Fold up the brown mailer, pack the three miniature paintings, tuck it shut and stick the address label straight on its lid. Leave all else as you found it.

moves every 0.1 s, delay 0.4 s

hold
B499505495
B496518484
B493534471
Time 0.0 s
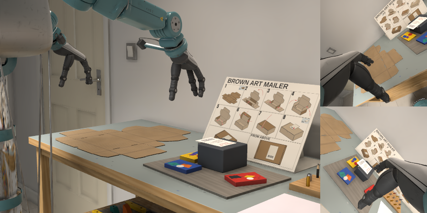C509 R520543574500600500566500575096t515488623i521606624m504606625e459473504 L431540634500600500433500425096t515512623i521394624m504394625e349500648

B492544462
B492546460
B493538466
B495523480
hold
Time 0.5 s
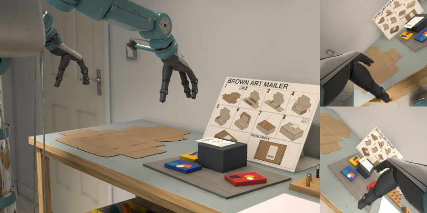C509 R511543570500600500571500571096t515488623i521606624m504606625e449473504 L426540635500600500429500429096t515512623i521394624m504394625e345500653

hold
hold
hold
hold
hold
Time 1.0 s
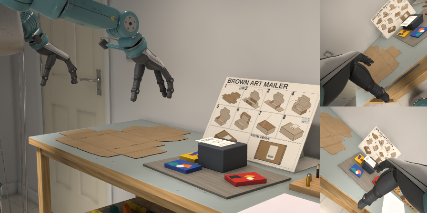C509 R496543567500600500576500564096t515488623i521606624m504606625e426473507 L417540639500600500423500436096t515512623i521394624m504394625e337500665

hold
hold
R500497512 L501498513
R498493526 L500495529
R497489542499500501500 L501491547499500501500
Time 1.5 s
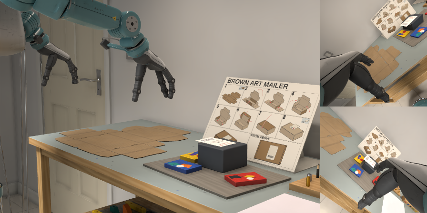C509 R496543567500600500576500565096t515488623i521606624m504606625e427473506 L417540638500600500424500436096t515512623i521394624m504394625e338500664

R497488552 L502489559
R498486559 L502487567499500501500e491488541
R498485561500500501500 L502487569e491485542
R497484562 L502486569499500501500e491482539
R497484561499500501500 L502487569e492481536
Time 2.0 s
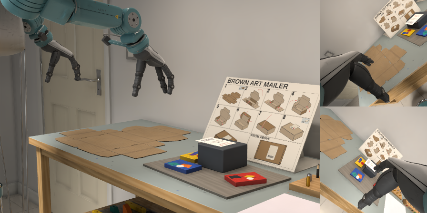C509 R496540579499600499576501565096t515488623i521606624m504606625e428477511 L418537652499600499424499436096t515512623i521394624m504394625e336499671

R497485561 L502487570499500501500
R497485561499500501500 L502487570
R496485562 L502486569500499501500
R496485562 L501487569500499501500
R497485561500499501500 L501487569499500501500
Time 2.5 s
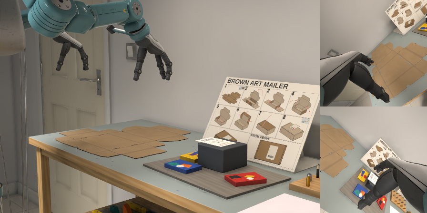C509 R495532611497600498576504564096t515488623i521606624m504606625e437487533 L420531688497600498423497436096t515512623i521394624m504394625e332491691

R497484560 L501487569
R497485558499500501500 L502487566
R497487553 L502488560500500501500
R497490542e505483537 L501490546
R498493528e507484521 L501493531500499500500
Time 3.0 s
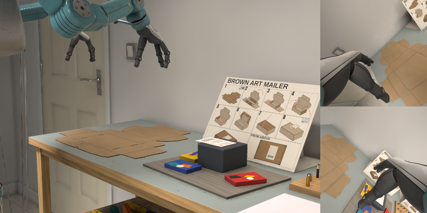C509 R494524643495600496576506565096t515488623i521606624m504606625e443488563 L421524724495600496424494436096t515512623i521394624m504394625e331481705

R499496513e505491509 L500497515
hold
R500500500 L500500500
hold
hold
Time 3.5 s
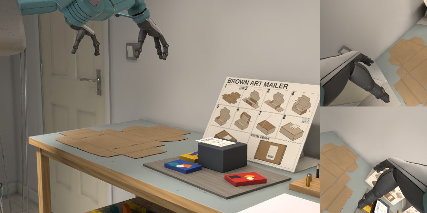C509 R493519665495600495576507564096t515488623i521606624m504606625e447480585 L422519749494600495424492435096t515512623i521394624m504394625e337471711

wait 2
R500502499 L500502499
R500506500e499506501 L500506500e500506500
R500510500e498512502 L500510500e501512499
R500514500e498516502 L500514500e501517499
R500517500e498519502 L500517500e501520498
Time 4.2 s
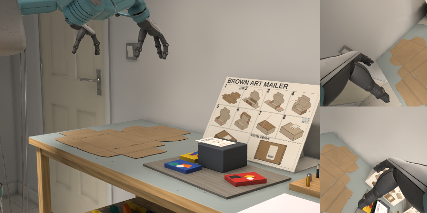C509 R493519665495600496576507565096t515488623i521606624m504606625e447479586 L422519749494600496424493435096t515512623i521394624m504394625e338471712

R500521500e498521502 L500521500e501523498
R500524500e498523502 L500524500e501524497
R500526500e498523501 L500526500e502525497
R500524500e498522501 L500524500e501524498
R500521500e499521501 L500521500e501522499
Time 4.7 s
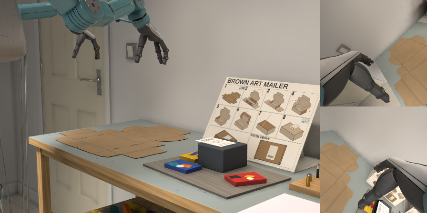C509 R494525665495600496576507565096t515488623i521606624m504606625e446485586 L422525749494600496424493435096t515512623i521394624m504394625e338477711

R500520500e499521501 L500519500e501521500
R500519500e500521501 L500519500e501522500
R500520500e500522501 L500520500e501522500
R500522500e499522501 L500522500e501523499
R500522500e499522501 L500522500e501522499
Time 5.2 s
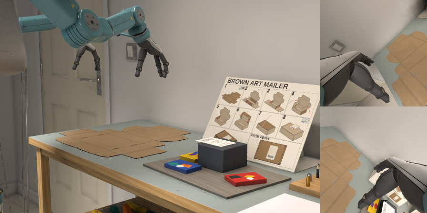C509 R494537665495600496576507565096t515488623i521606624m504606625e445497587 L422537749494600496424493435096t515512623i521394624m504394625e338490710

R500520500e500521501 L500520500e501522500
R500519500e500521501 L500519500e501522500
R500520500e500521501 L500520500e501522500
R500520500e500521501 L500521500e501521500
R500520500e500521501 L500521500e500521500
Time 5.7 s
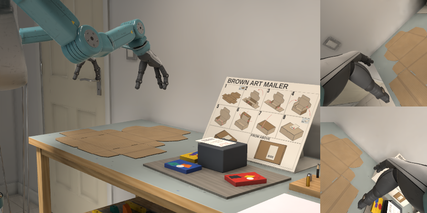C509 R494548665495600496576507565096t515488623i521606624m504606625e445508587 L422548749494600496424493435096t515512623i521394624m504394625e339501709

R500519500e500521501 L500518500e500521501
R500519500e501522501 L500518500e500522501
R500521500e500523501 L500521500e501523501
R500522500e500523501 L500523500e501523500
R500521500e500522501 L500521500e501523500
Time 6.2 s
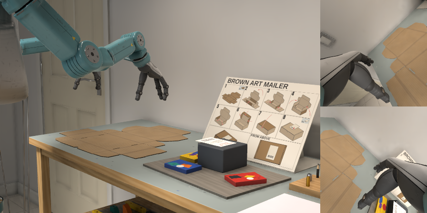C509 R494558665495600496576507565096t515488623i521606624m504606625e445520587 L422558749494600496424493435096t515512623i521394624m504394625e339512709

R500520500e501522501 L500519500e500522501
R500521500e501523501 L500521500e500523501
R500522500e500523501 L500522500e501524501
R500521500e500523501 L500521500e501523501
R500520500e501523501 L500520500e501522501
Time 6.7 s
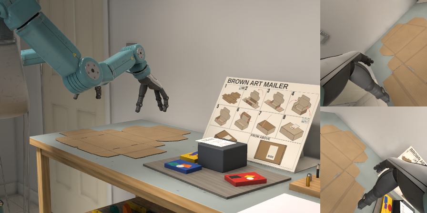C509 R494569665495600496576507564096t515488623i521606624m504606625e445531587 L422569749494600496424493435096t515512623i521394624m504394625e339524709

R500520500e501523501 L500520500e501523501
R500521500e501523501 L500522500e501524501
R500520500e501523502 L500520500e501523501
R500520500e500523502 L500520500e500523501
R499520500e500523502 L500520500e500523501
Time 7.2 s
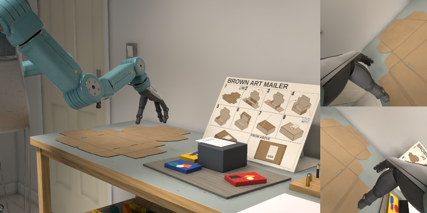C509 R494580665495600496576507565096t515488623i521606624m504606625e445543588 L423580749494600496424493435096t515512623i521394624m504394625e339536710

R499521500e501523501 L500521500e501524501
R500521500e501524501 L500520500e501524501
R500519500e501524502 L500518500e501524502
R500514500e502523503 L500515500e500523503
R500510500e501517502 L499511500e500518502
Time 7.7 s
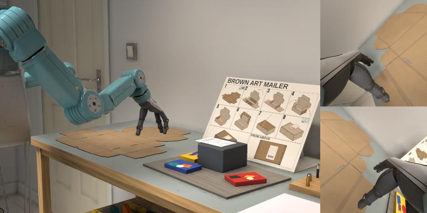C509 R494591665495600496576507564096t515488623i521606624m504606625e445556588 L423591749494600496424493435096t515512623i521394624m504394625e339548710

R500506500e500510502 L500505500e501510500
R500502500e499503502 Le501504499
hold
hold
hold
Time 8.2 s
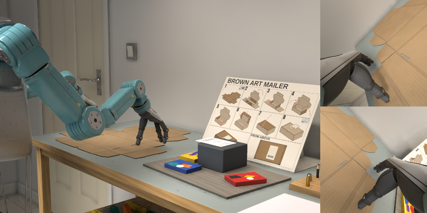C509 R494599665495600496576507565096t515488623i521606624m504606625e446567588 L422599749494600496424493435096t515512623i521394624m504394625e339560711

R499503499 L499504499
R498506499 L499507498
R497507499499500501500 L499508497500501500500
R496507500 L499508497
R495505501 L498507496
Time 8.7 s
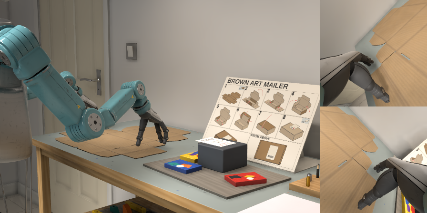C509 R494600665495600496576507565096t515488623i521606624m504606625e445568589 L423599749495600496424493435096t515512623i521394624m504394625e339561711

R494504500 L498505495
R494502500 L499504494
R493502500 L499503493
R491503495 L496504488
R488503487 L492504483
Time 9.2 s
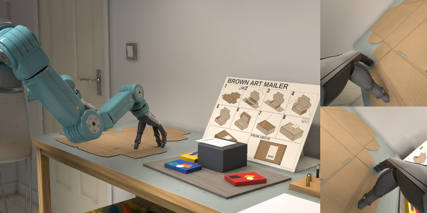C509 R491603665494600495576508564096t515488623i521606624m504606625e444569589 L422603747494600496424493436096t515512623i521394624m504394625e338562710

R486502478 L487503476
R484502471 L482502470m501504501
R483502467 L480502467
R482501466 L480502467m501504501
R481501467m500498500 L481502467m500504501
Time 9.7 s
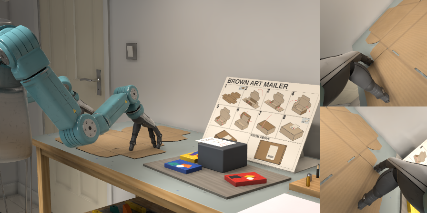C509 R487603662494600495576507565096t515488623i521606624m504607625e442572586 L420604741495600497424494436096t515512623i521394624m504391625e335565708

R481501467 L481502467
R482501467m500497501 L481501466
R482501467 L480501466
R483501469 L482502469m500503501
R485501473 L485502473
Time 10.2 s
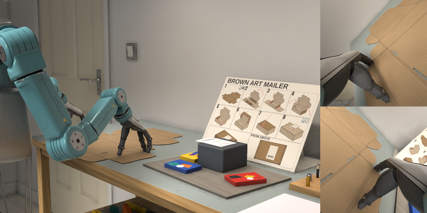C509 R477603645495600496576507565096t515488623i521606624m504607625e435578570 L410604725496600497424494436096t515512623i521394624m504393625e323569703

R490501482 L489502482
R496501492 L494502491
R499501498
hold
Rm499498500
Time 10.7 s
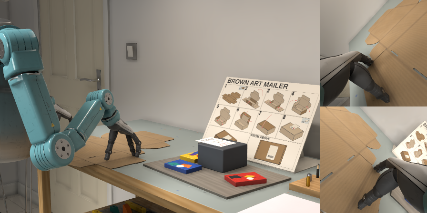C509 R468603630495600496576507565096t515488623i521606624m504607625e428580555 L401604710495600496424494436096t515512623i521394624m504394626e314572697

R500499500 L500500500m501503500
R501490501 L502492501
R502481502 L503484503
R500484502500499500500m500501500 L505481505m500499500
R494492503500496500500 L506483507m499498500
R480498504501489500500 L508486510500503500500
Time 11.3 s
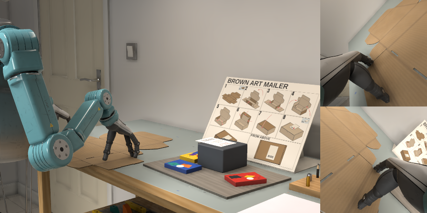C509 R468603629494600495576508565096t515488623i521606624m504605625e427580553 L400603709495600496424493436096t515512623i521394624m504395626e312572696

R467499507502482499500 L508489514500506499500m499498500
R457500508502477499500 L507492517500509498500m500499500
R452501510502474500500 L505494518500511497500
R450501510502472500500 L504496518500514497500
R452501510502471500500 L503497519501515497500
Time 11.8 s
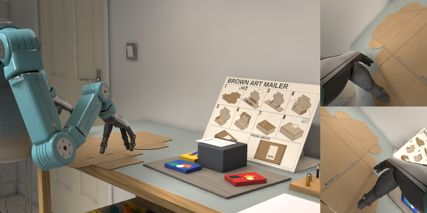C509 R463597631495600495569507572096t515488623i521606624m504606625e429579554 L403595712495600496422493438096t515512623i521394624m504395626e318570700

R453501510502472500500 L502497520501516497500
R454501510502472500500 L502497521500518496500
R456501510502472500500 L501498522500520495500
R458502510501472500500 L500498524501522495500
R461502510501472501500 L500498527501524495500
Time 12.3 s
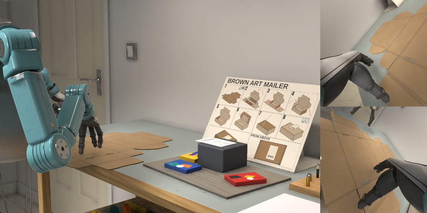C509 R438597636499600497527503596096t515488623i521606624m504606625e427579550 L406592722498600497409497458096t515512623i521394624m504394626e316565706

R466502510501474501500 L500499529501526495500
R474504509501477501500 L500500529501527494500
R481507508500479501500 L499499528501527494500
R488511505500483501500 L499499524501524495500
R493512504500488500500 L500500518501518496500
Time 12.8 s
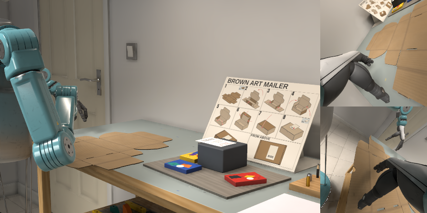C509 R416598642500600499477501597096t515488623i521606624m504606625e430579554 L407591734505600497400505496096t515512623i521394624m504394626e313557714

R497509502500494500500 L500501509501510498500
hold
hold
L500500500500500500500
L500500500
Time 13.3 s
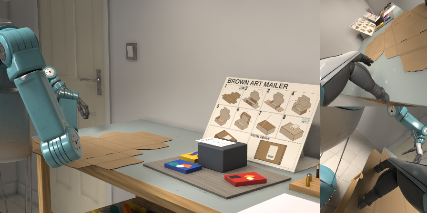C509 R409603646500600499449501586096t515488623i521606624m504606625e433579560 L407591747513599495407514535096t515512623i521394624m504394626e322552719

hold
Lt507496501i500497499m500499500
Lt537473501i501488494m500490498
Lt558443487i504472483m500477494
Lt552417467i505467476m500463484
Lt514410453i504475480m500468483
Lt485432460m500477484
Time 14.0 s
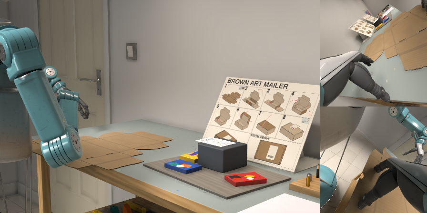C509 R409603646500600499449501586096t515488623i521606624m504606625e433579560 L407591747513599495408514536096t519510624i521393624m504393626e323552719

Li501495494m500488490
Lt488489494i501496495
Lt493496499m500497497
R500502500 L500503500499500498500
R499505500 L500509500498500496500i501496496
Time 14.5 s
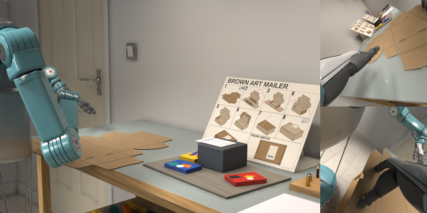C509 R409603646500600499449501586096t515488623i521606624m504606625e433579560 L407591747513599495408514536032t567404578i526362604m504351606e323552719

R499508500 L499515500498500495500t498499499i501495494
R500509500500500500500m501501500 L500518501498500494500
R500509500 L501520501498499493500
R500508500 L502522500498499493500i500500499
R500507500m501502500 L504522499498500494500
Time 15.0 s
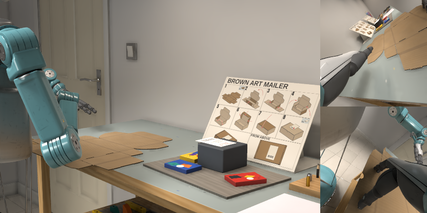C509 R409604646500600500449500586096t515488623i521606624m503605625e433579560 L407593747516598493408518536028t556397575i526360601m504347602e323553719

L506522498498500495500i500500499
L513520495498500495500i500496495
L522518489499500496500
L531512484500501498500
L537507482
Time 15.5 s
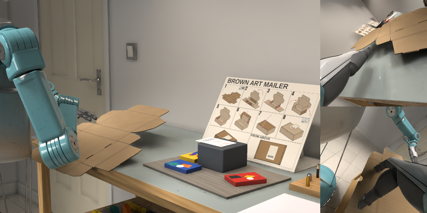C509 R408607646500600500449500586096t515488623i521606624m504606625e433579559 L409604746527596489411529534027t555396574i526361602m504346602e324558714

L536503483500502500500
Rm499501500 L531501486500502500500
R500499500 L521500491500502500500
R500496500 L510500496
R501492500
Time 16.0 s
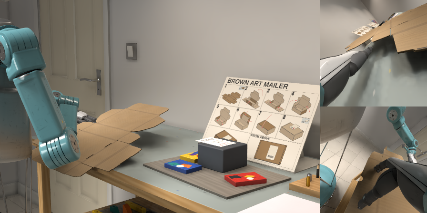C509 R409607646500600500449500586096t515488623i521606624m505607625e432579559 L423611739531594487413534535028t555396574i526359601m504346602e335562711

R501488501500500500500m499500501 Lm501499499
R503487502501500499500m500499500
R505488505502499498500 Lm501500500
R513489510504498495500
R523489516508496490500 Lm500501501
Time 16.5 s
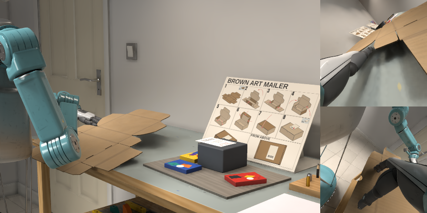C509 R409605646500600500449500586096t515488623i521606624m504607625e433579559 L430611736531594486413534537028t555396574i526359601m504346602e342561710

R530491520511495487500e512494506 Lm500500499
R532493522512494486500
R533494522512494486500
R533495522512495486500 Lm499499499
R529496520510496488500 Lm499500500
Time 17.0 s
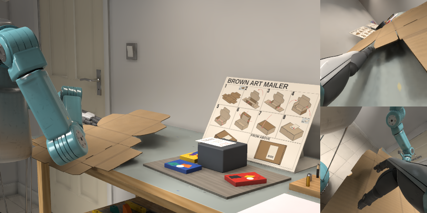C509 R416599651510599508445498584096t515488623i521606624m504606625e437577563 L430611736531594486413534537028t555396574i526359601m505347602e342561710

R522498516507497491500
R515504511504498495500
R509511507
R505517505
R503520503
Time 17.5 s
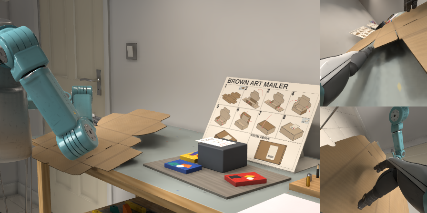C509 R433596663531591528437497578096t515488623i521606624m504606625e444574564 L430611736531594486413534537028t555396574i526359601m504346601e342561710

R502520502
R501521500 Lm501500500
R501517500
R501512499
Rt504504501i502500500 Li501497495
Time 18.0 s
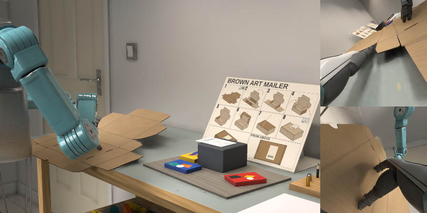C509 R437603666533589531436497577096t515487623i521606624m504606625e444573565 L430611736531594486413534537028t555396574i526359600m504347602e342561710

Rt505504502i503500500 Li501496495
Rt505505502 Li501496494
Rt506506502i504500500 Li501496494
Li501496494
Rt507507503i505499501 L500498499500502500500i501496493
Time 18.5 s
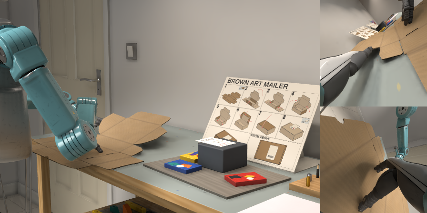C509 R437605666533589532436496577096t512485622i519606624m504606625e443574564 L430611736531594486413534537027t555396574i526359601m504348603e343561710

Rt507507503 L495493493500507500500i501496493
Rt508508503 L491488486501513501500i501496492
L488487481501517502500i503496492m500499500
Rt508508503 L487488480502519502500i504496492
Rt508509503i504498501 L488491481503520503500i505498494
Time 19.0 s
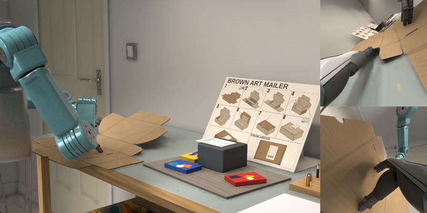C509 R437605666534589532436497577096t513485622i520607624m504606625e443574564 L429610735530594486414534538028t555396574i525358600m505347602e343561710

L489492483504520505500i505498495m500500499
Rt508510503 L490491485505519506500i506498497m500499498
L489491486505516506500i506498498
L486493485505510505500i506499499m500499498
Rt508511503 L482496484504504503500i505500500
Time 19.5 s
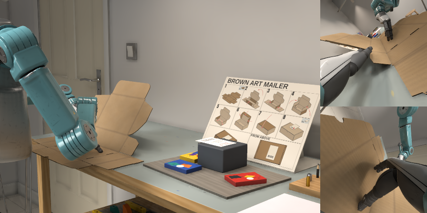C509 R438605666534589532436497577096t514486622i521607624m504606625e443574564 L423604726522596481428529563030t555396574i524356593m505346602e340559712

Ri504497501 L481500483503499502500i505500501
L482503485501496501500i504500502
Rt509512504 L487504489500496500500e477503498
Ri503496502 L492503494500498500500i503501502e485501500
Rt509513504 L497502497i503501502
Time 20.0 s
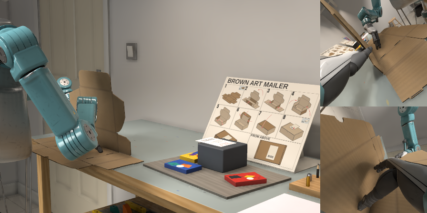C509 R438605666534589531436497577096t514486622i521607624m504606625e443574565 L415600719511598486438518576029t555396574i527354591m505349605e337558714

Li503501502
Ri503495501 Lt499499500i503501502
Rt509513504 L501501501i503501502
L505500505i502502503
Rt509514504 L509499509t499500500i502503504
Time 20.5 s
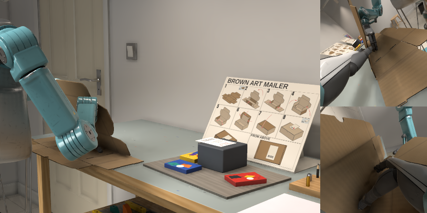C509 R438605666534589532436497577096t515486622i521607624m504606625e443574564 L410601715512598487433518573029t555396574i528354593m505349606e326560713

L513499513t501500500i501504505
Rt510514504 L516500516500500500500i501504505
L516505516499498499500t501500500
Rt510515504 L514509513497495497500i501502502
L510513510497492496500
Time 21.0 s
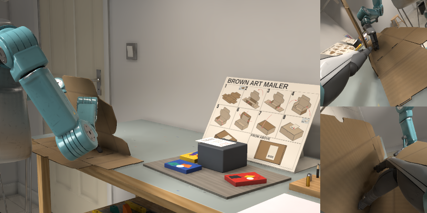C509 R438605666534589532436497577096t515486622i521605624m504606625e444574564 L412601717512598486434518573028t554396574i528355595m505349606e329560713

L507514507497490496500i500501501
Rt510516504 L504515505498488496500t501501500
L501515504499488497500i499500500
L498512505500491499500t500501500i500499499
Rt510517504 L495510507500495500500t499500500i500499499
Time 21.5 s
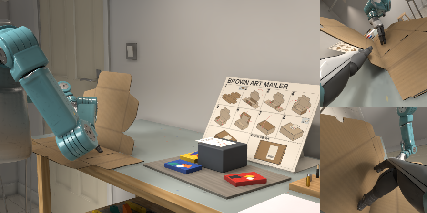C509 R438605666534588532436497577096t515486622i521605624m504606625e444574565 L419604723517597483429524566027t556396574i528358599m505349606e337559713

Ri502497501 L493508509t499499500
L492505509
L495502506
Li500499499
Rt510518505 L501501501500499500500t501500500
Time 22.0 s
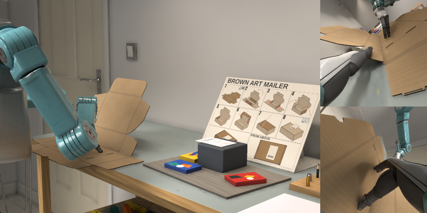C509 R438605666534588532436497577096t515487623i521605624m504606625e444574565 L418610726522596484420527554028t555397574i527357597m505349606e333563710

Li500499499
Li501499498
Lt498499500
R500512498498500502500 L494500506501504500500t499500500
R500512499498500503500 L485500515502509502500i500501501
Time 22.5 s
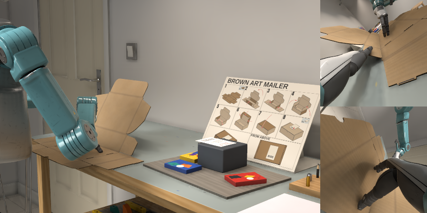C509 R438605666534589531436498577096t515487623i521606624m504606625e444574565 L417611728523596484420527553028t556396574i527356596m505349606e332563710

R500512499497500504500t511517504 L479499518502512503500
R500512499496500505500 L478497513503511504500i500502502
R500512499496500505500 L480492501504509505500
R500512498496501505500t511518504 L484486488504507505500
R500512498496501505500 L486482477506504507500
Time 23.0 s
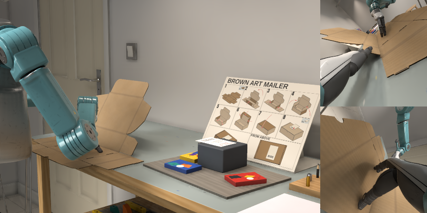C509 R438605666533589531436498577096t515488623i521606624m504606625e444574565 L412611732520597485424525560028t555396574i527356596m505349606e332561712

R500512498496500506500i502496501 L486479469509501509500
R500512498496500506500 L490482467508500509500
R500512498497501505500i502496501 L498488471506500507500
R500512498497501504500 L507493475503500504500
R500512498497500504500t512517504i502497500 L515497475i500499500m500497496
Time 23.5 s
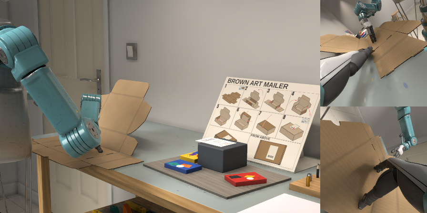C509 R438605666528593525437498577096t515488623i521606624m504606625e445573567 L402604728508599492430511570027t556396574i526358598m505349606e326558715

R500512498497500505500i502498500 L516499479
R500512497497501505500i502498500 L512500488m501496495
R499512497497501504500t512516504i502499500 L506500496m501496494
R499512497497501504500 Lm501495494
R499512497498500505500 L497500504i500500499m500496493
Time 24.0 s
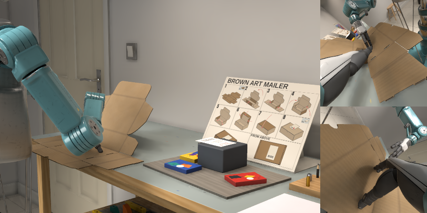C509 R438605666523595521437499577096t515488623i522606624m504606625e447572570 L403599713500600501429500570028t556396574i527356597m504350606e321558714

R499512497498500504500t512514503i501500499 L491500510m500496493
R499512497498501503500 L483500519i500500499m500496493
R499512498498501503500t512513503i501501499 L475499528m499496493
Ri501501499 L474499528m499497493
Rt512512503i501501499 L478500523m499497496
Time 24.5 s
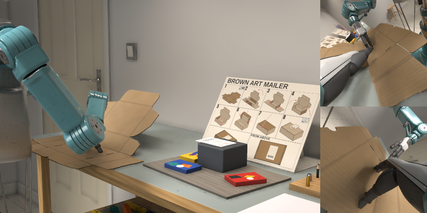C509 R438605666519597517437498578096t515490624i522606624m504607625e448571571 L404599712500600500429500570029t556396574i527357597m505348604e322559714

R498513497i501502499m500499501 L484501510
Rt512511503 L486501497500499500500m500502503
L481502483500498500500
Ri500503498 L472503471499496500500
Rt512510502i500503498 L465504463499496500500
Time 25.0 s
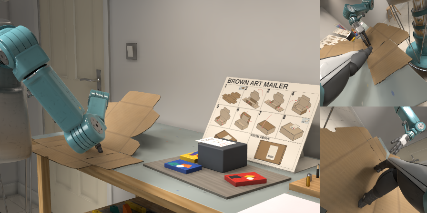C509 R439605666518597516437499578096t515490624i522606624m504607625e448571572 L393599724501600500429500570031t556396574i527357597m504344598e314555716

Ri500503498 L462505459499496500500
Rt512509502i500504498 L462506458499495499500
L463506457498495499500
Rt512509502i500504498 L467507457498496499500
Ri500504498 L474509458498497498500
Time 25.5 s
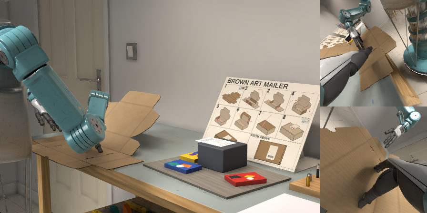C509 R438605666518597516437499578096t515490624i522606624m504606625e448571572 L379600711501600500425501566029t556396574i527357596m504346602e298551712

L484513456496498496500
Rt512508502i500504497 L493518452495498494500
Ri500505497 L501522450494498493500
Ri500505497 L507523450494497492500
Rt512507502 L511526455494495492500
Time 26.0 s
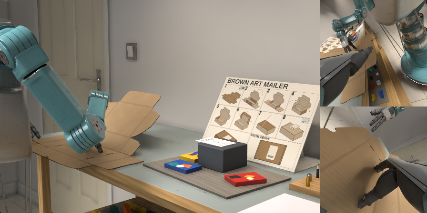C509 R438605666518597516437499577096t515489623i521607624m504606625e448571572 L362603689504600498420505560029t556396574i527357596m504346602e276537706

L513529462495492493500
Rm501499501 L514527471496491494500
L514522478497492495500
Rt512506502 L518515488498494497500
L524509498499497498500
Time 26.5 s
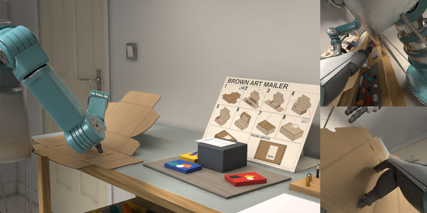C509 R438605666518597516437499577096t515489623i521608623m504606625e448571572 L365617663519597488418523552029t556396574i527357596m504346602e271551684

L523502505
Ri501504498 L516496507
Rt512505501m501500500 L511484507
L509471508499501499500e501499506
L510465513500503500500e504499513
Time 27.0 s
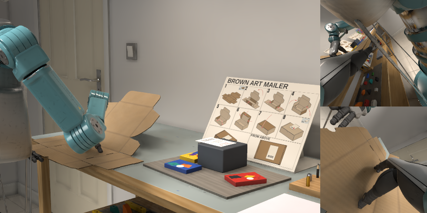C509 R438605666518597517437498578096t515489623i521608623m504606625e448571572 L374624657526596487415529544029t556396574i527357596m505347602e275560675

L512466519500505501500m495498497e510500522
Rt512505502 L514470525500505503500m495497496
L516474531501505504500
Rm501500501 L516481535503505505500m495497496
Rt512504501 L516488538503506506500m494497496
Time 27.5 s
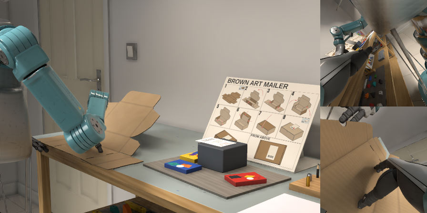C509 R438605666518597516437499578096t515489623i521608623m504606625e448571572 L379613660525596487417528548028t556396574i527357596m507349604e278562677

L515494538503505507500
L513498537503504506500m492499499
L511502531503503505500m491499499
Rt512503501i500503498m502501500 L509507525503502504500m490500500
L506507517502500503500
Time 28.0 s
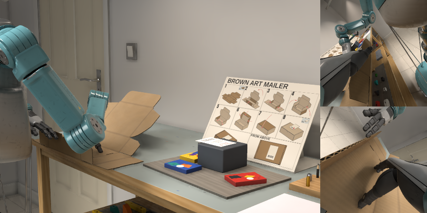C509 R438605666518597516437499578096t515489623i521608623m504606625e448571572 L386604676515598489421519559030t556396574i527357596m508346600e289563693

Lm491502503
Lm492505506
Lm492504505
L501502504m492505506
Ri501503498 Lm492505506
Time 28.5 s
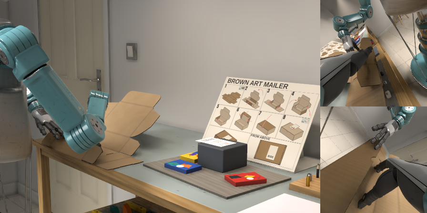C509 R438605667518597516437499578096t516489623i521608623m504606625e448571572 L390605687509599493425511565032t556396574i527357596m505341595e300563702

Rt511502501i501503498 L498500503m492506508
Ri501503498 L491493500501498502500m492507508
L482487498502498503500m493508508
Ri500504498 L472487496502497504500m496507508e473483499
L465491495501495504500m497504504
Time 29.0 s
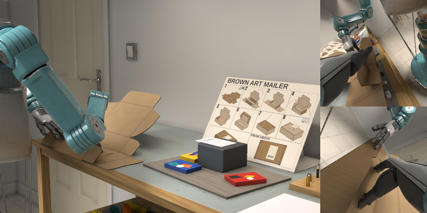C509 R438605667518597516437499578096t515489623i521608623m504606625e448571572 L390605687509599493425512565032t556396574i527357596m504342596e300563702

Rm502502501 L462496497502495505500m498503502
Rt511502501 L464499500503495505500m498502501
R499511496 L473500503503497505500m501502500
R499508496 L482500504502498504500m500501499
R499499496 L490500505m504496495
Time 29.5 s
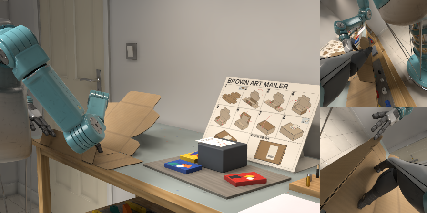C509 R438605667518597516437498578096t516488623i521608623m504606625e448571572 L378600685506600496422507562027t556396574i527357596m499351607e289556702

R497489496497501501500t510501500i500499500 L493500505m505493494
R495480496493504498500t506500500m500500499e502498512 L494500506500500501500m503493495
R493477496488507494500t495499499i500499500m498499499 L494501507m503497497
R492480495483510491500t491498499 L495501507
R490484493479512489500t491498499i500503499m499499500 L496501506501500501500m501499498
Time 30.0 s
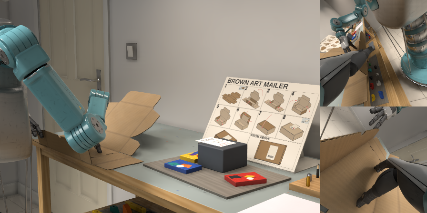C509 R438604666517597515437499578096t522489624i521608623m506608626e448570572 L367600688500600500419500559027t556396574i527357596m500352606e278545702

R489488491478513489500 L496502504m501498498
R489490491478514489500e502481539 L496502504
R488491490480517490500t499500500e506477536 L496501504m500498497
R488493489482519492500e504478530 L497501504m500498497
R487497488488523496500e502485519 L497502505m500499498
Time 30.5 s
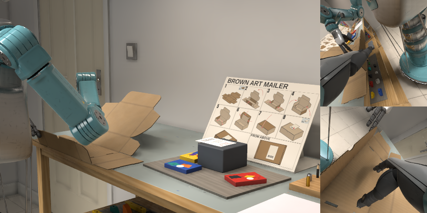C509 R435594661530594485452529583096t517488623i521603625m504607625e449567584 L364600691499600501419498559028t556396574i527357596m504349605e277542703

R487500489494526499500e503490509 L496502505m500501500
R488502490498527500500e505494503 L497502503499501501500m500501501
R489502491500528500500e506495500 L497502503
R490502491502528499500e507495498 L498502503
R491504491504526498500e509495495 L498502503
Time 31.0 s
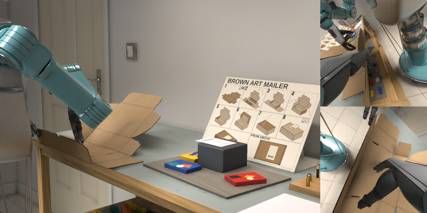C509 R428590654528580447486558580096t515488623i521604625m504606625e451558600 L362601693499600501419498559030t556396574i527357596m505346601e276540703

R492509492510521497500e512495489 L498502503
R493513494514514497500e514496484 L498502503
R496516495514507498500e513497483 L498501502
R499517496512502499500e510501482 L499501502500500501500
R501516496509498499500 L499501503
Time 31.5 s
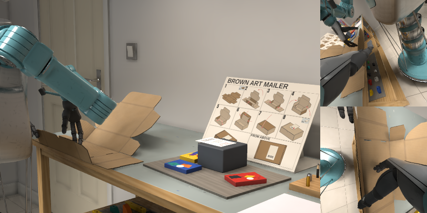C509 R422592650503582443526554580096t515488623i521604625m504606625e454555600 L361601695498600500420498559029t556396574i527357596m505346602e275539703

R502514496506494499500 L499501503
R505511496503487499500 L498501502499500501500
R508510496500480500500 L499501502
R511510496497476501500m501504500 L500501503500501501500
R511509496496476501500i502503499m501506500 L500501503
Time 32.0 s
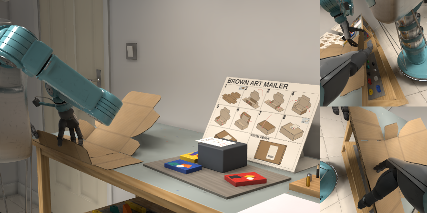C509 R421599648503592462534535587096t515488623i521604625m504605625e459555592 L360602696497600500420498559029t556396574i527357596m505346602e275539703

R508509496496483501500i503504499e505498491 L501500504500501501500
R505509497495490501500t499500500i504503499m500509499 L504498506
Rm500510499 L512495513499502503500
Rm500511499 L521492519499503504500e527517515
Ri505501500m500511499 L529493522497506506500e540531514
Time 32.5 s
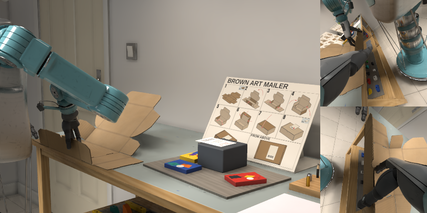C509 R425600647517594470502530595096t516488623i519605624m504601626e465551584 L359602697496600500420497560029t556396574i527357596m505346602e276538704

Ri506501500m500512498 L534495520496509507500m499500500e552535515
Rt499501500m500513498 L539498516496511506500
Ri506500500m500514498 L543502510497511504500
Rm499514498 L545503500496510504500m497499499
Ri506500500m499515498 L544502490496510506500
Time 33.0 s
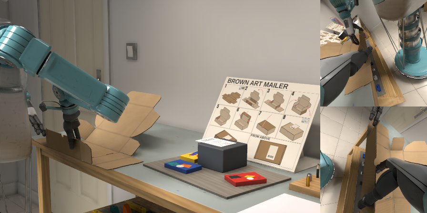C509 R426600647518594471497530595096t515487623i519607624m505602626e466551582 L368600704488599497425493566029t556396574i527357596m506347602e286545709

Rm499515498 L538500481496510508500
R500510498t500499500 L530499475497509510500
Ri506499500m499515497 L520499477498507510500
Rm499516497 L511499483499505507500i500499500m501500500
Rt500501500i505498501 L504499491499503503500
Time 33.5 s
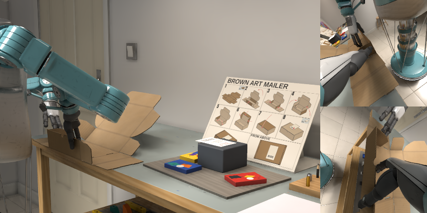C509 R426600647518594471497530595096t515488623i521607624m505604625e466551582 L389600704477597494441491580029t556396574i527357596m504347602e318558714

Rt500502499m499515497 L501500497499501501500
Ri504497501 L500501502500499500500i501499499
L499501506500498498500i501500500
Rt499503501i503496501 L493501514501497495500i501499499
Rt499504501i503495501 L486502523502494492500
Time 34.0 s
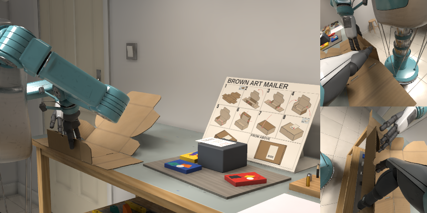C509 R426600647518594472497529596096t516487623i522607623m504606625e466551582 L396599694465593494450487586029t556396574i526356597m504346602e335560712

Rt499505502i502493502 L476503527503492489500
Ri502491502 L467504526504490487500
Ri502488504 L467503522504491488500i500499499
R500510497494499500500i501486504 L473502518503494490500
R501510497i501485504m501513498 L484502512502497494500
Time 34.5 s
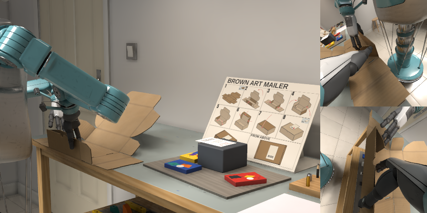C509 R426600647517594472497529596096t516490622i522607623m503607625e466551582 L392600701473596493443490582030t556396574i527355596m504346602e328560713

R501510497m502510498
hold
Ri500490502m503508499
Rm503507499
Rt499500500
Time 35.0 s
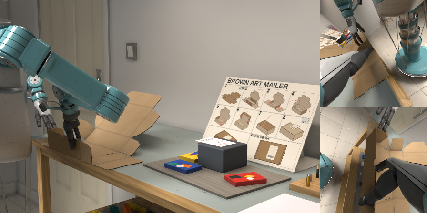C509 R426600648518594472497529596096t516493624i522601625m502610625e466551582 L380601710491599496433496574030t556396574i527355595m504346602e304554713

Ri499493501m503506499
Rm503505500 L501501501
Rm504504499
Ri499497501 L501501501
Ri500509498m504502500
Ri500511498
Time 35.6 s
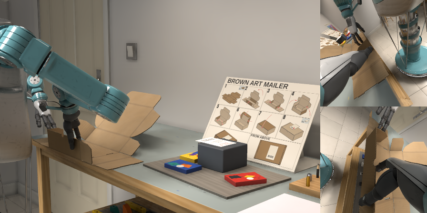C509 R426600648518594472497529596095t516493624i522595627m503610625e466551582 L380601710490599496433496575030t556396574i527355595m504346602e304554713

Ri500516496m504501501
Ri499516496m505499502
Ri500519494m505498502
Rt500500499m505497502
Ri500505498m504497501
Ri500498502m504497502
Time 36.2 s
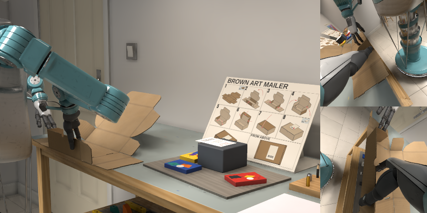C509 R426600647518594472497529596095t515493624i521592627m503612624e466551582 L380601710490599496433496575030t556396574i527355595m504346602e304554713

Rt500501501i500496502m504497502
Ri500496502m504496502
Rt500501501
Rm504495502
hold
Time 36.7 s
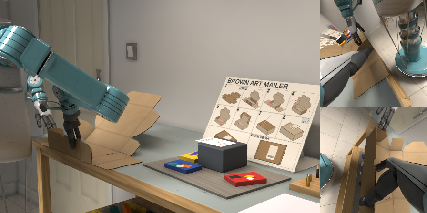C509 R426600648518594472497529596096t516493623i521610622m504609624e466551583 L380601711490599496433496575030t556396574i527355595m504346602e304554713

Rm504494503
hold
Rm503493503
hold
hold
Rm503493502
Rm503492502
Rt499500499
hold
Rm503491503
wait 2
Rm503491503
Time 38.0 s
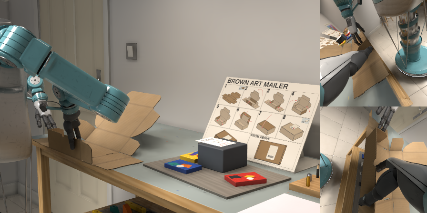C509 R426600648518594473497528596096t516493623i521606624m504608625e465551583 L380601711490599496433496575030t556396574i527355595m504346602e304554713

hold
Rm503490503
hold
hold
hold
Rm503490502
hold
Rm503489502
hold
hold
hold
hold
hold
hold
hold
hold
hold
hold
hold
Rm503490503
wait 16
L487500505501499499500
L473501510501499498500
L459503515501499496500
L451505519501498495500e456473491
L449508521500498494500
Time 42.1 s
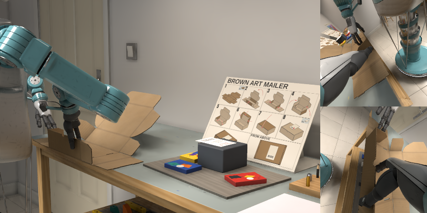C509 R426600648518594473497528596096t516493623i521606624m504606625e465551583 L380601711491599496433496574030t556396574i527355595m504346602e304554713

L452511521499499493500
L464514519498499493500
L476518516496500494500
L486528514494500495500
Rm502490502 L492535511494500495500
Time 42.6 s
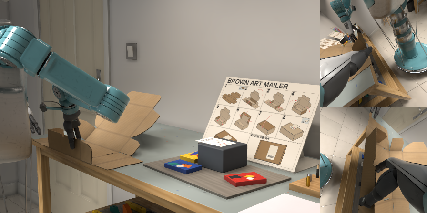C509 R426600648518594473497528596096t516493623i521606624m504606625e466551583 L358604720500600497431502572030t556396574i527355595m504346602e285543710

L500533504496500496500
L506525497
L513515491500500500500
L518507487
L517502487
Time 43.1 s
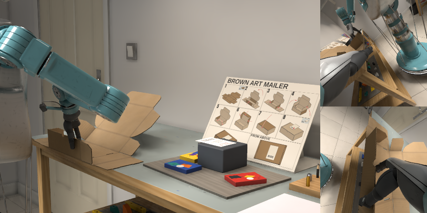C509 R426600648518594473497528596096t516493623i521606624m504606625e466551583 L348617728511599488432516571030t556396574i527355595m504346602e284547705

L513498489
L508490493
L505482496
L504477499
L507477501499500499500
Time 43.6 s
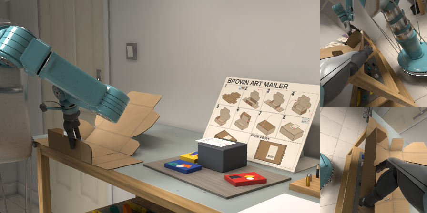C509 R426600648518594473497528596096t516492623i521606624m504606625e466551583 L355622722512599488432517571030t556396574i527355595m504346602e288554704

L518477503498500498500
L528477502497500498500
L535477496
Rm503491503 L538477489
L540480483502500502500
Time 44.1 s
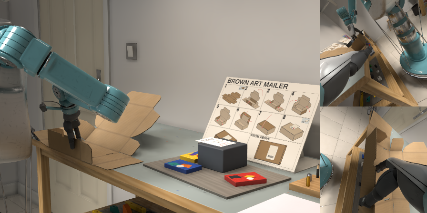C509 R426600648518594473497529596096t516492623i521606624m504606625e466551583 L358613721513598487432518571030t556396574i527355595m504347602e286551705

L540485480504500504500i500501501m500498498
L537489478506500505500i500500499
L531491477507500506500i500500499m500498497
L521493482505500505500i500501501m499498497
Rt498501500m503492502 L512496488503500503500m499497496
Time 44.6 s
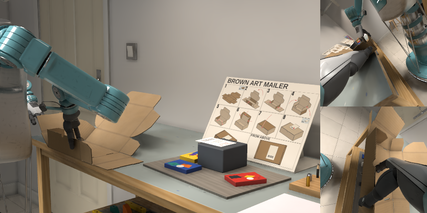C509 R426600648518594473497529596096t516492622i521606624m504606625e465551583 L377602716511599487432517571029t556396574i527355595m505348604e294553709

L506498495
hold
Rm504494502
Lm498497496
Rm504495502 L499500502m498496496
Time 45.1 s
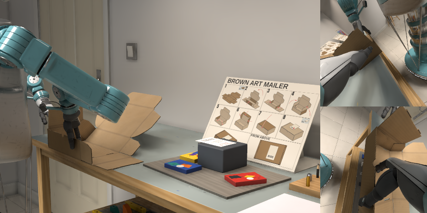C509 R426600648518594472497529596096t516492622i521606624m504604626e466551583 L388598708504600496431505572029t556396574i527356596m505348603e304556712

L495500506501499501500
Rm503496502 L489499515502498502500m498497496
L484498523502498502500m499498497
Rt500500501 L485497523502497503500
Rm503497501 L490497520502496504500
L501495520499494508500m500499499
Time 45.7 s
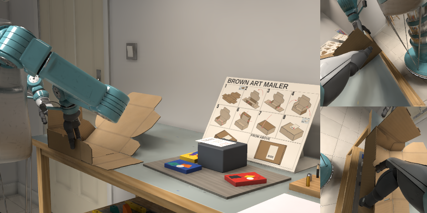C509 R426600648518594472497529596096t515492622i521606624m505604626e466551583 L387598709503600497431504572030t556396574i527357597m504346601e303555712

Rt500501500 L511494522495493512500m500500501
Rm503497502 L518493523493492514500m501502502
L520493522492491514500m501502503
Rt500501500m503498502 L519494520492492513500m501502502
L517495516492493512500
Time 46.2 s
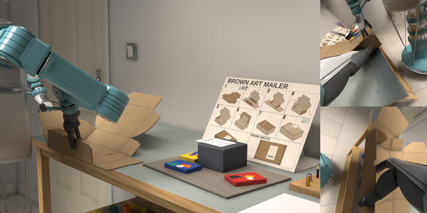C509 R426600648518594472497529596096t515491623i521606624m504605625e466551583 L382596721494600498425497566030t556396574i527357597m503344599e302551715

L511497509
Ri501499500 L505499503499498503500
Rm503499501
hold
Rm503500501
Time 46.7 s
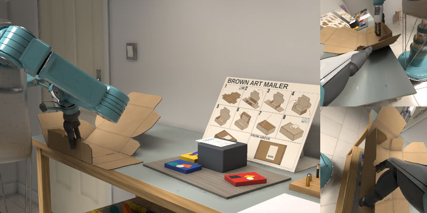C509 R426600648518594472497529596096t516492623i521606624m504605625e466551583 L391592730472594482419487557029t556396574i527357597m504347602e324551720

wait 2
Rm502500502
hold
Rm502501501
Ri500498500 Lt510507504i499504505m500502502
Lt523532520i497513513m500513511
Ri500497501 Lt515562538i495529523m500530519
Ri500495502m503502501 Lt482587546i495531521m500534518
Ri500493502 Lt447586534i497522513m500534513
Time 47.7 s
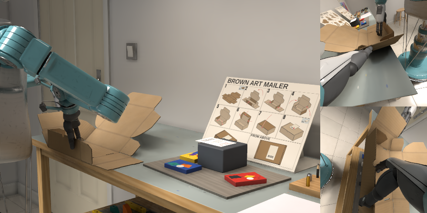C509 R426600648518594472497529596096t516492623i521606624m504605626e466551583 L391592730472594482418486556029t556396574i527357597m504347602e326550721

Ri500491502 Lt449561515i499513506
Ri500490503 Lt463533501
Ri500491502 Lt484515497
Ri500491502m503503500 Lt491506498
Ri500490502
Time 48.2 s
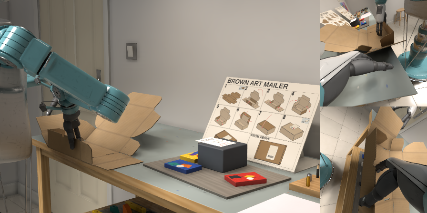C509 R426600648518594472497529596096t516492623i521605624m504605626e466551583 L391592730472594482418486556077t555478623i521388621m504382623e326550721

Ri500490502
Ri500490502m503504500
hold
Ri500491502
Rm503505500
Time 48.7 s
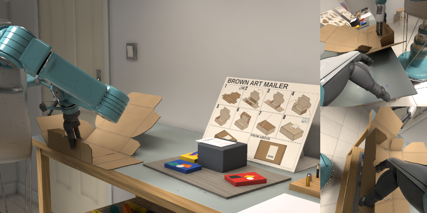C509 R426600648518594472497529596095t516492623i521598626m504605626e466551583 L391592730472594482418486556096t516512623i521394624m504393626e326550721

hold
Ri501497500
Ri501498500
Rm503505500
Ri501499500
hold
Ri501500500m503505500
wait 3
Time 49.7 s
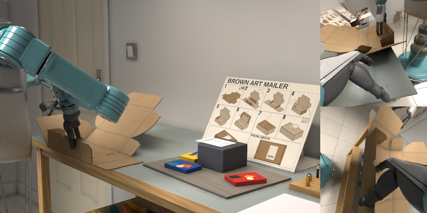C509 R426600648518594472497529596093t516492623i521594627m504606625e466551583 L391592730472594482418486556096t516512623i521394624m504393626e326550721

hold
Rm502505500
hold
hold
Ri501500500
hold
Rt499500500
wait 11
Rm502506500
hold
hold
hold
hold
hold
hold
hold
hold
hold
Ri502500500
hold
hold
hold
hold
hold
hold
hold
Ri501499501m501506500
hold
hold
Ri501500500
Ri501501499
Ri501502499
L502501502498497500500
Ri501500500 L504502505493492502500
Ri501500501 L507503508489486504500
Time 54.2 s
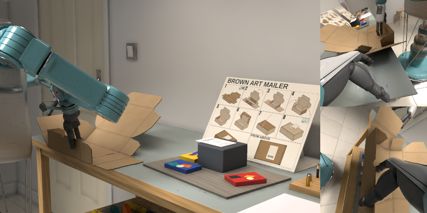C509 R426600648518594472497529596093t516492623i521594627m504606625e466551583 L391592730472594482418486556096t516512623i521394624m504393626e326550721

Rt500500499i501499501 L509504509486482505500
Ri501500500m503505499 L510505509485480505500
Ri502503499 L510505508485479506500
Ri502504498 L510504507485479506500
Rt500500501 L510504506484479507500
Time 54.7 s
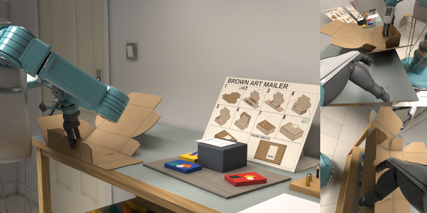C509 R426600648518594472497529596094t516492623i521595627m504607625e466551583 L393593731472590467412489545096t516512623i521394624m504393626e329550721

Ri501503500 L511505505484479507500
Ri501502500m502504500 L512505504484478507500
Rt500501500i501501501 L512505502484479507500
Ri501503499 L513505500484479507500
Rm502503500 L514505498484480507500
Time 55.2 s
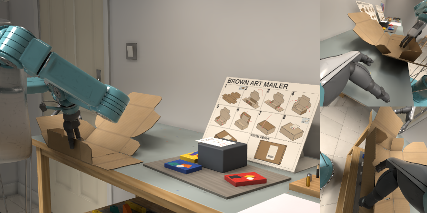C509 R426600648518594472497529596095t516492622i521596626m504607625e466551583 L398594733481573434402486513096t516512623i521394624m504393626e335551720

Ri501505499m502503501 L516505495483480507500
Ri501505499 L520504491483481508500
Rm502502501 L524504484483482508500
L528503478486486506500
Ri501505498 L528502474490492504500
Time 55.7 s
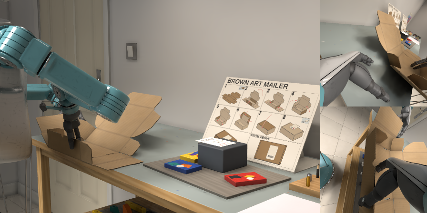C509 R426600648518594472497529596095t517492622i521595626m504608625e466551583 L406595732502549413406472482096t516512623i521394624m504393626e338553718

L526500472495499502500e507507492
Ri501504499 L524499471498505501500e512502495
Ri501501501m502501501 L521497471500508500500
Ri501499501 L518495472500508500500
Ri501500500 L512492475500506500500
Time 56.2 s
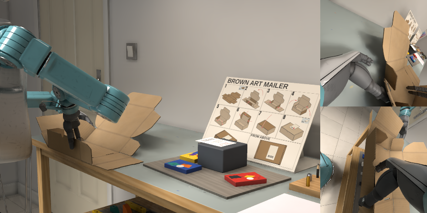C509 R426600648518594472497529596096t517492622i521597626m504607625e466551582 L419596721518528406416455470096t515512623i521394624m504393626e338561712

Ri501502499 L504488479
L496487479
L493487478t501500500
Ri500502499 L492491478500499500500i500501501
L492495478499498500500
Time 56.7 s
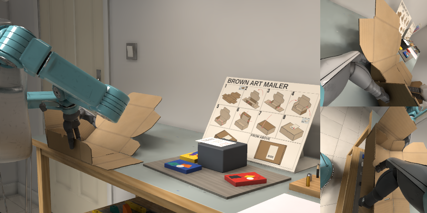C509 R426600648518594472497529596096t517492622i521598626m504607625e466551582 L427592707507528404413455480096t515512623i521394624m504393626e343562709

Ri500501500 L493498482499497500500i500503501
Lt501500500
Ri500500501 Lm500502500
Ri500499500 L501501499i500502500m500503500
Ri500499500
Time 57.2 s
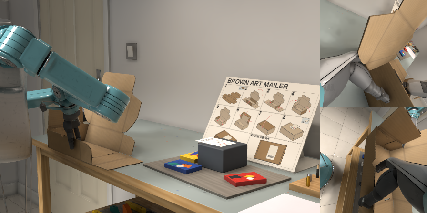C509 R426600648518594472497529596096t517492622i521598625m504607625e466551582 L423587696510528404413455478096t515512623i521393624m504392625e333566706

Lm500503500
Ri500498500 Li500504501
Ri500498501 Lt502499500i500506502m500504500
Ri500497501 Li500507503m500504501
Rm502502500 Lt502498500i500508502
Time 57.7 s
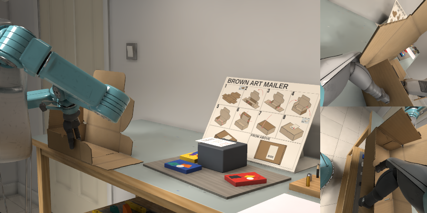C509 R426600648518594472496529596095t517492622i521597626m504606625e466551582 L423587695511528405414455477096t515513623i521395624m504392625e330567705

Ri500499500 Li500507502
hold
Lt502496502i500506502
Lt502495502i500506501
Lt502494502m500501501
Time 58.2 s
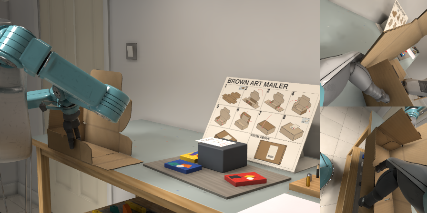C509 R426600648518594472496529596095t517492622i521597626m504606625e466551582 L423587694511528404414455477096t515513622i521399625m504394625e330567705

hold
Li500507502
Rm503502500 Li500509502
Lm500501500
Rt499501500i500498500 Li500507501
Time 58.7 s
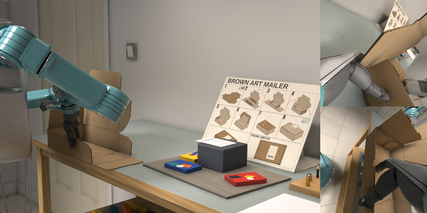C509 R426600648517594472496529596095t517492622i521597626m504606625e466551582 L423587694511528404414455477096t516511623i521399625m504395626e330567705

Li499507502
Lt501497500i499508502m500499500
Ri500496501
Ri500495502 Li500507501
Li500506501
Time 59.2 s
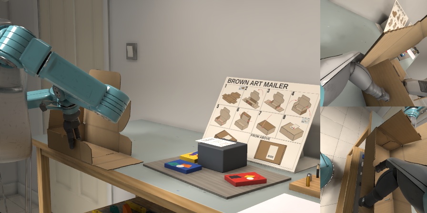C509 R426600648517594472496529596095t517492622i521597626m504606625e466551582 L423587694511527404414455477096t516511623i521401626m504395626e330567705

Ri500496501 Li500505501
Ri500498500 Li500505501
Ri500499499 Lt500498500
Ri500500499
Ri500499500
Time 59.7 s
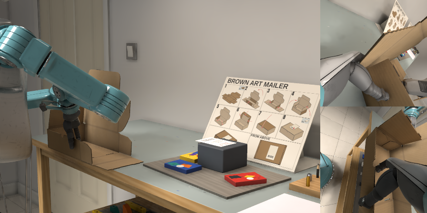C509 R426600648517594472496529596095t517492622i521597627m504606625e466551582 L423587694511527404414455477096t516509623i521401626m504394626e330567705

hold
Ri500498501 L501501499500499501500
Ri500497501 L501502497499493503500
L501504495499487504500i500506501
L502505493499483503500
Ri501496501 L502507491501482500500t502499500i499505501
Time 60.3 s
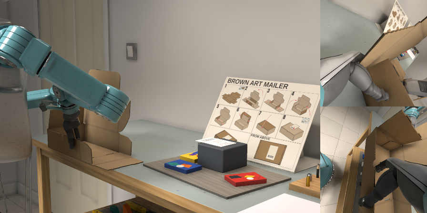C509 R426600648518594472496529596095t517492622i521598626m504607625e466551582 L423587694511527404414455477096t516509623i521400626m504394626e330567705

Rm502502501 L502509490504482496500i499505501
L501511491507485493500t502499500
Ri501497500 L500510494509492491500
L500509497509498492500i499503500
L500507499506500495500t497499500i499502500
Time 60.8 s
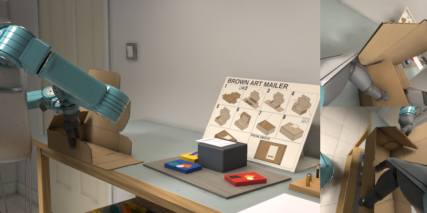C509 R426600648517594472496529596095t517492622i521597626m504606625e466551582 L424588692531527409422452460094t515508623i521404626m504394626e321570701

Ri500496501
Lt495500500
Lt494500500
Li499501501
Lt494500500
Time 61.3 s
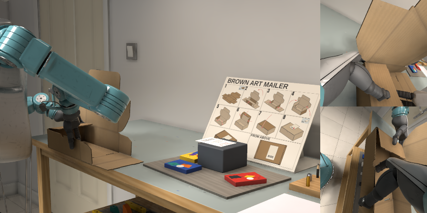C509 R426600648518594472496529596094t517492622i521595626m505606625e466551582 L424591690546532417423469445092t520508623i521406627m504394626e314573694

Ri499499500
Lt494500499i500498499
Li500496498
Li500495498
Rm501502500 Lt494500500i500495499
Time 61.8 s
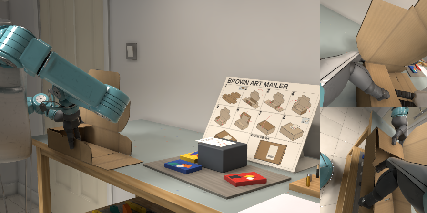C509 R426600648518594472496529596093t517492622i521594627m504606625e466551583 L424592690546532417423469445093t519507623i520405627m504394626e314573694

Li500498500
Ri500501500 Li501500500
Li501502500
Ri501501500m502502501 Li501502500
Ri501502500 Li500504501
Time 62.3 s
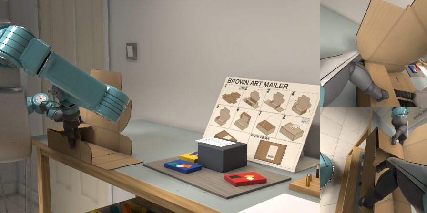C509 R426600648518594472496529596093t516492622i520593627m504607625e466551583 L424592690546532417423469445095t517507622i520400625m504394626e314573694

Li500505501
Ri501503499 Li499505501
Ri501505499 Li499504501
Li499504501
Ri501503500
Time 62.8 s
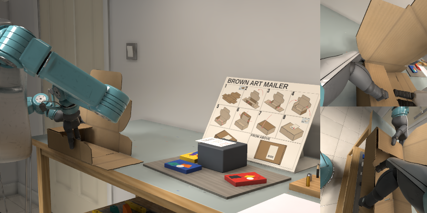C509 R426600648518594472496529596093t516492622i520594627m504607625e466551583 L424592690546532417423469445094t516506623i521401625m504394626e314573694

Ri501504499m501501501
Ri502506498 Li500503501
Rt501500500i502507498
Ri501505499
Ri501503500 Li500501500
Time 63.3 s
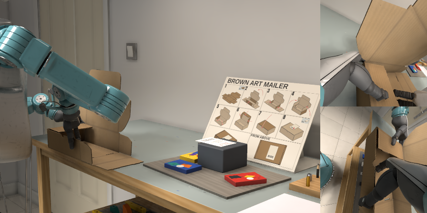C509 R426600648518594472496529596094t516492622i520594627m504607625e466551583 L424592690546532417423469445092t516507623i520405626m504394626e314573694

Ri501502500 Li500499499
hold
Rt499500500i501503499m501500501 Li500499500
Li500501501
Li500502501
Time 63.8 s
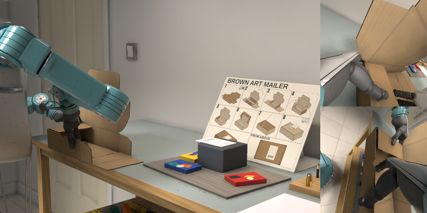C509 R426600648518594472496529596095t517492622i521596626m504607625e466551583 L424592690546532417423469445091t516507623i521406627m504394626e314573694

Rt499501500i501502500 Li500502500
L500503500i500499499
Ri500501500 Li500499499
Ri500502500m501500502 Li500500501
Li500502501
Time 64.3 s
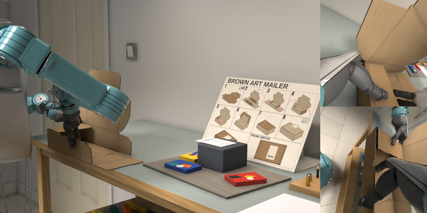C509 R426600648518594472496529596095t517491622i521596626m504607625e466551583 L424592690546532417423469445092t516507623i521403627m504394626e314573694

Lt497501499i500503501
Ri501504498 Li500501499
Li500498499
Ri501504499
Ri500505500
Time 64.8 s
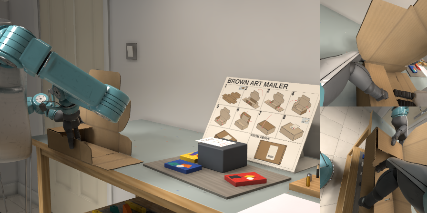C509 R425600648518594472496529596094t517492622i521596627m504606626e466551583 L424592690546532417423469445093t516507623i521402627m504394626e314573694

Ri500506499
Rm501501501 Li500501500
Ri500505498 Li500502500
Rt499500500i500502499m501501500 Lt497500500i500502501
Li500502501
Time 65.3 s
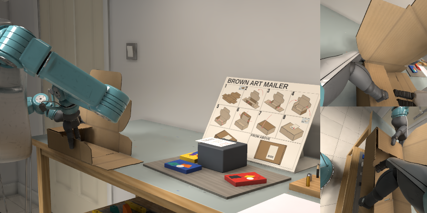C509 R425600648518594472496529596096t517492622i522600625m504606626e466551583 L424592690546532417423469445094t516507622i521402626m504394626e314573694

Li500503501
Ri500499501m502501501
hold
hold
hold
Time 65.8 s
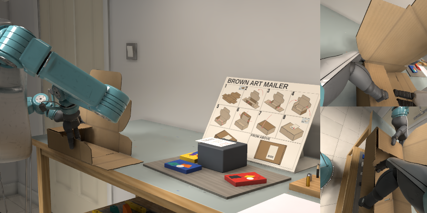C509 R425600648518594472496529596096t517492622i522606624m504606625e466551583 L424592690546532417423469445093t516507622i521402626m504394626e314574694

Ri499499500
hold
Rt499501500
hold
hold
hold
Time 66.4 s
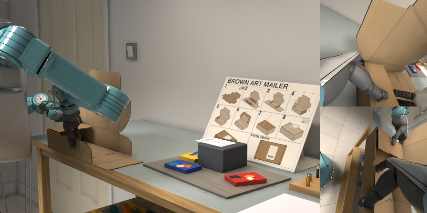C509 R425600648518594472496529596096t516491622i521606624m504606625e465551583 L424592690546532417423469445093t516507622i521404626m504394626e314573694

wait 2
Ri499497500 Li499502500
Ri499496501
Ri499495501
Ri499492502 Lt498500500
Ri500492502
R501505495t498509504i501489503m501495501 Li500502501
R500494494t499508503i501492501m500490500
R498482494t499506502i501495500m500487500 Li500503501
R497470499497499500500t499500500m500489500
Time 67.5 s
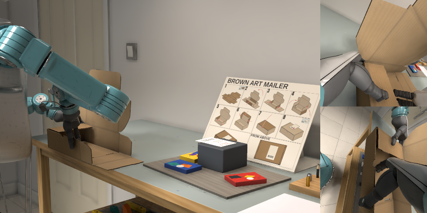C509 R425600648518594472496529596096t516492622i520602624m504606625e465551583 L424592690546532417423469445092t516507622i520404626m504394626e314574694

R496467503500497501500t500497499i500498499m500495500 Li500501500
R494469510504492503500t500502500i500499500m500499500
R491474515507488505500t501517501i500491501m500495500 Li501500500
R489480519508486505500t500504500i500499500m500497500
R487486521509485505500t500505500i500496500 Li500499500
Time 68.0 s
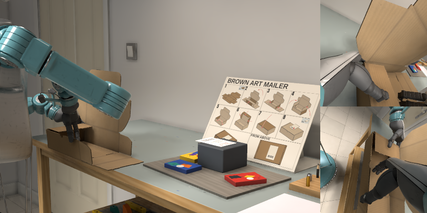C509 R425591646518593469495533594081t515498625i521593626m504594625e466548585 L424592690546532417423469445093t517508622i520405627m504394626e314574694

R485491523509484505500t500496499i500503499
R482495525509484505500 Lt497499500
R479498528508484504500t500498500
R475501531508483504500
R472502533507483503500
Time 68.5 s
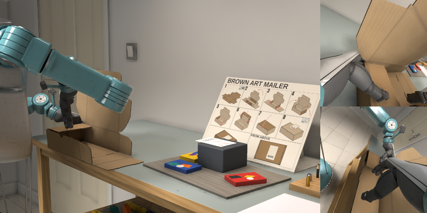C509 R419580656516598486472519594069t515505625i521588626m504590625e468544588 L424592690546532417423469445094t517508622i521404627m504394626e314574694

R473502532506485503500 Li500500499
R477502526505488502500 Li500499500
R485502518503492501500e492498514 Li499500500
R493502508502496501500 Li500496500
Li500495499
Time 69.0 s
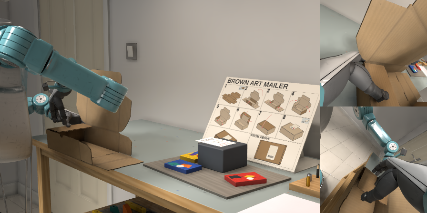C509 R407580672511599503444504583073t515503625i521590625m504590625e463545597 L424592690546532417423469445094t517508622i521403627m504394626e314574694

Lt496499500i501494498
R500500500 Li501496498
Li500497498
hold
Li500495498
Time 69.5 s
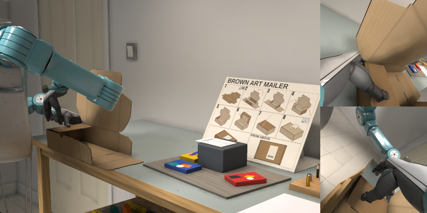C509 R402581679509599508436500577073t515503625i521590625m504590625e459545603 L424592690546532417423469445096t517508622i521398625m504394626e314574694

Li500494497
hold
hold
Li501495498
Li501495498
Li501495498
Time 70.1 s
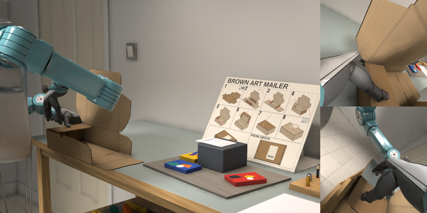C509 R402581679509599508436500577073t515503625i521590625m504590625e459545603 L424592690546532417423469445096t516509622i521396625m504394626e314574694

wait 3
Lt496499500
Li500498499
hold
hold
Li500498499
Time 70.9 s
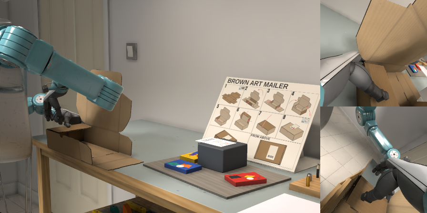C509 R402581679509599508436500577073t515503625i521590625m504590625e459545603 L424592690546532417423469445096t516508622i522393624m504394626e314574694

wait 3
Li499497499
hold
hold
Li500499500
Li501502501
hold
R500504501t500503500i500495500m500496500 Lt496499500
R500513502t500504500i500494500m500495500
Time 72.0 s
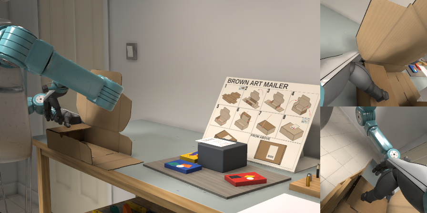C509 R402581679509599508436500577073t515503625i521590625m504590625e459545603 L424592690546532417423469445096t516508622i521392623m504394626e314574694

R499522503500499500500i500494500m500495500
R499527503t500504500i500494500m500495500
R500527504t500504500i500494500m500495500
R500524503i500495500m500495500 Lt499501501
R500521503t499504500i500495500m500495500 Lt502504501
R500520504500500500500t499499500i500495500m500495500
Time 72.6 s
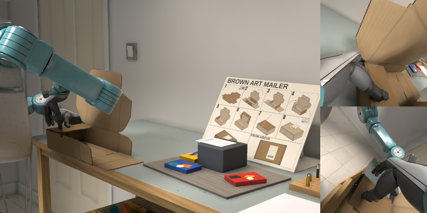C509 R401587680509599508435500576064t516506625i521584625m504585625e458547603 L424592690546532417423469445096t515508622i522394624m504394626e314574694

R499517504i500495500m500495500 Lt503503500
R499511503t500499500i500495500m500495500
R499506502i500496500m500495500
Ri500496500m500495500
Ri500496500m500495500
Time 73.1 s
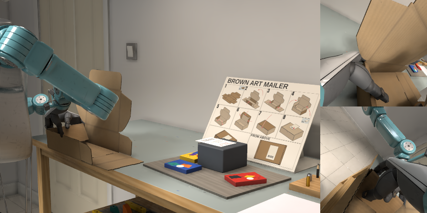C509 R402598682509599507435500576055t515508624i521576625m504578625e455552602 L424592690546533417423469445096t514512623i522394624m504394626e314574694

R499501501i500496500m500495500
Ri500496500m500495500
Ri500496500m500495500
R500500501i500496500m500495500
Ri500496500m500495500
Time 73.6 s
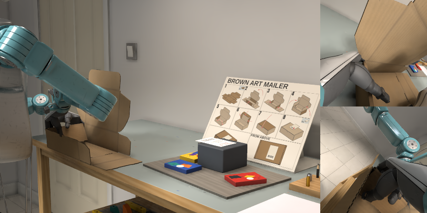C509 R401600682509599507435500576050t515506624i521570625m504570625e454553602 L424592690546533417423469445096t515512623i522394624m504394626e314574694

Ri500496500m500495500
R499501501i500496500m500495500
Ri500495500m500495500
Ri500495500m500495500
Ri500495500m500495500
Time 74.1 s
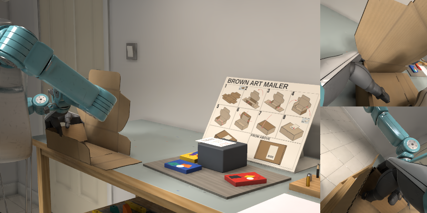C509 R401600683509599508435500576043t515506624i521564625m504563625e454553602 L424592690546533417423469445096t515512623i522394624m504394626e314574694

Ri500495500m500495500 Li499500500
Ri500495500m500499500
R500501500i500495500
R501502500t501514500i500494498m500496498
R501503500t502527497i499487494m500491496
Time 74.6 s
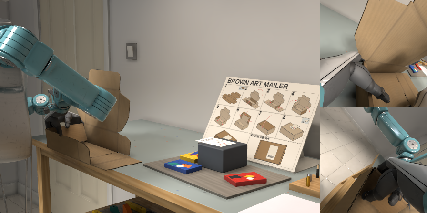C509 R401600683509599508435500576036t515506624i521557625m504556626e454553603 L424592690546533417423469445096t515512623i522394624m504394626e314574694

R501503500t503539493i498480489m500487494
Rt502531493m500489494
Rt502532491i497478490m501485494 Li501500500
Ri497478490
Rt502528491i497479490m502486495
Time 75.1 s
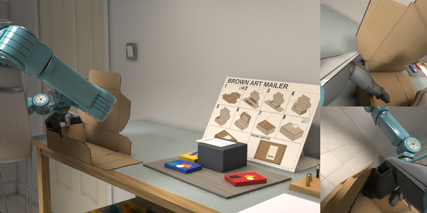C509 R401601683509599508435500576020t515516624i521551624m504551624e453553603 L424592690546533417423469445096t516512623i521394624m504394626e314574694

Rt502526492i497481490m501490496
R500500500t502527491
Rt502524493i498485492m501493496
Rt501511498i499494497m500497498 L498500503499502500500
Rt500500499i500501500m500501500 L494498507498505501500
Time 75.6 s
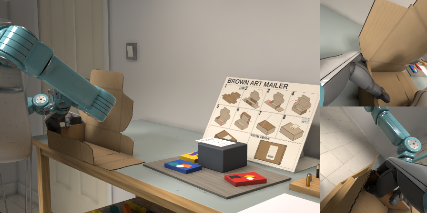C509 R401601683509599508435500576004t515525623i520543623m505544623e453554602 L424592690546533417423469445096t516512623i521395624m504394626e314574694

Rt500499500i500504501m501502500 L491498511498505501500
Ri501504501m501502500 L490498513499503500500
Rt500499500i500503500m500503500 L489500514499501500500
Rt500497500i500504500m500505500 L487502515t499500500
Rt500492500i501519502m500518501 L485503517
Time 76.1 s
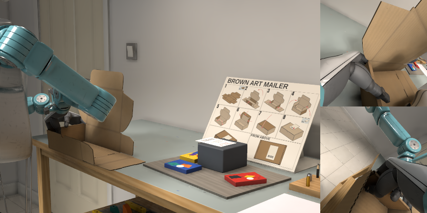C509 R401601683509599508435500576006t515523624i520544623m504544624e453554603 L423592692542532415421467449096t516512623i522395625m504394626e314573695

Rt500488500i501521502m500523502 L483502519
R500495499t500486500i500523501m500524501 L481500522503502501500
R501488497t500485500i500524500m500520500 L480497525506505501500
R504478494t500485500i500522500m500520500 L479494527511509501500
R506468491500499500500t500491500i500516500m500516500 L478491528516512502500
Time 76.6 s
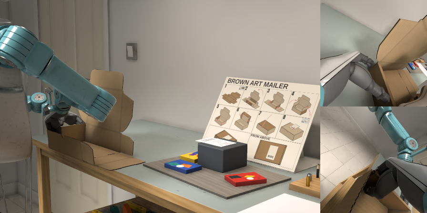C509 R401601683509599508435500576023t515518624i521556625m504556624e453554602 L416592700541531414420467450096t516512623i522395625m504394626e311570698

R508464490500501500500t500497500 L483491522518512501500
R511466490499503501500t500502500m500504500 L491492514515511499500
R514477488498506502500t500504500 L496494508513509498500
R519488487498508502500t500505500 L499495506512509498500
R528498484498512502500e516497476 L499494506513511497500
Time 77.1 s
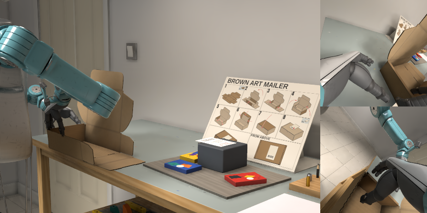C509 R402590680509599508435500576074t515498624i521588625m504587625e457551602 L405590714529547416414474456096t515513623i522395625m504394626e308564705

R539503481498516502500 L500494507514512495500
R544509479499519502500 L500493507515514494500
R543516478499519501500 L501493507515515493500
R539524479499517500500 L502494507515516493500
R535529482500515500500 L503495507514517492500
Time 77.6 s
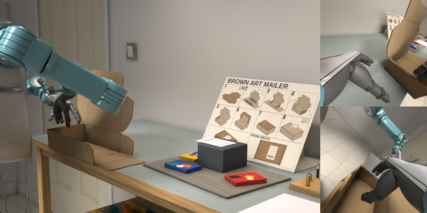C509 R413583673507600504448500585071t515503624i521589625m504589625e464546595 L403588719517565426406488468096t515513623i522395625m504394626e310560710

R526528486500510500500 L504495507513518492500
R516523489500505499500 L505495507512518492500
R509520492 L505495506512519491500
R506519494 L506496506513520490500
R505517495 L507496507513522490500
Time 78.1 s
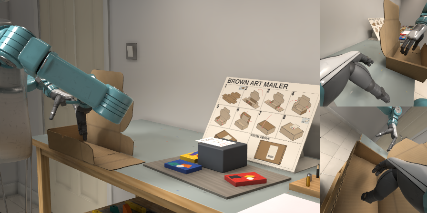C509 R433593662506600502476500597071t515504624i521589625m504589625e468550574 L403585723508581442400507495096t515513623i522395625m504394626e315558714

R503516496 L507497507512522490500
R502512497 L506498506509520491500
R501509498 L505499505507517492500
R501510498 L504499503505510495500
Rt500501501
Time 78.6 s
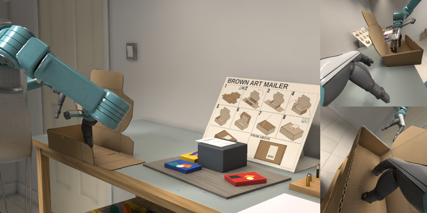C509 R437603658507600502478500598071t515504624i521589625m504589625e467552567 L407583727505591459408521534096t515513623i522395625m504394626e325555717

Ri500501500
hold
Ri501502501 L501501501
hold
hold
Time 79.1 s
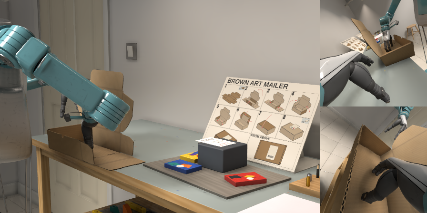C509 R437604658507600502478499598070t515504624i521588625m504589625e466553566 L408583729507594466419525554096t515513623i522395625m504394626e332553719

L509500492498501501500
Rt500501500 L516501484496502501500
L517502480496502500500
Rt500503500i500501500m500499500 L513502482497501498500
Rt500507500i500497500m500497500 L502502483499502495500
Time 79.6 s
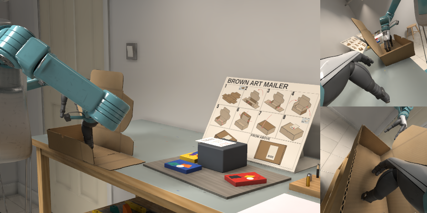C509 R437604658507600503478499598070t515504625i521588626m504589625e466553566 L409583728507594466419525553096t515513623i522395625m504394626e332553719

Rt500510500i500496500 L491502483501502493500
Rt500509500 L484502482503501491500
Rt500507501i500497500 L484502478506501490500
Rt500505500i500498500m500501500 L491501472509501490500
Rt500504500 L500500468511500490500i501498499
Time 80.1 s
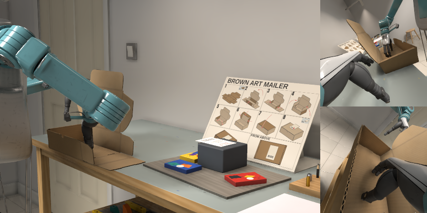C509 R437604658506600503478499598069t515504624i521588626m504588625e466553566 L413584718509592461422531555096t515513623i521395625m504394626e335556716

Rt500503500i500499500m500502500 L506500468511495491500i503496499e476509486
L508499472510492492500i503494498
Ri501500500 L506500482506494495500i503492497
Rt500503500 L505500490502498498500m502494498
Ri501501500 Li501497499m502494498
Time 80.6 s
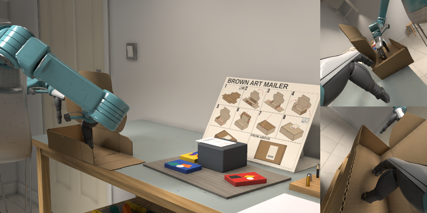C509 R437604658506600503478499598069t515503624i521588625m504587625e466553566 L409584706526593475428535559096t515512623i519399626m504394626e319563710

Rt500502500 L502501501i499499499m502494498
R501510498 L497501509500504500500i499499500
L492500518500506500500m501495499
L485499526502506501500m500496499
L481497528505504503500
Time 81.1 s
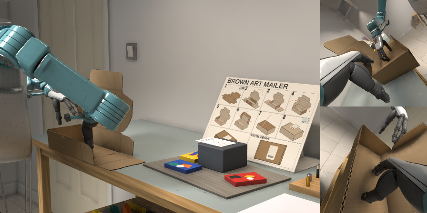C509 R438604658506600502478499598070t515504624i521588625m504588625e466553566 L411584700533593485425536556096t515512623i522394624m504396626e313565706

L483497523507503505500m499499500
L487496515508502506500m499502501
L492495500509503510500m499503501
L496494485511505514500
Rt500502501 L497494471513506517500
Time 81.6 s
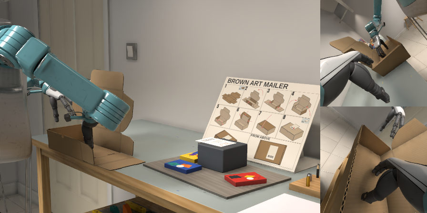C509 R438604658506600503478499598070t515504624i521588625m504588625e466553566 L404583710530594486429532563096t515512623i521394624m505390624e311561710

L497494464514506518500m500501500
L498496468511505514500
L501499478507503508500
L503506487502501504500
L504513493
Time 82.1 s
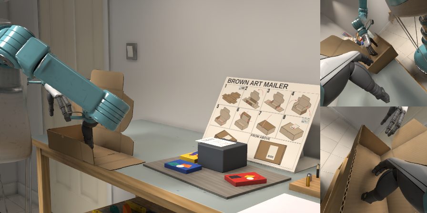C509 R438604658506600502478499598070t515504624i521588625m504588625e466553566 L399580705508600504431502573096t515512623i521394624m504393625e314555716

L503515498
L502513499
L501509500
L500508501
hold
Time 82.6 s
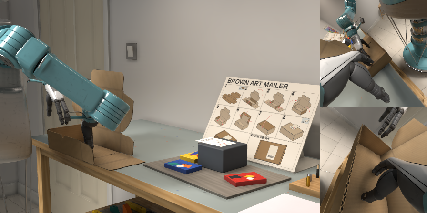C509 R438604658507600502478499598070t515504624i521588625m504588625e466553566 L399583696497599513434488574096t515512623i521394624m504394625e321556716

Lm500498501
L500507501
Lm500498502
hold
L500507501502500503500m499497502
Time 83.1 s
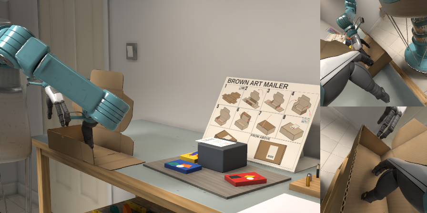C509 R438604658507600502478499598070t515504624i521588625m504588625e466553566 L400584696500599512434491575096t515512623i521394624m504395624e320557715

hold
Lm499496501
hold
hold
R501497498t500499500i500502500m500502500 L500500501501500503500t500495501i500510501m500504500
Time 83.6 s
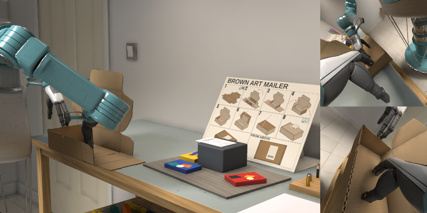C509 R438604658507600502478499598070t515504624i521588625m504588625e466553566 L400584696500599512434491575096t515512623i521394624m504395626e320557715

R502484498t500493500i500506501m500508500 L501493500501500502500t500489501i500515501m500510499
R503466499t500486499i500512500m500515500 L504490497500499500500t500489501i500515501m500511499
R503457497500498500500t500485498i500514499m500516500 L505491495498497498500t500488500i500505500m500510499
R506456492500493500500 L507495493496492496500t500494500i500503500m500505500
R511461488500489500500t500495499i500505499e516470490 L510499492495488495500t500498500i500501500m500501500
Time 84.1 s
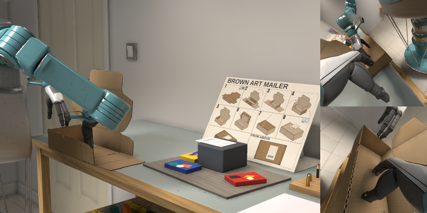C509 R438603657507600501478500598071t515504625i521590625m504589625e467553566 L400584696499599512434491575096t515510624i521400625m504396626e320557716

R515474484500489501500 L512500490496487496500t500492500i500506500m500503500
R518488480500490501500 L514500489498487498500t500498500i500501500
R525498472500490502500 L519501485499486499500t500494500i500503500m500502500
R531502465500490503500 L523501481500485500500t500502500i500498500m500501500
R535503460500491504500 L525501479500486500500i500498500
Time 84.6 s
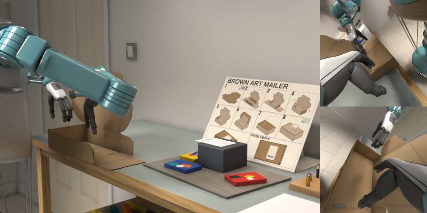C509 R441582653507600503468500595096t515488623i521606624m504606625e473542564 L404581693503600506425499566073t516498624i521410625m504408625e321558715

R535503458500492504500 L524501480500487500500e527514484
R536503457500493504500 L522502481500490500500
R536503459500494504500 L519503483501492500500
R537502464500496503500 L515505486
R538501470500497501500 L511508489500498499500
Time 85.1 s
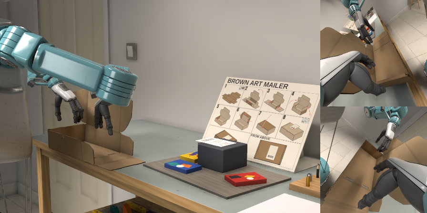C509 R455581636502600504452497588096t515488623i521606624m504606625e474533546 L414581684503600506411500545069t515495624i521411625m504410625e329564710

R543500479500497500500 L508516492
R548500486500497500500 L506523494
R544499492501498501500 L504526495
R535499495 L503525496
R520499498 L502523497
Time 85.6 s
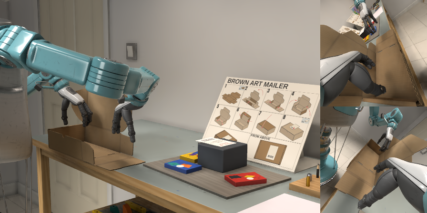C509 R474582617496600505445494584096t515488623i521606624m504606625e470526530 L422584676502600506407500536069t515495624i521411625m504410625e339568703

R509500500 L501521498
L501521499
L501521499
L501520499
L500518500
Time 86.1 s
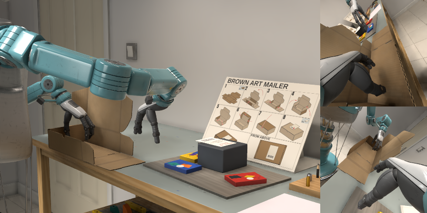C509 R492582613495600506443492582096t515488623i521606624m504606625e471528534 L424596674503600506407500536069t515495624i521411625m504410625e336571699

L499511500
hold
hold
L498511501i501498500
Li501497500
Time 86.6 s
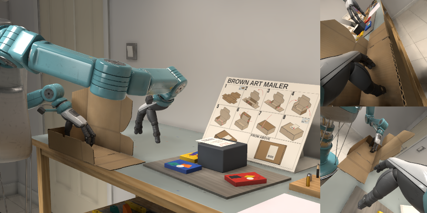C509 R492581613496600506443493582096t515488623i521606624m504606625e472528535 L425604673504600506407501536070t515496624i521412625m504410625e334573696

hold
hold
R502500501 Lt500499501i501496500
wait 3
Li501495500
hold
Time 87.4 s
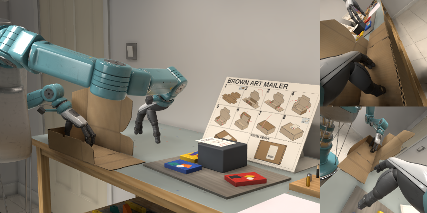C509 R492582613495600506444493582096t515488623i521606624m504606625e472528535 L425604673503600506407501536069t515496624i521412625m504410625e334573696

Rt505503501i500502499
Rt534524502i501509496m500508499
Rt557555489i503526485m500521495 Li501495500
Rt555582469i505535475m500533488
Rt518591453i505530476m501532484 Lt500499500i501494500
Rt489568460i503518482m501526482
Ri501507492m500514489
Rt485515492i501504495m500508492
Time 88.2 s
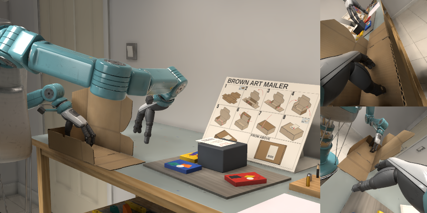C509 R492582614496600506444493582086t559519622i523620618m504620623e472528535 L425604673503600506407501536069t515496625i521412625m504410625e334573696

Rt493506496
R505505505t495504498 Lt500500499
R513513513500500502500
R518524520499501504500t498501500i500503496e507513532 Li501495499
R519533524499502505500
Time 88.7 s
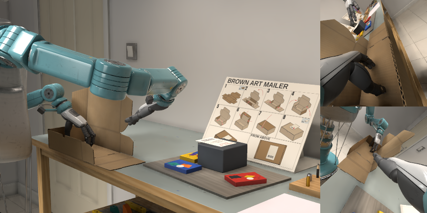C509 R492582613496600506444493582030t560601576i526640601m504652603e472528535 L425604673503600506407501536070t515495625i521411626m504410625e334573696

R512536523499504505500t501500500
R500536519498506504500 Lt501500501
R490531514498507503500t499500500 Li501496500
R484522510499505502500t497501500
R479513505t496501500 Li501498500
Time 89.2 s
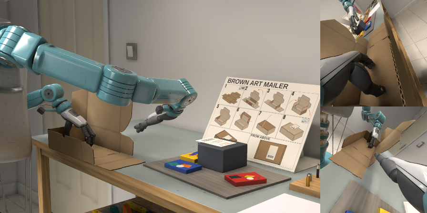C509 R499592622489599505446490583028t556604575i526640601m504653602e474533547 L425604673504600506407501536070t515496624i521410625m504410625e334573696

R473508498500500499500t496502500 Li501498500
R470505493500496496500t501500500 Li500499500
R472502493500491493500e498493481
R472499495499490491500i501503496 Li500500501
R470496497497493491500t499500500i502503495
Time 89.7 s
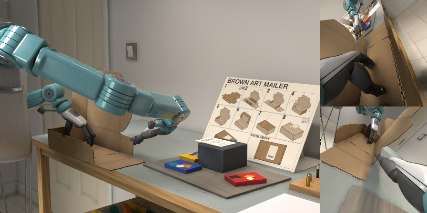C509 R491604627486599504453489587027t554605574i526640601m504653602e473540552 L425604673503600506407501536071t515496624i522408625m504410625e334573696

R468495504497497494500t501499500i503504495 Lt501499501
R471496515t501500500i502504494 Li500501500
R477499524t501500500i501503496 Lt501497501i500498500
R487501531i500501499 Lt501492500i500502500m500502500
R495501529i500500499 Lt501484499i500507500m500505500
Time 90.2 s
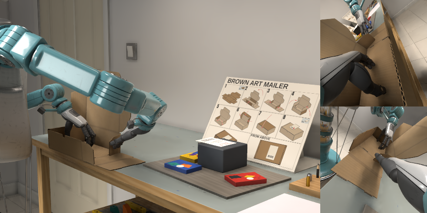C509 R476604624499600500442499582028t555604574i526641600m503653603e471537542 L425604673504600506407501536071t515496624i521409626m504410625e334573696

R500501522t501500500i500501499m500502498 Lt501476498i500513500m500508500
R502501513i500501498 Lt501477498
Rt499500500 Lt501485500i500512500m500502500
R501501500i500502497m499501499 Lt501495500i500507500m500498500
R499500495i500502497 Lt501502501i500504500m500496500
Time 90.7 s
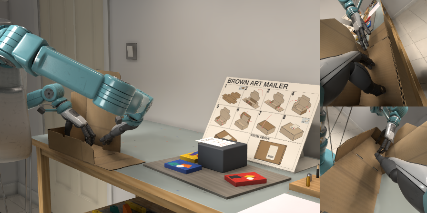C509 R468603637500600500442500581028t556604574i527642599m505652603e472540550 L425604673503600506407501536069t515495624i521408625m504413625e334573696

R498500486 Lt501504501i500501500m500496500
R496499475 Lt501506500i500499500m500497500
R502499469m498500500 Lt501507500m500498500
R512500471m499499501e498488476 Lt501507500i500498500m500498500
R522500473e499488481 Lt501508500i500497500
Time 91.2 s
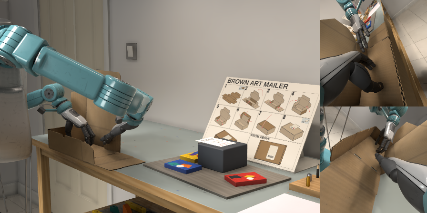C509 R468603637500600500442500581029t555604574i527642599m505654601e472541552 L425604673503600506407501536055t514485624i521415625m504415625e334573696

R529501472 Lt501508501
R526501472
R517500475
R503499472499501499500
R490497464498503499500 Lt501509500i500496500
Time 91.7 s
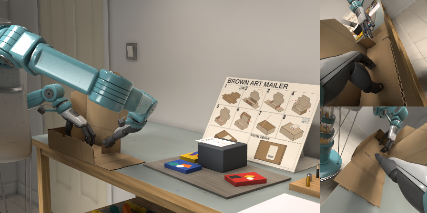C509 R473603622500600500442500581029t555604574i527641600m504653602e471536540 L425604673504600506407501536057t514486624i521415625m504412625e334573696

R479495457498504499500
R471495455498505499500
R467495459498505500500
R466496465497506502500
R470497475497506503500
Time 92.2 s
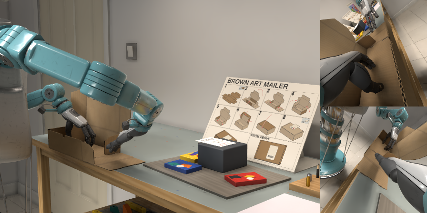C509 R475602605501600499444501583029t555604574i527641600m504653602e467530528 L425604673503600506407501536057t514486624i521415625m504412625e335573696

R476499486497506503500 Lt501509501
R484500501497503502500
R490502516498500501500
R498501526499497501500
R506500530498494502500
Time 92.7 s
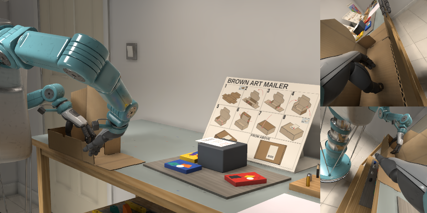C509 R458600587499600495453504588029t555604574i527641600m504653602e459514512 L425604673504600506407501536057t514486624i521415625m504412625e334573696

R516498532496492503500
R522497535494490505500e520530539
R520499539494489505500e521529548
R512503544496489505500
R500504546496489504500m498501499
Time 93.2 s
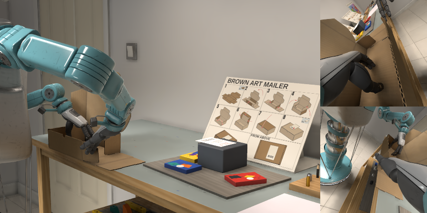C509 R457600596497599491449506586028t555604574i527641600m505653603e462520517 L425604673503600507407501536058t514486624i521413625m504412625e335573696

R490502545493489505500
R482500538490490505500
R475499528489491504500m499501498
R475498517490493503500
R481499508493495502500i500502497m500500499
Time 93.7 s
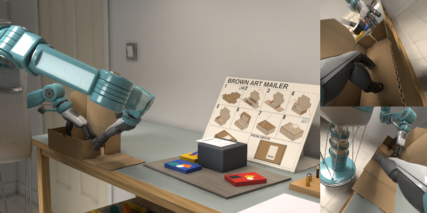C509 R462600617490598481432508573028t555604574i527641600m505653603e471536541 L425604673503600507407501536058t514486624i521414625m504412625e335573696

R490500503497497501500i501503496m501500501
R496501501499499501500m501500501
R502500500501500500500i501503495
R507500499502502499500i501504495
R515501494505504498500i501504494
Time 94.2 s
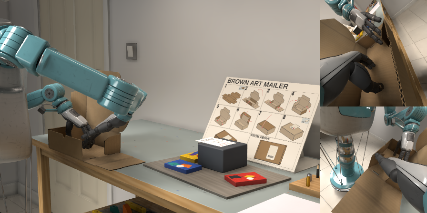C509 R452599627488592464423514562029t555604574i526641600m504654601e473541562 L425604673503600507407501536058t514486624i521413625m504412625e335573696

R523502487508507497500i501504494
R527503477511509496500i501503494
R524503467513510494500i501502495e494484443
R519503464513509494500i500502498e491480444
R515502469510507495500i500501498
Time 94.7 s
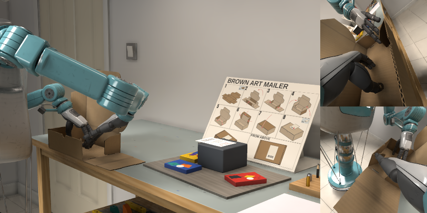C509 R456600625488594469425512565029t555604574i526642598m504654602e473541560 L425604673503600506407501536058t514486624i521413625m504412625e335573696

R510502481506504497500i500499501
R505501492i500499500
hold
Ri500502497
hold
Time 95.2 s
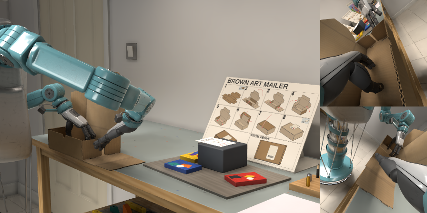C509 R466601610494599490437504578031t555604574i527645595m504654602e469534535 L425604673503600507407501536058t514486624i521413625m504412625e335573696

hold
hold
R500501501
Ri500502497
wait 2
R503501488501501499500
R506501473503501499500
R510502458504501499500
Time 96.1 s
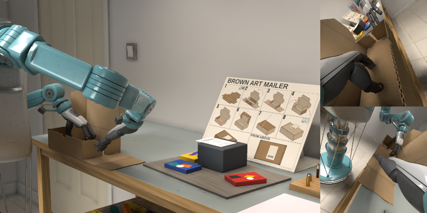C509 R466601609495599491437504578029t555604574i526641600m504654602e468532532 L425604673503600507407501536058t514486624i521413625m504412625e335573696

R513504450505502498500
R515508447506502499500
R515511450507501500500
R515514462507501501500
R513518474506501502500
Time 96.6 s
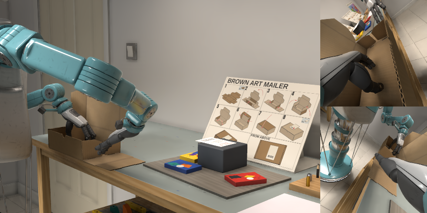C509 R469602596496600495439502579029t555604574i526641600m504654602e465527524 L425604673503600506407501536058t514486624i521413625m504412625e335573696

R512527484507500505500
R510534491507499506500
R505533499505500504500
R500526506
R494516513500500500500
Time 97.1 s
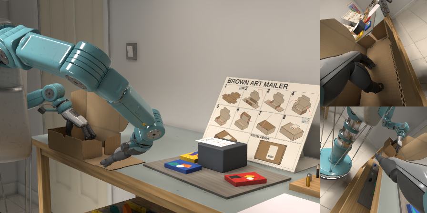C509 R476609576495600508441491580029t555604574i526641600m504654602e460518514 L425604673503600506407501536058t514486624i521413625m504412625e335573696

R490508518
R489503519e503501504
R490499516
R494491510
R497484505
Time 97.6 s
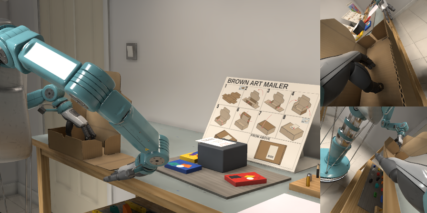C509 R476622578489598514441482579029t555604574i526641600m504654602e461531519 L425604673503600507407500536058t514486624i521413625m504412625e335573696

R500479504m500500499
R501477507501500501500
R504477516502500502500m500500499
R507477525502500502500
R503477533502500502500
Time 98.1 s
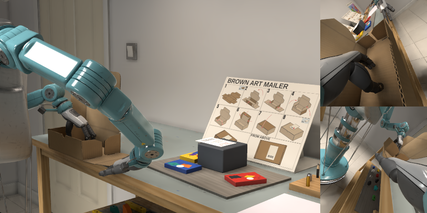C509 R472617584490599514441483579028t555604574i526641600m505653602e461528519 L425604673503600507407501536058t514486624i521413625m504412625e335573696

R495477537501500501500
R489480540498500499500
R486484542496500497500m499502499
R483488541495500496500
R481490537493500495500e511504521
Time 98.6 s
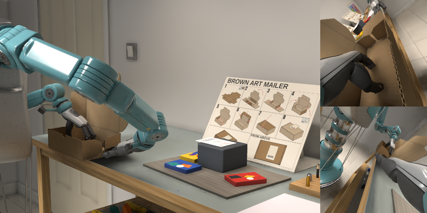C509 R474606595487598517442479579028t555604574i526641600m505652603e463527520 L425604673503600507407501536059t514486624i521413625m504412625e335573696

R483493527494500495500
R488495518495500496500
R494498508
hold
hold
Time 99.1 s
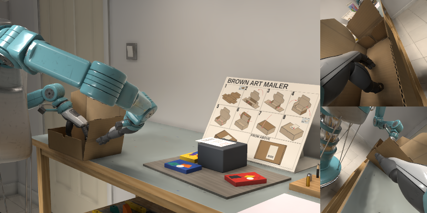C509 R466599614494600507440491580028t555604574i526641600m504653603e468530529 L425604673503600507407501536059t514486624i521413625m504412625e335573696

R500501500
R504503496501499501500m500503497
R510506490502499502500m500503496
R517509482505498504500m500503496
R522509476507497506500
R526503474509497508500m501503495
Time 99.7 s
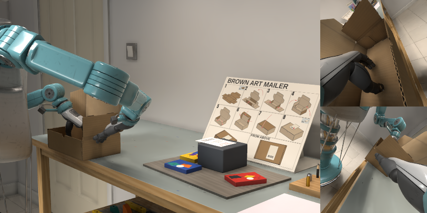C509 R464598617496600505440494580028t555604574i526641600m504652604e469530532 L425604673503600507407501536061t513488624i521413625m504412625e335573696

R527494477510497509500
R524488483510498508500
R518487489508498507500m500502497
R511491495505499504500
Rm500502497
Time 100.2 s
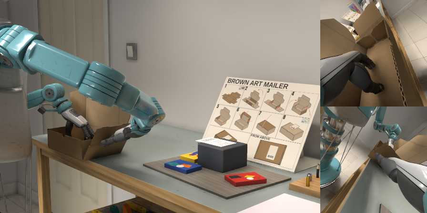C509 R473601608488598515438481576028t555604574i526641600m504653603e467530527 L425604673503600507407500536061t514488624i521413625m504412625e335573696

hold
Rm500504495
Rm500504495
Rt503498501i500501499m500503496
Rt519481511i499493507m500499501
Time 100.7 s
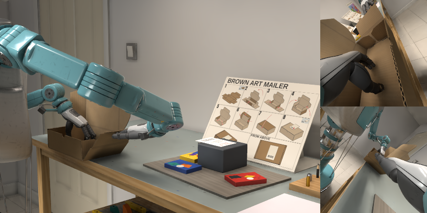C509 R480595602478594527439465571028t555604574i526641600m504652604e466531527 L425604673503600507407501536061t514488624i521413625m504412625e335573696

Rt522453530i497482516m500485513
Rt502424544i496471521m500464520
Rt458408541i496471517m500460517
Rt445425525m500471508
Rt452453506
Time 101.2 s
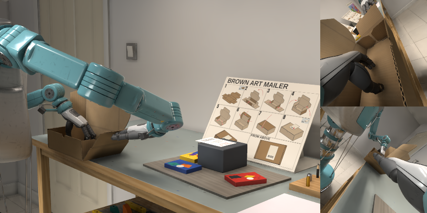C509 R480596603478594526439466571038t571589584i525635606m504648608e466531527 L425604673503600507407500536061t514488624i521413625m504412625e335573696

Rt476478497m500495500
Rt488491497i500503499
R496499505501500501500t495505500i500497500m500492500
R488497513502499503500t497508501i500497500
R482494521503499504500t499509501i500497500
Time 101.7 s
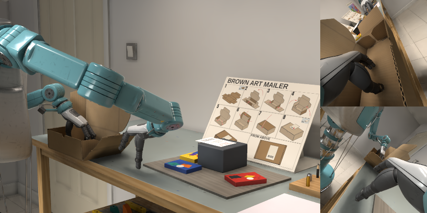C509 R480596603478594526439466571096t523494625i521602625m505610625e466531527 L425604673503600507407500536061t514488624i521413625m504412625e335573696

R479492525503500503500t500506500m499495500
R478488525502500502500t500505500i500504498m499495500e502498502
R478484525t500505500i500505498m500495500
R479481524t500506500i500509498m500495500
R479481524t500506500m500495500
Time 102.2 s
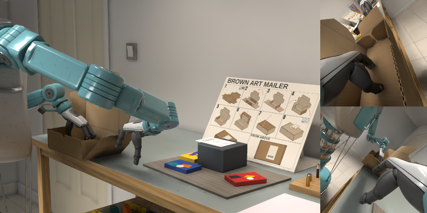C509 R475594609474592529440461570086t515497624i521595627m505601625e466532528 L425604673503600507407500536061t514488624i521413625m504412625e335573696

R479482525t500505500m500495500
R478485526499500499500t500505500m500495500
R477489526498500498500t500505500m500495500
R478493526498500498500m500495500
R479497525497500497500t500504500m500495500e507502518
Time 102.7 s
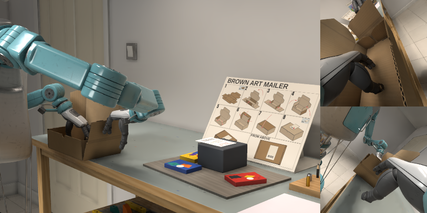C509 R463585621473592530440460569076t515505624i521601626m504593625e468531530 L425604673503600507407501536061t513488624i521413625m504412625e335573696

R479501524496500496500t500504500m500495500e508501520
R480506523495500495500m500495500
R481512522493500494500t500503500m500495500
R484517519492500493500t500503500m500495500
R489522513490501491500m500495500
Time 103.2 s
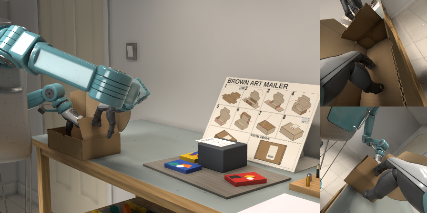C509 R453581634478594526438466571066t515511624i521600626m504586625e471532537 L425604673503600507407500536061t513489624i521413625m504412625e335573696

R495526507490501490500t500503500m500496500
R500527501490500491500m500496500
R503525498491500492500t500502500m500496500
R503522499493500494500t500502500m500501501
R502518501496500497500t500502500
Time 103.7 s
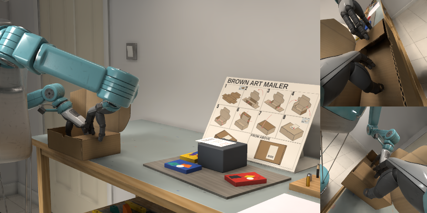C509 R445589643490599512436484575059t516516624i521602626m504577625e474535550 L425604673503600507407500536061t513488624i521413625m504412625e335573696

R502515500498500499500t500502500
R501512499t500502500
R502510499t500502500
R502507499t500502500
hold
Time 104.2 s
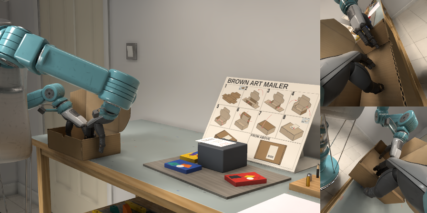C509 R446600642499600500435499576056t516518624i521602625m504577625e475537557 L425604673503600507407500536061t513488624i521413625m504412625e335573696

Rt499502500
R501500500
Rt500502500
R501500500t500502500m500499500
R501500500t500502500
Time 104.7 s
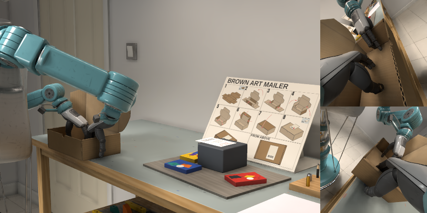C509 R447603641499600500435500576053t515522624i521602625m504578626e474539557 L425604673503600507407500536061t513488624i521413625m504412625e335573696

Rt500502500
Rt500502500
Rt500502500
Rt500502500
Rt500502500
Rt500502500m500499499
hold
Rt500502500
Rm500499500
Rt500502500m500499500
Rm500499500
Rt499502500m500499500
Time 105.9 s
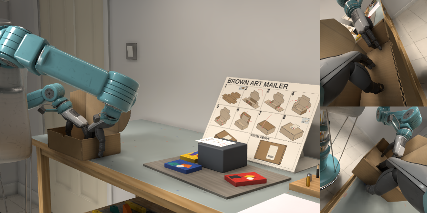C509 R447603641500600500435500576049t515527624i521602625m504579625e474538556 L425604673503600507407500536061t513488624i521413625m504412625e335573696

hold
Rt500502500
Rt500502500m500499500
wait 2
Rt500501500i501504498m500489500
Ri501493502m500490501
Ri502482504
Ri503482504
Ri502482502m500495499
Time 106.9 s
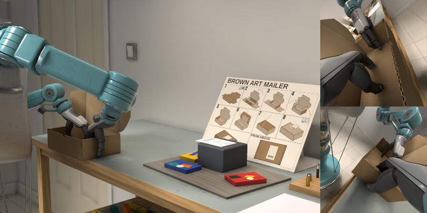C509 R447603641499600500435500576045t515531624i521602625m504580625e474538556 L425604673503600507407500536061t513488624i521413625m504412625e335573696

Rt500502500i500482501
Ri499482499
Ri499485499
Ri498482497
Ri498482497m500498500
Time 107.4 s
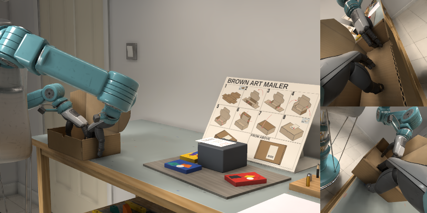C509 R447603641499600500435500576032t515531625i524582629m504574627e474538556 L425604673503600507407500536061t513488624i521413625m504412625e335573696

hold
Rm500497500
Rm500495500
Ri499503500m500489499
Ri499501500m501484494
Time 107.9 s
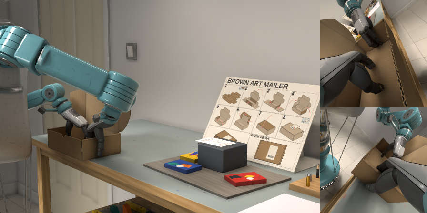C509 R446603642499600500435499576026t515530625i523570629m504571627e474538557 L425604673503600507407500536061t514488624i521413625m504412625e335573696

hold
Rt500504499
Ri500501500m500486494
Rt500505499
hold
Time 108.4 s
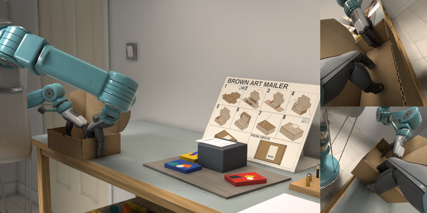C509 R446603642499600500434499575026t515529625i522571629m504568627e474538557 L425604673503600507407500536061t514488624i521413625m504412625e335573696

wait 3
Ri500502499m500490499
Ri500485497m500488498
Ri499483497
Ri499483496
Ri499483496m501489497
Rt501507499i499483496m501490498
Ri499486497
Rt501508499
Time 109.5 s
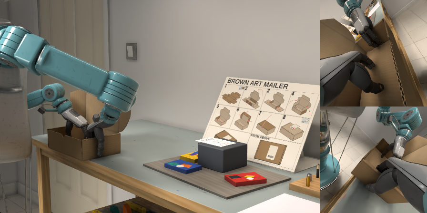C509 R446602642499600501434499575024t515529625i522568628m503568628e474538557 L425604673503600507407500536061t514488624i521413625m504412625e335573696

hold
hold
hold
hold
hold
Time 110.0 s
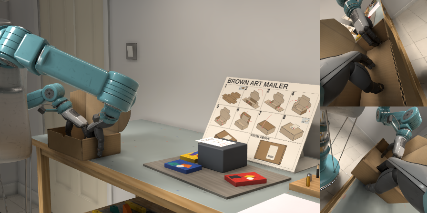C509 R446603642499600500434499576019t515529626i522563628m504563628e474538557 L425604673503600507407500536061t514488624i521413625m504412625e335573696

hold
Ri499502500m500496498
Ri499492497m501486493
hold
hold
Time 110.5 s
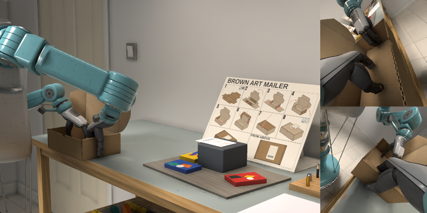C509 R446603642499600500434499576018t515530626i522562628m504563628e474538557 L425604673503600507407500536061t514488624i521413625m504412625e335573696

Ri499493498
Rm500489495
Ri499494498
hold
hold
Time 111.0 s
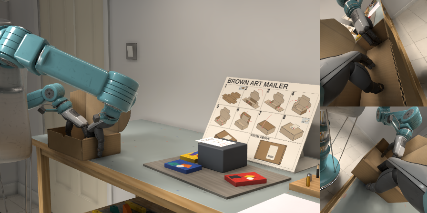C509 R446603641499600500434500575015t515531626i522560627m504560626e474538557 L425604673503600507407500536061t514488624i521413625m504412625e335573696

hold
hold
Ri499488496m501485492
hold
hold
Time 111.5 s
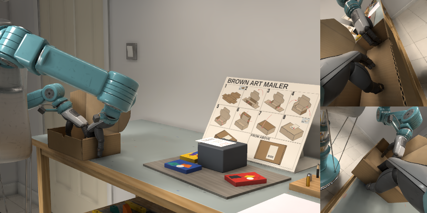C509 R446603641499600500434500575014t515531626i521560626m504559626e474539557 L425604673503600507407500536061t514488624i521413625m504412625e335573696

Rt501507499m501490495
Rt501507499i500494497m501493496
Ri500493496m501492495
hold
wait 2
Rt500503500i500497499m500496498
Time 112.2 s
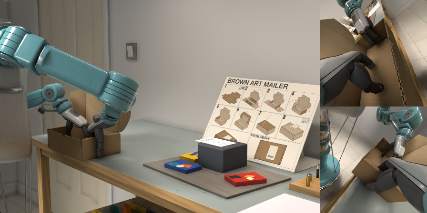C509 R447603641499600500434500576005t515532626i521552624m504552623e474538556 L425604673503600507407500536061t514488624i521413625m504412625e335573696

Rt500501500i500500501m500500501
Rt500499500i500501500m500501500
R502499500t500498500i500502500m500502500
Rt500497499i500502499m500502499
R501499500t500497499i500502499m500502499
R500498500t500494499i500510500m500510500
R500496501t500491499i500519501m500517501
R501489501500500499500t500487499i499524501m501522502e503491499
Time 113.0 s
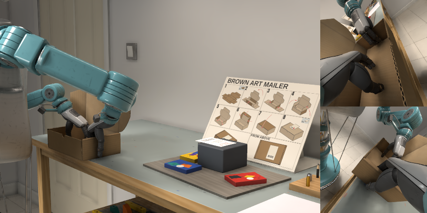C509 R447603641500600500435500576009t515531626i522554624m504554623e474538556 L425604673503600507407500536061t514488624i521413625m504412625e335573696

R501482500501500498500t500485499i499521501m500520501
R501476499502500498500t500488500m500514501
R502474497502500499500
R505475495502500499500
R507477493503500499500
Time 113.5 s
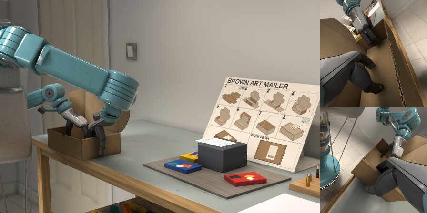C509 R447600641500600500435500576035t515521625i522572625m504571624e475537556 L425604673503600507407500536061t514488624i521413625m504412625e335573696

R509480492503500500500
R510484492503500501500
R507491495
R503498498500500500500
hold
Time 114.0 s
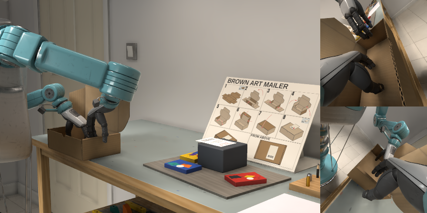C509 R449588639503600505435499576060t515509625i521584625m504584625e476531551 L425604673503600507407500536061t514488624i521413625m504412625e335573696

hold
R504503497
R507506494
R506509495
R503510499500499500500
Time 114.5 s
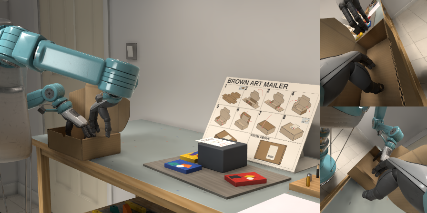C509 R451583636503600507435497576060t515509625i521584625m504585625e475528546 L425604673503600507407500536061t514488624i521413625m504412625e335573696

R500509501
R500507501
Ri501500500m500501501
hold
Ri501500501
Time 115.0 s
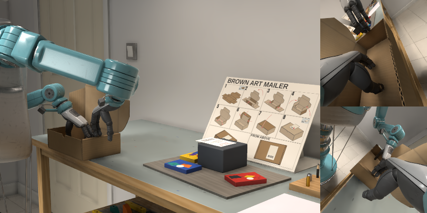C509 R453586635503600508434496575060t515509625i521584625m504584624e475529545 L425604673503600507407501536061t513488624i521413625m504412625e335573696

Rm500501502
Rm500502502
Ri500498500
hold
R501498499
R501484499m500503502
R501465502501502502500
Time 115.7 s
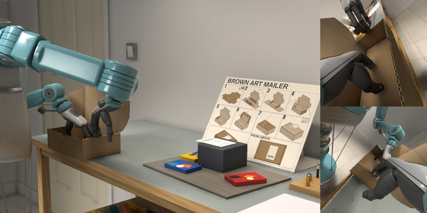C509 R453586635502600509434495575060t515509625i522585626m504583625e475529545 L425604673503600507407501536061t513488624i521413625m504412625e335573696

R501450505504506507500m500499500e502482491
R502445507507510513500m500498499e500483487
R503448508510513518500i500501500e497488483
R504455510512515521500e495493482
R504460511513515521500
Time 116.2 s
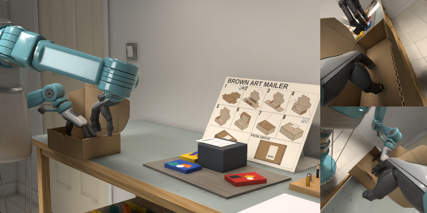C509 R453577635501600509436493576061t515509625i521584626m504586627e475525543 L425604673503600507407501536061t513488624i521413625m504412625e335573696

R504463512513515521500
R503466514513516522500
R504468517513516522500
R504470520512516521500
R505476523510513517500
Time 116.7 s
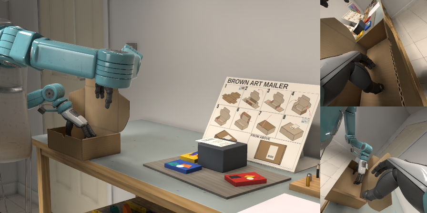C509 R454554639477593529459464584060t515509625i521584626m504584626e473521536 L425604673503600507407501536061t513488624i521413625m504412625e335573696

R504485526507508512500
R507494531504505506500
R509502536502502502500
R510508533e508508531
R508511523
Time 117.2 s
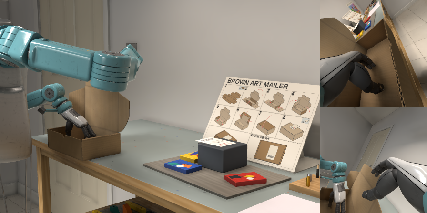C509 R455536649459572556500438579060t515509625i521585626m504584626e472523533 L425604673503600507407501536061t513488624i521413625m504412625e335573696

R507516513
R505522506
R503521503501500499500
R501514501502497498500
R501506500505493494500
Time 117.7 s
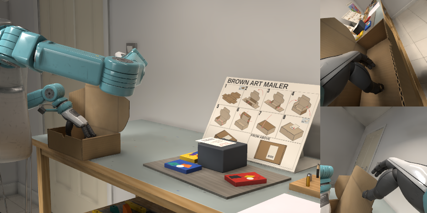C509 R459537664457567560506435576060t515509625i521585626m504584626e476527547 L425604673503600507407500536061t514488624i521413625m504412625e335573696

R500502499508487488500
R499501498511483484500
R498501497512481483500e497512516
R497502496513481483500
R496503496513481483500i500499500
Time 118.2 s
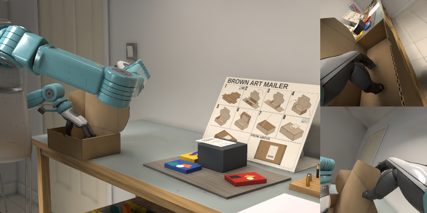C509 R460545666457567561500432574060t515509625i521585626m504584626e474535549 L425604673503600507407500536061t513488624i521413625m504412625e335573696

R495507496513480482500
R493510496513480482500t493499500
R493517496512481483500t490498499i502497500
R493526497510483485500t489496499i502496500
R494533499506488489500t490494499i503495500e497507510
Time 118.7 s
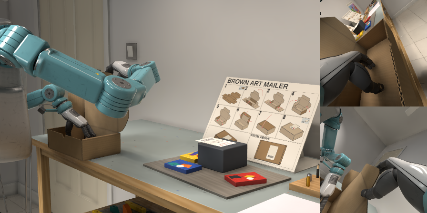C509 R459545663457566561458425551060t521510625i520586625m504584626e472542557 L425604673503600507407500536061t513488624i521413625m504412625e335573696

R498534501t492493499e496509505
R500528501500499499500t493493499i503495500e496508502
R501518502t495493499i503495500
R501508502499500500500i502495500
R501504502t498496499m500499499
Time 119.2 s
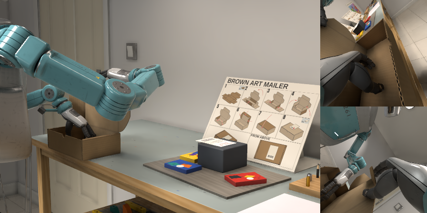C509 R455553661457566561428434522058t516513624i519586625m504584626e471545564 L425604673503600507407500536061t513488624i520413625m504412625e335573696

R501498502499499498500t499496499i500496500
R501488501501498497500t500496500
R503478497500499498500t500498500i499497500
R508475489498502502500t501500500
R512482481495506504500t503502501
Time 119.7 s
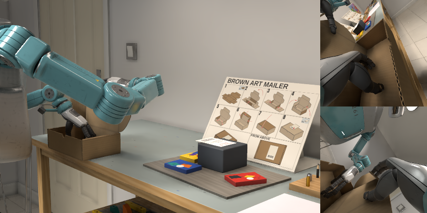C509 R455559661457566561428434521061t511509624i523584625m504585626e470547564 L425604673503600507407500536061t513488624i520413625m504412625e335573696

R514493473493509505500t503503501
R516505465491512505500i499499501m500500501e498490454
R517514457489515505500i499500500e495485444
R518520456486516504500t501501500i499500500
R519524460485517503500i500500499
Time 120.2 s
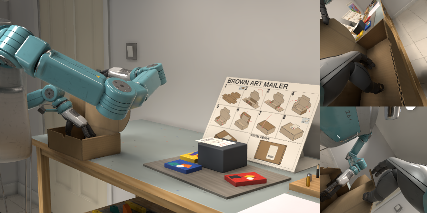C509 R457550657458567561429434524062t513506624i522582625m504584625e472544560 L425604673503600507407500536061t513488624i521413625m504412625e335573696

R522529470484517501500i500502500
R527535481483517500500
R529537493483514501500
R528537504486509503500
R527534515488504507500
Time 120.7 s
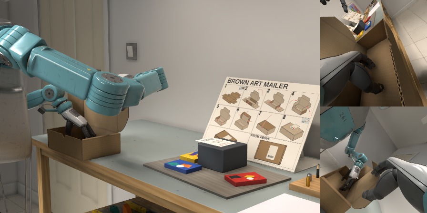C509 R466557635468577556445437555060t515509624i521582625m504584626e468536534 L425604673503600507407501536061t513489624i521413625m504412625e335573696

R528532524488500511500e513517551
R523525525489498512500
R514516520491498510500
R501508516494498507500
R489503519498498504500
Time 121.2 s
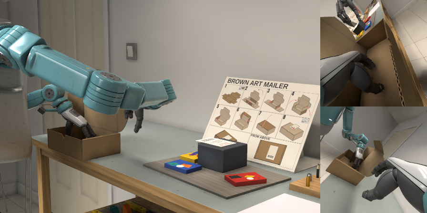C509 R480576632473588539461453579060t515509624i521584625m504584626e469537536 L425604673503600507407500536061t513489624i521413625m504412625e335573696

R482502520500498503500
R483502516502499502500
R483501505504499500500
R479501492508498498500
R476502487510498495500
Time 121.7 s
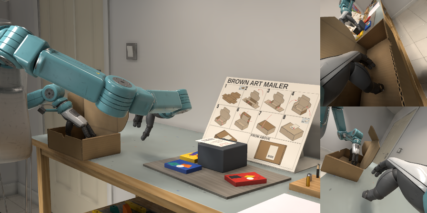C509 R484583642457586527466457583060t515509624i521584625m504584626e472542556 L425604673503600507407501536061t514489624i521413625m504412625e335573696

R473502489511499492500
R469501498510501489500i501501500e492499471
R465500507509504486500i502503500
R469500511507506488500i502506500
R479500510505506492500i502508500
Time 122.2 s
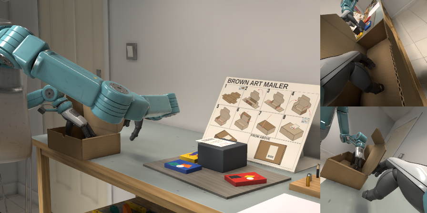C509 R474584643458584534462450578060t515509624i520583625m504584626e470545550 L425604673503600507407500536061t513489624i521413625m504412625e335573696

R486501508503504496500i502508500
Ri502507500m502506500
R497501502500498500500i501507500m502508500
R504501498500495500500m502509500
R513500491499493498500m502509500
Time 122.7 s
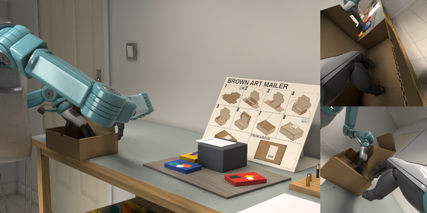C509 R462583645479585548459447574056t515509624i521581625m503579625e466544538 L425604673504600506407501536067t513496624i520416625m504412625e334573696

R522499481497492496500i500502500m502507500
R526498477495494495500i500501500m500501500
R522498479495497494500i499498500m499497500
R514499487496499495500i499496500
R507500494
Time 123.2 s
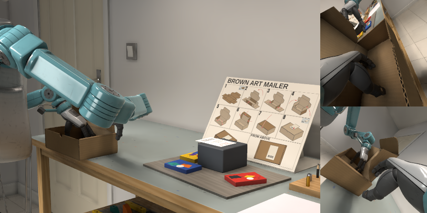C509 R462583644479585549455447572063t515509624i522587625m505586625e465545538 L425604673504600506407501536068t513497624i520416625m504412625e334573696

hold
R501500501499500500500
hold
hold
R500490495t500497500i500503500m500503500 L499504500m500499500
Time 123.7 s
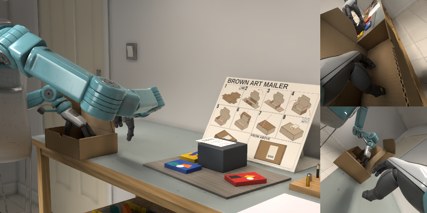C509 R471582635484589542447456573062t515509624i521585625m504585625e467540535 L425604673504600506407501536068t513497624i520416625m504412625e334573696

R501480490t500492500i500508500m500508500 L499499500t502499500i501494500m500498500
R504481487500501500500t500486500i500513500m500514500e501483486 L499495500500499501500t502502500i501492500m500496500
R508488487499504501500t500485499i500513500m500516500 L500493500500497499500t501505500i501493500m500495500
R513495489497510502500t500488499 L500495501499489496500i500495500
R516500491495515502500i500504500 L500499502497481494500
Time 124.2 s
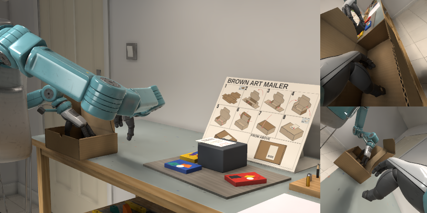C509 R471581634484589542447456573062t515509624i521585625m504585625e467539534 L425604673503600506407501536068t513497624i520415625m504411625e334573696

R517503492494517502500i500503500 L500501503497476492500
R518503491494517502500 L501501505497475492500
R522503490493520503500 L505501507498481494500
R524503489492522503500 L511501510499489497500
R522502490493520503500 L516501513
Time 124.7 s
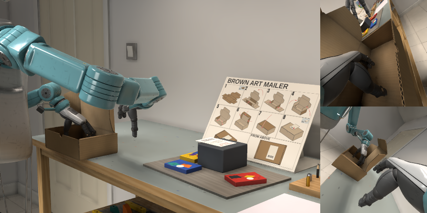C509 R476575628487591540458459581096t515491624i521601625m504603625e466531527 L425602674506600505403505522079t515501624i521406625m504406625e331575694

R519502491494518502500 L518501516500498500500
R517502491494516502500 L519501517
R516502492494515502500 L519501517500499500500
R519503491494517502500 L519501517
R521503490493519501500 L518501516
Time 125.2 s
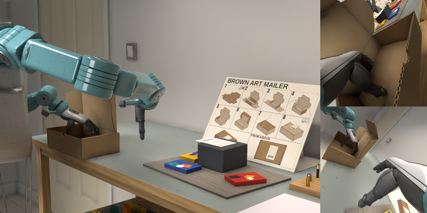C509 R487577622495595531491469595096t515490624i521603625m504603625e465525522 L429602678514599504401514494080t515501624i521406625m504406625e330579686

R520502490493518502500 L511500510m499499500
R518502491494517502500 L503497503
R517502492495516501500 L492488494500504499500m499498501
R516501492495515501500 L483478488500507500500m500499500
R516501492495515501500 L478470487501511500500
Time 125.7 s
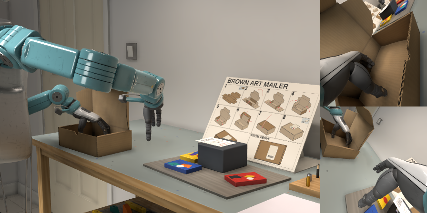C509 R497578617500598521522480595096t515490624i521603625m504603625e464521520 L439602686513599504401513493080t515501624i521406625m504407625e339576689

R517502492494516501500 L478465489502514500500m501501500
R518502492494517501500 L479462494502517500500
R517502492495517501500 L480463499502518500500
R518502491495517502500 L481472506502517500500
R517503492495516502500 L481481513501516499500
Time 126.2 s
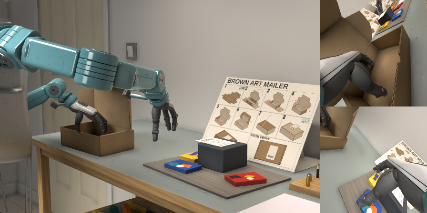C509 R506579612501599511549490587096t515490624i521603625m504603625e465521520 L434594684514599503401514502080t515501624i521406625m504405625e337575693

R511506495496510501500 L476486522499517497500
R504511498498504500500 L470488530497517495500e462482519
R500518500 L465490536496516493500e455481514
R499523500 L463492539495515492500e454481509
R499526500 L462495541495513492500e458483505
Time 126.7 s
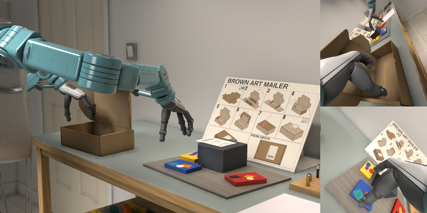C509 R515580607500600502572499569096t515490624i521603625m504603625e466523524 L424578685516599503406515531080t515501624i521406625m504406626e332567705

R500527500 L464498540494510492500
R500523500e501506504 L471499532495507493500
R500516500 L480500522496505495500
R500508500 L489501511
hold
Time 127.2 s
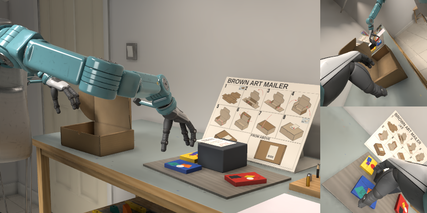C509 R516590606500600500575500566096t515490624i521603625m504603625e467527526 L407573703528596490421529554080t515501624i521406625m504406626e310558712

hold
hold
hold
hold
R500500499
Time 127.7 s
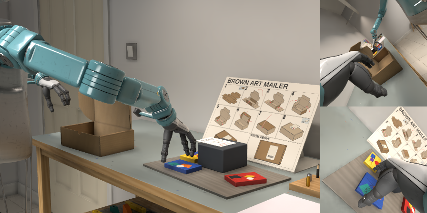C509 R516597606500600500575500566096t515490624i521603625m504603625e467529527 L398573713534592482428538558080t515501624i521406625m504406626e303556712

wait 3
R501506500t500509501i500496500m500494500
R501513500t500514501i500490500m500488500
R500515499t500514500i500488500m500487500
R500512499t500511500i500489500m500488500
R500507499t500510500i500488500m500489500
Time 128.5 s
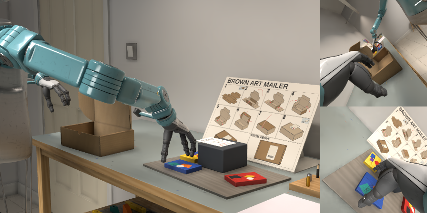C509 R516597606500600500575500566096t515490624i521603625m504603625e467529527 L398573713534592482428537558080t515501624i521406625m504406626e304556712

R500503500t500509500i500494500m500496500
Rt501522499i500488500m500494500
Rt502535495i499481499m500490499
Rt502537493i499479498m500489498
Ri499478498m500487498 L500500500
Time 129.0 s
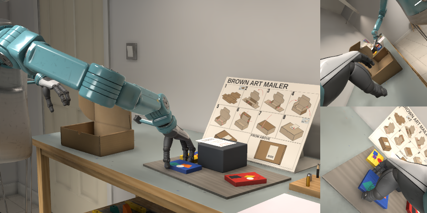C509 R516602606500600500575500566067t515506624i521587626m504587625e467531528 L398573713534592482428537558080t515501624i521406625m504406626e304556712

Ri499477498
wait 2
R501499500
R501493500t502533494i500478498
R500485500
R500480500t502532494i500479498m500488498
R500479500t502531495
R500486500t502530495i499480498
Ri499481498
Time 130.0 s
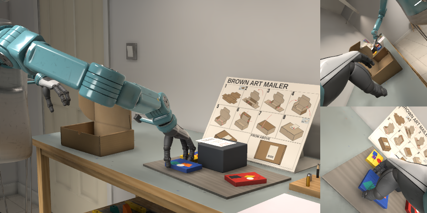C509 R516601606500600500575500566064t515509625i521587626m504588625e467531527 L398573713534592482427537558080t515501624i521406625m504406626e303556712

R500500500m500489498
hold
Rt501529496m501489499
R500493500t501528496i500482499m501490499
R500480500
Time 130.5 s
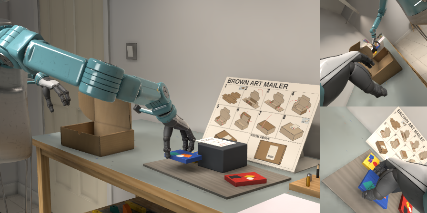C509 R516594606500600500575500566064t515509625i521587625m504588625e467527526 L398573713534592482428537558080t515501624i521406625m504406626e303555712

R501469500
R500464500t501529496i500481499m500489499
R500469500t501531495
R499480501i499480499m500488499
R494491504499498501500t502532494i499479498
R486497510499495501500t502533494
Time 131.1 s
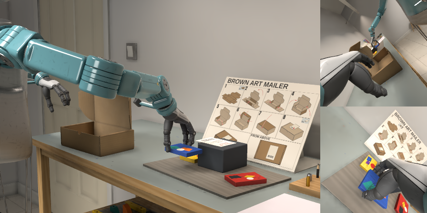C509 R516587606500600500575500566064t515508625i521587625m504588625e467525525 L398573713534592482428537558080t515501624i521406625m504406626e303556712

R474500518499493501500i499478498m500487498
R462501526498492502500
R452502531498493502500
R444503536499494502500e508513521
R439503537500494501500
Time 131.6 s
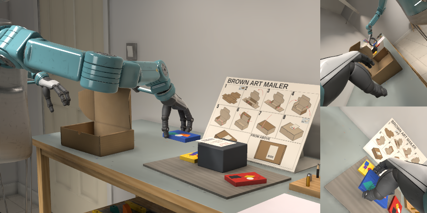C509 R513578607499600499573501569064t515509624i521587626m504588625e467522524 L398573713534592482428537558080t515501624i521406625m504406626e303556712

R437502537500495501500
R437502537500496501500
R438500539500496500500t503532494i500479498m500488498
R441499543501496500500
R444499547501496500500
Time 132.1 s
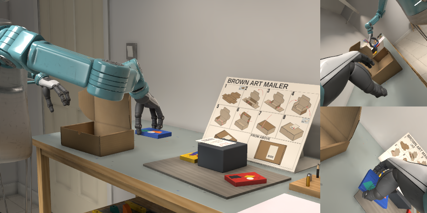C509 R488579624497600497564504577064t515509624i521587626m504588625e471529533 L398573713534592482427537558080t515501624i521406625m504406626e303555712

R449499552501496499500e492519571
R453499556501497498500e486513573
R458499556501498499500t501531495i499480498m500489498e481509569
R462499553501498499500e477506561
R469499545502498499500e479502549
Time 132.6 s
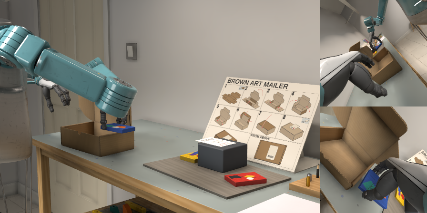C509 R457579646497600498558504581064t515509624i521587626m504588625e472543560 L398573713534593483427537558080t515501624i521406625m504406626e304555712

R478499535502498499500t501529496i500481499e483499535
R488503523
R498506513501501500500
R503515506501504500500
R504525504500506500500t502532495
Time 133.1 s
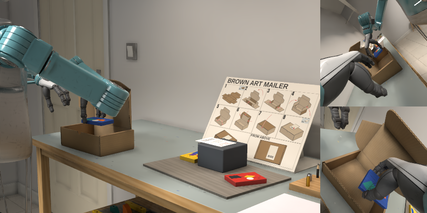C509 R437578674499600499555501584064t515508624i520587625m504587625e463547594 L398573713534593482427537558080t515501624i521406625m504406626e303555712

R504532504500508500500t502534494i500479498m501489499
R503536504500509500500t502535494i500478498m501488499
R502533502501508500500t502536493
R501525501501506500500t502535493
R501518501500505500500e495504500
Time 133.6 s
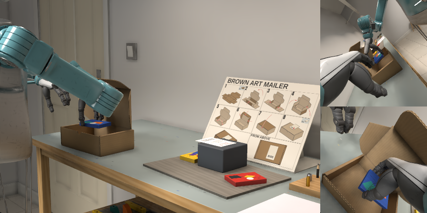C509 R435584682500600500558500581064t515508624i521587626m504587625e459550600 L398573713534592482427537558080t515501624i521406625m504406626e303555712

R501514501500503500500t502534494i499479498
R501511501500502500500
R500510500500502500500t503532494i499480498
R500508500t503531495m500488498
Rt503530495i499481498m500489498
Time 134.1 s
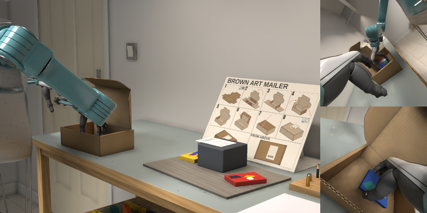C509 R436599683499600500568501573064t515509624i522587626m505588625e453556599 L398573713534592482428537558080t515501624i521406625m504406626e303555712

hold
Rt502529496i499482499
hold
Rt501522497i499487499m500492499
Rt500507500i500495500m500497500
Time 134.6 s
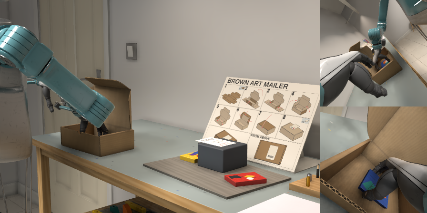C509 R436604683500600500570500571064t515508624i521587625m505587625e452557599 L398573713534592482428537558080t515501624i521406625m504406626e303555712

Rt500499500i500501500m500501500
Rt500499500m500501500
Rt500499500i500502500m500502500
Rt500498500i500502500m500502500
Rt500494500i500506500m500506500
Rt500488500i500511500m500513500
Rt500486499i500511500m500520499
Rt500487499i500508500m500519499
Ri500506499
Rm500500501
Rm500495501
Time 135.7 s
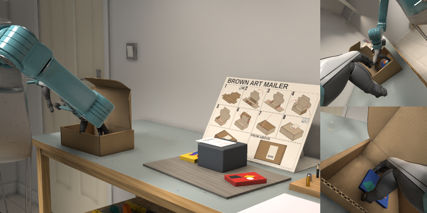C509 R436604683500600500570500571080t515500625i521595626m504594625e452557599 L398573713534592482428537558080t515501624i521406625m504406626e303555712

hold
hold
Rm500498500
hold
hold
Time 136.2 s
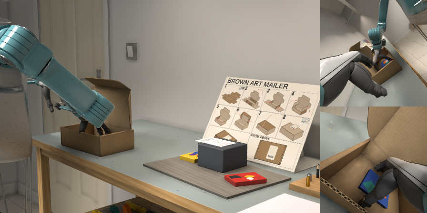C509 R436604683499600500570501571096t515488623i521606624m504609625e452557599 L398573713534592482428537558080t515501624i521406625m504406626e303555712

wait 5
R501498499
R502494498
R505484494500499500500
R509475491500497500500
R511468489500496499500
R509466488500494500500
R505463485500488500500e522482488
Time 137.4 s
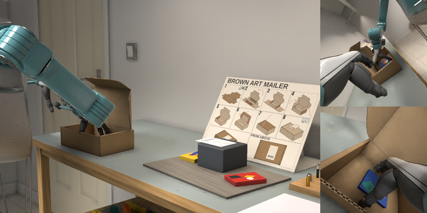C509 R437603682499600500570500571096t515488623i521606624m504606625e453557599 L398573713534592482428537558080t515501624i521406625m504406626e303555712

R502460480500484499500e525478484
R503456469499486496500
R507454458499490494500
R518454452499494493500
R529457450499497494500
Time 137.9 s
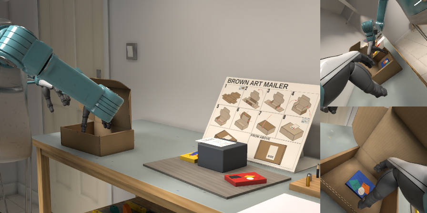C509 R441587676500600500562500579096t515488623i521606624m504606625e461551593 L398573713534592482428538558080t515501624i521406625m504406626e303555712

R540459454499499496500
R547462460499500497500e517469446
R554466471500502499500e511470451
R559472482500504500500e506476460
R564484492500506501500 L500500500
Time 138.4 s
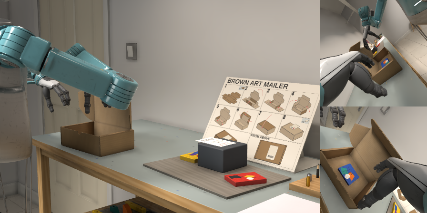C509 R447563655510600501548495588096t515488623i521606624m504606625e473539577 L398573713534592482428538558080t515501624i521406625m504406626e303555712

R566496499500507501500
R565511501500508502500
R563522500501509503500
R561535496501509503500
R559545492501509503500
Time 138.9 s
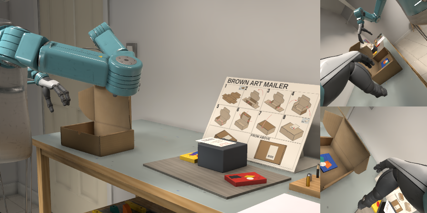C509 R476548642511599500551494586096t515488623i521606624m504606625e478527555 L398573713534592482428538558080t515501624i521406625m504406626e303555712

R556552488500508503500
R554554485500508502500
R551552482501508502500
R547549481501507502500
R534544486500506502500
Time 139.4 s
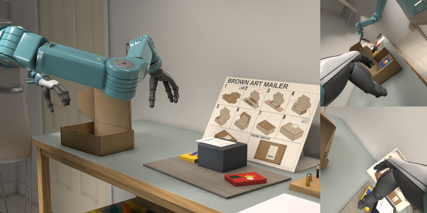C509 R508561639505600500564497577096t515488623i521606624m504606625e476530551 L398573713534592482428537558080t515501624i521406625m504406626e303555712

R521539491e498508509
R509533497
R503527499500501499500
R499517500
R499507500
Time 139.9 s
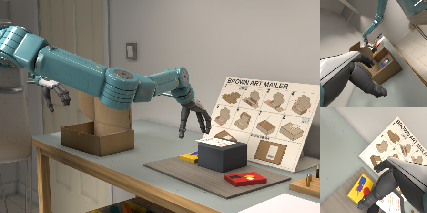C509 R532585630500600500573500568096t515488623i521606624m504606625e474536553 L398573713534592483427537558080t515501624i521406625m504406626e303555712

hold
hold
hold
hold
hold
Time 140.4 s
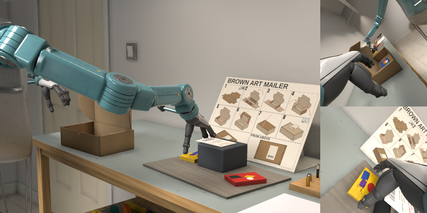C509 R535597629500600500574500567096t515488623i521606624m504606625e473539556 L398573713534592482428537558080t515501624i521406625m504406626e303555712

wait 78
Rt500498500i500503499m500502500
Rt500490496i500511494m500508496
Rt500482490i500518489m500512493
Rt500480486i500520485m500519486
Rt500485488m500514489
Rt499493493i500509490m500511491
Rt500497496m500507495
hold
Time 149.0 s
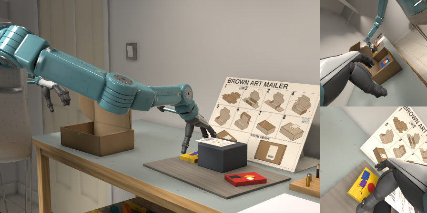C509 R534597629500600500574500567096t515475617i521617619m504615620e473540556 L398573713534592482428537558080t515501624i521406625m504406626e303555712

Rt501503502i500496503m500498502
R500506500t500509508i500490508m500490508
R500513499t500512510i500488510m500487510
R500516499t500511508i500488509m500487509
R500512499t500508504i500488508m500487508
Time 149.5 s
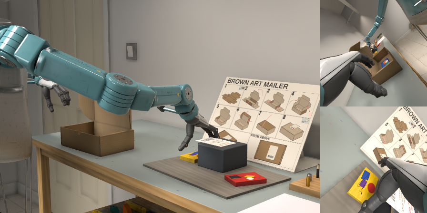C509 R534597629500600500574500567096t515464607i521630607m504630609e473540556 L398573713534592482428537558080t515501624i521406625m504406626e303555712

R499507499t500505502i500487508m500488507
Rt500503502i500488507m500488505
Rt500503502i500487504m500488502
Rt500505503i500489502m500490501
Rt500508504m500495500
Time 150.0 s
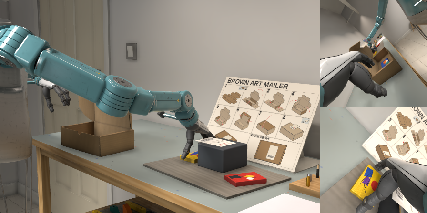C509 R534602629500600500574500567096t515478617i521613620m504613622e473542557 L398573713534592482428537558080t515501624i521406625m504406626e303555712

Rt500509504m500497500
Rt500505502m499500500
Rt500510502i500491501m500496500
Rt500522503i499481501m500491500
Rt501534503i499474501m500486500
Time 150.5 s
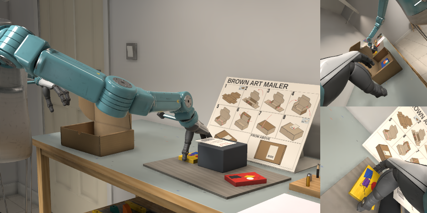C509 R534602629500600500574500567096t515484621i521598625m504598625e472542556 L398573713534592482428537558080t515501624i521406625m504406626e303555712

Rt500527503i499478501m500488500
Rt500521503i500482502m500490500
Rt500517503i500484502m500491501
Rt499515503i500486502m500492501
Ri499484501m500492500
Rt499517503i499483502
R500501500t500519503m500492500
Rt500519503i500485501m500493500
Rt500517503i500485501
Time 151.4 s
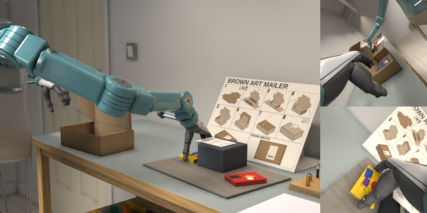C509 R534602629500600500574500567096t515487622i521597625m504598626e472542556 L398573713534592482428537558080t515501624i521406625m504406626e303555712

R500499501
R497493504
R493485508t500514502i499486501m501494500
R492480509i499487501
R492480509t499513502
R495487505t499511502
Rt499510502i500486502
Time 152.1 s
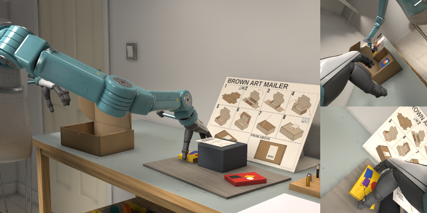C509 R533601630500600500574500567095t515487622i521597625m504597625e473542556 L398573713534592482427537558080t515501624i521406625m504406626e303555712

R500499500
hold
hold
R496496502t499513502i499486501
R489492503499499501500
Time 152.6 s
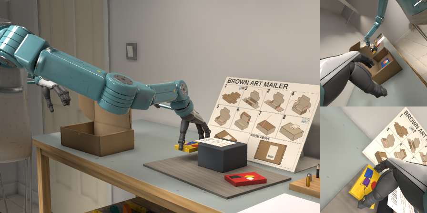C509 R531594633500600500574500567096t515488622i521598625m505598625e473540556 L398573713534592482428537558080t515501624i521406625m504406626e303555712

R475490505498497502500
R460491508497495503500
R444491507496495503500t499510502i499487502
R434491503497494504500
R428491499497494503500e498498484
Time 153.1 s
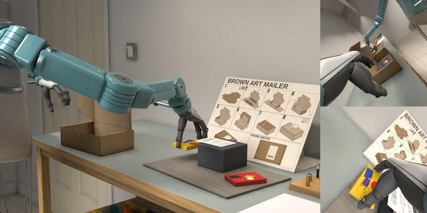C509 R528592634499600499574501568095t515488622i521597625m505598625e473539555 L398573713534592482428537558080t515501624i521406625m504406626e303555712

R426491497498495503500
R426491499499495502500t499513502i500485501m500493500
R427489502499495502500t499514502
R431487510500495501500
R437486520501496501500t499513502
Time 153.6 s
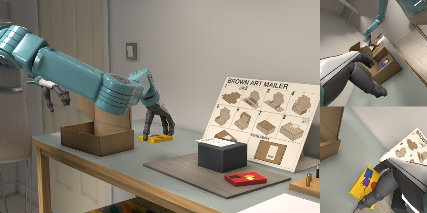C509 R496587636495600494566508574096t515487622i521597626m505598625e472539549 L398573713534592482428538558080t515501624i521406625m504406626e303555712

R445487534502496500500t499511502i499486502
R451489546502495499500e494514562
R458493555502495498500t499509502e490510568
R464496559503496498500t499510502i499485502e484506566
R471499555503497498500t499512502i499485501e482504556
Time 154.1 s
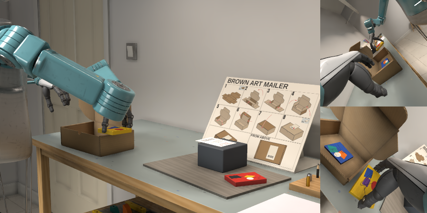C509 R461581642495600494560508579095t515488623i522598625m505598625e471544554 L398573713534592482428537558080t515501624i521406625m504406626e303555712

R478500546503498498500e483501544
R488502532
R496505520
R503512512501503500500t499511502i500487501
R505521507501506500500t499510502i500488502m500494501
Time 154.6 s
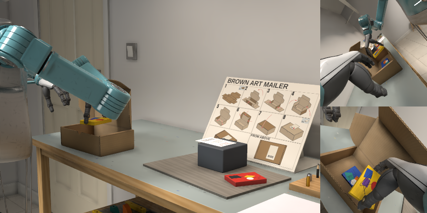C509 R443578670499600498555502584095t515487622i521596626m504597625e466549586 L398573713534593483427537558080t515501624i521406625m504406626e303555712

R503529503501509500500t499509502
R501533500501510500500
R500529499500509499500t499511502i499486501
R500523499500506499500t499516503i499484501m500492500
R500517500500504500500t500518503i499483501
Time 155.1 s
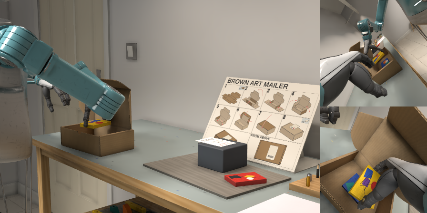C509 R442585679499600499559501580096t515487622i521597625m504598626e461550595 L398573713534592482427537558080t515501624i521406625m504406626e303555712

R500513500500503500500t500517503
R500511499500502500500t500516503i500484501
R500509500501502500500
Rt500514503i499485501m500493500
R500502500
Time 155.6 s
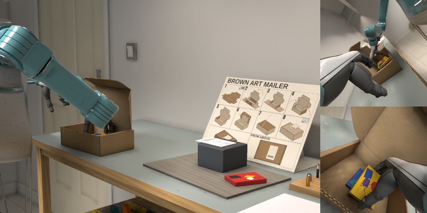C509 R442597679500600500569501572095t515487622i521596626m504597626e456557594 L398573713534592482428537558080t515501624i521406625m504406626e303555712

hold
Rt500513502i500486501m500494500
Ri500487501
Rt500506502i500493501m500497500
Rt500499500i500499500m500499500
Rt500498499i499500500m500501500
Rt500499500i500502500
Rt500499500i500502500m500503500
Rt500498499i500503500m500503500
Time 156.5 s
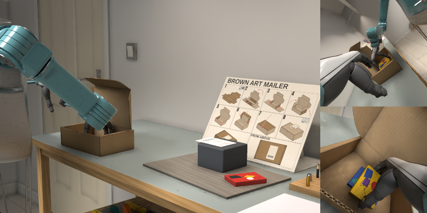C509 R442600679500600500570500571096t515487622i521597625m504598626e454559594 L398573713534592482428537558080t515501624i521406625m504406626e303555712

Rt500497498i500509498m500509499
Rt500499499m500509499
Rt500502501
Ri500503499m500503499
Rt500503501
hold
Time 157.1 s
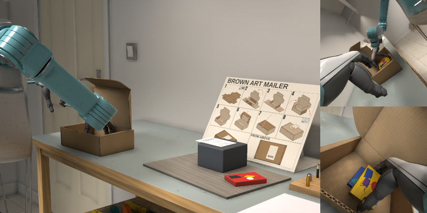C509 R442600679500600500571500571096t515481620i521604624m504604625e454559594 L398573713534592482428537558080t515501624i521406625m504406626e303555712

Rm500502499
Rt500501500
R500496500e503496502
R500490499500499500500
R499481499500497500500
R499471499500496500500
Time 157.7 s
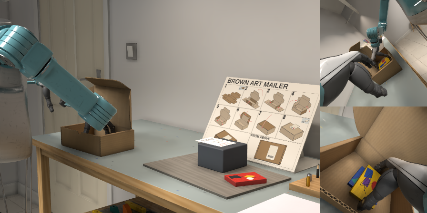C509 R442600679500600500571500571096t515485621i521608623m504608624e454559594 L398573713534592482428537558080t515501624i521406625m504406626e303555712

R498468498499496500500m500499500
R498470498499496500500
R499479499
R500490500500499500500
hold
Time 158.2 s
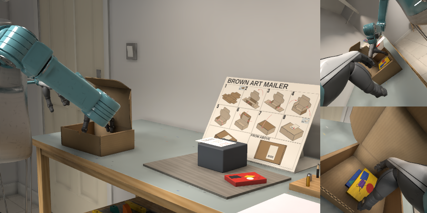C509 R442591678500600500568500574096t515485621i521608623m504610624e457556594 L398573713534592482428537558080t515501624i521406625m504406626e303555712

hold
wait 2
R498496494500493500500t500502501i500499500m500501500
R498492487500487500500t500507502i500493502m500498500e514493485
R503489479t500501501i500498501m500499501
R509488471498500500500t500505501i500497501m500498500
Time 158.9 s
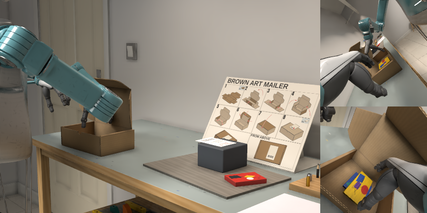C509 R441584678500600500565500576096t515485621i521608623m504609624e459553596 L398573713534592482428537558080t515501624i521406625m504406626e303555712

R518489459497508500500t500498500i500501500m500498502
R528491449496513500500
R536495443495515501500m500499501e516493452
R541499442495515500500e515489446
R546506444496514500500e511487441
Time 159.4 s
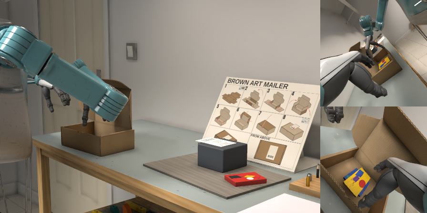C509 R442580670500600499557501582096t515489623i521605624m504608624e464550588 L398573713534592482428538558080t515501624i521406625m504406626e303556712

R549512447496513500500e506486439
R553515451497512500500e501483442
R555516455497512499500e498481448
R558512459498511499500e497478455
R560506461499510499500
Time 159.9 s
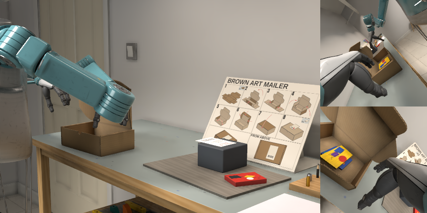C509 R460578641499600493575506566096t515487623i521605624m504606625e471546563 L398573713534592482428538558080t515501624i521406625m504406626e303555712

R562498462499509499500
R562491464500509498500
R561484465501508498500
R560480465502507498500
R561483464502506498500
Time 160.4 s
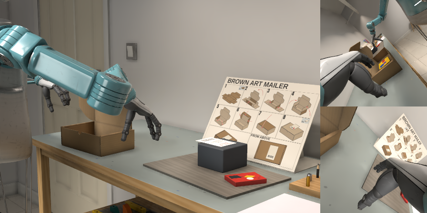C509 R489585617497599489587508549096t515487623i521605624m504606625e469536536 L398573713534592482428538558080t515501624i521406625m504406626e303555712

R561489463503505499500
R561499462503504499500
R560508461503503498500
R559516461503503498500e504504509
R557520462503503498500
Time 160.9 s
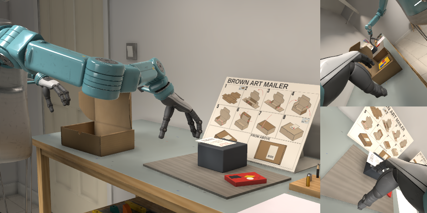C509 R520577598498600491593505537096t515487623i521605624m504606625e468526526 L398573713534592482428538558080t515501624i521406625m504406626e303555712

R551521466503502499500
R542522472503501499500
R528522481
R516522490
R507523497
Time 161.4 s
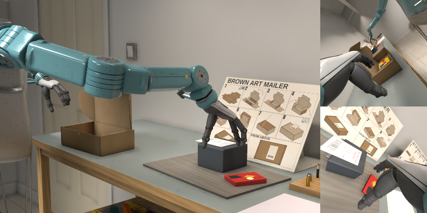C509 R551582577499600497595502531096t515487623i521605624m504606625e469526529 L398573713534592482428537558080t515501624i521406625m504406626e303555712

R502523500
R500516501
hold
hold
hold
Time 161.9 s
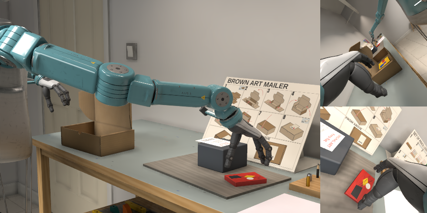C509 R564593568499600500595500531096t515487623i521605624m504606625e473532543 L398573713534592482427537558080t515501624i521406625m504406626e303555712

Rt500496497i500505497m500505497
R499501500
R499502500t500496498
R499503500
R499506500m500501500
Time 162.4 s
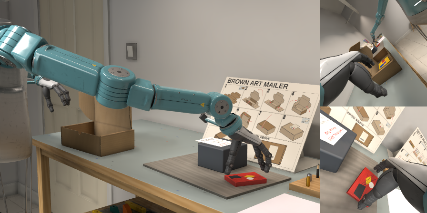C509 R564597568500600500595500531096t515487623i521605624m504606625e473534544 L398573713534592482428537558080t515501624i521406625m504406626e303555712

R500509500
R500511500
R500512501
R500509501
hold
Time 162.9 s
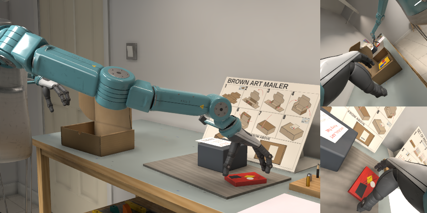C509 R564599568500600500595500531096t515483621i521610621m504611622e473534544 L398573713534592482428537558080t515501624i521406625m504406626e303555712

R500500500
hold
hold
Rt500506503i500496503m500494503
Rt500511504i500491504m500489503
Rt500512503i500489503m500488502
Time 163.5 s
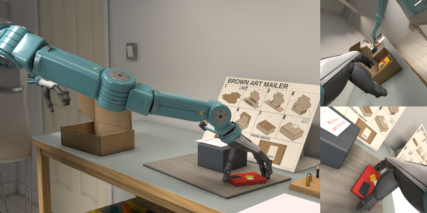C509 R564602568500600500595500531096t515483621i521610621m504612622e473536548 L398573713534592482428537558080t515501624i521406625m504406626e303555712

Rt500503501i500498501m500501500
Rt500508502i500496501m500500501
Rt500522504i499488503m500496501
Rt501536503i499477504m500488501
hold
Rt502538502i499473504m500485500
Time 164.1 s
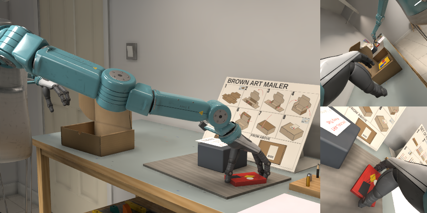C509 R564602568500600500595500531096t515490623i521603624m504603625e473536547 L398573713534592482428537558080t515501624i521406625m504406626e303555712

hold
hold
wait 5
R500497500
R500490500
R500483500
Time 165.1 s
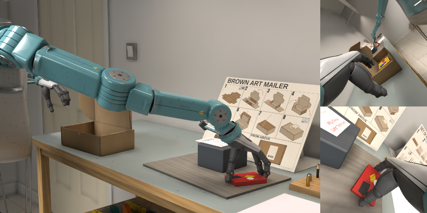C509 R564602568499600500595501531096t515492624i521603625m504602625e473536548 L398573713534592482428537558080t515501624i521406625m504406626e303555712

R500478499
R500482500
hold
hold
hold
R497488503
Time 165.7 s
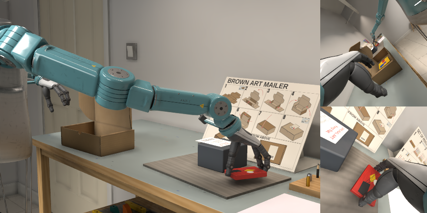C509 R564596568500600499595500531095t515492624i521603625m504602625e473534543 L398573713534592482428537558080t515501624i521406625m504406626e303555712

R491477508500498501500
R480470519499495503500t500538502i500475504
R468468530498493505500
R459466538497493506500e497483483
R453465542497493507500
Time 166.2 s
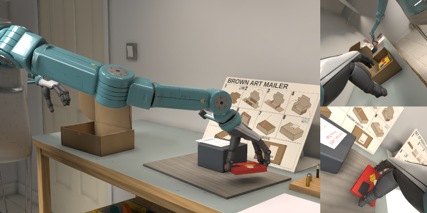C509 R563593568500600500595500531095t515492624i521603625m504602625e473533541 L398573713534592482427537558080t515501624i521406625m504406626e303555712

R449468543498494507500
R446473543498495507500
R443479543498496506500
R440485543498496506500
R438492542499495506500
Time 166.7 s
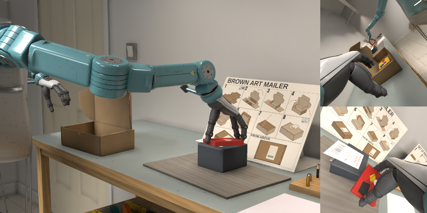C509 R547576584493600496591509540096t514492624i522603625m504602625e471525532 L398573713534592482428537558080t515501624i521406625m504406626e303555712

R437497540499495506500t502538502m500486501
R436502539500495505500e505508517
R435506537500495504500e505510520
R434510535500495504500e504515524
R433512533501494503500e503517527
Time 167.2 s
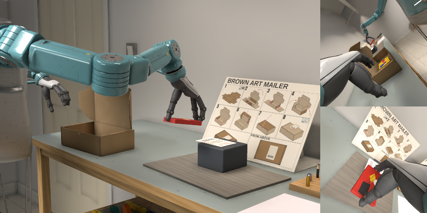C509 R517566606484598491586518547096t514492624i522603625m504602625e472525534 L398573713534592482428537558080t515501624i521406625m504406626e303555712

R433512532502492502500
R435511532503489500500
R441509536504486497500t503538502i498475503
R449506543506485495500
R457505553507485494500
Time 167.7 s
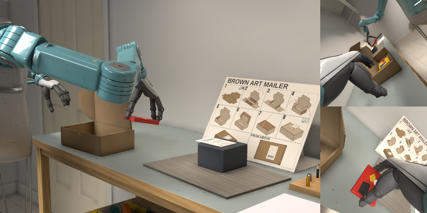C509 R484569625479597490581523554096t514492624i522603625m504602626e474531545 L398573713534592482427537558080t515501624i521406625m504406626e303555712

R461507559506486493500e490513559
R464508561505489493500e486509560
R466508558505491493500
R472507547504492494500
R481508536503495496500
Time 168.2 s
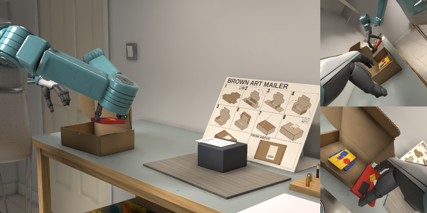C509 R456574647487599494567513573095t515492624i521602625m504602626e473542567 L398573713534593483427537558080t515501624i521406625m504406626e303555712

R494511524502499498500
R502516514501502499500
R505523506501507500500
R503528503501511500500
R501526501501511500500
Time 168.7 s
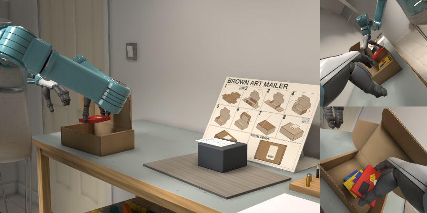C509 R441578674499600499555502584095t516492624i520602625m504602626e465546593 L398573713534593483427537558080t515501624i521406625m504406626e303555712

R500522500500509500500t500538502e493508501
R500517499500506500500
R500513500
R500511500500502500500
R500509500500502500500
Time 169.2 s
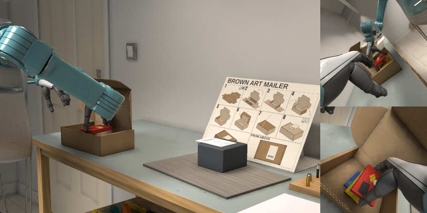C509 R442589679500600500565500576095t516492624i520602625m504602626e460551595 L398573713534592482427537558080t515501624i521406625m504406626e303555712

R500505500
R500502500
hold
hold
Rt500519503i500488503m500493501
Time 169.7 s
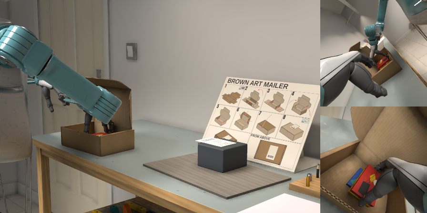C509 R442596678500600500570500571095t515492624i520602625m504602626e458554595 L398573713534592482428537558080t515501624i521406625m504406626e303555712

Rt501500500i500499500m500500501
Rt500499500i500501500m500501500
Rt500499500i500501500m500501500
Rt500499500i500501500m500502500
Rt500499500i500501500m500503500
Rt500496498i500504498m500506498
Rt500496498m500504498
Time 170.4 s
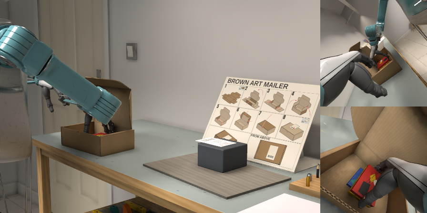C509 R442597679500600500570500571096t515489623i521605624m504604626e458554595 L398573713534592482428537558080t515501624i521406625m504406626e303555712

Ri501504497
Rt500499499i501504498
Ri501503499
hold
Ri500502499
hold
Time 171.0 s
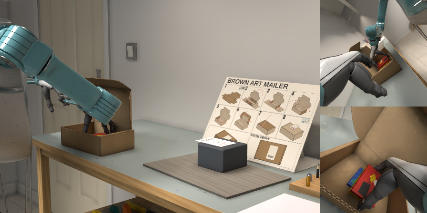C509 R442597678500600500570500571096t515485622i521606624m504609624e458554595 L398573713534592482428537558080t515501624i521406625m504406626e303555712

R500498500
R500496500
R500488500500498500500
R500478500500496500500
R500473500500496500500
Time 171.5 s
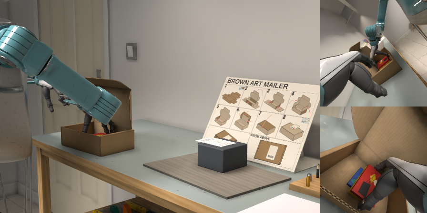C509 R442597678500600500570500571096t515486621i521606624m504609624e458554595 L398573713534592482428537558080t515501624i521406625m504406626e303555712

R500474500500496500500
R500481500500497500500
R500491500
hold
R500500500
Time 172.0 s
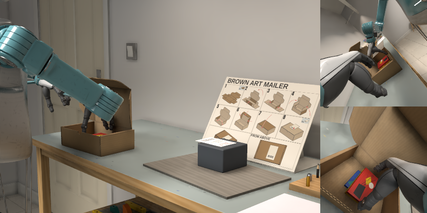C509 R442589678500600500567500574096t515486621i521604625m504609624e460551596 L398573713534592482428537558080t515501624i521406625m504406626e303555712

hold
R500499499500499500500t500500501i500497501m501497501 Lt500503500i500497500m500497500
R499495492500492500500t500506503i500495501m501491501
R498491485500484500500t500510503m500489501e516491481
R500490479500477500500t500511502m500494500
R503492477500474500500t500502501m500496501
R507494475500473500500t500502500m500498500
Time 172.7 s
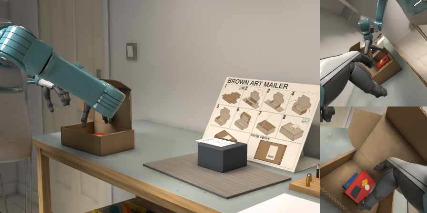C509 R442584678500600500565500576096t515485621i521604625m504609624e461549596 L398573713534592482428537558081t515501624i521405625m504405626e303555712

R510496475500473500500t500503500i500507498
R513497474499473500500t500515502i500501500m500496500
R515497474499473501500t500501500i500504498m500499500
R519496475500473501500m500501500
R523496475500474501500m500502500
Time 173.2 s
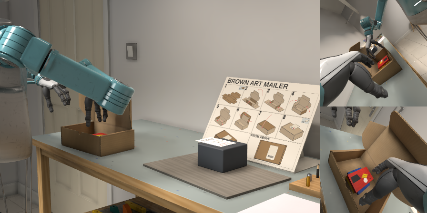C509 R442580668500600500531500595089t515493624i521595627m504598625e470544581 L398573713534592482428538558086t515504624i521403625m504403626e303555712

R528497474501474501500i500503498m500501500
R532498473503473502500
R535498472505473503500
R536498472506474504500t500510501i500502499m500496500
R535497475508477505500t500499500i501507498m500499500
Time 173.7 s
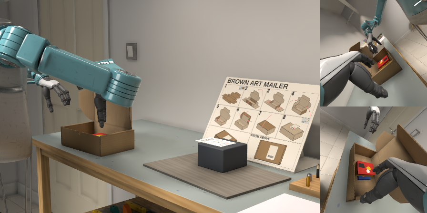C509 R451578654500600500483500598084t515498625i521596627m504597625e476535562 L398573713534592482428538558086t515504624i521403625m504403626e303555712

R531496480509480507500i501504498m500501500
R523494489510487508500i501505498m500502500
R515492499511494509500
R512487507515500511500i500504498 L501498501499500499500
R513482512519503513500i500504498 L503496503498500496500
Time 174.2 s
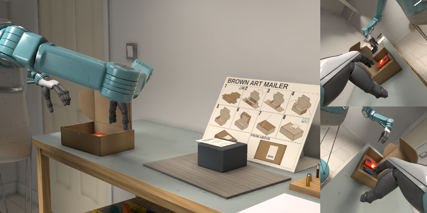C509 R468577640493599509441489580079t515502625i520594627m504595625e475531549 L398573713534592482428538558086t515504624i521403625m504403626e303555712

R515479514521505514500t500503500i500506498m500499500e496511502 L508490507494499491500
R515479515522505514500t501514501i500499500m500495500e496513506 L514484511491499485500
R514479516522505514500t501524501i500492501m500492500e495515510 L518479514488499480500
R513481517521505514500t501523500i500490501m500492500e493521514 L521477515487498478500
R512482517519505512500t500489499i500507497m500504500e490525519 L524477515486498477500
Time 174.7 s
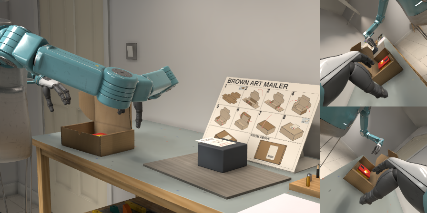C509 R476570641474591532439459567085t515496625i521595627m504597625e474536549 L399572713536591481428540557086t515504624i521403625m504403626e304556712

R510484517517505511500i500512497m500507500e488526522 L527478514486498478500
R507487517513504509500i500512497e489521523 L526482510489498482500
R502492517509502506500i501508497e492516521 L525488503493498488500
R494496520i501506497e494510517 L525494495496499494500
R487499523 L526497489
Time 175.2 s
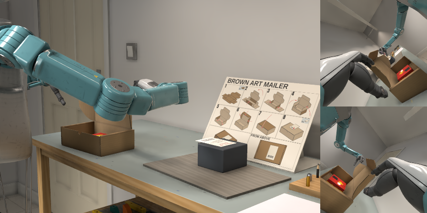C509 R483558650460564566458424549055t516517626i521584629m504590625e471545555 L410561719564568464446573543086t515504624i521403625m504403626e314564708

R484499522i500503498 L523499485
R484500518500501500500 L518500485
R490500510 L510500491
hold
R500500500 L500500500
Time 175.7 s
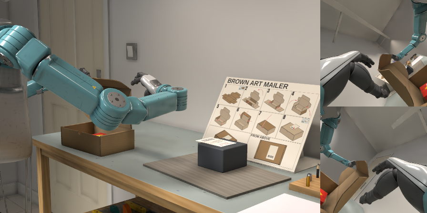C509 R483554661457550575467414539085t515497625i521596626m504597625e467552565 L424554719576550458461586532086t515504624i521403625m504403626e328568705

hold
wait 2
R493500503497503505500 L501500494495496503500
R485500505494506510500 L503501487490493505500
R479501505493507512500 L504501480488492506500
R478501505494507511500 L506500478489493505500
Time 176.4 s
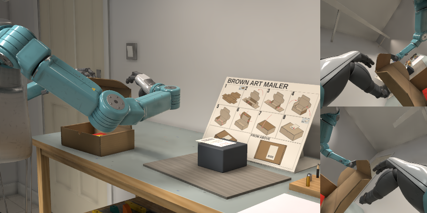C509 R478554666458550575467414539086t515497625i521597625m504597625e466554567 L428554715576550458461586532086t515504624i521403625m504403626e331569704

R479502506e495505488 L507501479493496503500
R480502504 L506502481498499500500
R482504499503497495500 L500504482505503497500
R484506493507493490500 L494506483511507494500t501498500
R485507489509490487500t502501500 L490507484514509492500
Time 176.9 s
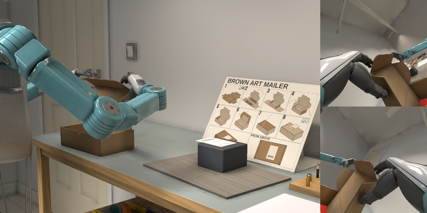C509 R470554668457550575486414550087t514496624i521597625m504597625e463557561 L430554707576550459450586513087t515505624i521403625m504403626e326572699

R485509489509490486500 L489509486515510492500t501497501
R485510488509490485500 L489511485515510492500t502498501
R485513487509490485500t502502500 L488513485515510492500t501498501
R486515487509490486500 L488515485515510493500
R487516487509490486500e499501499 L488516486515510493500i501501501
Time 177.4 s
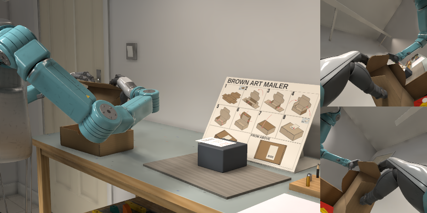C509 R461557666457550575469414540087t514495624i521597625m504597625e461559559 L428557698576550459460586530087t514505624i521402625m504403626e325574695

R487518487508490486500t502502501 L489518486515510493500
R488519488508490485500 L489519487514510493500i501502501
R490521488508489485500 L489520489515510493500t501499500
R492521489508490486500 L490521491515510493500t500497501m500501500
R496518490507491489500 L490518496512509494500t500493501i500504501m500502500
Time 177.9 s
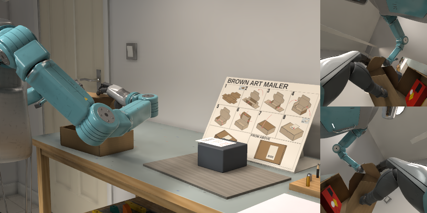C509 R454564659458550576442421519087t515496624i521598625m504597625e459561559 L422564691577550459480579558086t515503625i521402625m504403626e324575693

R500513491505493491500t500501500i501499500 L490513500509507495500t499494501
R502507494503496495500i501498500 L494507502
L498503501
Rt499500500i500499500 Lt501498500i500503500
Rt499499500 Lm500501500
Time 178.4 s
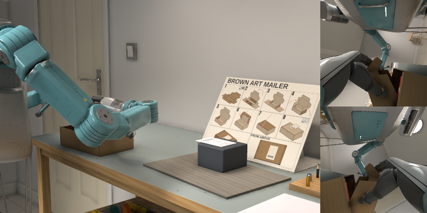C509 R450573653457550575423436498086t516497625i521598625m504597625e458562559 L416573687576550459500564577083t515502625i521403626m504404626e322575693

Lt501498500
R504497496t499497500i499502500m500502500 L500500500501500500500t501497500i500503500
R511493488 Lt501498500m500501500
R514489485m500502500 Lt501499500i500502500
R511486489499501500500i500501500 Lt501501500
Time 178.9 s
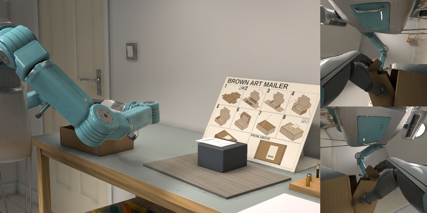C509 R450574652457550575421439496085t516497625i522597625m504597625e458562559 L415574687576550459502562579080t515500625i521404626m504405626e322575693

R507481497495503498500 Li500501500
R504475506487507497500e514481491 Lt500501500
R503473511481511496500
R503475513478513495500 Lt500501500i500501500m500499500
R502479514477514495500
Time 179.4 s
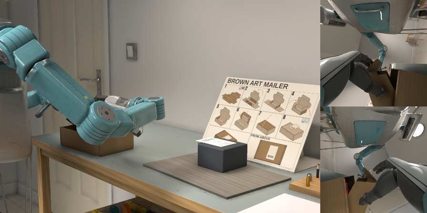C509 R455569647458551575421439498090t515494625i521599625m504599625e460560555 L415574687576550459502561579080t515500625i521404625m504406625e322575693

R500483514478514495500 Li500500501
R497488514478514496500
R492493513478515496500
R486497514477515495500 Li500501500
R481500516477515495500
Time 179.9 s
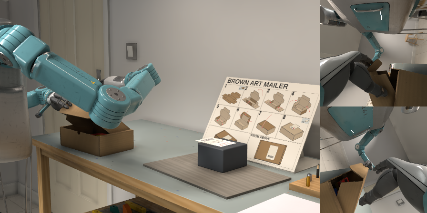C509 R457558652477578558420451535091t515494625i521599625m504599625e468548553 L415574687576550459502561579082t515502625i521404625m504405626e322575693

R476501519479516495500 Lt500499500
R473502520481518496500
R472502517487521499500
R473502512496524502500
R476502506503526504500 Lt500501500
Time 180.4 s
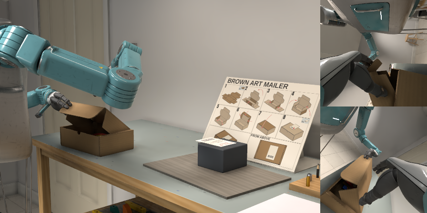C509 R452557659496597525431479569090t515494625i521599625m504599625e475537563 L415574687576550459502561579083t515502625i521403626m504405625e322575693

R478502502506526506500
R480503501507524507500
R481504501507521507500 Lt500499500i500501500
R485505503506515505500
R489508505
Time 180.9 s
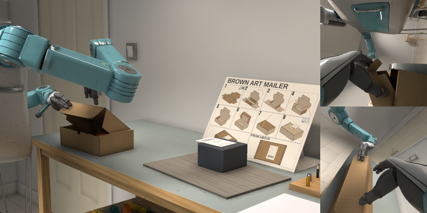C509 R439558665501599513465488593090t515494625i521599625m504599625e475535575 L415574687576550459502561579083t515502625i521403626m504405625e322575693

R493512506
R496515506
R497515505
R499515503
R500512502
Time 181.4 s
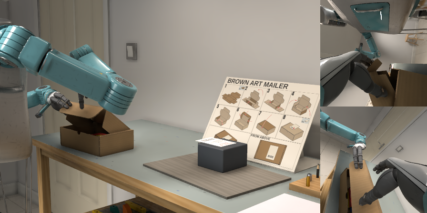C509 R431561667498597522491477597090t515494625i521599625m504599625e472543575 L415574687576550459502561579083t515502625i521403625m504405625e322575693

Lt500501500i500499500m500498500
Lt500502500i500499500
hold
Rt501501500
hold
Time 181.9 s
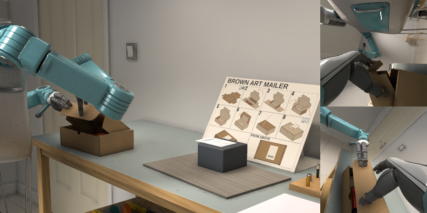C509 R430568669498597522491478597091t515494624i521600625m504599625e469547575 L415574687576550459502561579083t515502625i521404626m504405625e322575693

R500500500 Lt500499500
hold
R500501500t500501500i500499501
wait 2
Rt500502500i501498500 L491497509t500502500i500499500m500498500
L482493517i500498500
L477493521
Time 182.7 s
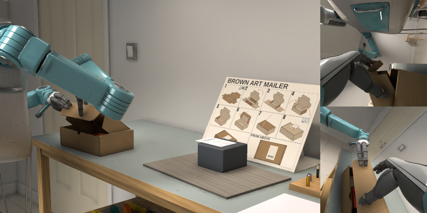C509 R430568669498597522491478597091t515494624i521600625m504599625e469547575 L415574687576550459503561579086t515504624i521402626m504403625e322575693

Ri500498500 L479494522499500501500
Rt499502501 L488498524497498505500
L500500527494495510500
L511503532491492516500
L519504536489490521500
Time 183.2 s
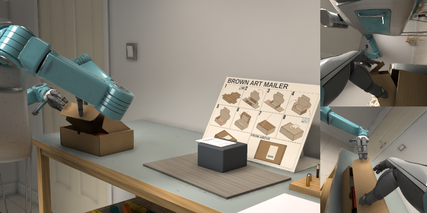C509 R430568669498597522491478597091t516494624i521600625m504599625e469547575 L409572693576550459502561579089t515506624i521401626m504401626e318573696

L524506538489490523500
L528507538491490523500
Ri500498501 L529509532494491521500
L530511525498493518500
L537518516501495517500
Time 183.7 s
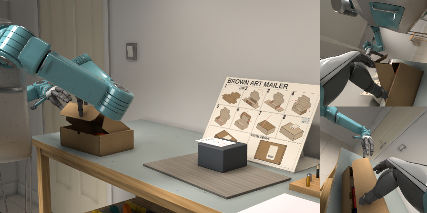C509 R430568669498597522491478597090t515494624i521599625m504599625e469547575 L410573708568561460481568570090t515506624i521400626m504401626e321568704

Rt499502500 L546523507504497516500
L548525497506498514500
L544523488506498512500
L538520479505499510500
L533516472505501507500
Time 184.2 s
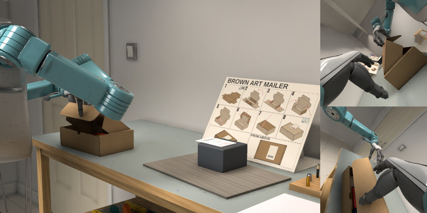C509 R430568669498597522491478597090t515494625i521599626m504599625e469547575 L425580723548579461448561560090t515506624i521400626m504401625e339559713

L531513468505502505500
L529512468504502504500
Rt498502501i500498500 L524510471503501503500
L517508475502501502500
L507506480
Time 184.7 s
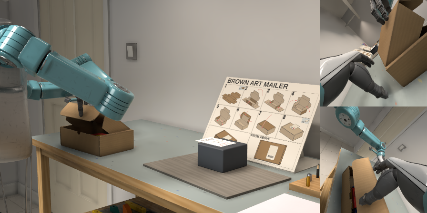C509 R430568669498597522491478597090t515494624i521599626m504599625e469547575 L446591715531590469437544564090t515506624i521400626m504401625e360553709

Rt499501500 L500504484e493508498
L497502491
hold
L500500499
Ri501499500
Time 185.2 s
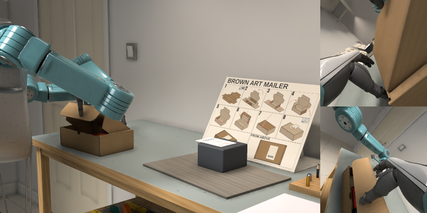C509 R430568669498597522491478597089t515495625i521599625m504599625e469547575 L456596701526593473436537567090t515506624i521400626m504401625e367554703

hold
R503501503
R508503507
R511506510t499501500
R510510509i500499501
R507513507t497502500
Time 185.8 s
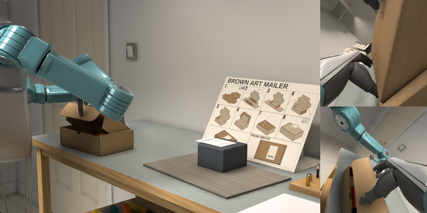C509 R430568669498597522491478597090t515495625i521599625m504599625e469547575 L455596699526593473436537567090t515506624i521400626m504401625e365555703

R504516504 Li501500500
R502518502i499499500
R500519500
R499519498t496503500
R497518496t496504500
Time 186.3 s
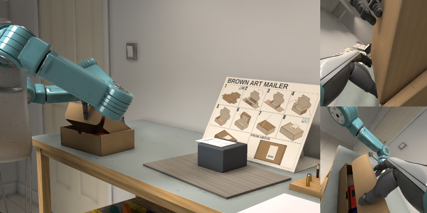C509 R434572673498597522491478597091t516493624i522599626m504599625e469548576 L455596699526593473436537567090t515506624i520401626m504401625e365555703

R497514495
R498508497t495504500 Li502500499
Rt495504501i501495501
Rt495504501
Rt495505501i501494502
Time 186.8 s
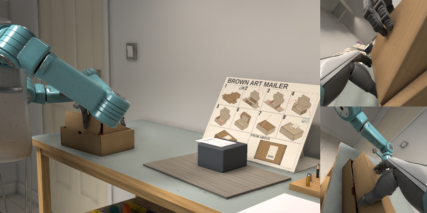C509 R433580672498597523492477597093t516493624i521601625m504599625e466552573 L455596699526593473436537567089t515506624i521401626m504401625e365555703

Ri501494502 Li501498500
Rt495503501i501496502m500503500
R498503497495503499500t495502501 Li501497500
R495504494490506499500t495502500i501497501
R494506493487508499500t496501500
R495509494487507499500t500498500
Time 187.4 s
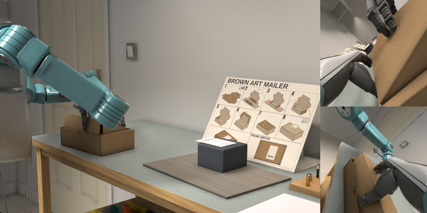C509 R433581672498597524492476597092t516493624i521602625m504599625e466553572 L455597699526593473436537567089t515506624i521402625m504401625e365555703

R497511495490505500500t503497500
R498511497493502500500t504497500 Li500501501
R499511499
R499511500
R500508499m500497501 Li499502500
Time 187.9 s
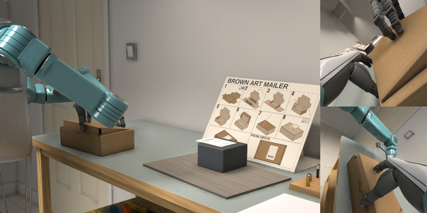C509 R431583669500600508502492600094t511494624i522602625m504603625e465553578 L455596699526593473436537567090t515506624i522399625m504401625e365555703

Ri499502500
Ri499503499
Rm500496501
hold
R499498499t500507500i500495500m500493500 L501499502t500495500i500505500m500505500
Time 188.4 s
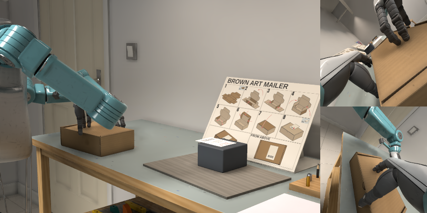C509 R431587669500600505503495600096t515491624i522599626m504604625e464554579 L455596699526593473436537567089t515506624i521401626m504401625e365555703

R499487499t500512500i500489500m500488500 L503496506t500489500i500510500m500511500
R500480500t500513500i500488500m500487500 L504494509t500489500i500511500m500512500
R502482500499499500500t500512500i500489500m500487500 L504493510t500489500i500510500m500512500
R509489498496497498500t500513500i500488500m500488500 L503493510t500489500i500511500m500512500
R520494495493494496500t500514500i500488500m500488500 L501494509t500489500i500511500m500512500
R534496491490490494500t500511500i500489500m500488500 L498494509t500490500i500511500m500512500
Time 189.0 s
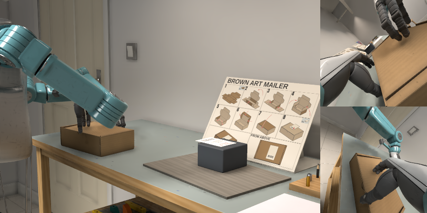C509 R430584668500600504503496600080t515500624i521594625m504595625e464554579 L456595700526593473436537567075t515499625i521408626m504408626e366555703

R548497487487488492500t501507500i500496500m500498500 L494493511t500491500i500505500m500505500
R557498484486487491500t500499500m500499500 L490491515501499501500t500498500i500506500m500504500
R560499482487488492500t500498500i500499500m499500500 L487490517502498502500t500497500
R561500481489489492500t500511498i500490498m500494499 L484491519502497502500t500500499i500502500
R562501480489490493500t500502500i500498500m500498500 L483491519502497502500t500492499i500505499m500503499
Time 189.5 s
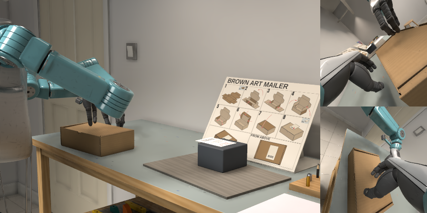C509 R441579665507600493493508599045t515517624i521577625m504577625e469547580 L456592705526593473436537567043t515484625i521424626m504426626e369550705

R562503479489490493500t500506500i500497500m500498500 L483491518502497503500t500498500i500500499m500501500
R562504479490490493500t500496501i500504501e507483494 L484491517502497503500t500495499i500503499m500502499
R562505479489489493500 L486492514503498503500t500501500i500498500m500499500
R561506479488489492500 L489491510503498504500
R556507481486487492500 L491491506503498504500
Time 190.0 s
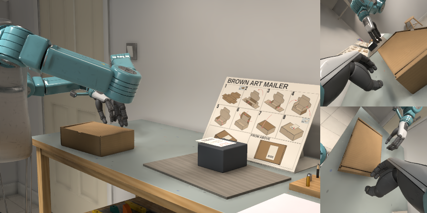C509 R473579654523594474475531592036t515523624i521572625m504575625e475535575 L449587715524594477432533566033t515478624i521430625m505429625e362550710

R548508484485486491500 L491491502503498504500
R538507487484485491500 L489492497503498505500
R529506490483483491500 L486491493504498506500
R527506490482482491500 L484491489505498506500
R530506488482482490500 L482491487506498507500
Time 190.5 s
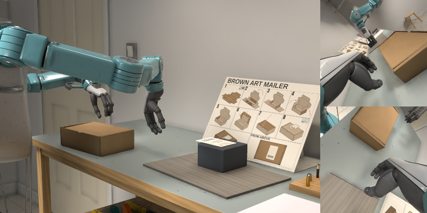C509 R505582642540583461463553576040t515520625i521574625m504575625e477528575 L442582721519597484428525564033t515477624i521429625m505429625e356549714

R533506486483484491500 L482492485505499507500e484498507
R534506486486487493500 L484492485504499506500
R529505487491491496500 L486493486504499506500
R520503487496495498500 L486494486504499506500
R511502491 L489495488503499505500
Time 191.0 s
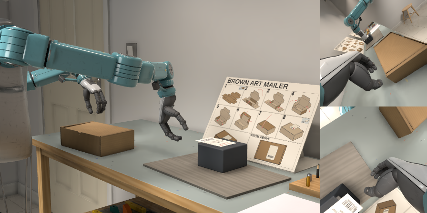C509 R522584635564562455455579542040t515520625i521574625m504575625e476526585 L434578716509599493423511563033t515477624i521429625m505429625e349550717

R504501495 L494498493
hold
L500500501500501500500
hold
hold
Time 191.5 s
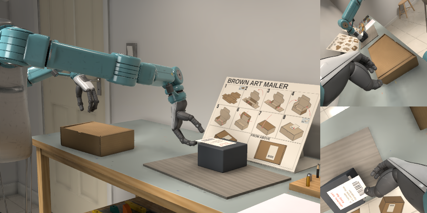C509 R533586628572553456455585528040t515520625i521574625m504575625e475526588 L427575710500600501421500562033t515477624i521429625m505429625e343549719

hold
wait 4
R505500496500501500500t500506500i500495500m500496500
R510500492500502500500
R513500490500502500500t500506500i500495500m500496500
R512501490500502500500t500505500i500495500m500496500
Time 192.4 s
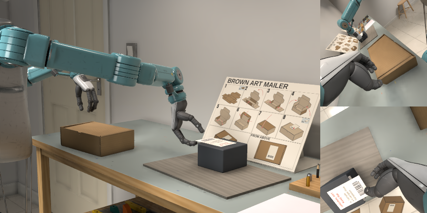C509 R533586628572553456455585528040t515520625i521574625m504575625e475526587 L427575710500600501422499563033t515477624i521429625m505429625e343549720

R511501491500502500500t500505500i500495500m500496500
R509500492500502500500t500505500i501495500m500496500
R505500496t500505500i501495500m500496500
Rt500504500i500495500m500496501
R500500500t500505500i500495500m500496500
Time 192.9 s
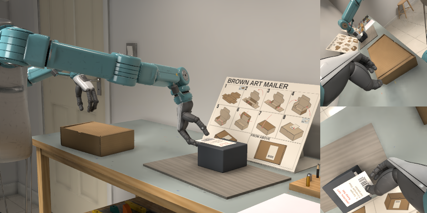C509 R538586624571553453455585529027t515527625i521568625m504569625e475526588 L427575710500600501422499563033t515477624i521429625m505429625e343549720

Rt500505500i500494500m500495500
Rt500505500i500494500m500494500
Rt499505500i500494500
Rt499505500i500494500m500495500
Rt500505500i500494500m500494500
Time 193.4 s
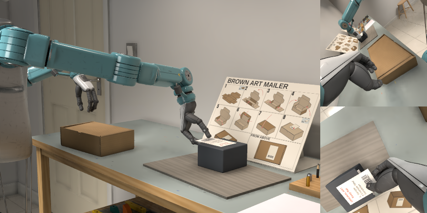C509 R540586622570553452456585530012t516534625i521559626m504563625e475526588 L427575710500600501422499563033t515477624i521429625m505429625e343549720

Rt500501500
Ri500498499m500494500
Rt501511496i499493497m500499498
Rt502524491i498486494m501496497
Rt504534483i498479490m501493495
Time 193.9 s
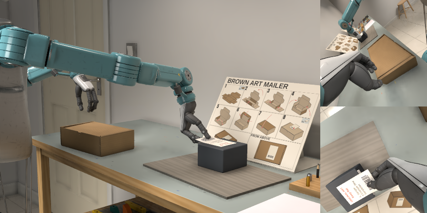C509 R540586622570553452456585530002t515538625i522554627m504555626e475526588 L427575710500600501422499563033t515477624i521429625m505429625e343549720

R500500500t504535482i498478489m501492496
R499497501
R498493503i499478489
R497487504
R495481506
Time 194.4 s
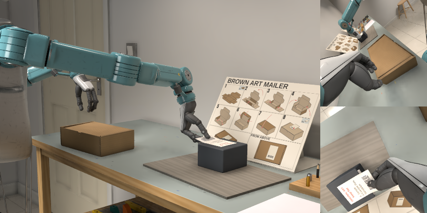C509 R540586622570553452456585530000t515540624i520551625m505551624e475526588 L427575710500600501422499563033t515477624i521429625m505429625e343549720

R493475508
R491470510e503483501
R491471510
R492476508
R495487505 L500500500
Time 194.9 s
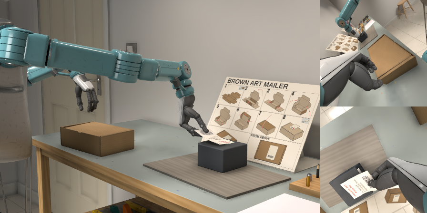C509 R539579624570553453456585530000t515541624i520550625m505552624e476523587 L427575710500600501422499563033t515477624i521429625m505429625e343549720

R498495502
hold
hold
R488500506499493500500
R475500513498485501500
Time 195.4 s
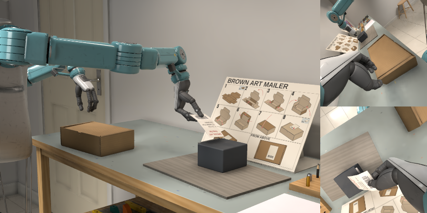C509 R535568628570553453456585530000t515541624i520550625m505552624e477517587 L427575710500600501422499563033t515477624i521429625m505429625e343549720

R461500519497478502500
R453500522497474502500
R446501524497472503500t505533483m500492495
R443501526498472503500e500500499
R440501527498472503500
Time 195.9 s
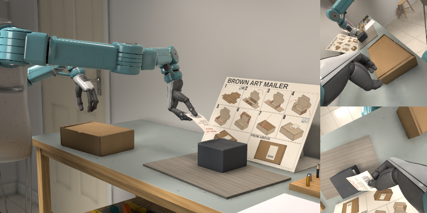C509 R529568632576553462452585522000t515541624i520550625m505552624e478517585 L427575710500600501422499563033t515477624i521429625m505429625e343549720

R438500528499472503500
R438501529500472503500
R439500529501472503500
R439500529502472502500
R439500528502471501500
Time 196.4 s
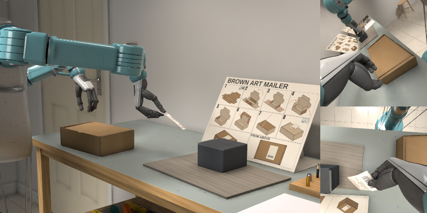C509 R500568647583556501445583492000t515542624i520550625m505552624e478518583 L427575710500600501422499563033t515477624i521429625m505429625e343548720

R440501526503471501500
R441502523503472501500
R444503518503473500500e491501519
R447503515504474500500
R458503510503479500500
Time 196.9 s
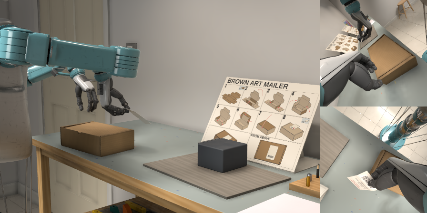C509 R468568664570557542454582467000t515542624i520550625m505552624e475520592 L427575710500600501422499563033t515477624i521429625m505429625e343548719

R471502506502485500500
R485501503501492500500
hold
hold
hold
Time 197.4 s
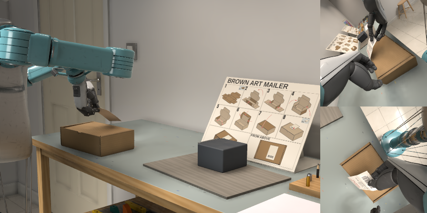C509 R441570674545554571471584455000t515542624i520550625m505552624e470522601 L427575710500600501422499563033t515477624i521429625m505429625e343549720

R501505501 L509500492500502500500
R501510502500501500500 L518501483500505500500
R500514501 L524501478500507500500
R499514499 L526502476500508500500
R497513497 L526503476500508500500
R496513495 L524504477500507500500
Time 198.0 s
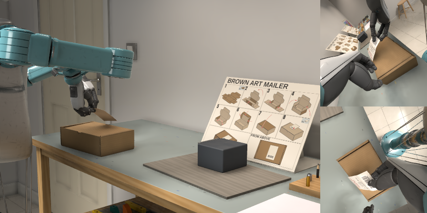C509 R438570675542553573473585454000t515542624i520550625m505552624e470522602 L428575709500600500423499563033t515477624i521429625m505429625e345549719

R496512495 L523505478500507500500
R496511495 L522507479500507500500
R496511496 L520508481501506499500
R496510496 L516510484501505499500
R497506498 L510512490500503500500
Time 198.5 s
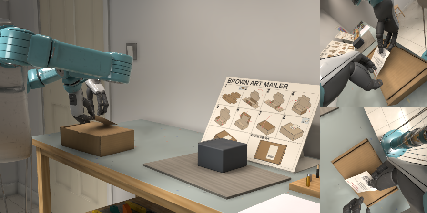C509 R438577674543553573473585454000t515542624i520550625m505552624e469526602 L440576697499600500432499573033t515477624i521429625m505429625e359548714

L505513495
R500501500 L502513498
Rt506532483i498480490m499491495 L501513498500501499500
L500511498
L499508498
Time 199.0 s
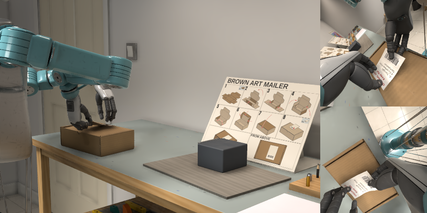C509 R436582672543553573473585454000t515542624i520550625m505552624e468529601 L449581688499600501439499579033t515477624i521429625m505429625e369547707

Rm501494497 L496506496
Ri497480490m502496498 L492506494
L490506492i501498501m499498501
Rm501494497 L491506492
L493506493
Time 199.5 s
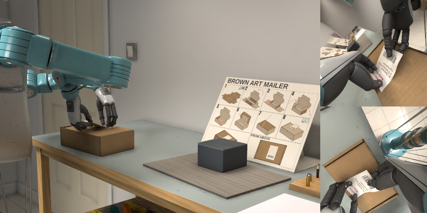C509 R436583672543553573473585454000t516542624i522551626m503551623e468530601 L450586686501600501440500580032t515478624i521430625m505430624e368549706

Rt504531484i497478489m501493496 L495506496i502497501
Li502496502m500501500
Li503496502
Li503495502
Rt501517493i498489495m500496498
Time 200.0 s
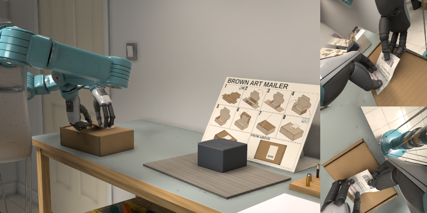C509 R435583672542553573473585454000t516542624i521552626m504551623e468530601 L447585684502600501439500580033t515478624i520431625m504428625e366552706

Rt499500500i499500500m499500500 Li503494501
Rt500499500i500501500m500501500
Rt500498500i500501500m500502500
Rt500499499i500501499m500503500 Li502495500
Rt500499499i500501499m500504500 Li502495500
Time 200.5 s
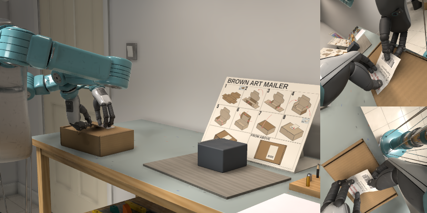C509 R435583672542553573473584454000t516542624i523552626m505551623e468530601 L447585684502600500439501579033t515478624i520431626m504429625e365552707

Rt499492499i500511500m500510501
Rt499490500i500511499 Li501496501
Rt499492500i499510498m500506501 Lt499501501m501500500
Rt499497501i498505498m499502501 Li500497501
Rm499502502 Li499498501
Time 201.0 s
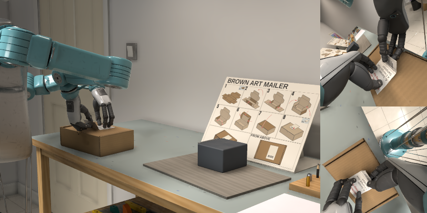C509 R436583672543553573473585454002t517539624i522556626m505554623e468530601 L447586683501600500440501580033t515477624i522428625m504429625e365552706

Ri499497501 Li499498500
Ri500496501m500503501 Li499498500
L499506500500500501500i499498500
Rm500504501 Li499499500
Lt501502500
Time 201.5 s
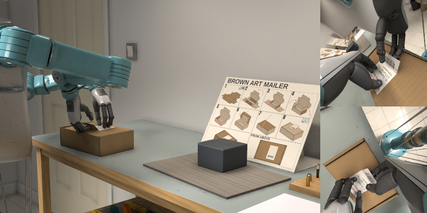C509 R436582672543553573473585454020t515530624i521567624m504561625e468529601 L447586683501600501440500580034t515477624i523427626m504429625e366552706

Lm499499500
Ri501499500m500504501 Li499500500
R499500499499500500500m500505501 Lt502501500
R496500496498500501500i500498500
R493499493496500502500i500498500
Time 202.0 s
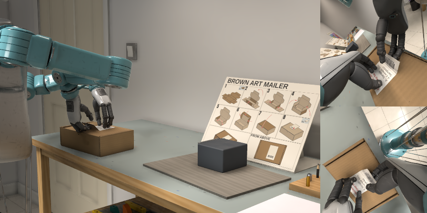C509 R436582672543553573473585454018t515530625i521564625m504562625e468529601 L447586683500600501440499580034t514477625i521427626m505429625e366552706

R489499490494500503500m500505501 Li500501501
R487498489493500504500i500497499
R486497488492500505500i499496499 Li500501500
R491496488492502505500i500499499 L498506502
R497495488492505505500i500501500m500501501 Lt498500500
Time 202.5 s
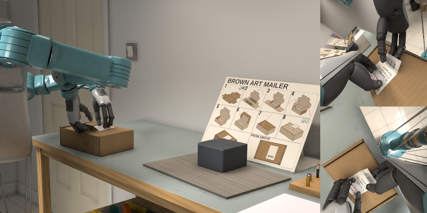C509 R434582671542556571472583452019t515530625i521565626m504562625e468529602 L447586683500600500440500580034t516478624i521427625m504429625e366552706

R506491484491510506500m500498500 L496506499501500501500t498500501
R516487476490515507500m500497499 L493506496501501501500i500502500
R523484472490519508500m500497499 L490506494m501501501
R526484473490522508500 L489506492m501501500
R527486476491523509500 L489506490i501500500
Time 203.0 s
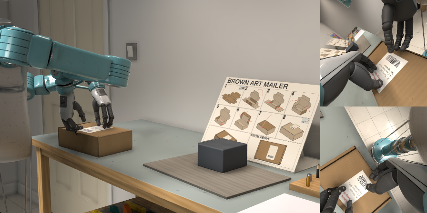C509 R429581664539568562463573443020t515530625i521562625m504567626e467529603 L447586683500600500440500580035t517478624i521428626m504428625e365552706

R527487478492524509500 L488506490t504501500
R527489480494526509500 L488506490t505501500
R526490482495527508500 L488506489t506500500
R526491485495527508500 L488506489t506500500i500499500
R525491488496526507500 L488506489m500499500
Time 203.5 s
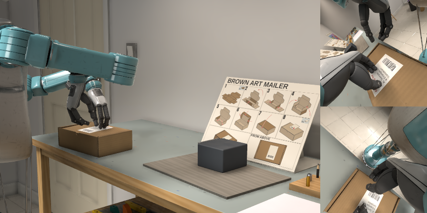C509 R440574650544583535435556449018t515530625i521563625m504564625e474526592 L443586680500600501441499581033t511478625i521430625m504429625e363554707

R524493492498527506500 L489505490t505499500i500499500
R523495495500527505500 L489505490t504499500i500498500m499499501
R521497498501525505500 L489505490t502499500
R517499501501521503500 L490505491t499499500i500497500
R511500502501514502500 L493505494m500498501
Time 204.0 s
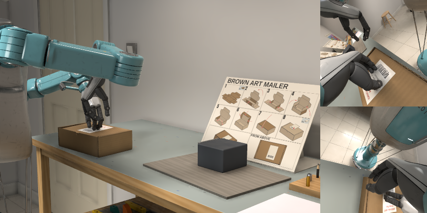C509 R453569640540591507410541482018t515530625i521563625m504564625e478524579 L438586674500600501441499581033t515479624i521430625m504429625e359556707

R505500501 Lt499500500
R502500500500502500500 Li500501500
Lm501497501
hold
L498505499
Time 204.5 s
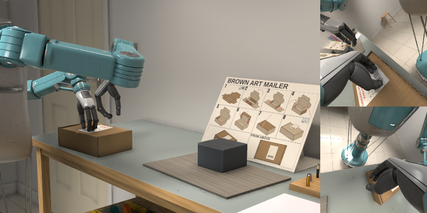C509 R462568638533594493408534520018t515530625i521563625m504564625e479524571 L434586670500600501441499581034t515478624i521428625m503430625e356558707

L496505496t502499500
L495505493m500497501
L495505492499499501500
L495505492t503499500m500496501
hold
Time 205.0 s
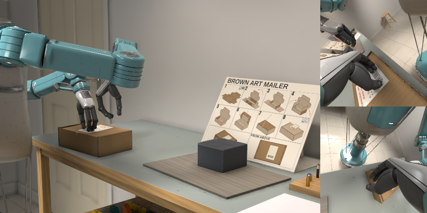C509 R463568638533594492408534522018t515530625i521563625m504564625e479524571 L433586670500600501441499581034t514478624i521429625m504429625e356558707

R500500500
hold
Lt504499500
Lm500497502
R502499499501502501500t500495500i500505500m500505500 L498499499t504506500i500494500m501490501
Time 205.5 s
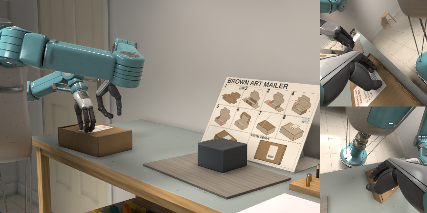C509 R463568638533594492408534521018t515530625i521563625m504564625e479524571 L432586667500600501440499580034t514478624i521429625m504428625e355559706

R505498498502505504500t500489500i500511500m500511500e501497491 L498490499t503514501i500488501m501482501
R508497496503509507500t500484500i500516500m500515500 L498480501500499500500t500519500i500483500m501475499
R509496495504511508500t500482500i500518500m500517500 L496475505t498519500i500482500m500482499
R510497494504512509500t500481500i500518500m500518500 L490475513499498499500t497518499i500484500m499486499
R510497494504512509500t500481500i500518500m500518500 L481476524497495498500t498516499i500486500m499488500
R510496494504512508500t501483500i500518500m500519500 L474478534497493497500t499512498i500490499
R508496495503510508500t500483498i500516499m500517500 L470482539496493497500t500507499i500492499
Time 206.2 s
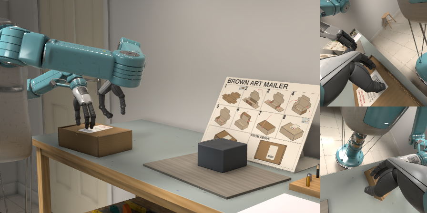C509 R465566636525597493409526533047t515516625i521578625m504578625e479524566 L431580668500600501440499580070t517495625i521412625m505406625e355557708

R508497495503509507500 L468486541496493496500
R507498496503508506500 L467489542496492496500
R506498496502508505500 L467491542496492497500
R506498496502507505500 L468492541496492497500
R505499497502506504500 L472494537497493497500
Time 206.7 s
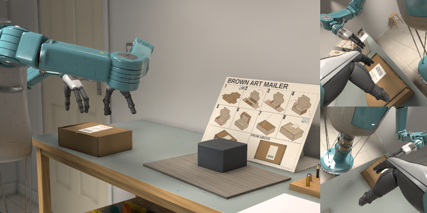C509 R469565634510599496414511550096t515492624i522604625m504603626e478525558 L420570682505600496432507573096t515512623i521395624m504394625e343554715

R503500498501504503500 L478496528498495498500
R502499499501502502500 L486498518498497499500
L494500508499498500500
hold
hold
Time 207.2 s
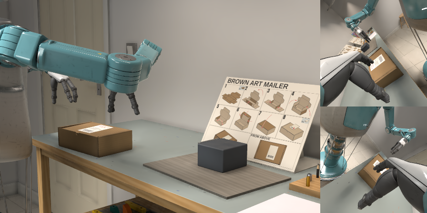C509 R471564632501600499421502561096t515488623i521604625m504606626e478525553 L405565703513599490424516563096t515512623i521396625m504394625e319550720

hold
hold
hold
hold
hold
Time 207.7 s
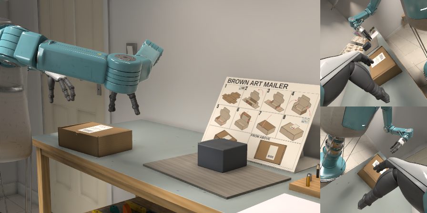C509 R472564632500600500421500562096t515488623i521604625m504606626e477525552 L402565706513599489422517561096t515512623i521396625m504394625e314548720

hold
hold
hold
hold
hold
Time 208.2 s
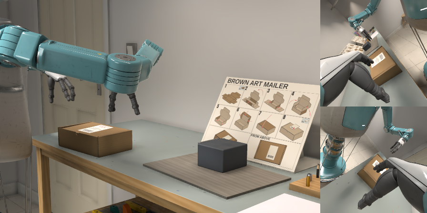C509 R472564632500600500421500562096t515488623i521604625m504606626e477525552 L402565706513599490422517561096t515512623i521396625m504394625e314548720

hold
hold
hold
hold
hold
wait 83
done
